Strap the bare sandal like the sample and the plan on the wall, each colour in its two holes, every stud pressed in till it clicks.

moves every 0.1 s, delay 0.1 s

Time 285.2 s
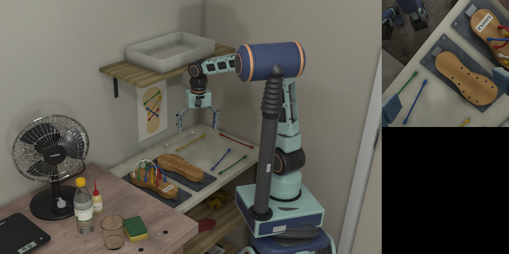C528 R508731676500600499403500474138e579637628

hold
R500502500
R500509500e500509500
R500517500e500518500
R500522500e500522500
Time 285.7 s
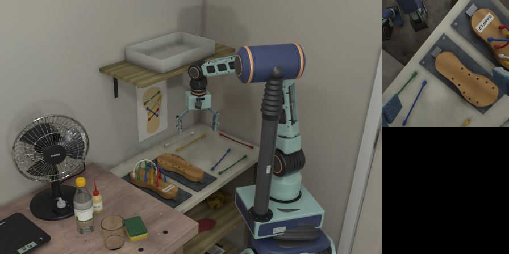C528 R508735676500600499403500474138e579640628

R500526500e499522501
R500525500e499521501
R500522500e500520500
R500519500e500520500
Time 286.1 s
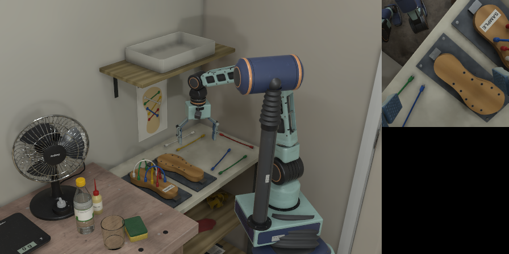C528 R508746676500600499403500475138e578650628

R500519500e500520500
R500518500e500520500
R500513500e501519498
Re501511498
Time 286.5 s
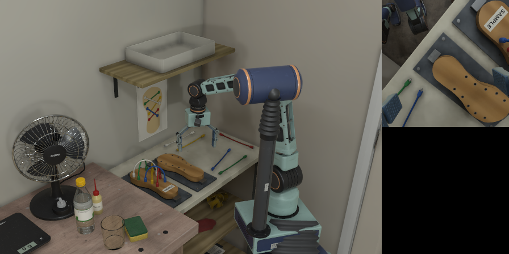C528 R508754676500600499403500475138e578659628

R500500500
hold
hold
hold
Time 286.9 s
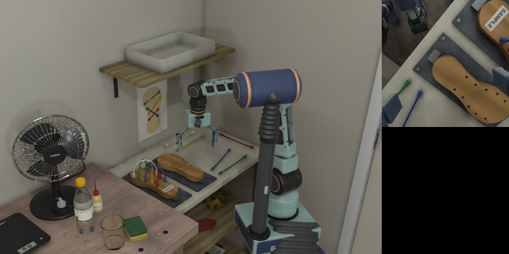C528 R508753676500600499403500474138e579659628

R504501504497504502460
R508502508494508504460
R510502512492511505460
R511502513491512506460
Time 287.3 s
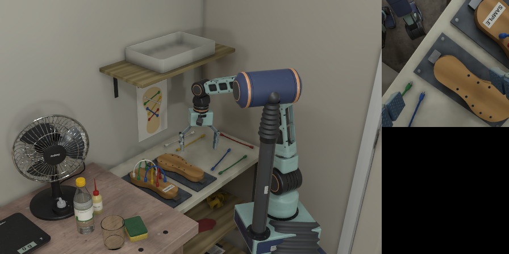C528 R511754679495600492401494485119e580659629

R513502514491513507460
R514503514492513507460
R513503513492513508460
R513503513492513509460
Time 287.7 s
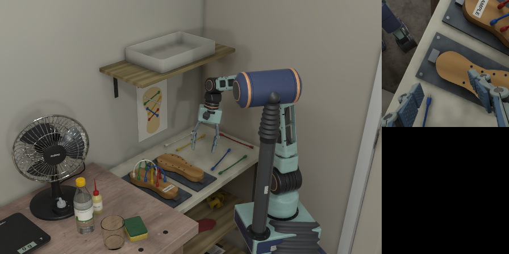C528 R517755685481596482402482507061e582659631

R514503514493512509464
R514503513493512509500
R514503512494512510500
R515503513495512510500
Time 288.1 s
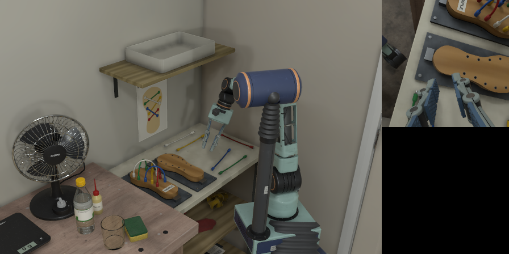C528 R523756691463590477409469528026e585659633

R513503511496511509500
R510503509496508508500
R506502506498505504500
hold
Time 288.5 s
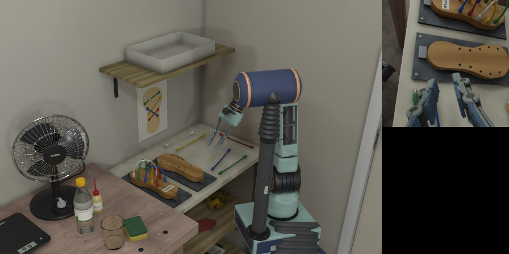C528 R528757695450584478417461541026e586659634

R500500500500500500500
hold
R500500500
R500500501500501500500
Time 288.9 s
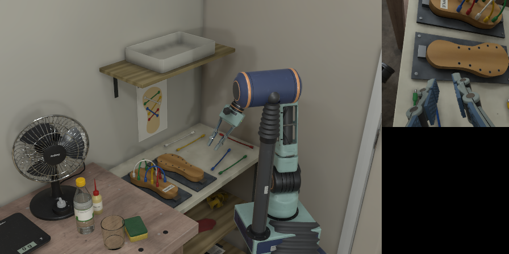C528 R528757695450584478417461541025e586660634

R503502509498506500500
R506505519495513499500
R510508530491521500500
R513510538489527502500
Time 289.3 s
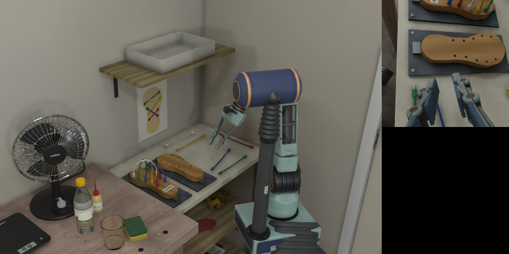C528 R530759703446582482427465559025e586661639

R515511542489529503500
R515511542489530504500
R515511543490531506500
R515512542490532508500
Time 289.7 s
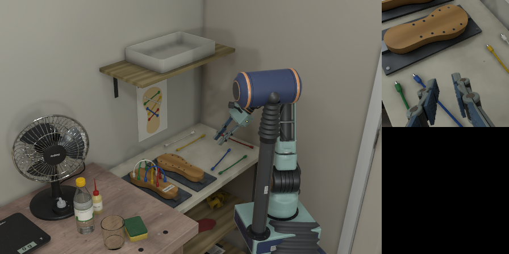C528 R537764721436576495464475590026e588664649

R515511541492532509500
R514511541493532509500
R513511540494531510500
R513511540496531512500
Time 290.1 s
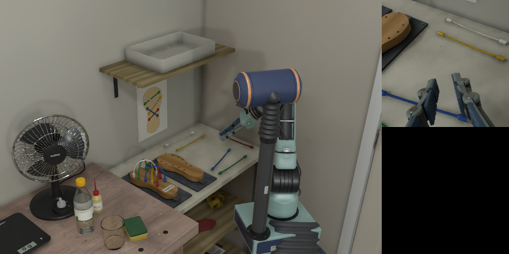C528 R544769739429567519513485598026e591667656

R513511540498532512500
R511511539499532512500
R510512539501532512500
R509515539502531512500
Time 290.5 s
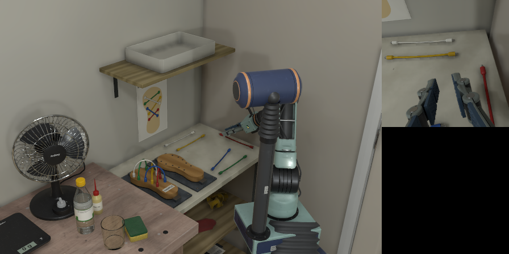C528 R550775757434555552559495581025e594670662

R506519535502526509500
R501523528502519506500
R497521519502511503500
R496517511502505501500
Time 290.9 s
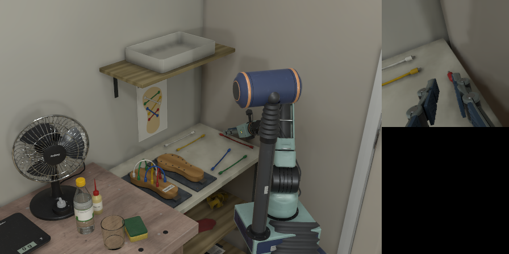C528 R551784770447548570580501560026e591677671

R497508504
R498502501
hold
hold
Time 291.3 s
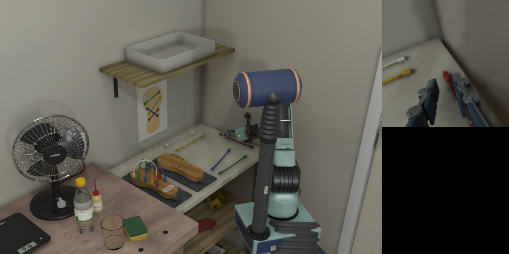C528 R551787771448547572581500558026e590679673

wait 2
R499503505
R497506510500499500500
R494508512
R492507512
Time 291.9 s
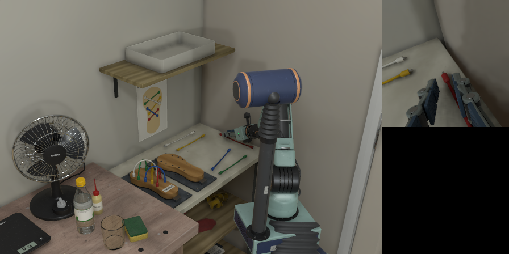C528 R549789774448547571581500559026e590681676

R492507509
R495505507
R497503505
R498501503
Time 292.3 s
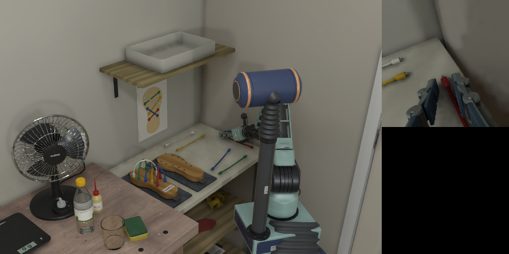C528 R547791777448547571581500559025e588684679

hold
hold
R500500500500500500474
hold
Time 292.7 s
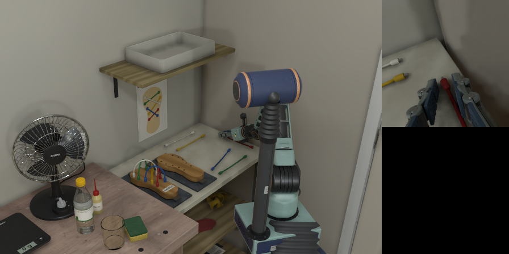C528 R546791778448547571581500559022e588684679

hold
hold
hold
hold
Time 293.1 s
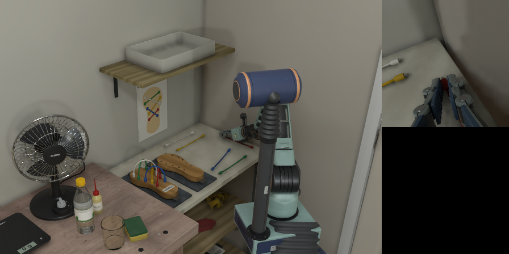C528 R546791778448547571581500559011e588684679

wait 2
R500493500
R499485497499499499500
R492482486498494496500
R486484475497488492500
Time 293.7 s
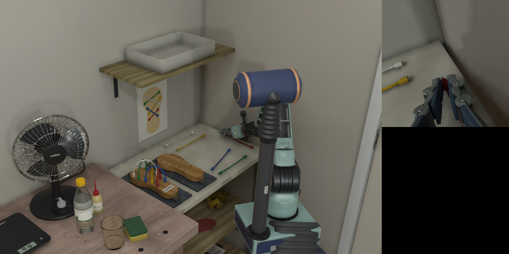C528 R545786775446549568578499562011e589680675

R481490466496484489500
R478495461495482486500
R477499459495481485500
R477499459495481485500
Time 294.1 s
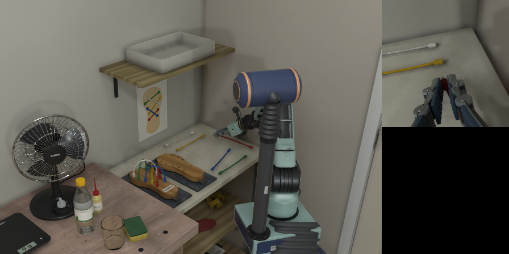C528 R536783759442564550558490581011e588673665

R479498459495481484500
R480497459495481483500
R481495460494482482500
R481495460495482482500
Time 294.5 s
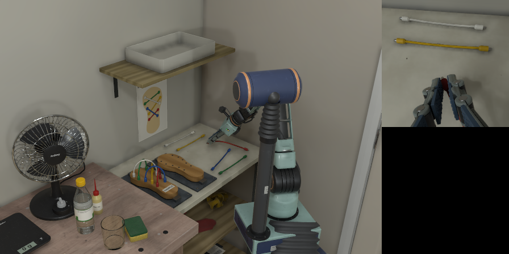C528 R525780740450582527527485595011e581668656

R481494460496482481500
R481493460497483480500
R482492460498483480500
R482492460499483480500
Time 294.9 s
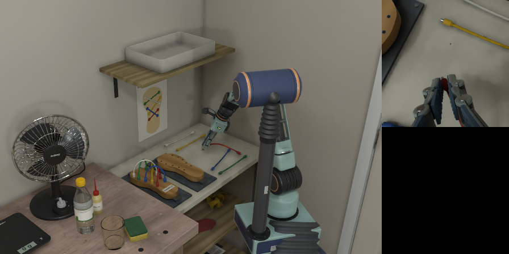C528 R518777724468594514500485599011e572665646

R481492461501483481500
R481492461502483481500
R481492462503483481500
R481493462504483481500
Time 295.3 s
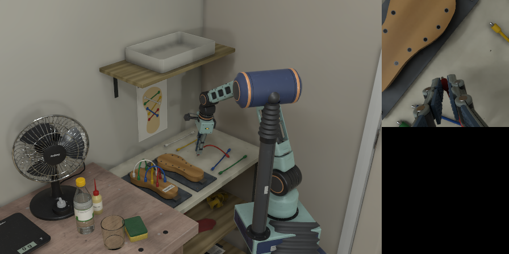C528 R508773705496599512467487593011e565664638

R479492463505483481500
R479492465505483482500
R479493466505483482500
R479495468506483482500
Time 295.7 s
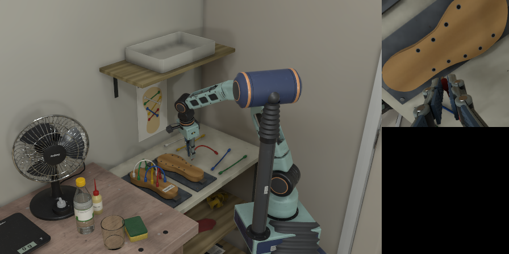C528 R500770692517596521444492582011e556666633

R480500471507483483500
R483507476506484485500
R490512486504489491500
R497513495502495496500
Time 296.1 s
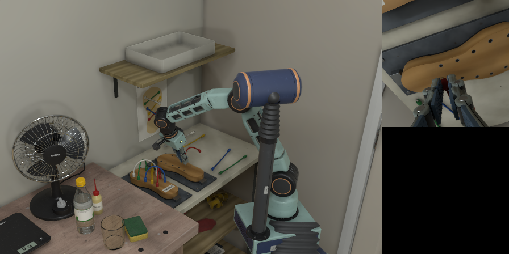C528 R493772682531589535426500567011e546671629

R500508499
hold
R500500500
hold
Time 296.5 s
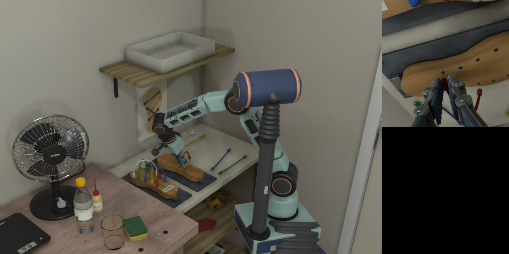C528 R493774681531588535425500566011e545671629

hold
hold
hold
hold
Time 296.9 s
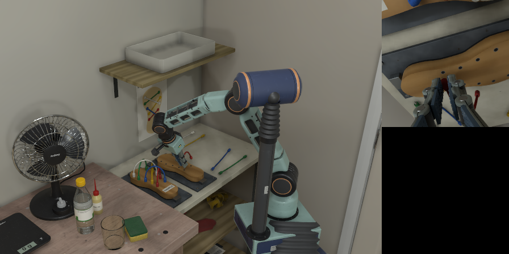C528 R493774681531588535425500566011e545671629

hold
hold
hold
hold
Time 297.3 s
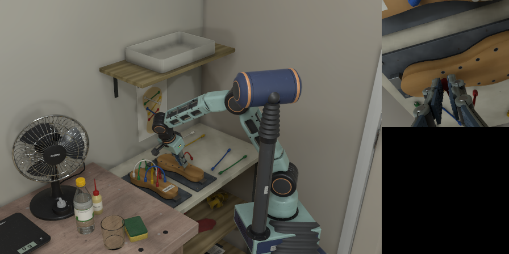C528 R493774681531588535425500566011e545671629

hold
hold
hold
hold
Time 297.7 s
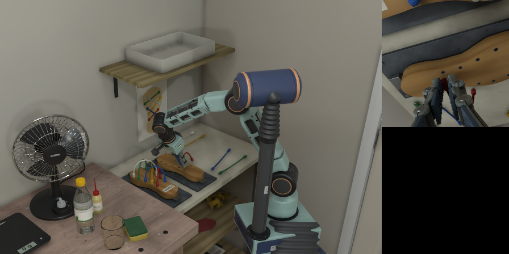C528 R493774681531588535425500566011e545671629

hold
R501500500503500503500
R501501499506500507500
R501500498507499509500
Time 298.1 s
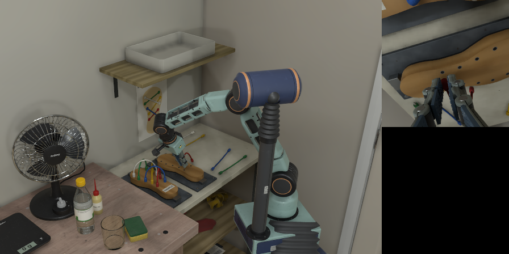C528 R493775681527588539425493566011e547669627

R501500499507499508500
R501500499504500505500
hold
hold
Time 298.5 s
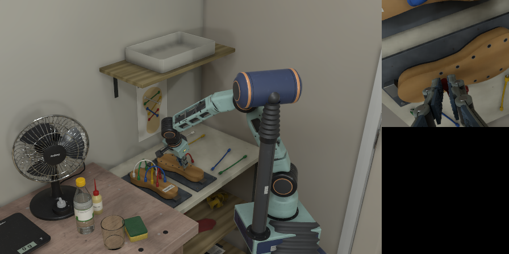C528 R494775681519587545426483565011e551667625

hold
hold
hold
R500502500
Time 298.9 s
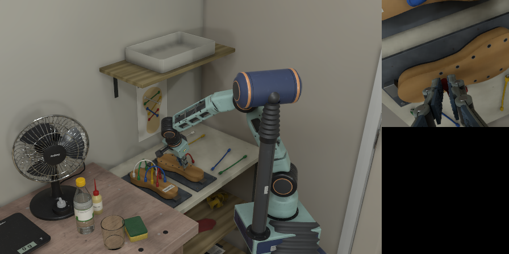C528 R494775681520587545426484565011e551667625

R500505501
R500507501
R499507501
R499508500
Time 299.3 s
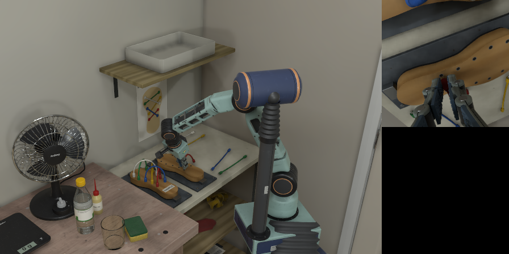C528 R494776681520587545426483565011e550668625

R499510500
hold
R500510500
hold
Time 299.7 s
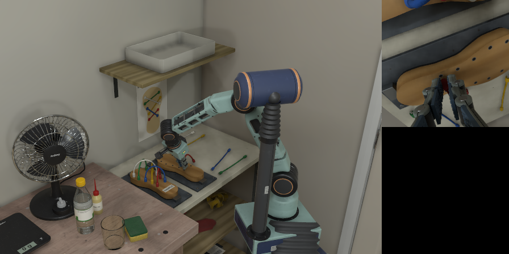C528 R493776681520586546426483565011e550668625

hold
R500506500
R500502500
R499500499
R499499497499500501500
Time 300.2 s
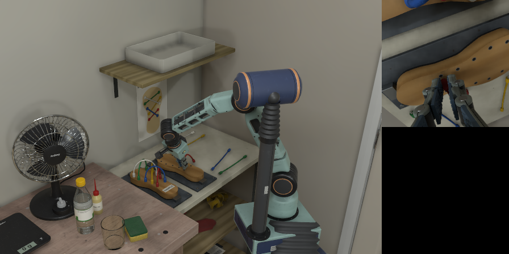C528 R493776681520587545426484565011e550668625

R499500498
R499502499
R499505500
R500506500
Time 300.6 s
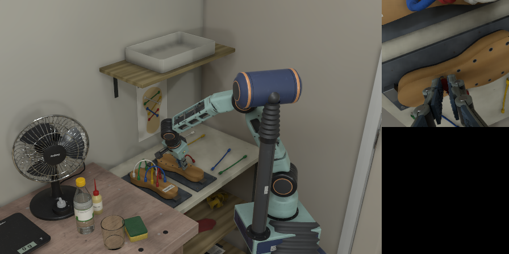C528 R493777680519587545426483565011e550668625

hold
R501504500
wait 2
R501507500
R501510500
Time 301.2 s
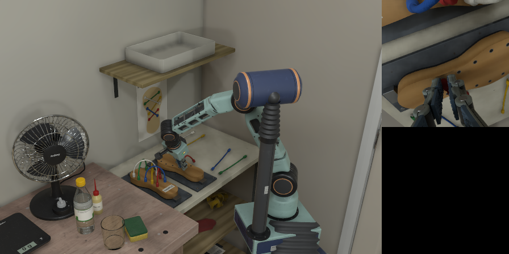C528 R493778680519587545426483565011e550668625

R501512500
R501514500499500500500
R500513500
R500513501
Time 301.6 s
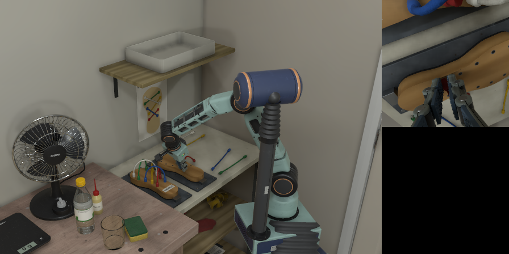C528 R493779680519587546426482565011e549668625

hold
hold
R501507500499500500500
R501502500500500500510
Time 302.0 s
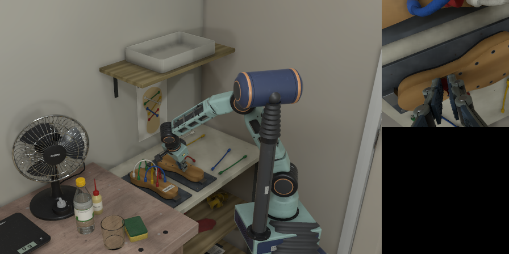C528 R493779680519586547426482565011e549668624

R501501500499500500506
hold
hold
R499498499
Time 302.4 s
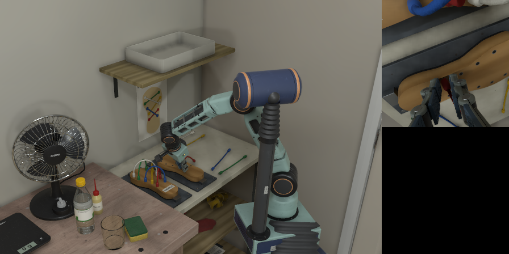C528 R493779680520586546426482565017e549668624

R498490497
R497481493500499500500
R493470485501495499500
R490465481501492499500
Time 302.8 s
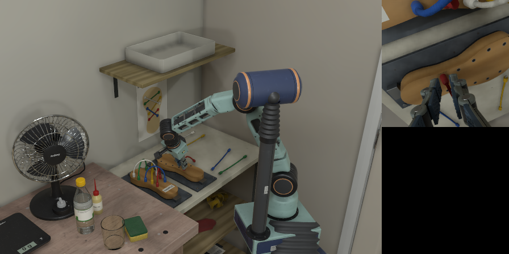C528 R490769675517586548422482561017e553666623

R493476486501494499500
Re504499508
R499500501e502500515
Re502501515
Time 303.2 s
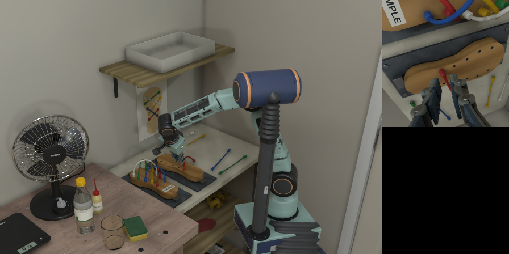C528 R489765673516586549420482558017e556665625

Re502501514
Re502501515
Re502502515
Re502503516
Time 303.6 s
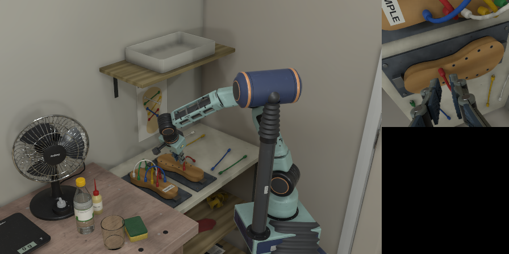C528 R489765673516586549420482558017e557665631

Re502503517
Re501503517
R500499499500498500509e503503516
R496491493500487499500e512496503
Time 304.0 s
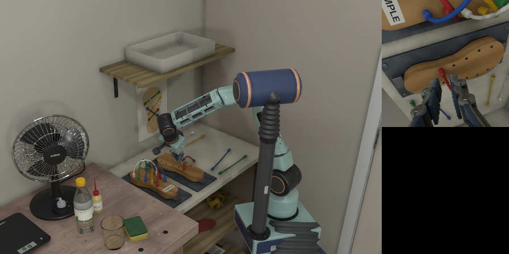C528 R489764673516586549420482557018e558667638

R493481487500473498500e524488487
R495481489498465497500
R501488499495464496500
R505494506494464496500
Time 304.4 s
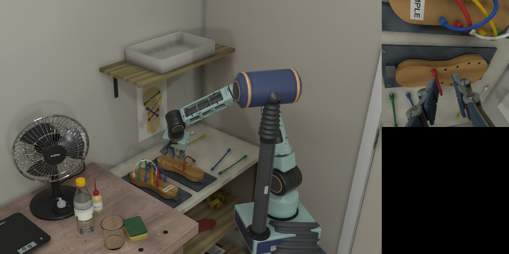C528 R488757670493588547401488507026e572661630

R506496509494464496500
R506498511494464494500
R507499513494465493500
R508499513495464493500
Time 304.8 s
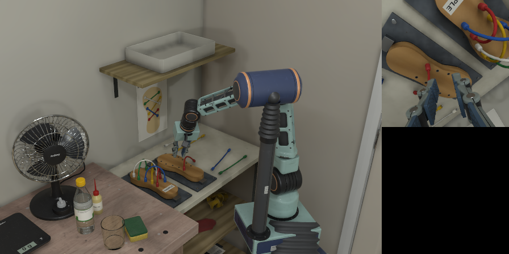C528 R490756674479592532408493462026e581658622

R507499513496463493500
R507500514497463492500e502502517
R507500515498463492500e501503525
R509501519500463492500e502504529
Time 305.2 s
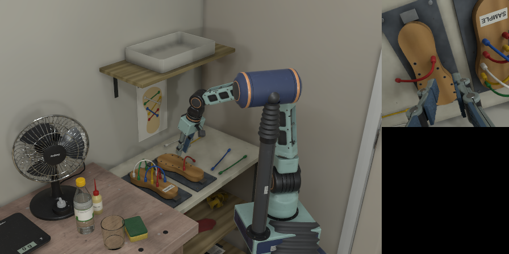C528 R494755681476596515442498419026e582659628

R510503522501464493500
R514506530500464495500
R518507538500466496500
R519510543500471498500
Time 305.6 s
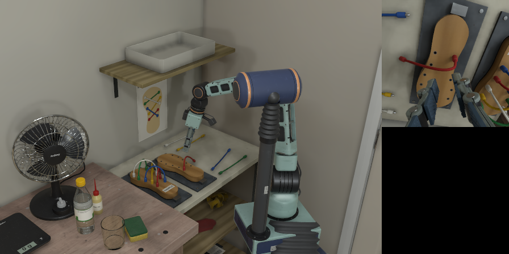C528 R500757694478598503492501400026e584662644

R519511545500477500500
R519511544499483501500
R517510539499488502500
R512509529499493502500
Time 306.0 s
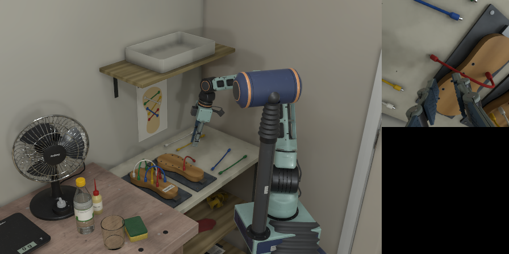C528 R508762712477597495519499402026e589670661

R509506521499496501500
R504503510
R501501503
hold
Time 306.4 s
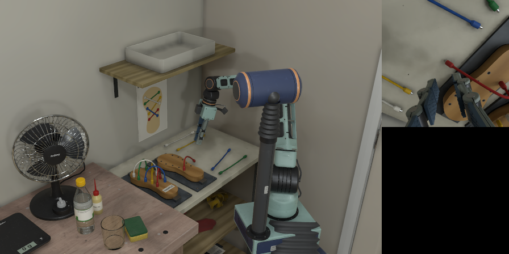C528 R510764718476597493523498403026e590673666

hold
R498502497502491495500
R495503494504482491500e486507510
R492505492506476488500
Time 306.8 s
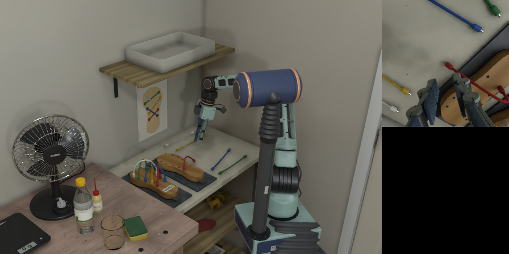C528 R509765717483598493536499407026e587674668

R493506491507473486500
R493507489509471486500
R494507489511471488500
R494506488513471489500
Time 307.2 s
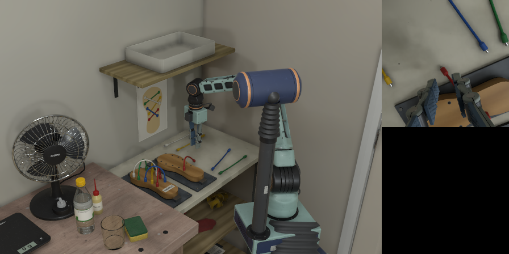C528 R506768712505600504572499430026e578676668

R494508489513472491500
R496515492511476493500
R499521495509481495500
R500522499506489498500
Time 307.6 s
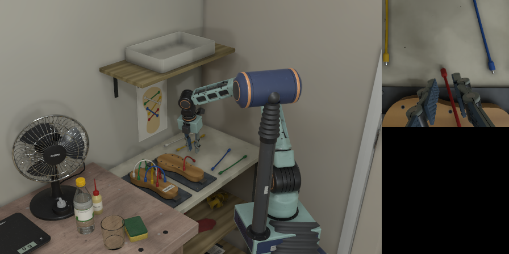C528 R505774709511596524592499461026e574673664

R500518501
R501510502500499500500
hold
hold
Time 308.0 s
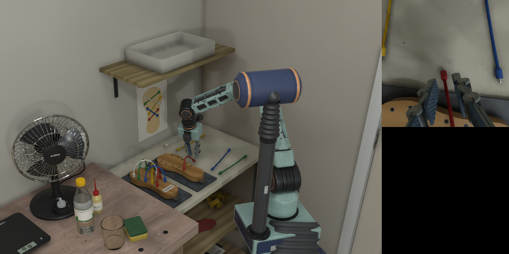C528 R505779709511596526594499465026e573674664

hold
R499504502
R499509504499501500496
R500513505
R501513504
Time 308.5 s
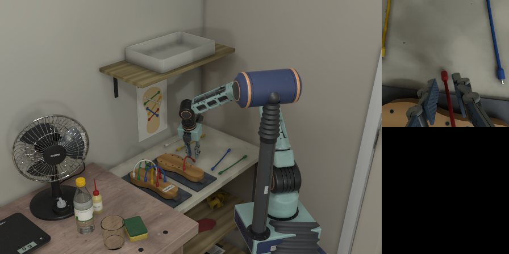C528 R505782710511596526593499464024e572676667

R502512503
R501509503
R500506502
R500503501
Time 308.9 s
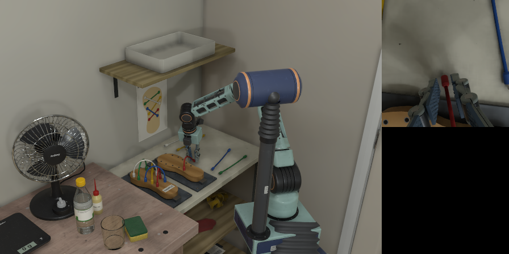C528 R505786712511596525593499464022e571677669

hold
hold
R500500500500500500478
hold
hold
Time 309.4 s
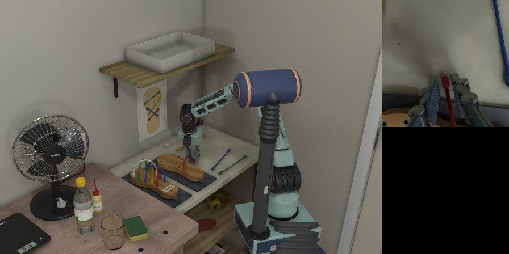C528 R505787712511596525593499465020e571678669

hold
hold
hold
hold
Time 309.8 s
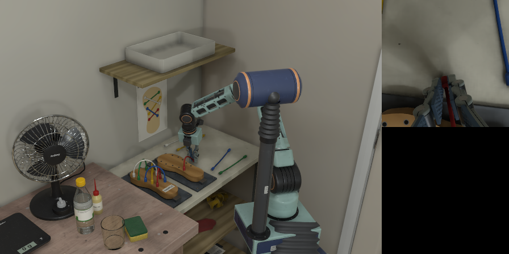C528 R505787712511596525593499465011e571678669

hold
R500493498e504499500
R499485497499500501500
R497478494495500502500
R495476492490501503500
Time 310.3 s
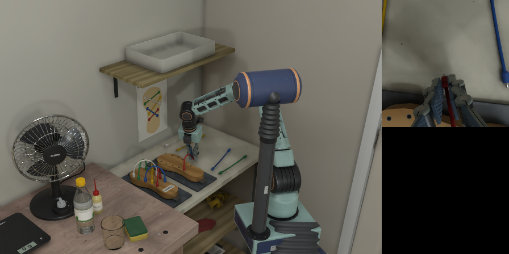C528 R505781710509597523593499465011e574676668

R495480492486501505500
R495487492484501506500
R495490492483502506500
R494490492483502507500
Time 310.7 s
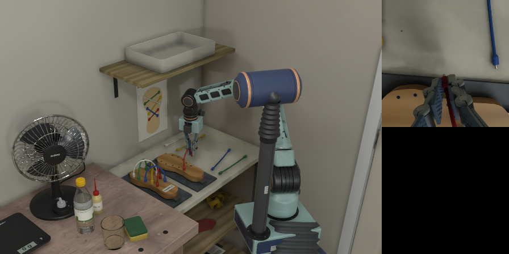C528 R502774707501600500593499462011e579679672

R495490492483501507500
R495490492483501507500
R495490492483501507500
R495492493484501507500
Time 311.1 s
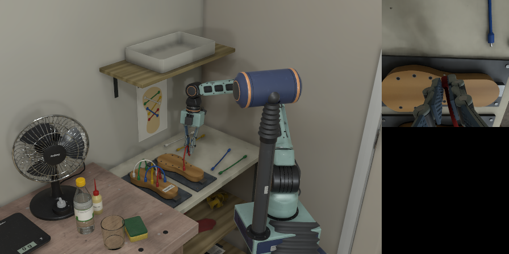C528 R500769703490596475592500461011e583685680

R495500492485501506500
R495509492487501505500
R496513494492501504500
R498513496
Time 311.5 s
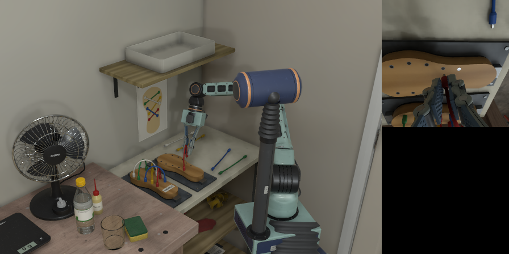C528 R498771700481589458591500460011e586693687

R499508498
hold
hold
hold
R500503499
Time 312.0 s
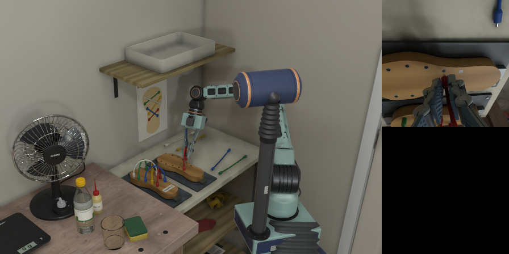C528 R497773700481589458591500459011e586693687

R500506499
R500507499
R500507500
R500507500
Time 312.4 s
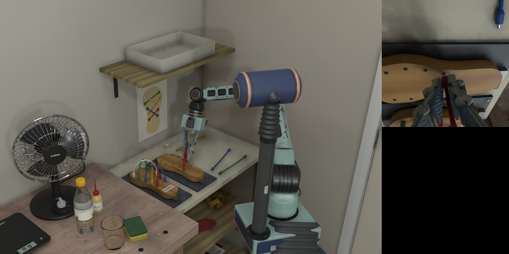C528 R497776699481589458591500459011e586694688

R500507500
R500507500501500499500
hold
hold
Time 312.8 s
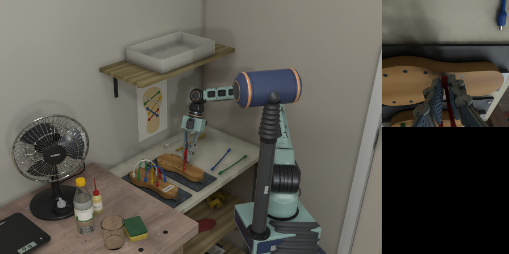C528 R497777699481589458591500459011e586694688

R500507500
R500510500500500500500
R500512500
R500513500
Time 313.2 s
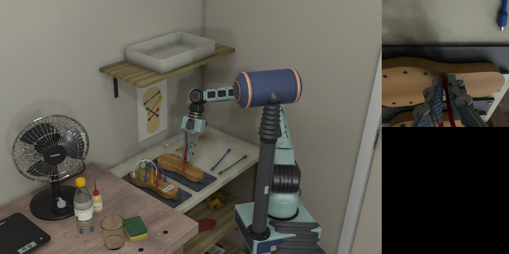C528 R497778700481589458591501459011e586695688

R500512500
hold
hold
hold
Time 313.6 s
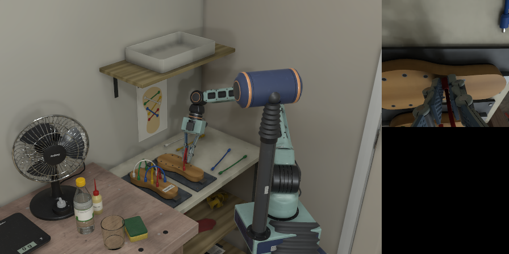C528 R497779700481589458591501459011e586695688

hold
R500505500
R500502500500500500510
R500501500500500500506
hold
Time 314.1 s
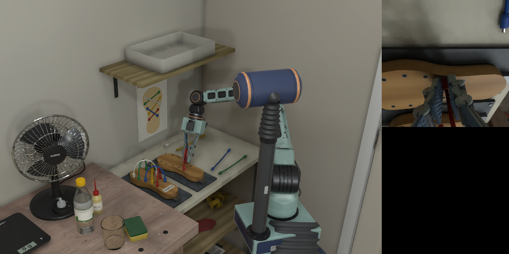C528 R498779700481588457591500459016e586695688

hold
R500499501
R502491503
R504483508501500500500
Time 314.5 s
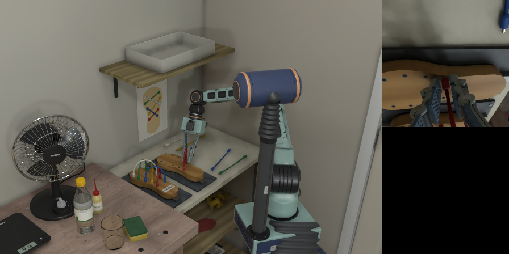C528 R498778700481589458591500459017e586694688

R509482520507502496500
R514489531514503492509
R517503536520504489500e492483485
R517515539524505487500e487485485
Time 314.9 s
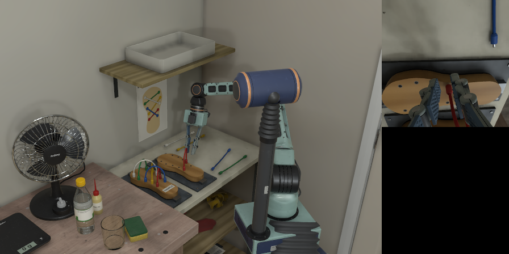C528 R504774712489596476590499456026e584688683

R514518541526506484500e477487484
R510513542528506483500e468491485
R505506543528506482500
R502501545528507481500
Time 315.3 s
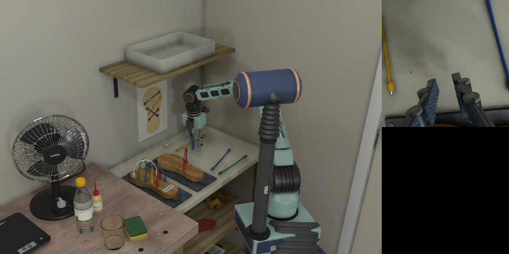C528 R509780730514598515585496447026e571685677

R501501547528507481500
R500501547528506481500
R498500547529505480500
R495501545529504480500
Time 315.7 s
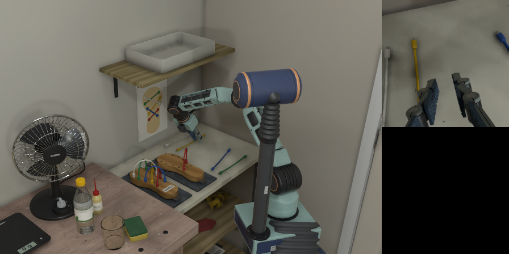C528 R509780751544576548578495437026e550695676

R495507541526503483500
R498514535521502487500
R501517523513501492500
R503516512506500496500
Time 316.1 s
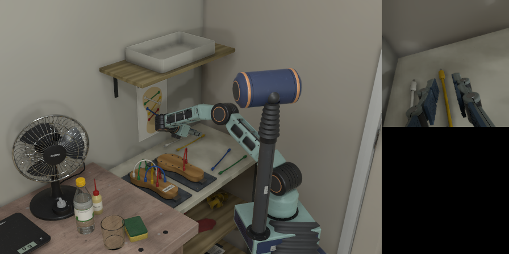C528 R509785766559549564574498433026e535713677

R503510505
hold
R500501500
hold
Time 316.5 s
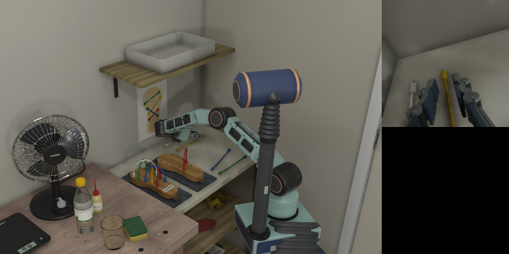C528 R510787767559547565574499433026e534715677

R500501501
R503503505500498500500
R507505510500497500496
R509507512
R510508512e507505509
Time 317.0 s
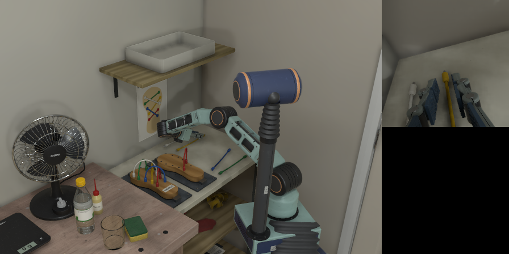C528 R512789771558547567576499435022e536715679

R509508511
R507506509
R504504505
R503503503
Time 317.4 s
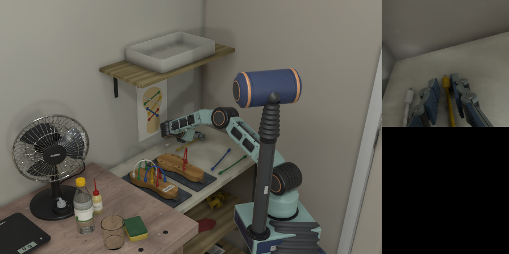C528 R515791774558547567576499435022e538717681

R502503502
R502503502500500500490
R502503501500500500490
R501503501499500500478
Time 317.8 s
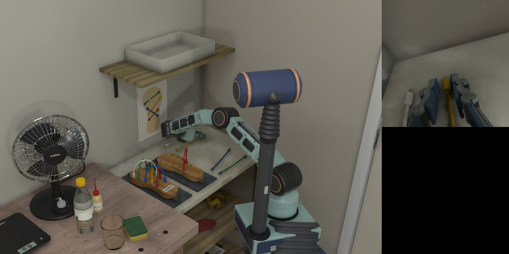C528 R516791775558547567576499435012e538717682

hold
hold
hold
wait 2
R500495499500500501500
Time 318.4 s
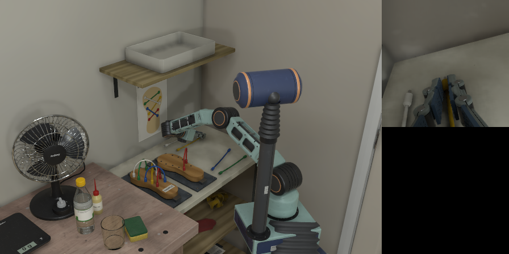C528 R516791775558547567576499435011e538717682

R500487496499501502500
R502479486497504504500
R505478473495507507500
R507481463494511511500
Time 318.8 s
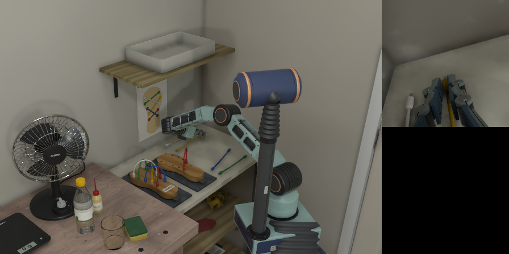C528 R516785770558552563574500432011e541708679

R508484456492513513500
R509487453492514514500
R508488452493516515500e524471492
R506489453493517515500
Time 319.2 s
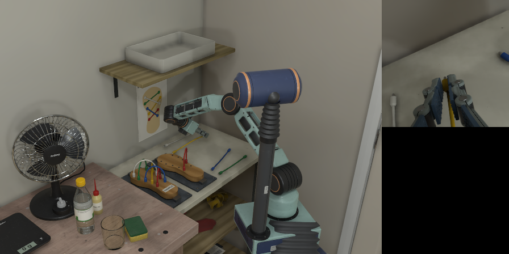C528 R519778751556568547559507420011e551693675

R505490453494518515500
R503490454495519515500
R501490456496520515500
R499490458497520514500
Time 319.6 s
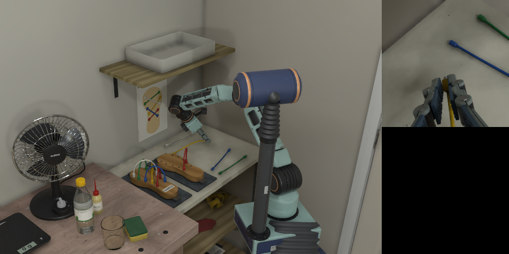C528 R521773729547585526529513405011e560682669

R498490459499521514500
R496491461500522514500
R495492463500523513500
R493493464501523512500
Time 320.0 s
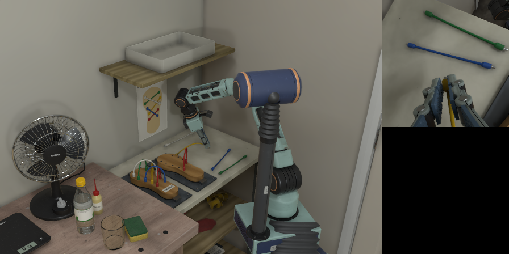C528 R520769713536592514499516401011e567673660

R493493465502524512500
R492493467503523512500
R491494468504523511500
R490495467505523510500
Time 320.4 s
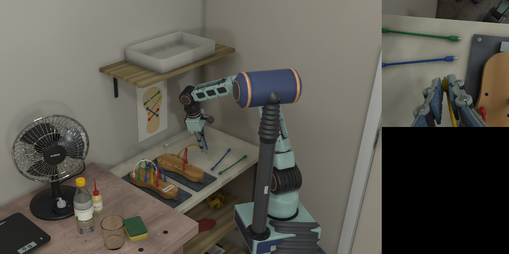C528 R516766698523597508461517409011e572666648

R489496469506523509500
R488497470507523509500
R488499470507523509500
R487500472508523508500
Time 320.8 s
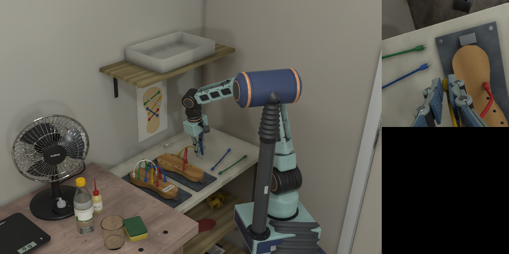C528 R511764684513598512430518431011e575661636

R486500473509524507500
R485501475509524506500
R485502477509523506500
R484502481509523505500
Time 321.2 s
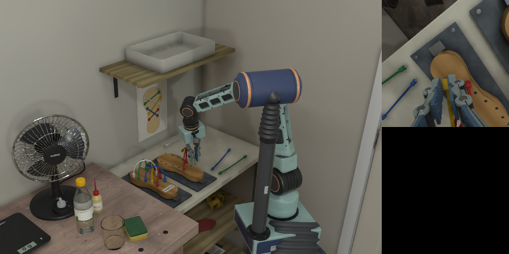C528 R504765672509597524407517467011e574660630

R484503484510524505500
R483504490510525504500
R482503496509525504500
R482503506509525504500
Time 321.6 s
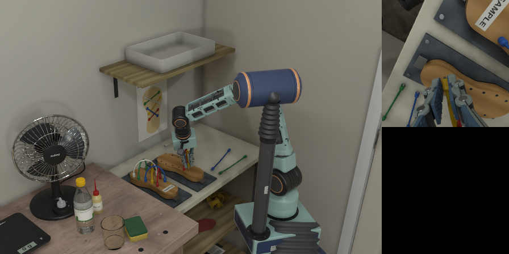C528 R497766667514593533401515501011e565663633

R483503515509525504500
R484505524508524504500
R485507531507522504500
R488510532505517504500e480515518
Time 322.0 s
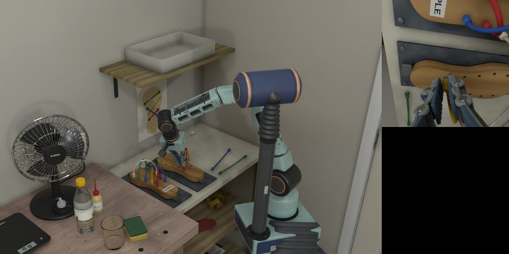C528 R490768675523590537408508539011e553669639

R492513528504512504500e486513516
R497514518503507503500
R500513509
R500507503501501500500
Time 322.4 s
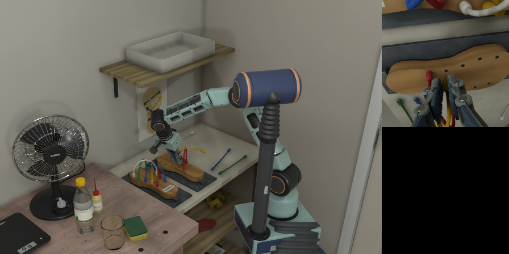C528 R487774685526589538416501554011e548674644

hold
hold
hold
hold
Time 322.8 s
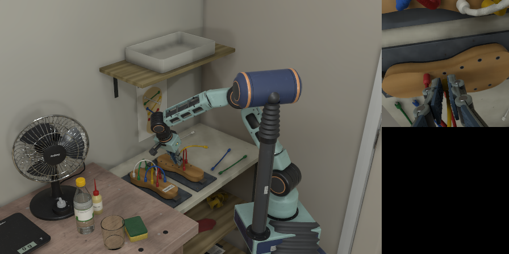C528 R487775685526589538416501554011e547674644

hold
hold
hold
hold
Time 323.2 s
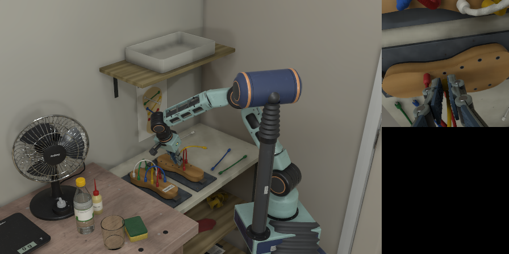C528 R487775685526589538416501554011e548674644

hold
hold
hold
hold
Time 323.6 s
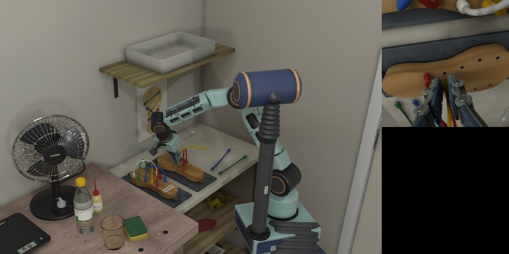C528 R487775685526589538416501554011e548674644

hold
hold
hold
R500503500
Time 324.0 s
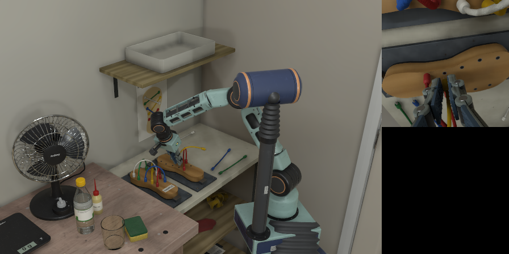C528 R487775685526589538416501554011e548674644

R500505500501500500500
R500507500
R500507500
R500507500
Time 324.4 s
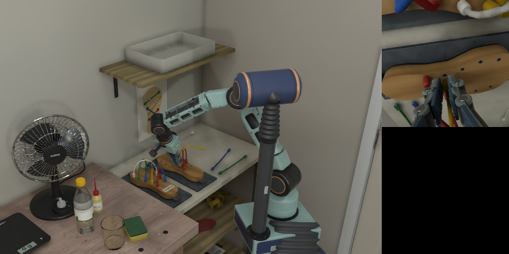C528 R487777685526588539416501554011e547675645

R500507500
hold
hold
hold
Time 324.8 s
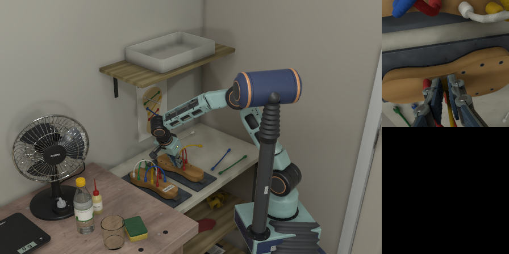C528 R487778685526588540416501554011e546675645

hold
hold
hold
hold
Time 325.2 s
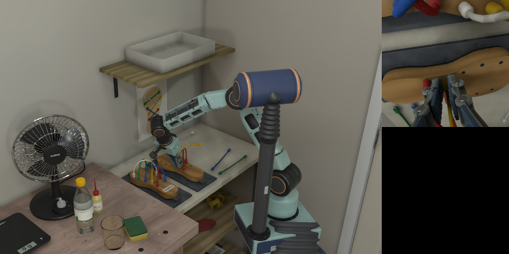C528 R487778685526588540416501554011e546675645

hold
R501506500
R501509500500500500500
R501511500
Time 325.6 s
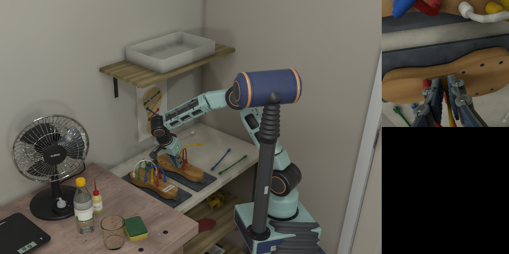C528 R487778685526588540416500554011e546675644

R501512500
R501511501
R501510500
hold
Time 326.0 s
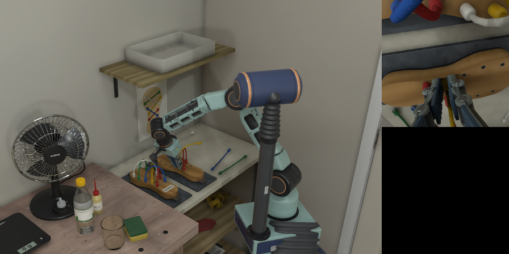C528 R487780685526588541416500554011e545676645

hold
hold
hold
hold
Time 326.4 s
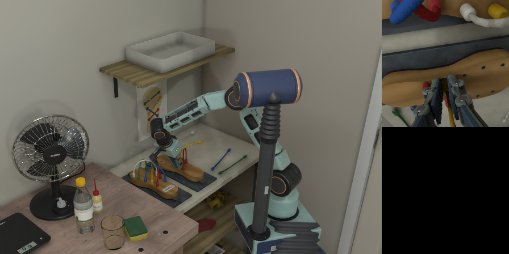C528 R487780685526587541416500554011e545676645

hold
hold
hold
hold
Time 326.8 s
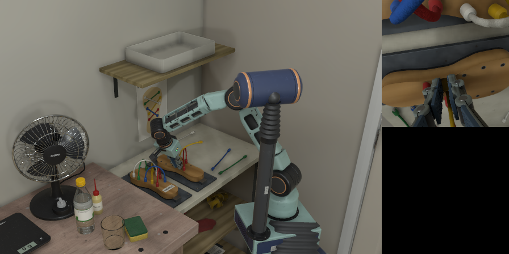C528 R487780685526587541416500554011e545676645

hold
R501505500499500500500
R500502500500500500510
R500501500500500500506
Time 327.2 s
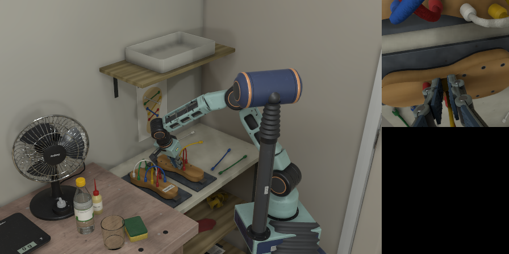C528 R487780685526587541416500554011e545675644

hold
hold
hold
hold
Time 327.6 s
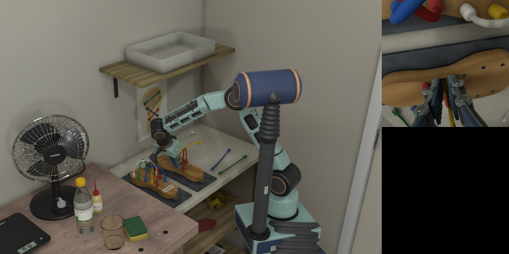C528 R487780685526587541416500554017e545675644

R500499500
R498491497
R496482492500501500500
R494476480501506501500
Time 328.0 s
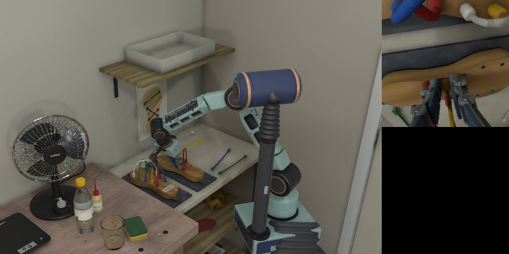C528 R487777684526587541416500554017e546674643

R493476472502509501500
R496485479501507500500e498501502
R499496493e501505516
Re502507521
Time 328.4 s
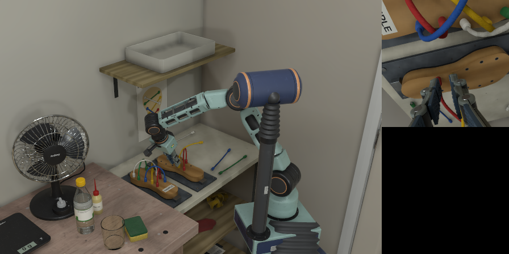C528 R484769675529587540421498562017e546675643

Re502507521
Re502508521
R500501501e502510521
Re502511521
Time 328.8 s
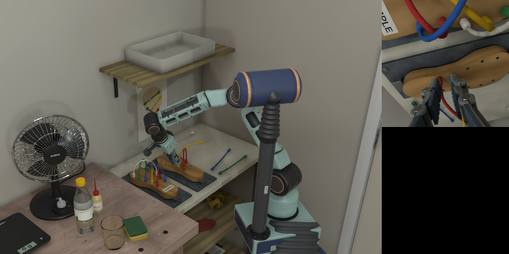C528 R484769676529587540421498562017e547678652

R500500495501502500509e500510518
R500497475502509502500e494505503
R503492460502511503500e496496489
R512481468499498504500e521479484
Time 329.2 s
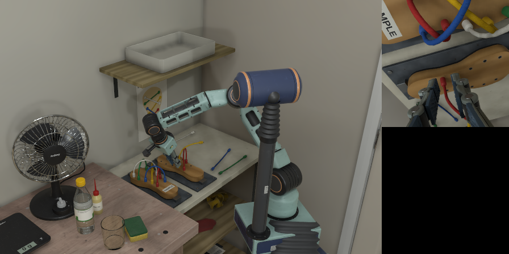C528 R484768668531587538427495568026e546680654

R521472487496484506500e549465484
R525470503494477505500
R522474511494474502500
R517480513495477501500e547478471
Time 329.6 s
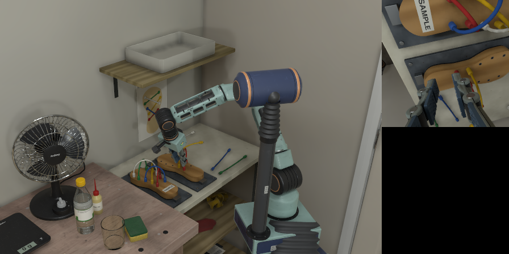C528 R493757664514591539413493549026e569665645

R513484512495481500500
R511487511496483499500
R511488511496485499500
R511489510497485500500e519494477
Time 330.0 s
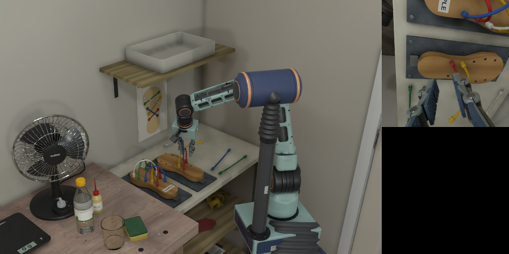C528 R498749669502594535403494522026e582659633

R509490511497485499500e518497492
R510491513497485498500e520501510
R510490512496485499500e524505524
R511489512496484499500
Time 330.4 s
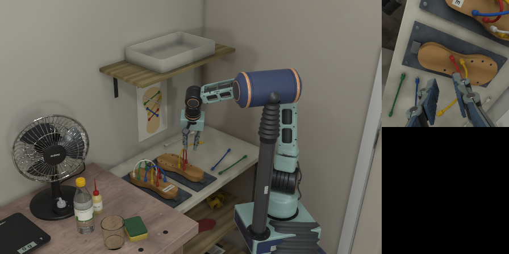C528 R503744674494595530400495499026e592660635

R513487518496478498500
R516485526496471497500
R517486532497467497500
R516489534498465497500
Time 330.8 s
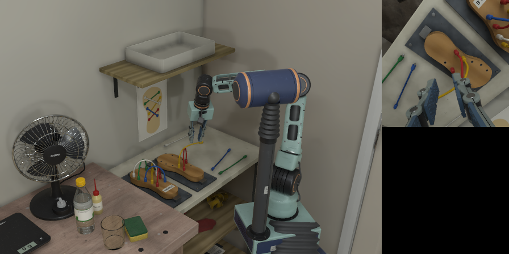C528 R510737685486597520410496456026e606668654

R514492536499465497500
R513495538500465498500e516531540
R512498537501467499500e513531537
R511500536502469499500e509529531
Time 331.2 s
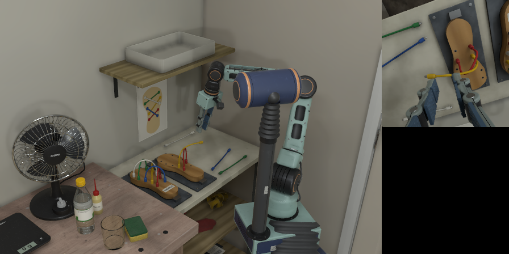C528 R515735699480597511440497420026e614681672

R508501530502475500500
R506502522502483500500
R503501512502490500500
hold
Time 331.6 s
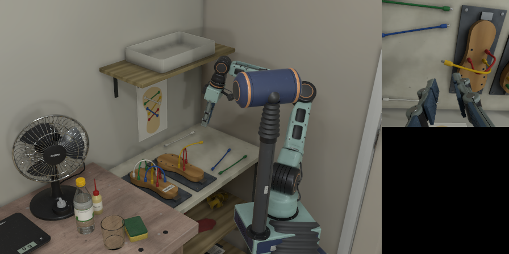C528 R519735711477597506470499405026e615689679

R500500500
hold
hold
R501504496503495495500
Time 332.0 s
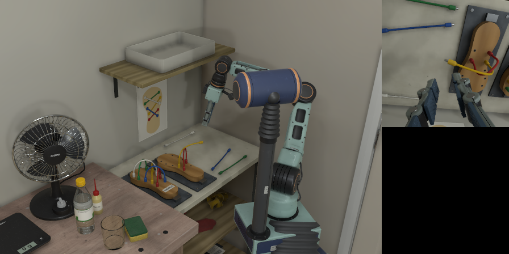C528 R519736712477597506471499404026e616689679

R502510491507489488500
R499514486510484482500e473489498
R496517485512480478500e464489498
R491517486512480477500e456488497
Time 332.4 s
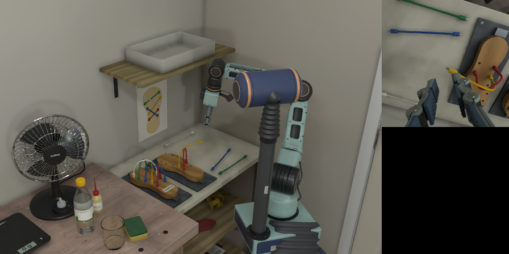C528 R519740707495599515491514401026e605685678

R487516487512481477500e451489495
R485514488513480476500e449488489
R485510489514481477500e450485480
R487507491513482478500e453485474
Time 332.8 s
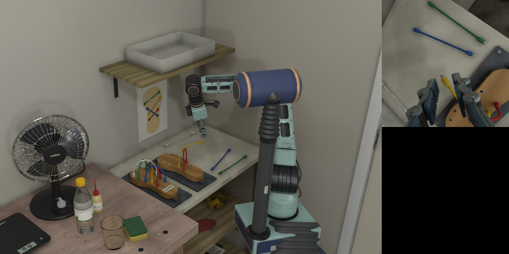C528 R513748702522591536530529409026e583679673

R488507494511483478500e455488472
R490510498507488485500e469495483
R494513500503495494500
R498511501500499499500
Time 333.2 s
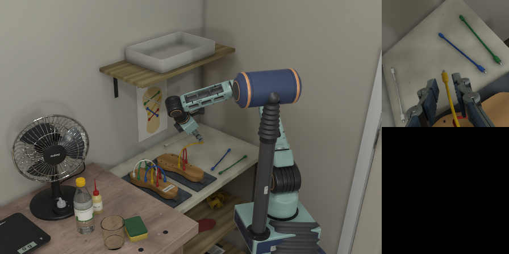C528 R509752700536576554556529422026e568677666

hold
hold
hold
R500502503497499497500
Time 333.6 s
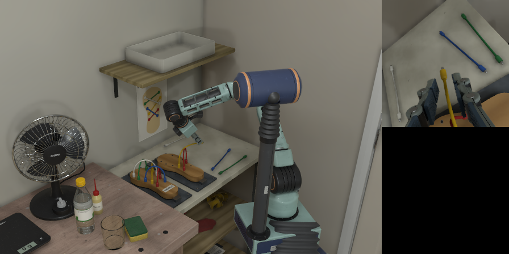C528 R508754700536576554556529422026e568677667

R500504506495499493500e490506503
R499505507494499491500e486504499
R500505505495498492496e487503497
R503507507e494502499
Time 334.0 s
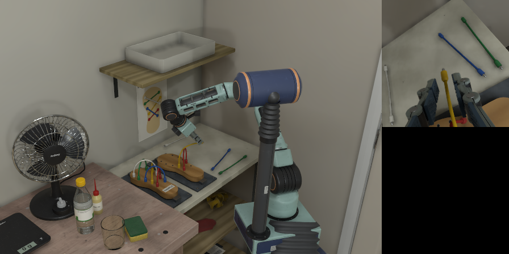C528 R508755702543576549560517422026e563679667

R505510508499500499500
R506510507
R505509505
R503505503
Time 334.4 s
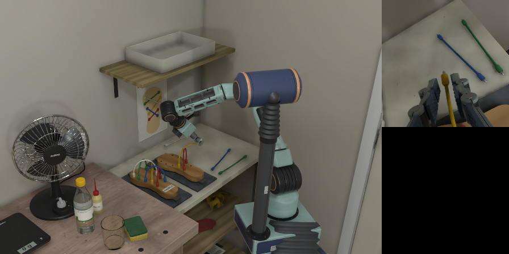C528 R511760705544576548561514422022e563680668

R502502502
hold
hold
R499500500500500500478
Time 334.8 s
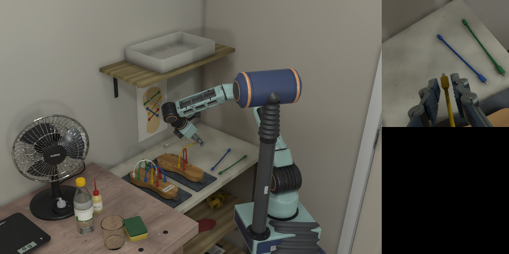C528 R511761706544576548561514422022e564680669

hold
R500500500
hold
hold
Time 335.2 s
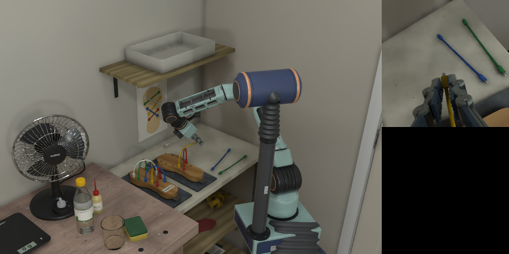C528 R511761706544576548561514422011e564680669

hold
R498494499
R496489497499499500500
R492490498493495503500
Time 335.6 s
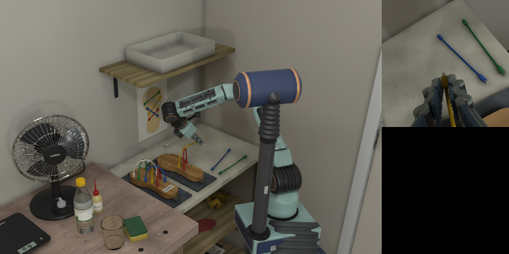C528 R510759706544576548561514422011e564680668

R488496500487490506500
R487504503483489509500
R488512504481488510500e524508519
R489515506481488511500
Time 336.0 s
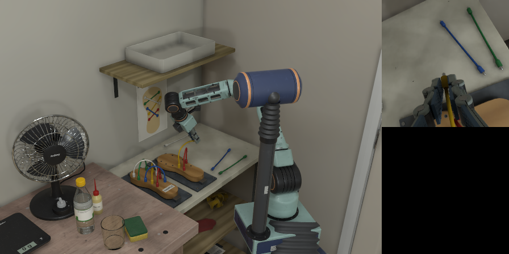C528 R505758706530588536570505429011e572680672

R490515508481489512500
R490515508480489512500
R490516508480490511500
R489516508481490510500
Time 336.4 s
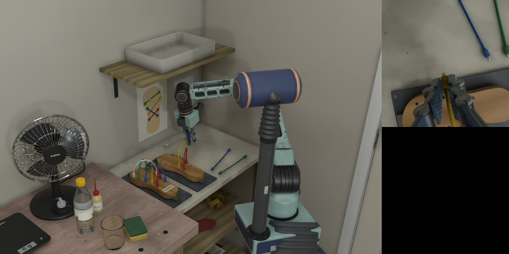C528 R501765709509599511581500441011e581689683

R488515508480490510500
R488511508479490510500
R488507507480490510500
R487502505480490510500e488540520
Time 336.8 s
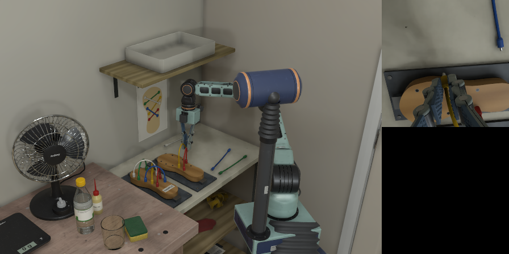C528 R495771713492597476590497457011e581705694

R486498503480490509500
R486501500481490508500
R487505498484491507500
R492509497490494504500
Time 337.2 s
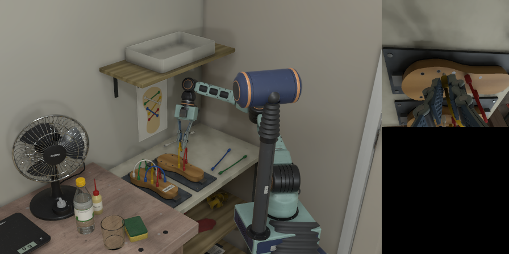C528 R490771714485586451595499470011e571721699

R496511497496498502500
R499507498
hold
hold
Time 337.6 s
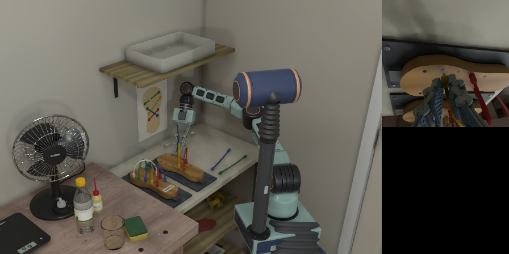C528 R488774713485582445596500473011e570724700

R500502500499500500500
R500505500
R499507500
R499507500
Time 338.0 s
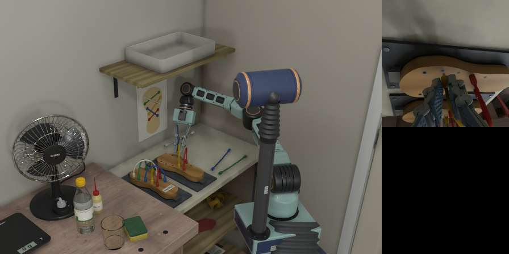C528 R488776713485582444596500473011e569725700

R500507500
R500507500
hold
hold
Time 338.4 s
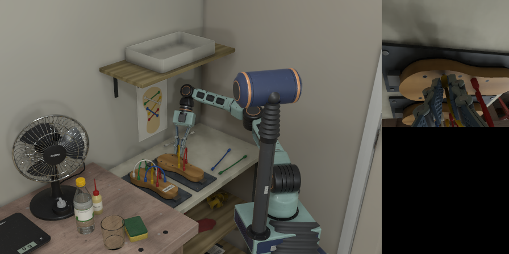C528 R488777713484581444596500473011e570726700

hold
R500507500
R501509500500500500500
R501511500
R500512500
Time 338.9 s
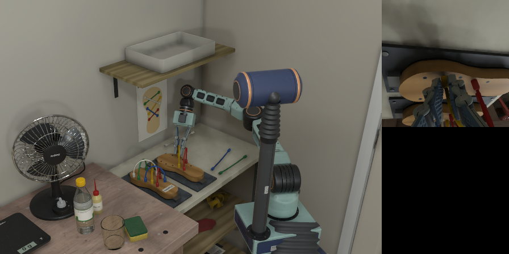C528 R488778713483581444596501473011e570727701

R500510500
R500510500
hold
hold
R500505500500500499500
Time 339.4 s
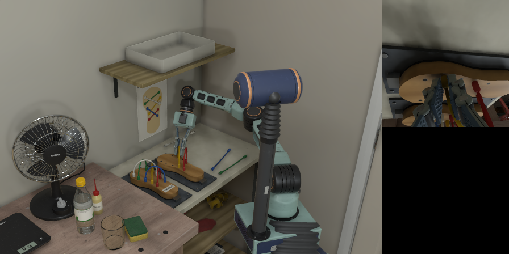C528 R488779713483581443596501473011e570727701

R500501500500500500510
R501500500500500500506
hold
hold
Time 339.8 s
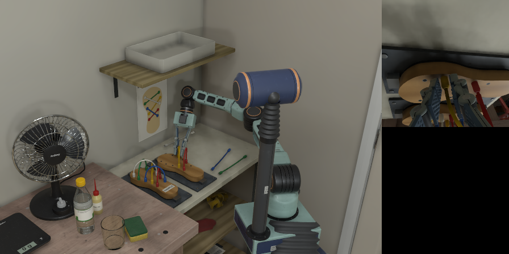C528 R488779713483580443596501473017e571727701

R500498501501500500500
R501491504
R503485509501502499500
R507487517505510496500
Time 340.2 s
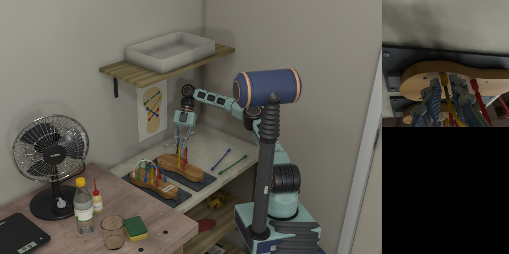C528 R489775715483581444596501472017e570725700

R512495523509518493509e522485501
R514508523511524491500
R513520519511528488500
R513523514511530486500
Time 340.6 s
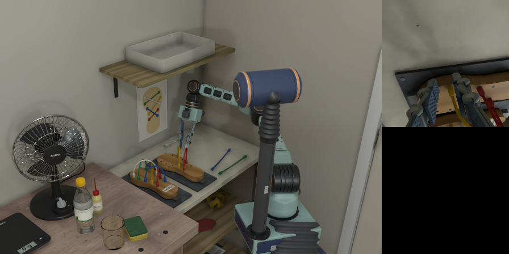C528 R494778724480591464580494441026e581717700

R513520509510530486500
R512514505508531486500
R512509502506532485500
R511504498504532485500e490483490
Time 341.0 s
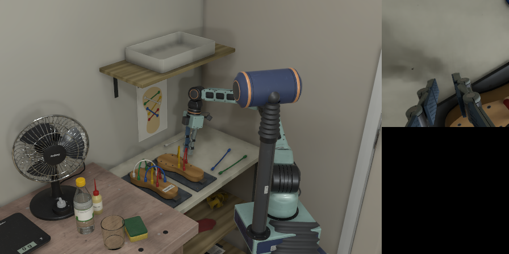C528 R500785727490598483542489410026e583707695

R510501496502531485500
R510499494501532485500
R510496493500532486500
R511495493497532486500
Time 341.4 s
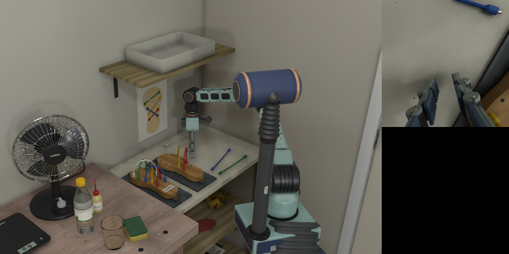C528 R505785724505599486492486401026e577701691

R510496493495532486500
R510497493494532486500e485509502
R512497493493532487500
R514497494491531488500
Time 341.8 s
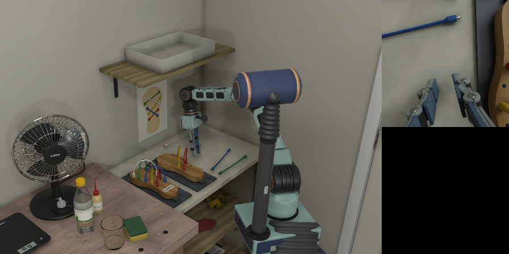C528 R510783721515595471443485419026e571704691

R514497494489531488500
R515497495487531488500
R516497496485530489500
R518497496484529490500
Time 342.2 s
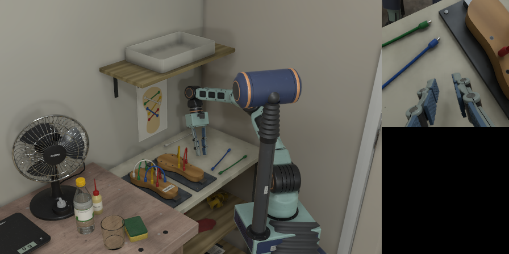C528 R516781719512584447410486458026e570710695

R521497496482528490500
R522497495480528491500e524522514
R523499494478527492500
R523504491477525494500
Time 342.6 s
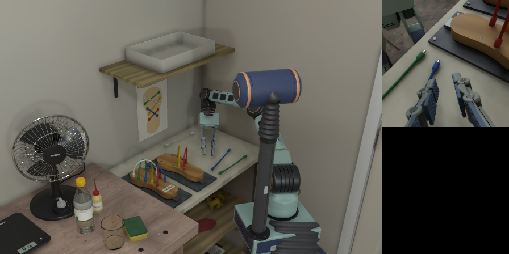C528 R527780716491560421400495507026e580719700

R520511489479522496500
R513514489486514498500
R504514491494505500500
R499509495499501500500
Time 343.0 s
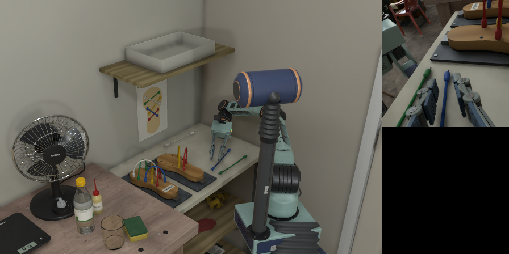C528 R531785712477546414403500525026e592724702

hold
hold
R501501497503505499500
R501501493506510498500
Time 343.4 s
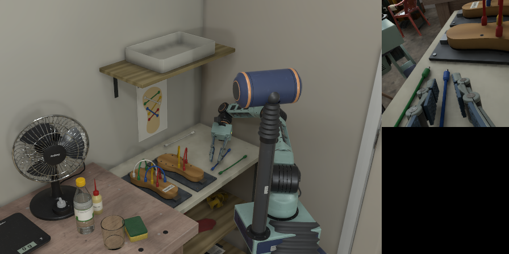C528 R531787711475547415404500528026e594722702

R502500491508512497500
R501501492508511497496
R499505490
R496508489501502500500
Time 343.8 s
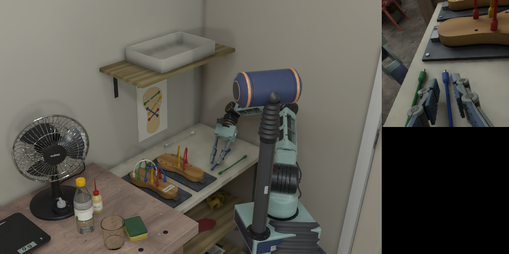C528 R531787707466556425409500542022e603710696

R495508490
R497506492e504501500
R498504495
R498503497
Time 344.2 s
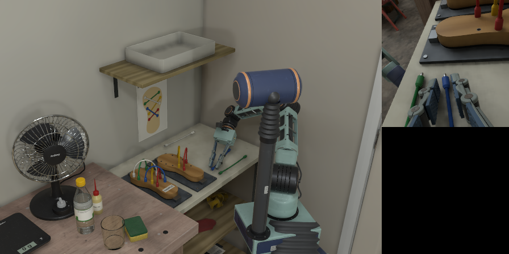C528 R530790704465556425409500542022e604710696

hold
R499503498500500500490
R499503498500500500490
R499503498500500499490
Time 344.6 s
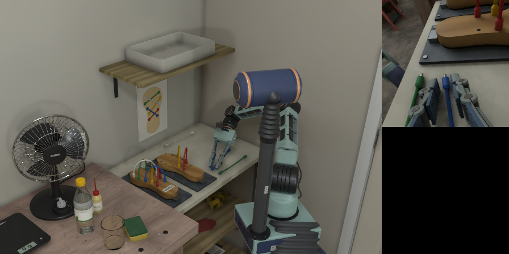C528 R530790703465556425409500542014e604709696

R499503499500500499486
hold
hold
hold
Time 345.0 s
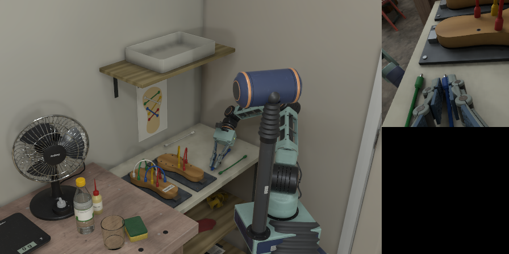C528 R529790703465556425410500543011e604709696

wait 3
R500495499
R499486497502501499500
R496475491506506497500
R493471485511512493500
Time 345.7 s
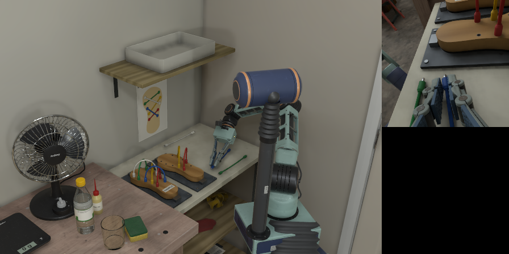C528 R528782701462562431413501548011e605702692

R491473480514516490500
R489478477515517488500
R487481477515517486500
R485483476515516485500
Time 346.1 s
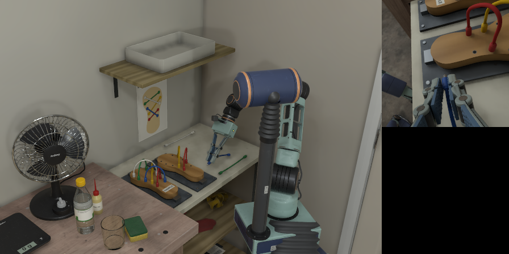C528 R524774692461580454426503568011e602674667

R483484476515515484500
R480484476515513483500
R476485476515509482500
R472485476515507481500
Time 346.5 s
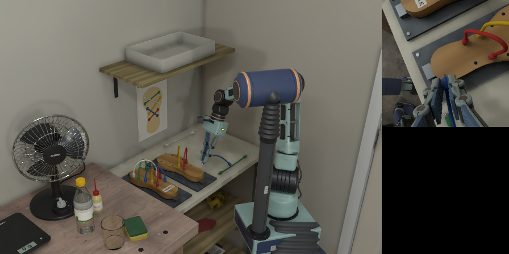C528 R515767682479596481442503581011e588661641

R469485479517505481500
R467486482517503481500
R464486485518503482500
R463486490519502483500
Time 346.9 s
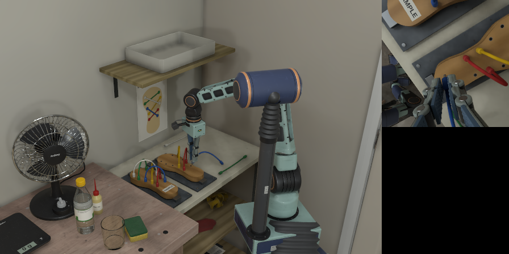C528 R500761673508599507446499584011e574663642

R462486496519503482500
R461489503518505482500
R462497513515508482500
R467507523511512483500e426553504
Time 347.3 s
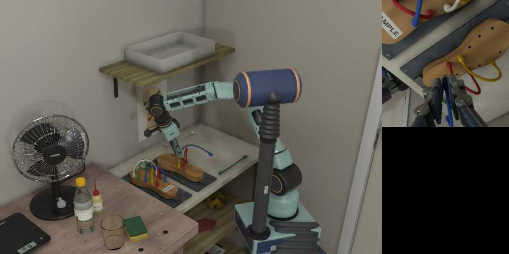C528 R484756675536589529451491587011e545677650

R478520531503515487500e438553501
R488529533497515492500e455549504
R496531529495512496500e472540511
R500530521495509499500
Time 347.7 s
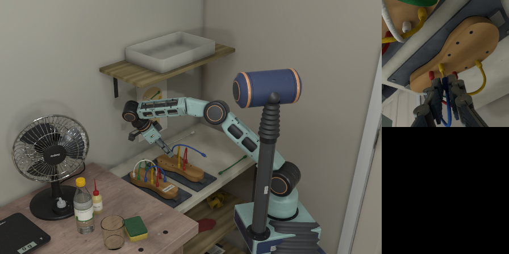C528 R477767688555582519470498595011e524699652

R502523512497505500500
R502516506
R501509502500500501500
hold
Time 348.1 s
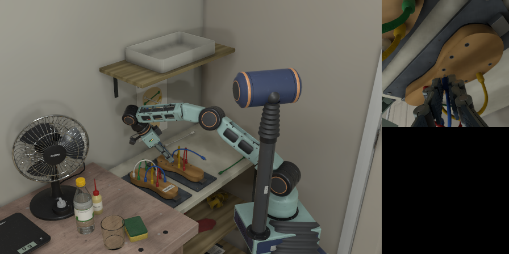C528 R478775691555582514474501597011e523704655

hold
hold
hold
hold
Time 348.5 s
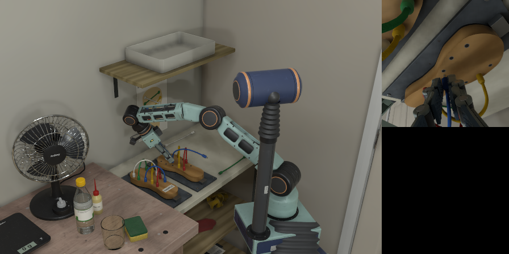C528 R478775691555582514474501597011e523703655

hold
hold
hold
R500502500500501499500
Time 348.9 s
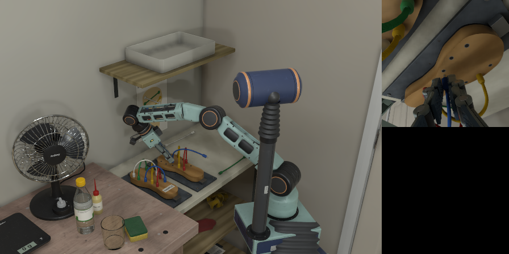C528 R478775691555583514474501597011e523703655

R501504500
R500506500
R500507499
R499508499
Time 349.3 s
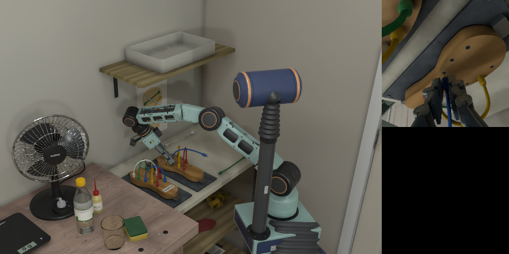C528 R478777691556582513475501597011e522705656

R500507500
hold
hold
hold
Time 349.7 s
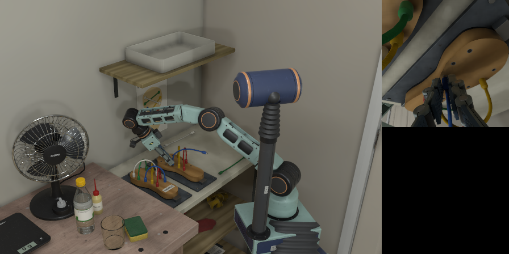C528 R478778691556582514475501597011e522705656

hold
hold
hold
hold
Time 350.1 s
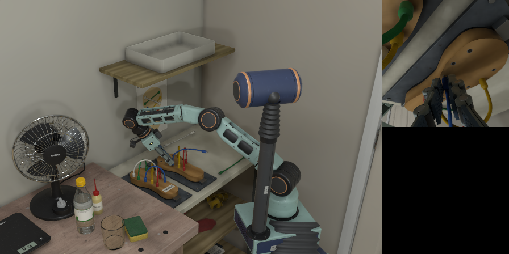C528 R478778691556582514475501597011e522705656

hold
R500506500
R500509500
R500511500
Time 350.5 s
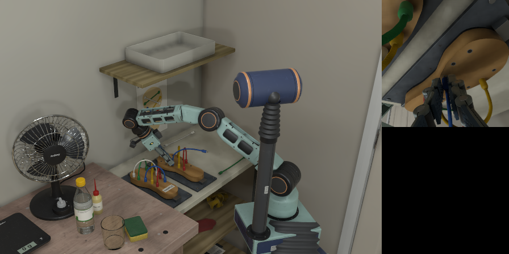C528 R478778691556582514475500597011e522705655

R500512500
R500511500
hold
R500510499
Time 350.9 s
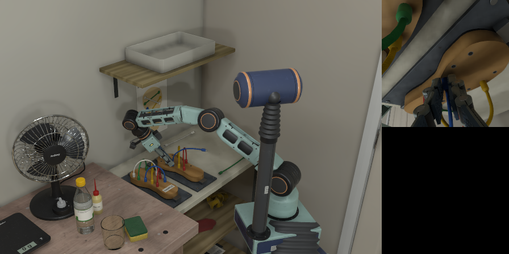C528 R478779691556581514475500597011e521706656

hold
hold
hold
hold
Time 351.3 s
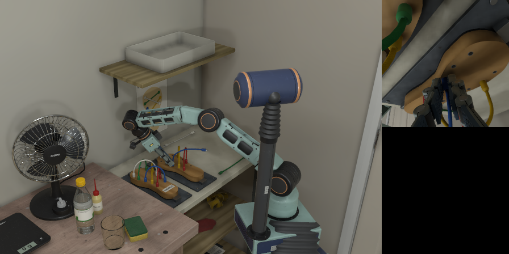C528 R478779691556581514475500597011e521706655

hold
hold
hold
hold
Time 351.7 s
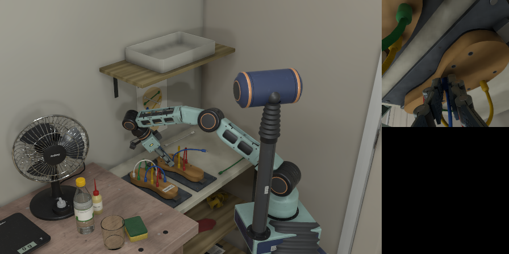C528 R478779691556581514475500597011e521706655

hold
hold
R500505500499500500500
R501501500500500500510
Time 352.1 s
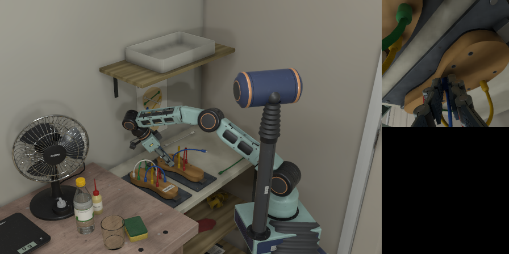C528 R478779691557581514475500597011e521706655

R501500500500500500506
hold
hold
R499498500
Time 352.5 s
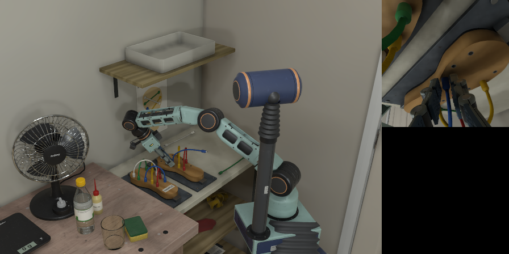C528 R478779691557581514475500597017e521706655

R495490499
R492482495500498501500
R490475486500491502500
R491473479500485502500
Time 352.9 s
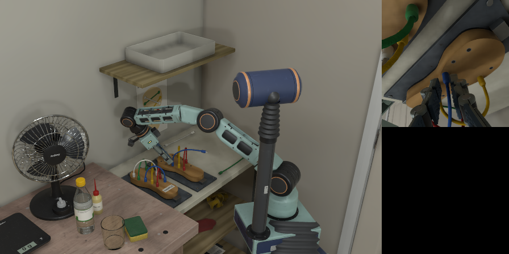C528 R475771687554582519467500594017e521703652

R494482484500488501500e508484494
Re504499507
Re502506512
Re502507512
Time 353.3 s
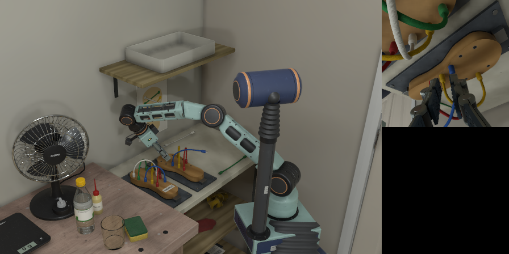C528 R473768685552583523460500591017e524700653

R501500499500499500509e504505512
R506496492500489502500e519484511
R512491482499478504500e535461505
R520485479497472506500e549449499
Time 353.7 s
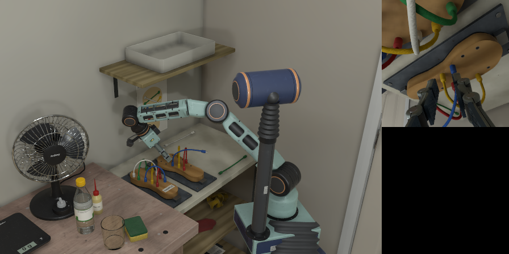C528 R476766681544584531445499583026e532693657

R530481486494469506500e564444496
R537477493492469506500e573447491
R538477497491471505500e573456485
R535480499491475503500
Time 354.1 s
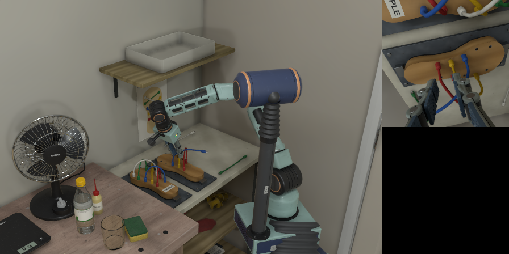C528 R490756676519591537413498550026e562670652

R530482502491479501500
R524485503492482500500
R522487504493483500500
R522487504493484500500e526489468
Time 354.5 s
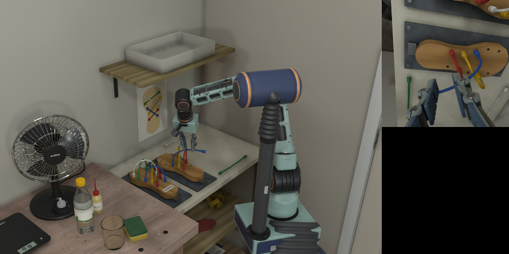C528 R502749677506595531402499521026e582661638

R519487506493484500500e519493474
R517488509493484499500e515496485
R517488510493484498500e518500504
R519486512492482498500e525505524
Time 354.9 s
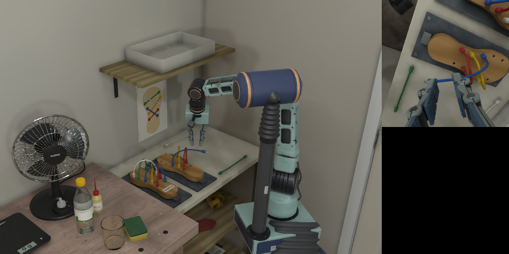C528 R509743680499598521400500496026e590659631

R522480519489477498500e529511540
R521478522489475497500e523514544
R516483519491479497500
R509490513494487497500
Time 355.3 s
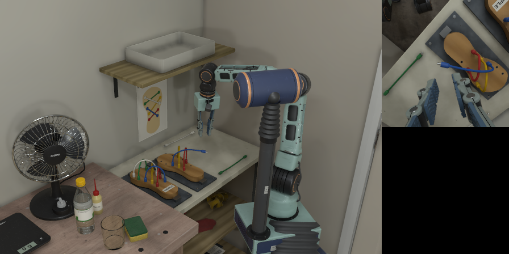C528 R518734688496600506407499463026e600664648

R504496506497494498500
hold
hold
hold
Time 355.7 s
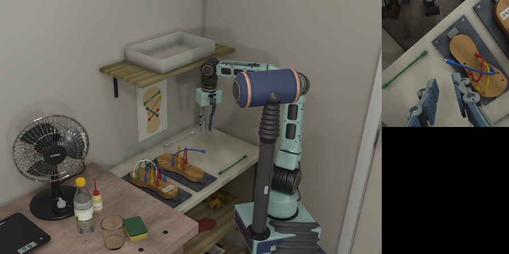C528 R519733690497600503409499458026e600665651

R501507495501494496500
R502515488502486492500
R501520485502480487500
R500522484501476481500e472508519
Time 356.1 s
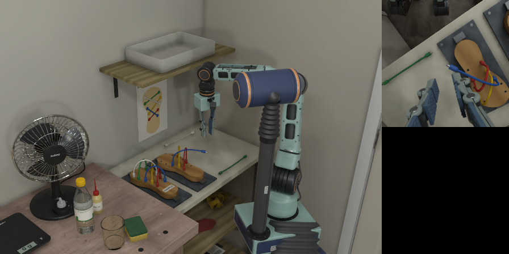C528 R520739685508600506419510442026e596666652

R496521486502476477500e461514528
R494519490503478476500e452517526
R490515492503481475500e444520521
R486511493503484475500e440524517
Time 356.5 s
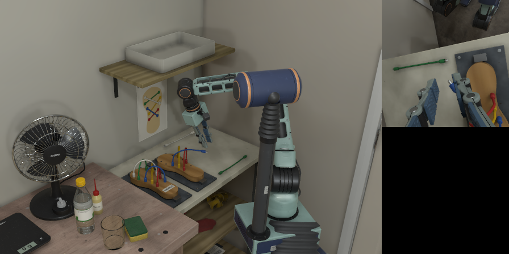C528 R517747681540590516452536420026e576673663

R483507496501487479500e445523510
R483503501498492484500e455520504
R484501504496495487500e460513491
R484502504495496488500e461504475
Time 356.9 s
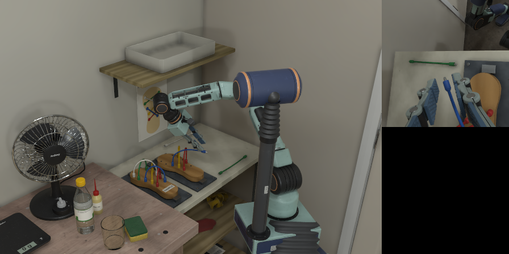C528 R510750681561576521475544414026e554682665

R488504504497497491500e468501473
R493509506499499495500e480502483
R497510506e491502493
R499505503500499500500
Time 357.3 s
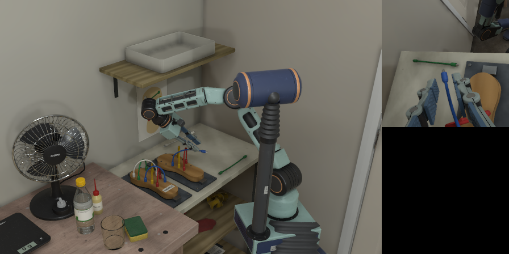C528 R506753683568571520482543412026e544683657

R500501500
hold
hold
R502502501
R506506503500500501496e504496498
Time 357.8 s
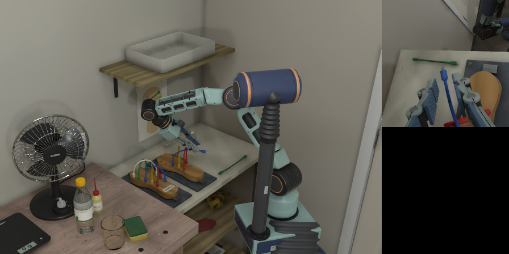C528 R506753683567571521482543411026e544683657

R509509505e505493495
R511510504e504493493
R510510504e503494495
R508508503
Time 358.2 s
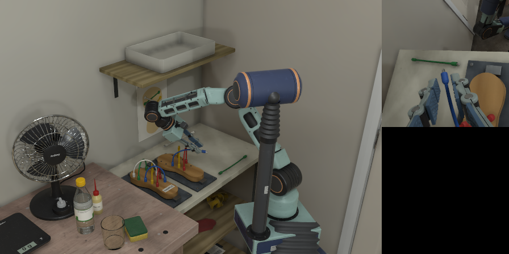C528 R510757685567571521482543412022e546680655

R505506502
R503504501
hold
hold
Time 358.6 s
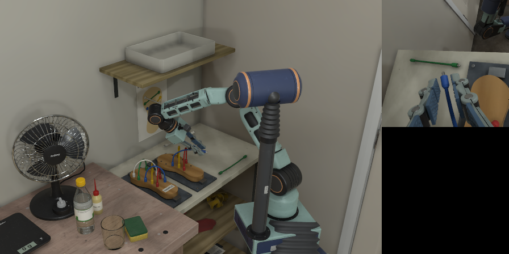C528 R512760686567571521482543411022e547679655

R500500500500500500478
hold
hold
hold
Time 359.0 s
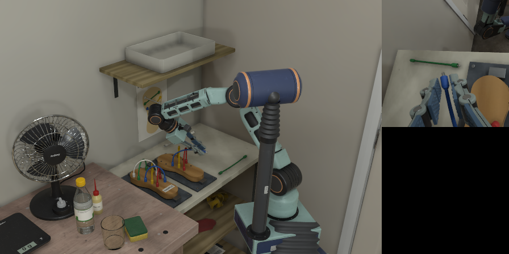C528 R512760686567571521482543411012e547679655

hold
hold
R497493501
R495487502500498502500
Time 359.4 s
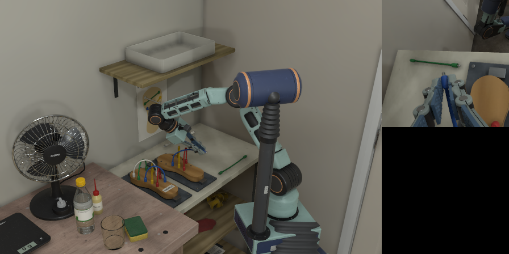C528 R512759686567571521482543411011e547679655

R494491504499491508500
R494498507498485515500
R496505508496482518500
R497509507495482519500
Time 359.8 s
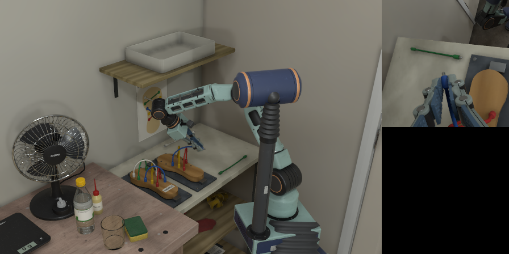C528 R510757688551581529490539408011e559671650

R498509507494483519500
R498508506492483519500
R498508505491484520500
R498507504490485520500
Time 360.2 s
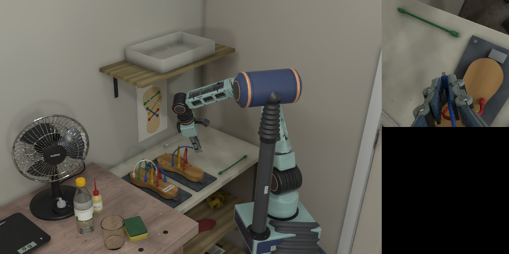C528 R509761691517594529505528404011e576662640

R498506504488485519500
R497507505487485519500
R498508505487486519500
R499510505487487519500e518503517
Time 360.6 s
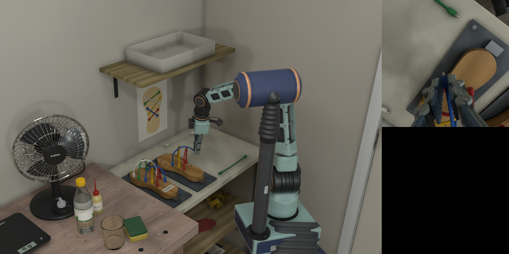C528 R508764693483598512519515403011e585660635

R500511505486488519500
R501512505485488519500
R499509503486487518500
R497507501487487518500
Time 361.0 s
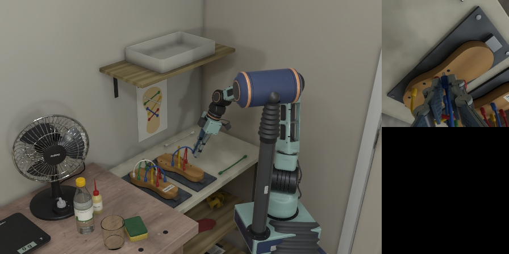C528 R508768695453587483537502407011e596665652

R494506498488487517500
R492508496491487515500
R493510495495492509500
R497512497499497504500
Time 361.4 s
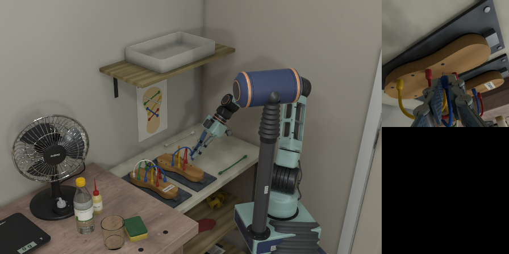C528 R505771694441572464551499414011e605678670

R499508498
hold
hold
hold
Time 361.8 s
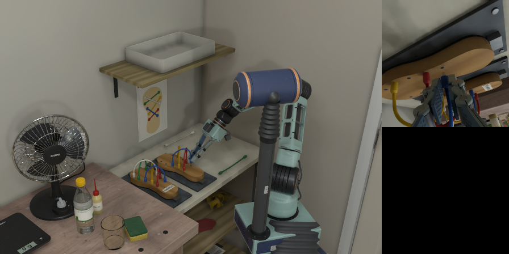C528 R505774694440571463552500415011e606679672

R500502500
R500505500499500500500
R500507500
R499507501
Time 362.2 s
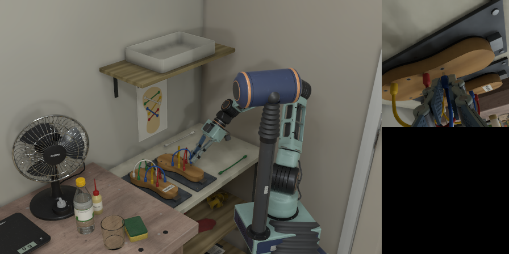C528 R505775694440571463552499415011e606680673

R499507500
R500506500
R500506500
hold
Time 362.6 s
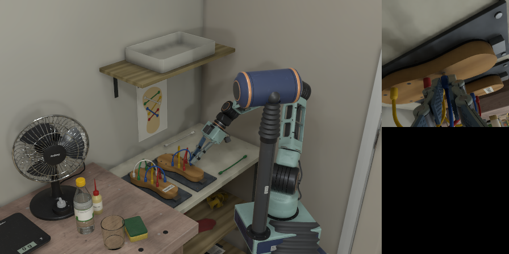C528 R505777694440570463552499415011e606681674

hold
R500506500
R500509500500500500500
R500511500
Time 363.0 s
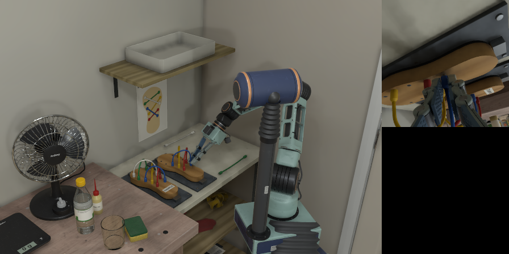C528 R505778694439570462552500415011e607682675

R500511500
R500510500
hold
hold
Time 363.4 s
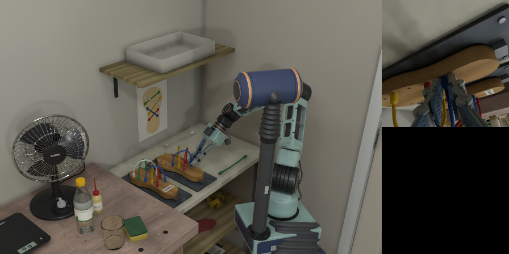C528 R505779694439569462552500415012e607683676

hold
R500504500500500499500
R500501500500500500510
R500500500500500500506
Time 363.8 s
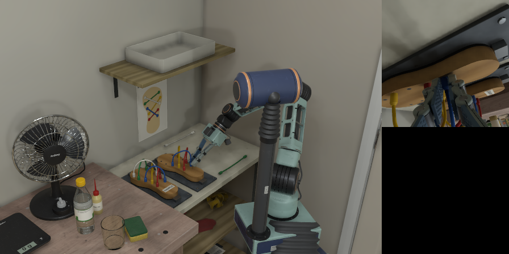C528 R505779694438569462552500415013e607683676

hold
hold
R501499500
R505493502
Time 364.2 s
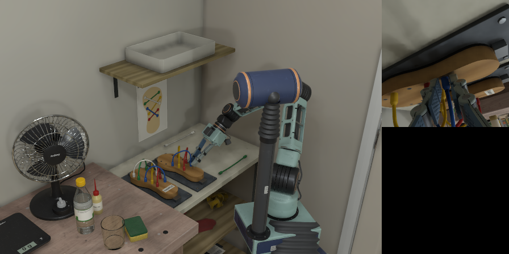C528 R505779694439569462552499415017e607683676

R510485507
R519479514500502500500
R528479519499504500509
R536484525499506500500
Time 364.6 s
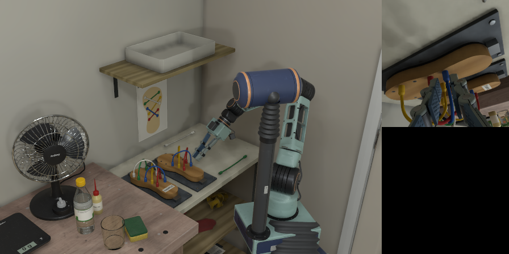C528 R514771699438569464549499413020e612679670

R540490529499507500500
R542494531499507498500
R541497531500506496500
R539499529503504491500
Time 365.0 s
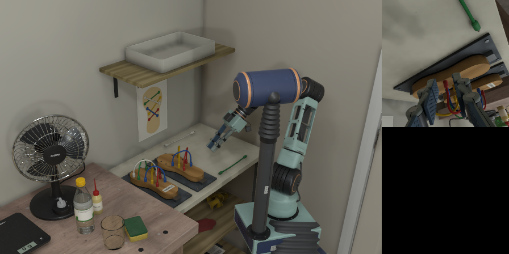C528 R532767712436571470540498408026e618678666

R539499529505502486500
R532499525509498478500
R525500520512494472500
R517500515514492470500
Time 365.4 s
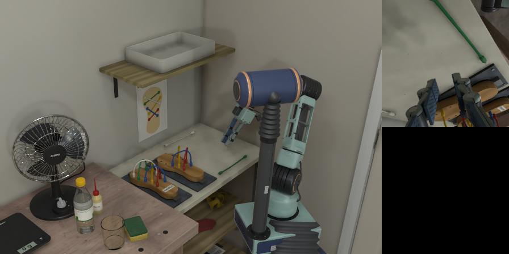C528 R547767723461590479542496409026e609673663

R514501512515490470500
R511501509517489469500
R509501508518489470500
R509502506519489472500
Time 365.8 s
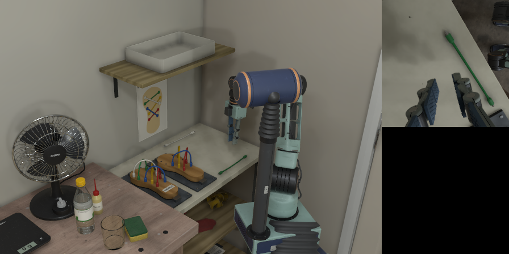C528 R553768727507600499553495416026e594669659

R509504504520489472500
R508505498522489473500
R507508492523488474500
R505512483523488476500
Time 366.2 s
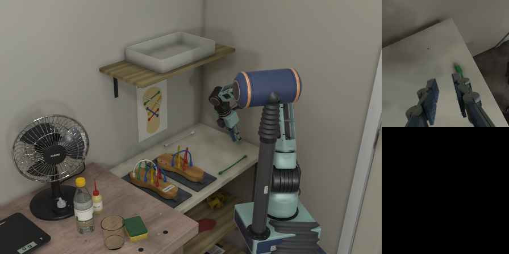C528 R557771727543584532565496424026e582666652

R502517477523489479500
R502524477520491483500
R503529482515493488500
R504526491509496494500
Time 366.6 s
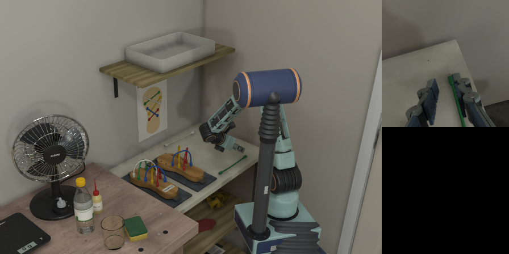C528 R559781717556557561575498433026e569670656

R504519498
R503509501500500500500
R501503501
R500501500500500500500
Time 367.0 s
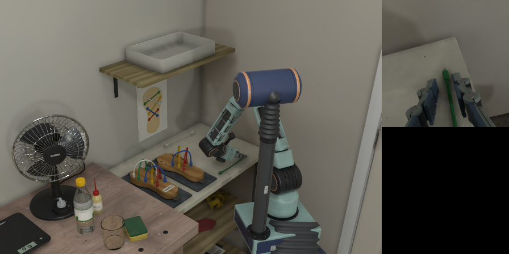C528 R560786717556554563576499435026e566673660

hold
hold
R504502503
R507505507500499500496
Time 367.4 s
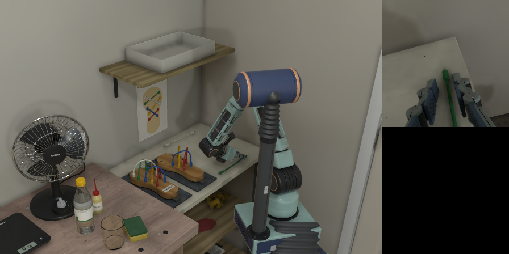C528 R561786718556554563576499435026e566673660

R509508510e505505510
R509509511
R508508510
R506506507
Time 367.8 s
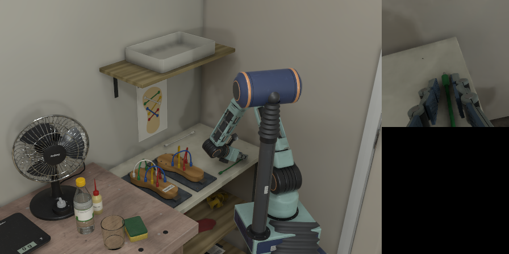C528 R564790722555554564576499435022e567675664

R504504504
R503503503
hold
R502503502499500500490
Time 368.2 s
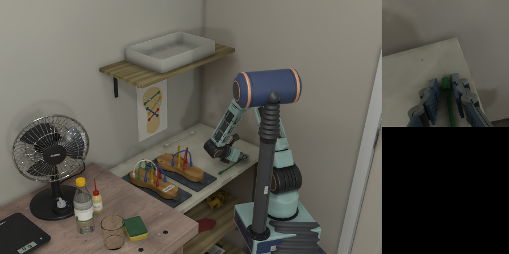C528 R565791723555553564576499435022e567676665

R501503501499500500490
R501503501500501500490
R502502499500501500485
hold
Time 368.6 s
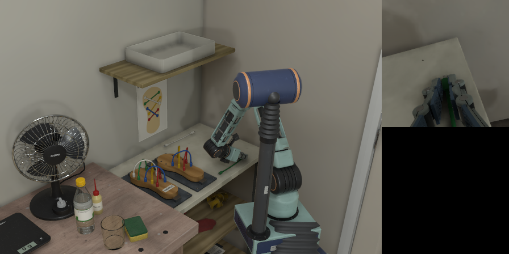C528 R565791723555553564576499435012e567676665

hold
hold
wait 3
R501494499
R501485500498501502500
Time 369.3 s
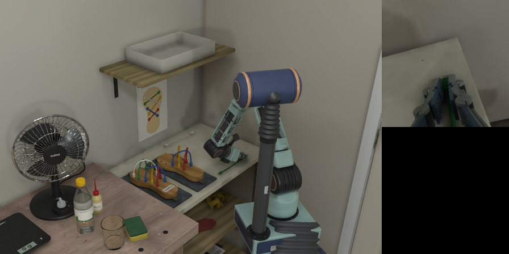C528 R566791723556553564576499435011e568675664

R500471501496503506500
R499461501494505511500
R498456501491508516500
R497456502490510519500
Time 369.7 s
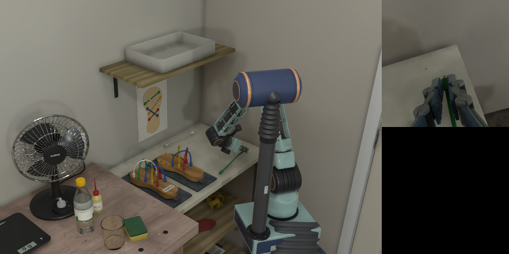C528 R565777724552564556572504430011e579664647

R493459502490511521500
R490463500491512521500
R484467499492514520500
R479472497492516519500
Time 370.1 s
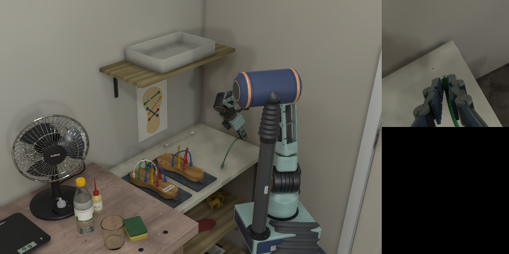C528 R562759725536585538555514418011e585660635

R475479495493518518500
R471483493494521517500
R468488492495522515500
R466492491496522514500
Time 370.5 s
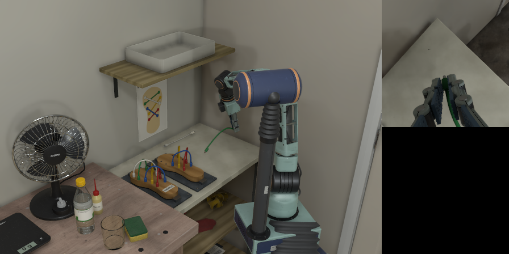C528 R550749723520596522524516404011e585661638

R465494490497523514500
R465495489499523513500
R464496488500523513500
R463497487500523512500
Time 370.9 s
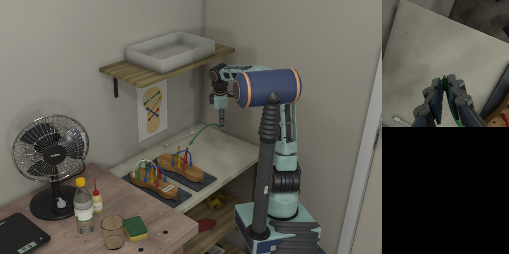C528 R534746718507599514486515402011e583661640

R463497487501523512500
R463498486502524512500
R464498484503524512500
R463498484504524511500
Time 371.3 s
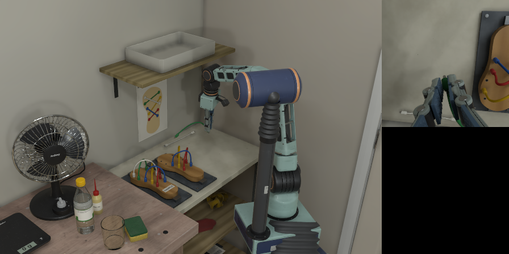C528 R517745712495599516450511414011e581661637

R464498483505523510500
R464498483506523510500
R465500483507524509500
R466501483507525508500
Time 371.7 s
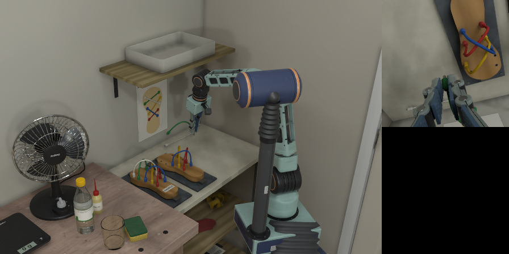C528 R501744705488595527421508439011e578660633

R466503483507525508500
R467505484508525507500
R469510485508525505500
R472514486507526504500
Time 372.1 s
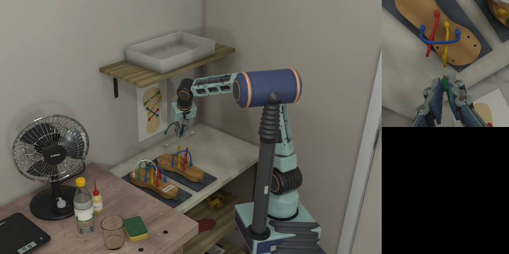C528 R486746697493590542404505473011e569663636

R475519487506527503500
R478524490505526502500
R482532492503526502500
R486538495503525502500
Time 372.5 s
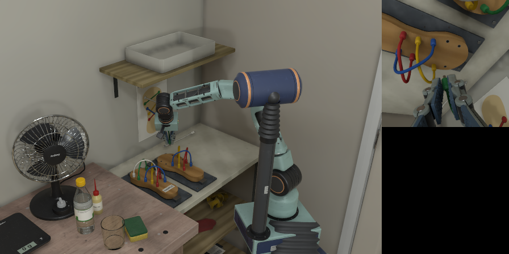C528 R476756692509587549401503513011e550672642

R491537498502519502500
R495534500501513501500e477520510
R499524501500507501500
R500517502499503501500
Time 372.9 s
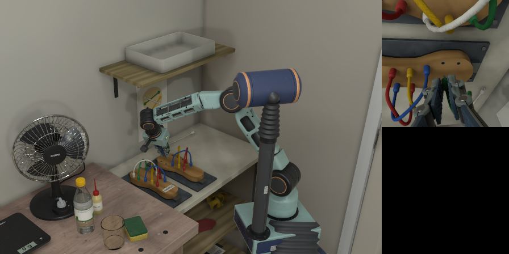C528 R472772691522585548408502539011e539680645

R500508500
R500503500500500500500
hold
hold
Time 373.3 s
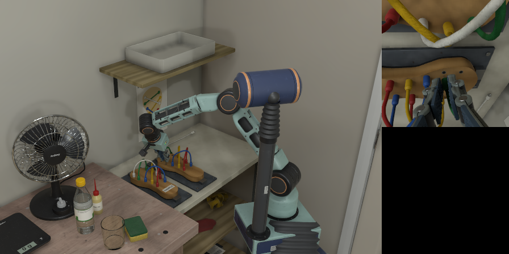C528 R472775692521586547408501540011e538681646

hold
R500502501
R500504501
R501506501
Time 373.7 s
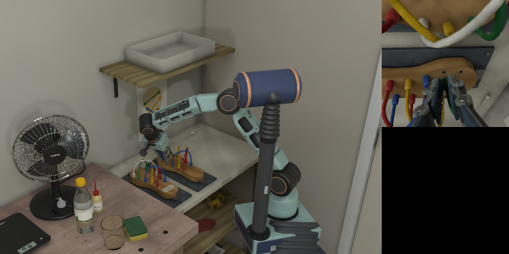C528 R472775692522586547408501540011e538681646

R501507500
R500507500
R499506500
hold
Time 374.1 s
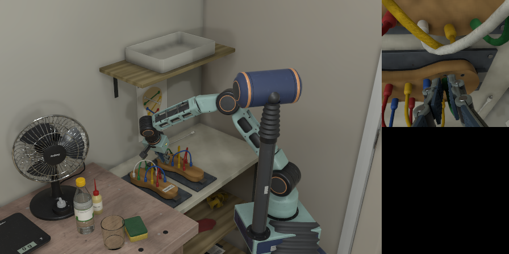C528 R472778692521585547408501540011e537682646

hold
hold
hold
R501506500
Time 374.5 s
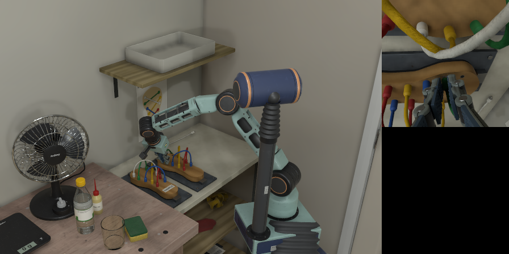C528 R472778692521585547408501540011e537682646

R500509500500500500500
R500511500
R500512501
R500512501
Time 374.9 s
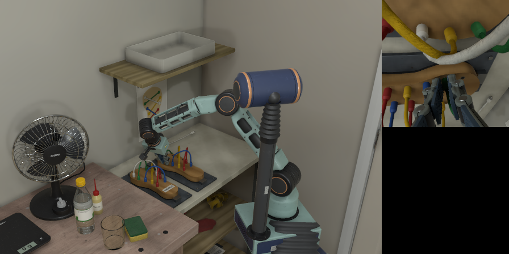C528 R472779692522585548408500540011e536682646

hold
hold
R500505500499500500500
R500501500500500500510
R500500500500500500506
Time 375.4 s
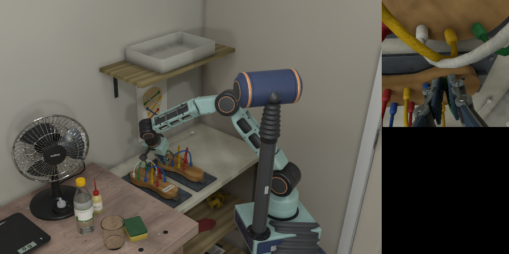C528 R472779692522585549408500540011e536682646

hold
hold
R500498499
R499491497
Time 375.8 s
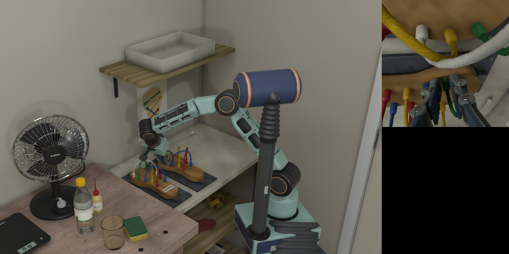C528 R472779692522585549408500540017e537682646

R495483494
R483477494
R471475497502499501509
R461485506503496501500
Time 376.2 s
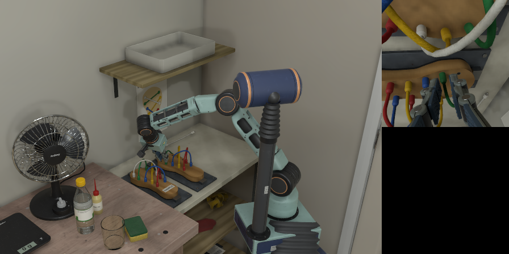C528 R467771690521585549408500540017e534683644

R456494515502492502500
R462500523499483503500
R473500527496474503500e512498520
R486498527493468502500e527488527
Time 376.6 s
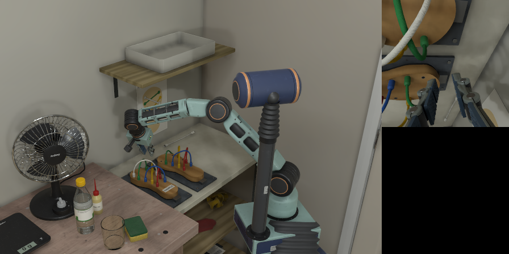C528 R450769697509585552403497522026e530689648

R497499524491465500500
R504498522490465499500
R506498522490465497500
R506498521491465496500
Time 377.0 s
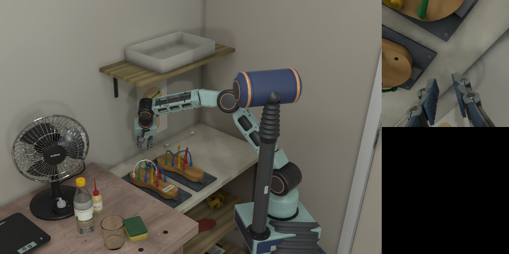C528 R449768707486592538404497472026e544685661

R506499520492466495500
R508499520493466494500
R509499520494465493500e504526530
R512499519496465493500e501527526
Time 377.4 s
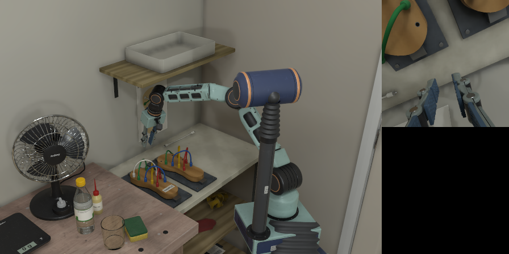C528 R453766717479597514436497423026e549693674

R516500518497466494500
R524498517499465495500
R532497517500466497500
R539496515501467500500
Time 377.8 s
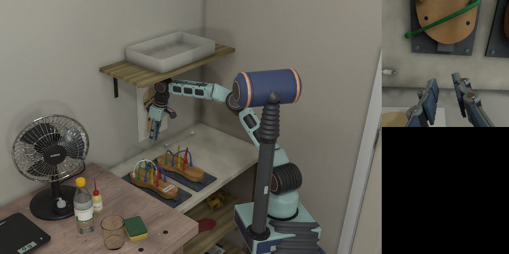C528 R464766725482598501483498402026e554699682

R542497513501471502500
R541496510500476503500
R537497507500481503500e538497511
R529498505500486502500e530499508
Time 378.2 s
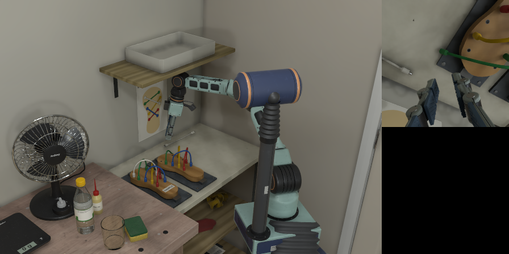C528 R481764729477597495520499402026e572696687

R519499503499491502500
R509500501
hold
hold
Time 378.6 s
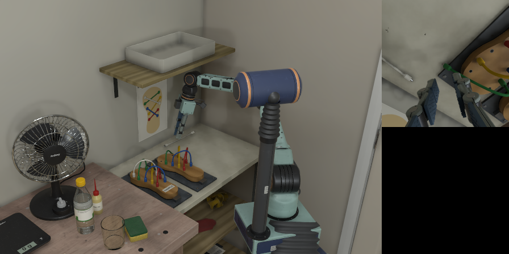C528 R487764730476597492528499404026e578696688

hold
R498502499501490497500
R495504497502480494500
R492506496504474492500
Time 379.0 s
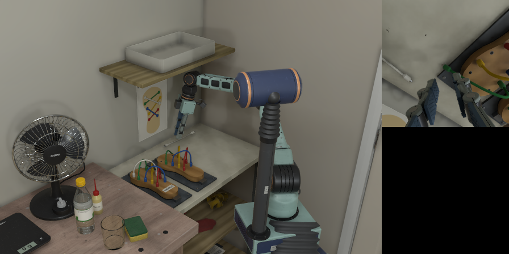C528 R486764730480597491538499408026e573698689

R492506495505470492500
R492507494506468492500
R492507494507467493500
R492507494508468494500
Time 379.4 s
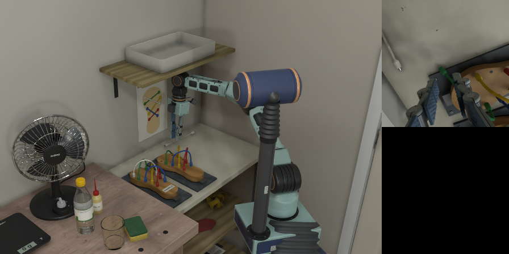C528 R482767727495600493575499434026e560703687

R493508494509469495500
R494515495508473496500e499500499
R496521496506478497500e503503502
R498523499504488499500e504504504
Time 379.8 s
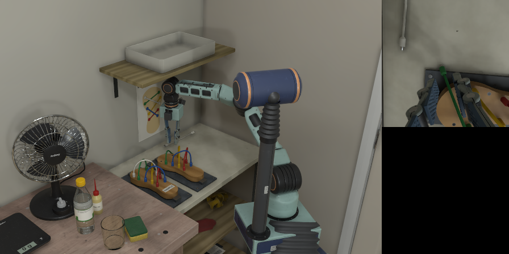C528 R480773725503600504596498473026e558703687

R500517500502496500500
R501509500
R500503500
hold
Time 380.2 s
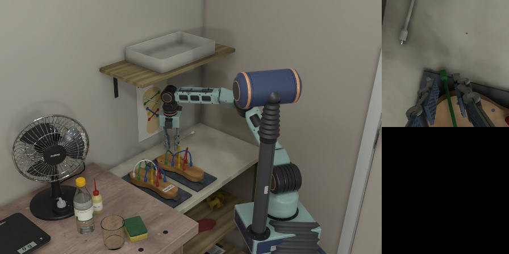C528 R479779725503600507598498480026e559704687

hold
R499505501499499501500
R499510502498498502496
R500514502
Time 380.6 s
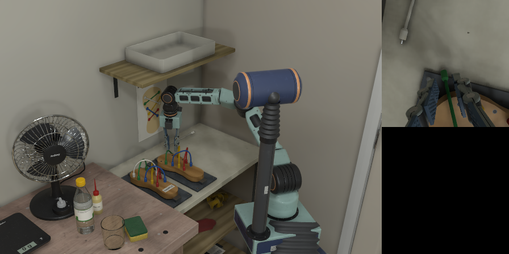C528 R479781725502600506598499482024e560705688

R500514502
R500513501
R500510501
R500506501
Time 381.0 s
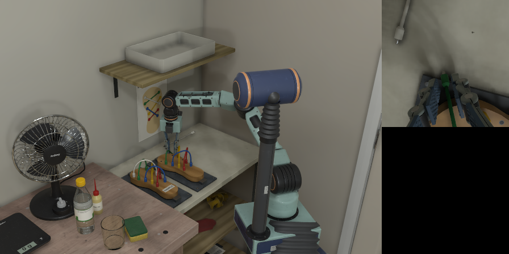C528 R479787726501600506598500482022e560707690

R500503500
hold
hold
R500500501500500500478
R500500500
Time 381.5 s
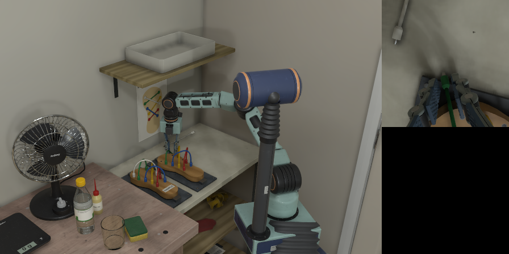C528 R479787726501600506598500482022e560707690

hold
hold
hold
hold
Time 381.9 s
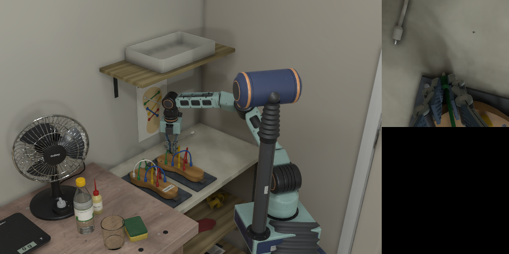C528 R479787726501600506598500482011e560707690

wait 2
R500493499
R500486497499500500500
R501481495495502502500
R503481495491505503500
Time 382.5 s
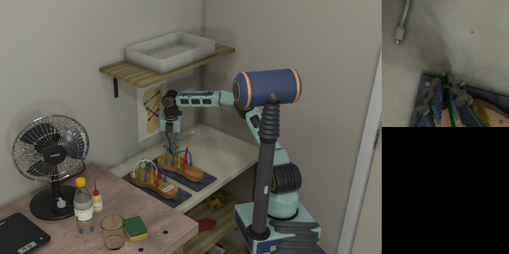C528 R479783725501600504598500481011e560706689

R506485497488507504500
R505492497486507504500
R504494498485507505500
R502493497485507505500
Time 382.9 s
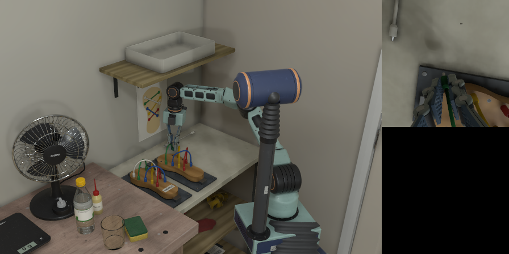C528 R481778724494599486596502471011e563709692

R502492497485507505500
R501491497485507506500
R500491497486507506500
R500491496486507506500
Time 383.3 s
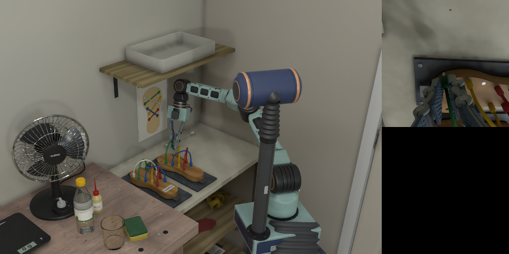C528 R482774722483592465592502460011e565714695

R500491494486507506500e511515509
R501492492486507506500
R501499490486507505500
R500507490488506505500
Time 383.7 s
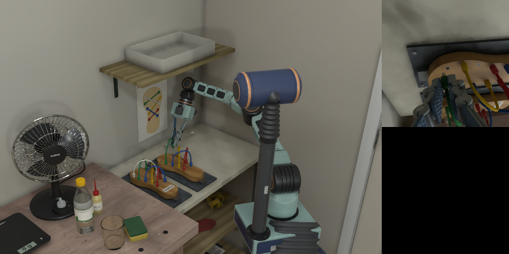C528 R482770719470581450587501450011e571720699

R500511493492504503500
R500511496497501501500
R499507498
hold
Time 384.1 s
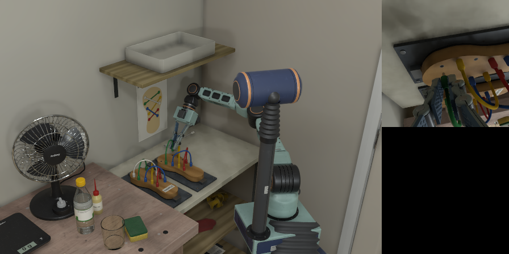C528 R482774717465575444584499446011e575724701

hold
R500500500
hold
R500503500501500500500
R500505500502500499500
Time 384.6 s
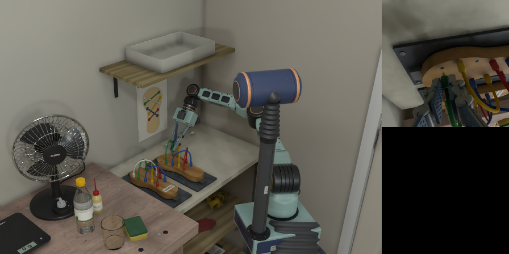C528 R482775717465575444584500446011e575723701

R500506500
R500507499
R500507500
R500506500
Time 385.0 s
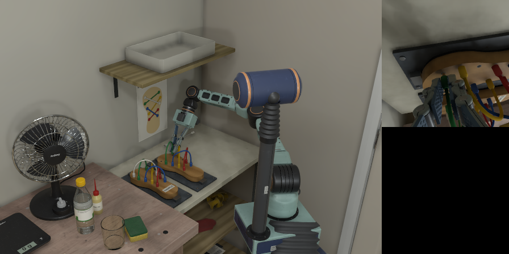C528 R482777716465576445584500446011e575724701

hold
hold
hold
R500506500500500500500
R500509500
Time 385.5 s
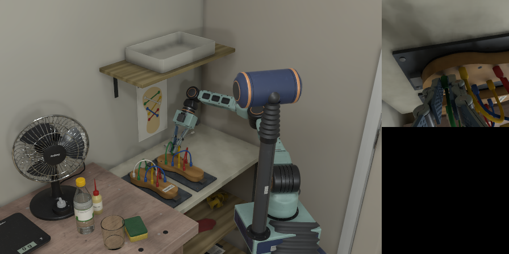C528 R482778716465576445584500446011e576724701

R500511500
R500513500
R500512500
R500510500
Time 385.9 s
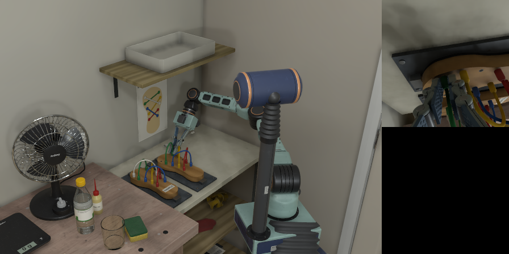C528 R482779716464575445584501446011e576725701

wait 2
R500505500500500499500
R500501500500500500510
R500500500500500500506
hold
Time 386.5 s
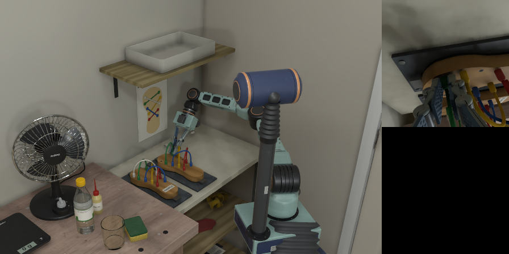C528 R482779717464575444584501446016e576725701

hold
R500499500
R503492504
R507484511501500500500
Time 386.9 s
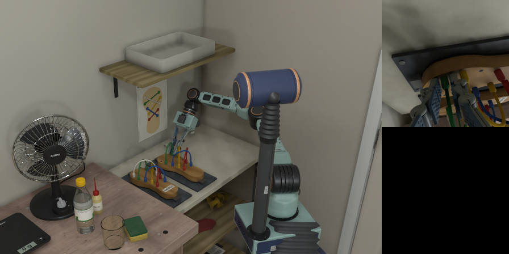C528 R482778717464575444584500446017e576725701

R513485522505499497500
R519493532510498494509
R522507537514498492500
R523519539517498490500
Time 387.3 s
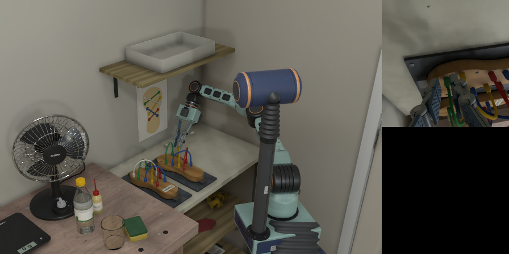C528 R490776730471584454585501448024e572721699

R522524539519498488500
R519524538522498487500
R513518538527500486500e497483494
R507511536531501484500e493478490
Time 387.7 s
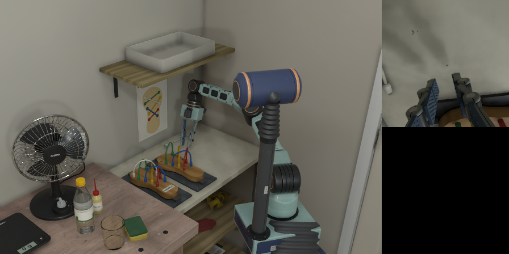C528 R498785744487597478587500450026e569717697

R500503532532503483500
R494498529532505482500
R491496529533505481500
R491496529532505481500
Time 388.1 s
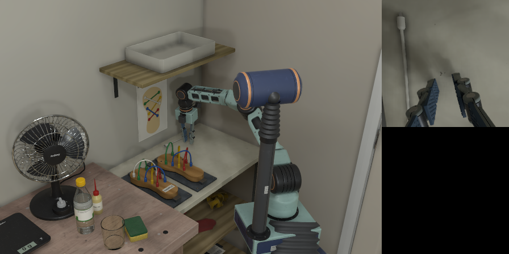C528 R498786758515596524584501446026e557710690

R492495529532504481500
R492495527531503480500
R497496523528501480500
R502501519525500481500
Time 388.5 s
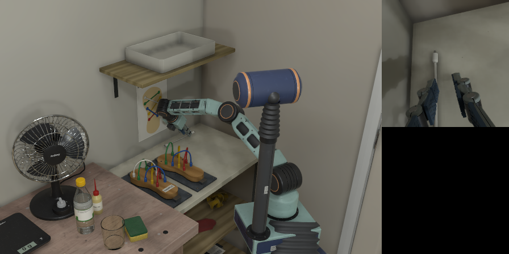C528 R495784771542567561582501442026e537719682

R504507513516499488500
R503513508506499495500
R503510505
Re503505504
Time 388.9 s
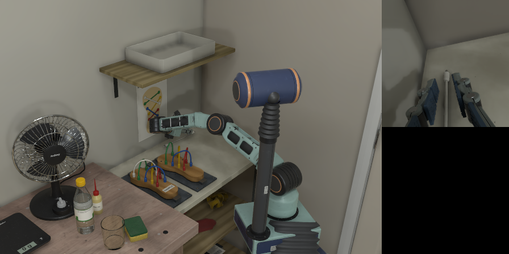C528 R497787776551548572582499443026e532726681

hold
hold
R502503504500501500500
R506505508500502500500
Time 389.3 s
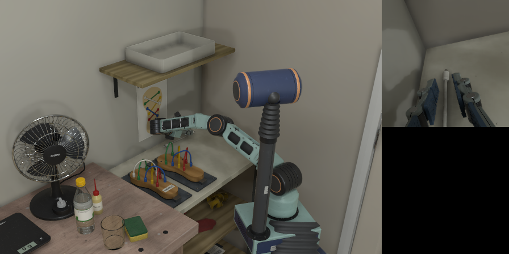C528 R497788776550547572582499443026e533728682

R508508511
R509508512
R508507511
R506505508
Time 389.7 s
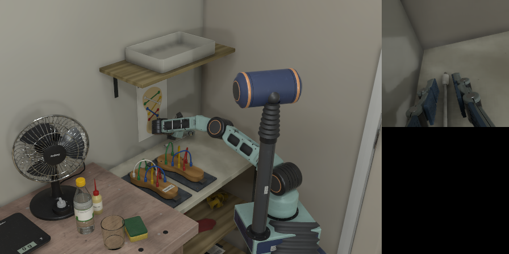C528 R501791781552547571581499442026e534731683

R504504505
R502503503
hold
hold
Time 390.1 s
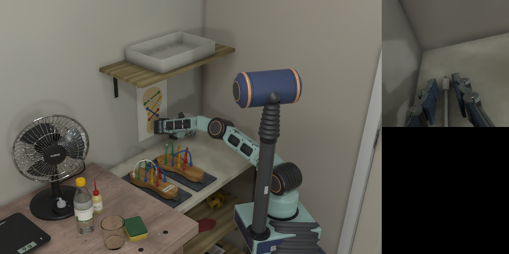C528 R502791783552547571581499442026e534732684

R501503501500500500490
R501503501500500500490
R500503501500500500476
hold
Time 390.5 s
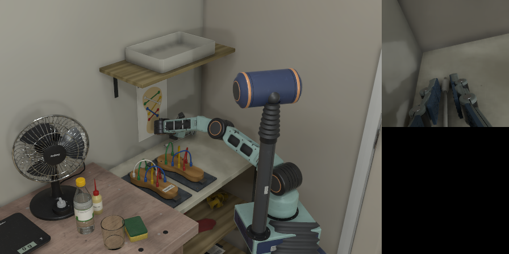C528 R503792783552547571581499441015e534732684

R499503500
hold
hold
hold
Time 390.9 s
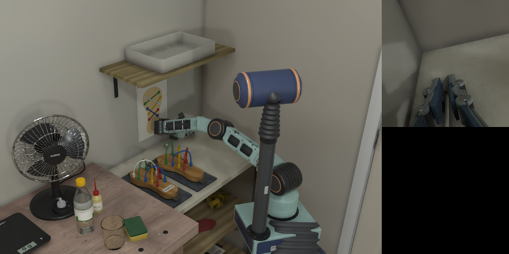C528 R503792783552546571581499441011e534732684

R499495499499500501500
R500487497498501502500
R505478487495504505500
R509475476491507509500
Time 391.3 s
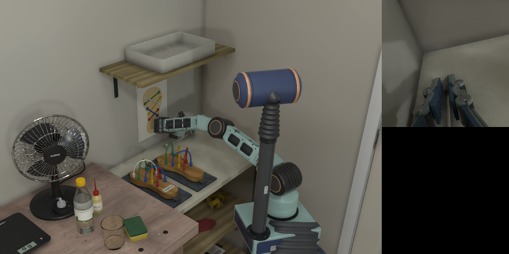C528 R503788782552549570580500440011e536726684

R512476468488511513500
R513481464487514516500
R512484463487515517500
R511486464488516517500e526476504
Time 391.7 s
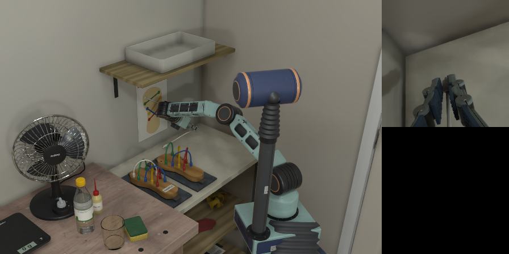C528 R507778768549570552569505428011e546710684

R508489466490518517500e524482505
R506490469491520517500
R503491473492521516500
R500493476494522515500
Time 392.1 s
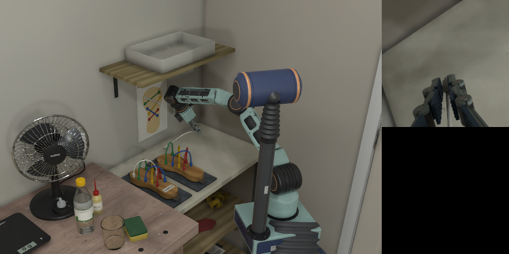C528 R510773754540587529544509411011e556702685

R497494479496522514500
R496495482497523514500
R494496484499523513500
R492496485500524512500
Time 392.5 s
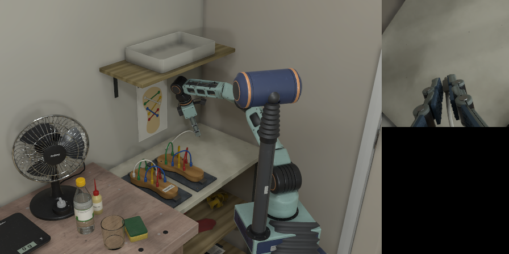C528 R509770745527596513509511401011e563697685

R490497486501524512500
R489497488501524511500
R488497489502524510500e510492497
R486498489503525510500e509491496
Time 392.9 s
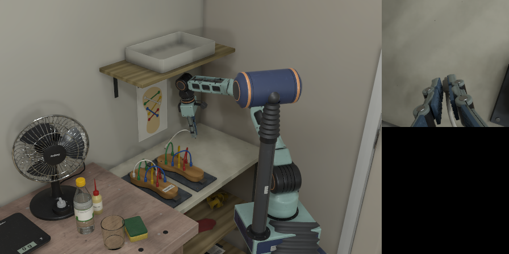C528 R503768738512599507466511407011e567693683

R486499489504525509500
R484498490505525508500
R482498490505524507500
R481498490505525507500
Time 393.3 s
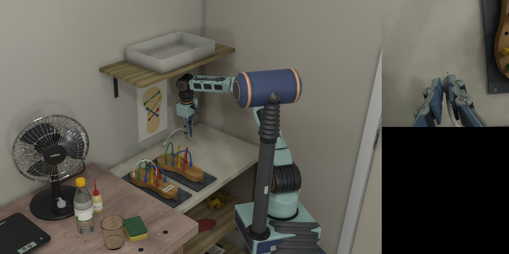C528 R497768734504599511436511424011e568688679

R480499491506525506500
R478499490506525505500
R476499490507525505500
R476499490507526505500e481499490
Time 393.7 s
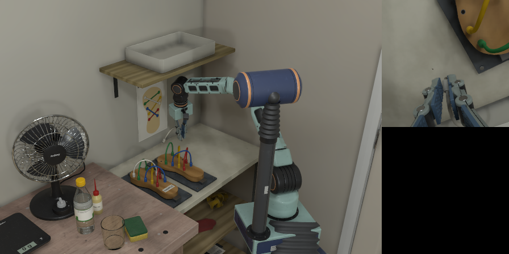C528 R488767730502598518411510455011e561685673

R475499490507526504500
R474500490507526503500
R474500488507525502500
R474500489507525502500
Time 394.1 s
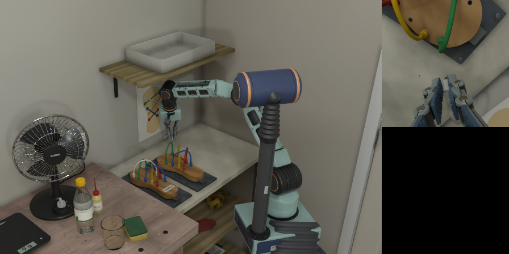C528 R477767725507596527401509494011e549688669

R474500488507526502500
R475500487507526501500
R477500485507525501500
R480501483507525501500
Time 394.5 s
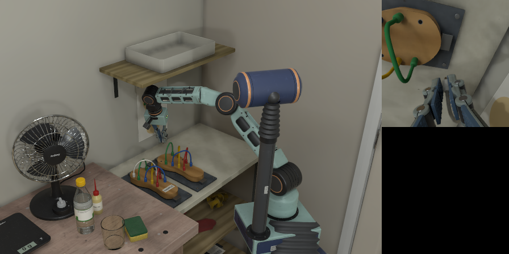C528 R466767720517593532406506533011e533697663

R484501480507526502500
R489501477507526502500
R498502473507525502500
R505505470507524503500
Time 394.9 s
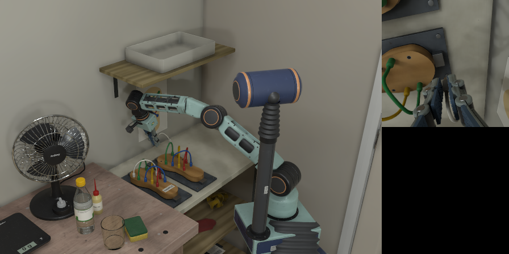C528 R459768711528590533426499567011e522705656

R511510471506520503500e506485494
R514515477504514502500
R511516487502508501500
R506513495
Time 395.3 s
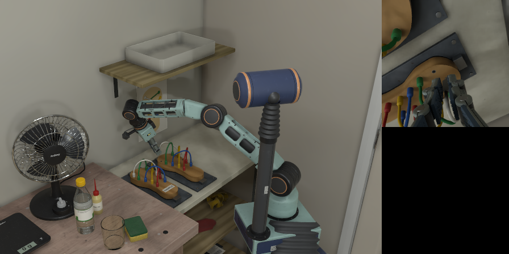C528 R464773699534588533446490584011e525699653

R503507499500501500500
R501502500
hold
hold
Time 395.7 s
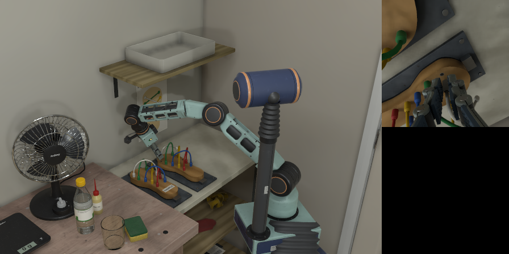C528 R465775699534588532447489584011e526698654

hold
hold
hold
hold
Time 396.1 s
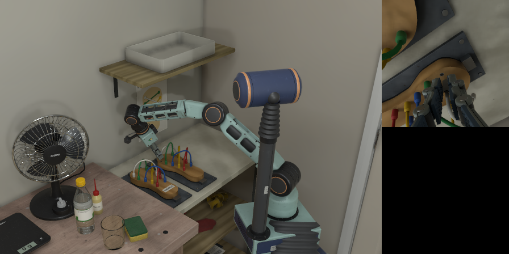C528 R465775699534588532447489584011e525698654

hold
hold
hold
hold
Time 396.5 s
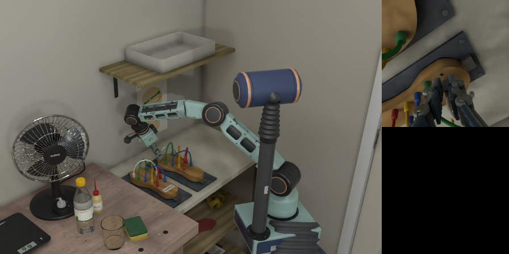C528 R465775699534588532447489584011e525698654

hold
hold
hold
hold
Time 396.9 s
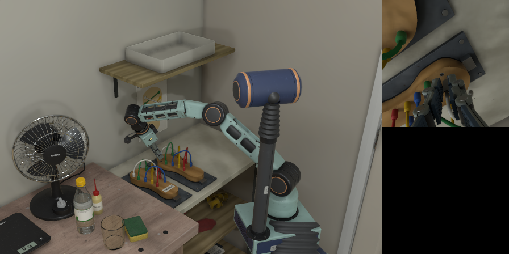C528 R465775699534588532447489584011e525698654

hold
hold
R499500501496500498500
R499500501492500495500
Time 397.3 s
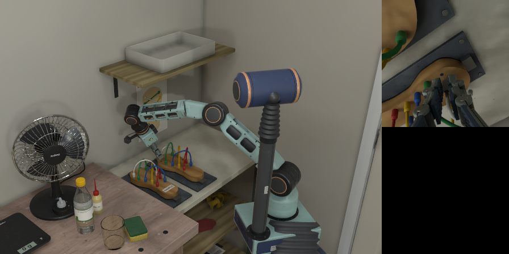C528 R465775699534588532447490584011e525700654

R500500501491500494500
R500500499491500495500
R501500499495500497500
hold
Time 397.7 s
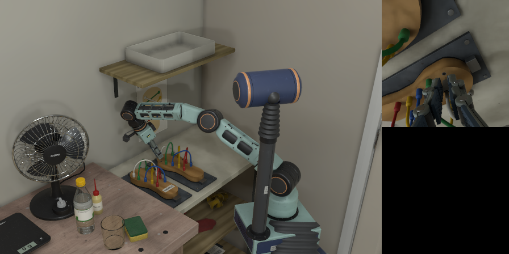C528 R465775699541589520447505585011e520710656

R500500500500500499500
hold
hold
hold
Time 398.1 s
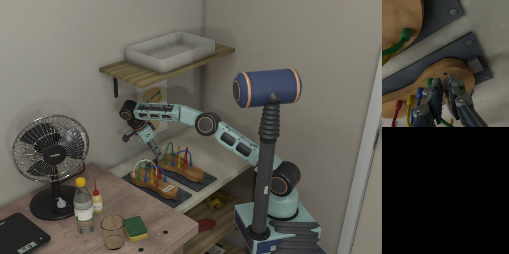C528 R465775699542589519447506585011e519711656

R500502500
R500504500499500499500
R500506500
R500507500
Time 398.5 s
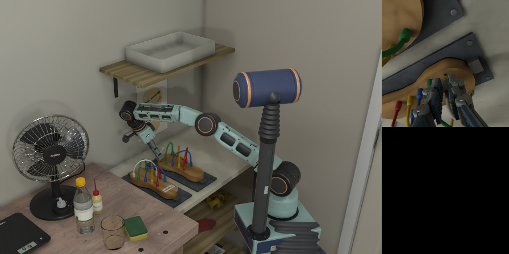C528 R465776699543589519447508585011e518712656

R500507500
R500506500
R500505500
hold
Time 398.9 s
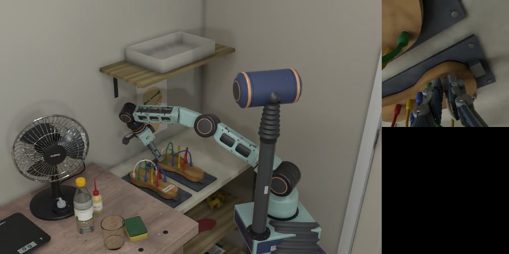C528 R465778699543588519447507585011e518713656

hold
R500507500
R500510500500500500500
R500511500
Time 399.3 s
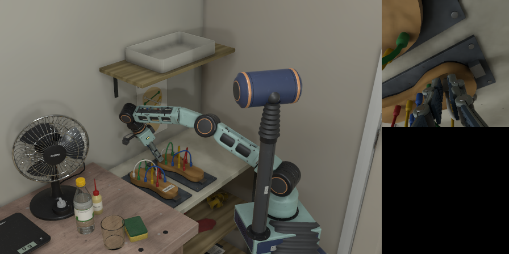C528 R465779699543588520447507585011e518713656

R500512499
R500512499
R500510500
hold
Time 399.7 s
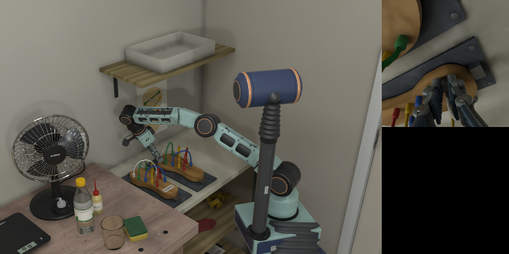C528 R465780699543588520447506585011e518713656

hold
R500505500499500500500
R500501500500500500510
R500500500500500500506
hold
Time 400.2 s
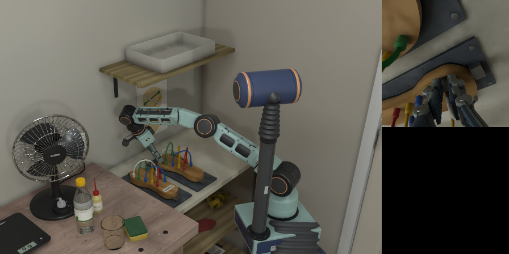C528 R465780699543588520447506585017e518713656

hold
R500499500
R497491499
R492481496500498501500
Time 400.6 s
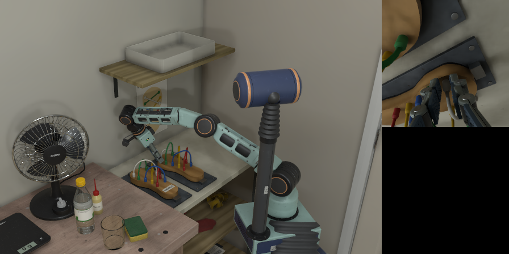C528 R465780699543588520447506585017e518713655

R484475492500490502500
R477474490499482504509
R474481489498473505500
R475490491497467505500
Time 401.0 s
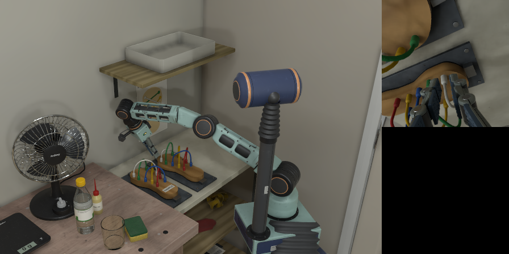C528 R457769696534590527432504573024e518707650

R480496496496464505500e524467507
R484499502496464504500
R491499509496464503500
R495499514496464502500
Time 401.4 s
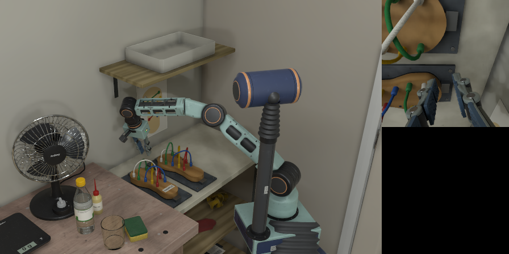C528 R449768695512593534404502526026e528695654

R502497520496464501500
R505497523497464500500
R507498527498464499500e530493526
R508498528498464499500e528499528
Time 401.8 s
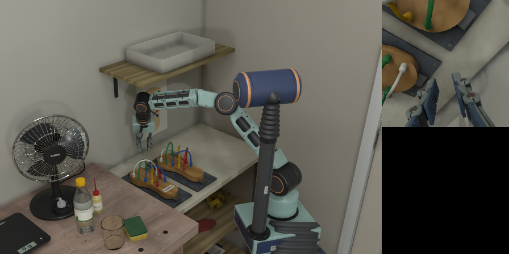C528 R450766704492595530404501471026e542689663

R509498529499464499500e526502526
R511497528499464498500e524506525
R516498528499464498500e524508526
R523499528500465498500e527509526
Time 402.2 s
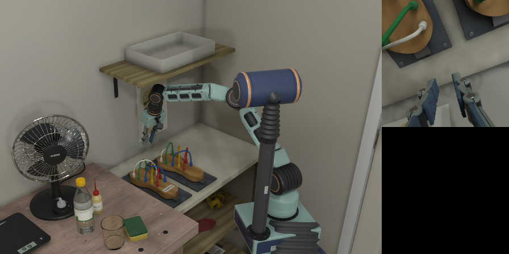C528 R454765716480596520434502425026e553691675

R533498525500467498500
R542499522499470498500
R547499516498477498500
R548500511498483498500
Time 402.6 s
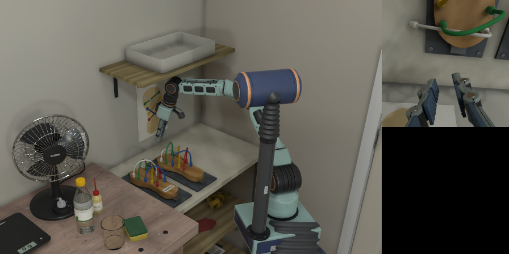C528 R473764727474596507478501402026e569692683

R545500507498488499500e537496507
R539500505498492499500e532497504
R529501503499495499500e522497501
R519501501499497499500e514498500
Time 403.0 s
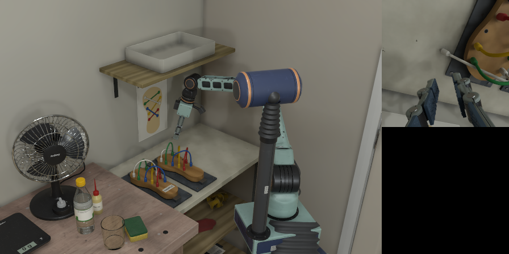C528 R489764730474597502492499400026e584690684

R510500500e506499500
Re501500500
R500501500500500499500
hold
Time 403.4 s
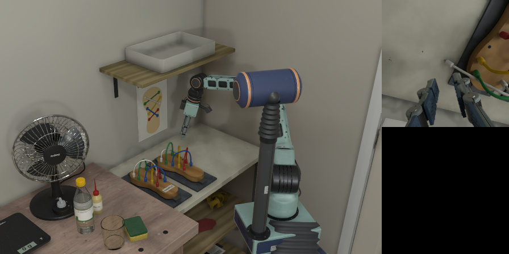C528 R492764730475597501494499400026e586690684

R499501500500498499500
R498501498500491496500
R496503497501482492500
R493505495502476490500
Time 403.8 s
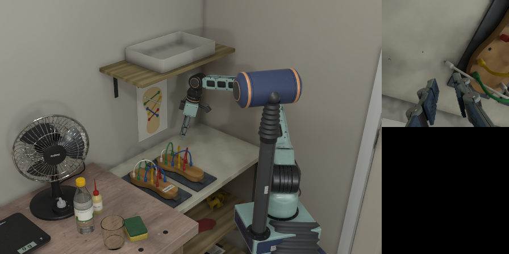C528 R492765729479598498503499400026e581692686

R492506494503472488500
R492506494505470488500
R492507493506470488500
R493506492508470489500e478505496
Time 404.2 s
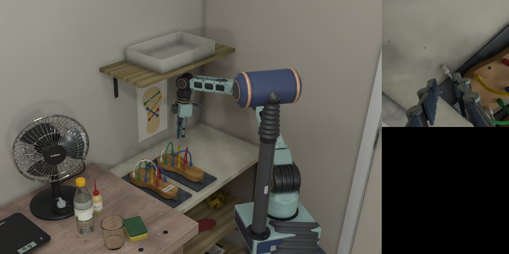C528 R488767727497600499545500411026e567697686

R494508492509470490500
R496515494508474492500
R497522496507480495500
R499522500504489498500
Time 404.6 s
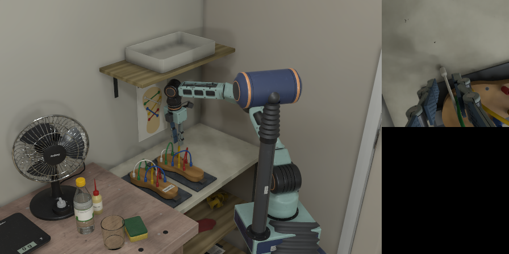C528 R486773723509599512578501437026e563698685

R500516501502496499500
R500509501
R500503500
hold
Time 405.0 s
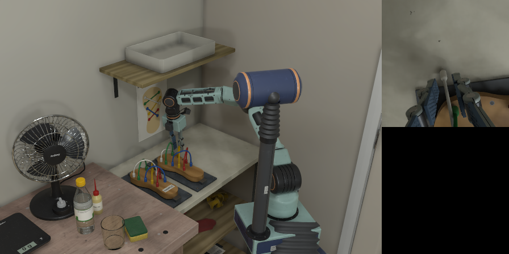C528 R486779724510598516582501443026e562699685

R500500500
R500501500
R499505502
R499509503500500500496
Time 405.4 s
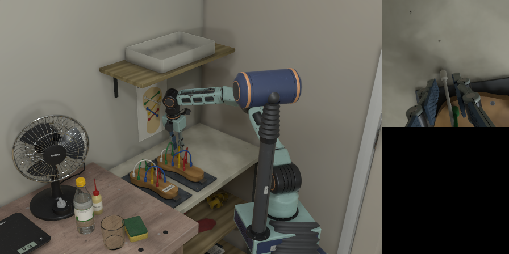C528 R486780724509598516582501443026e562699686

R500513503
R501514503
R501513503e503507506
R501510501
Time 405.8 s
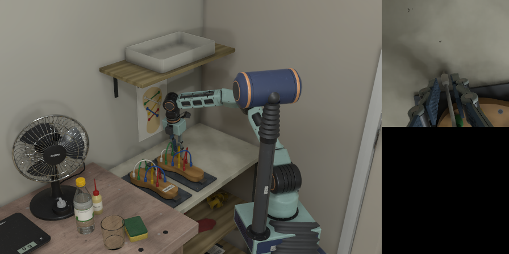C528 R486786725509598516582501443022e562702688

R501506500
R501503500
R500501501
hold
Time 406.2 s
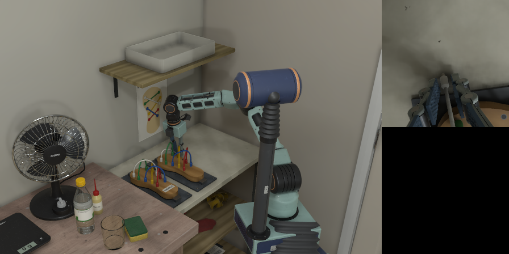C528 R486788725509598516582501443022e562702688

R500500500
R500500500500500500478
R500500500
hold
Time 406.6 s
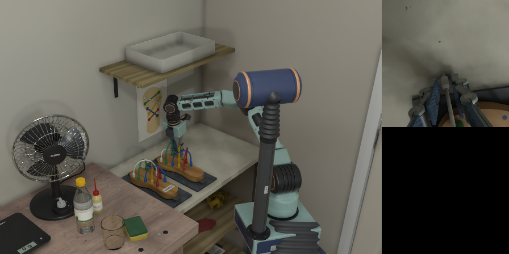C528 R486788725509598516582501443012e562702688

hold
hold
hold
R498492500
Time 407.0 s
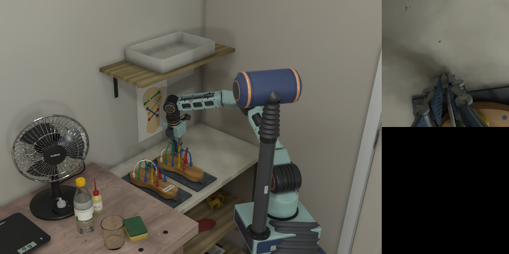C528 R486788725509598516582501443011e562702688

R496484500499500501500
R494473501498501501500
R493467503496502502500
R494473504492504504500
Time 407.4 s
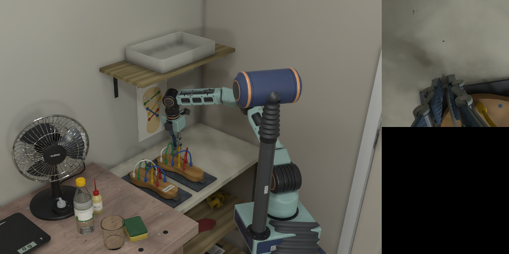C528 R484777726508599512581501442011e561701686

R496483506488507507500
R498492506487509508500
R499497505487509508500
R500499503487509509500
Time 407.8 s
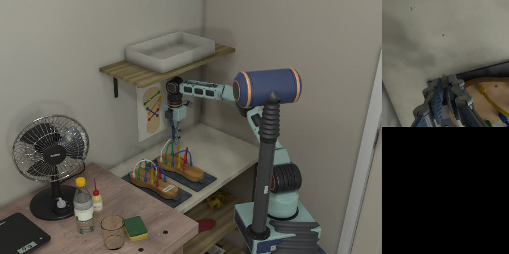C528 R483772729496600493573498432011e561706690

R501500502487509509500
R502499500488509509500
R503498498488509509500e521510511
R505496494488510510500
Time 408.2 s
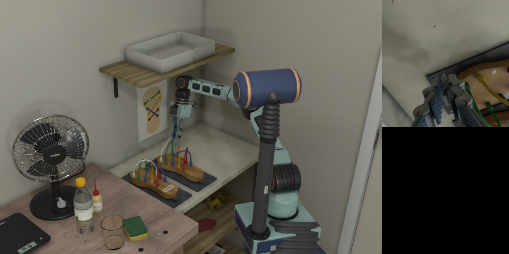C528 R484771729481595476564494423011e569710694

R508495490489510510500
R516497482491510510500
R523500475494509509500
R524497467498505509500e561487494
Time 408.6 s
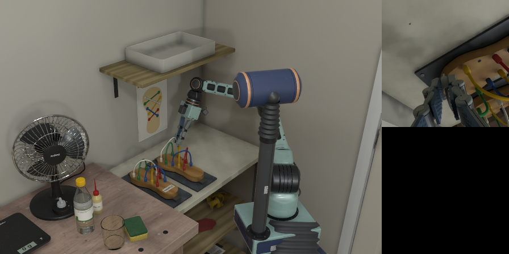C528 R490770721462587469552492415011e591707696

R519494463501501508500e552488490
R511501467501499507500
R502510475500498505500
R498515486499498503500
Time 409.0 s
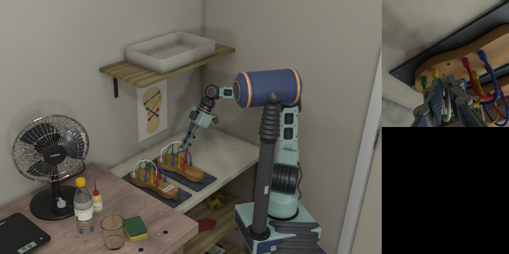C528 R495770707453583471552499415011e608704692

R498513494
R500508499
hold
hold
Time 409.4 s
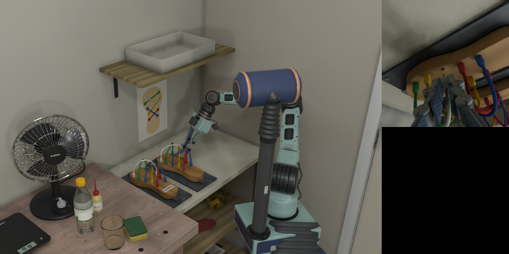C528 R494773706452583470553500415011e608706693

hold
R500503500501500499500
R500506500501500498500
R500507500501500498500
R500507500
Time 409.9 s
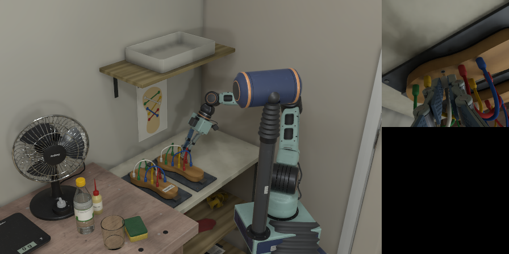C528 R494775706454584471553499415011e607705693

R500507500
R500507500
R500506500
hold
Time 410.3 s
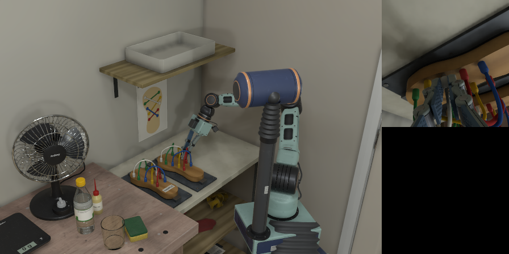C528 R494777706453584471553500415011e607706693

hold
R500507500
R500509500500500500500
R500511500
R500513500
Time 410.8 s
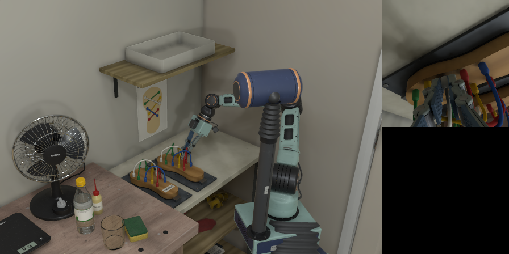C528 R494778706453583471552500415011e608706694

R500512500
R500510500
hold
hold
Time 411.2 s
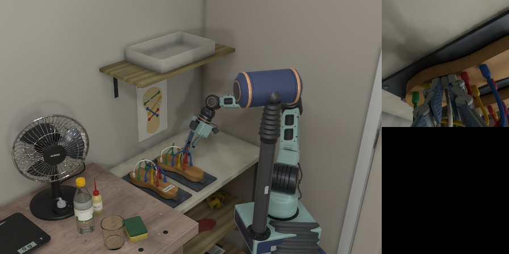C528 R494779706452583471552500415011e608707694

hold
R500505500500500499500
R500501500500500500510
R500500500500500500506
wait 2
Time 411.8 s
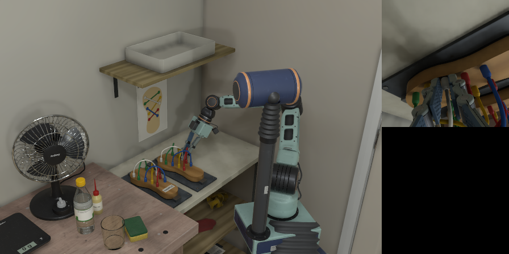C528 R494779706452583471552500415017e608707694

R500499500
R502493501
R505486504
R510478508
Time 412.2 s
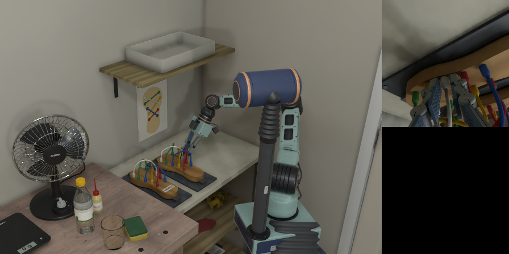C528 R495777706452583471552500415017e609706693

R514474511500500500509
R518477515500500499500
R520481517499500499500e508500498
R516480512e506499498
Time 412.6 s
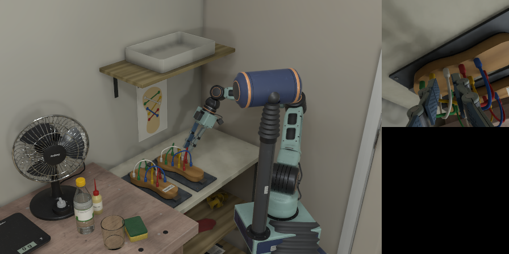C528 R502766712453583471552500415026e613703691

R511477505e504494495
R507479500e503493495
R505485500
R503493500
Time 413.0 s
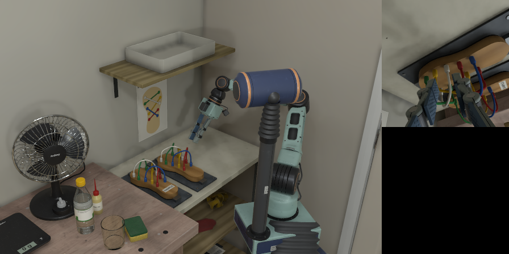C528 R507757714453583470552499415026e615701689

hold
hold
hold
hold
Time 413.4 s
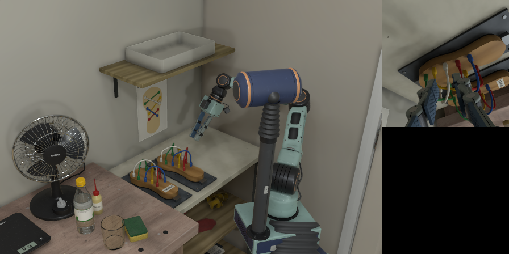C528 R507756714453583470552499415026e615701688

hold
hold
hold
hold
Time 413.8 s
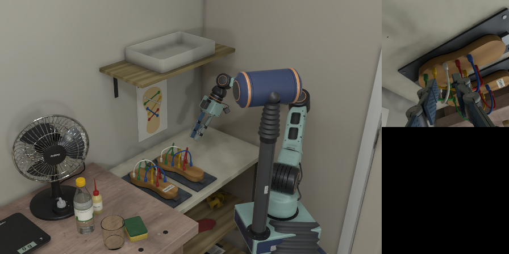C528 R507756714453583470552499415026e615701689

hold
hold
hold
hold
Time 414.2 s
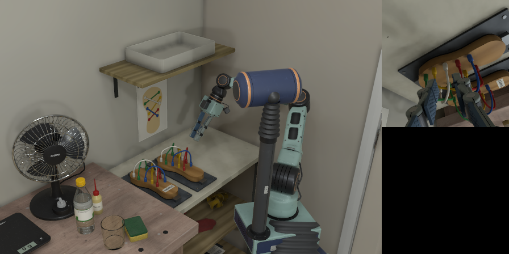C528 R507756714453583470552499415026e615701689

done
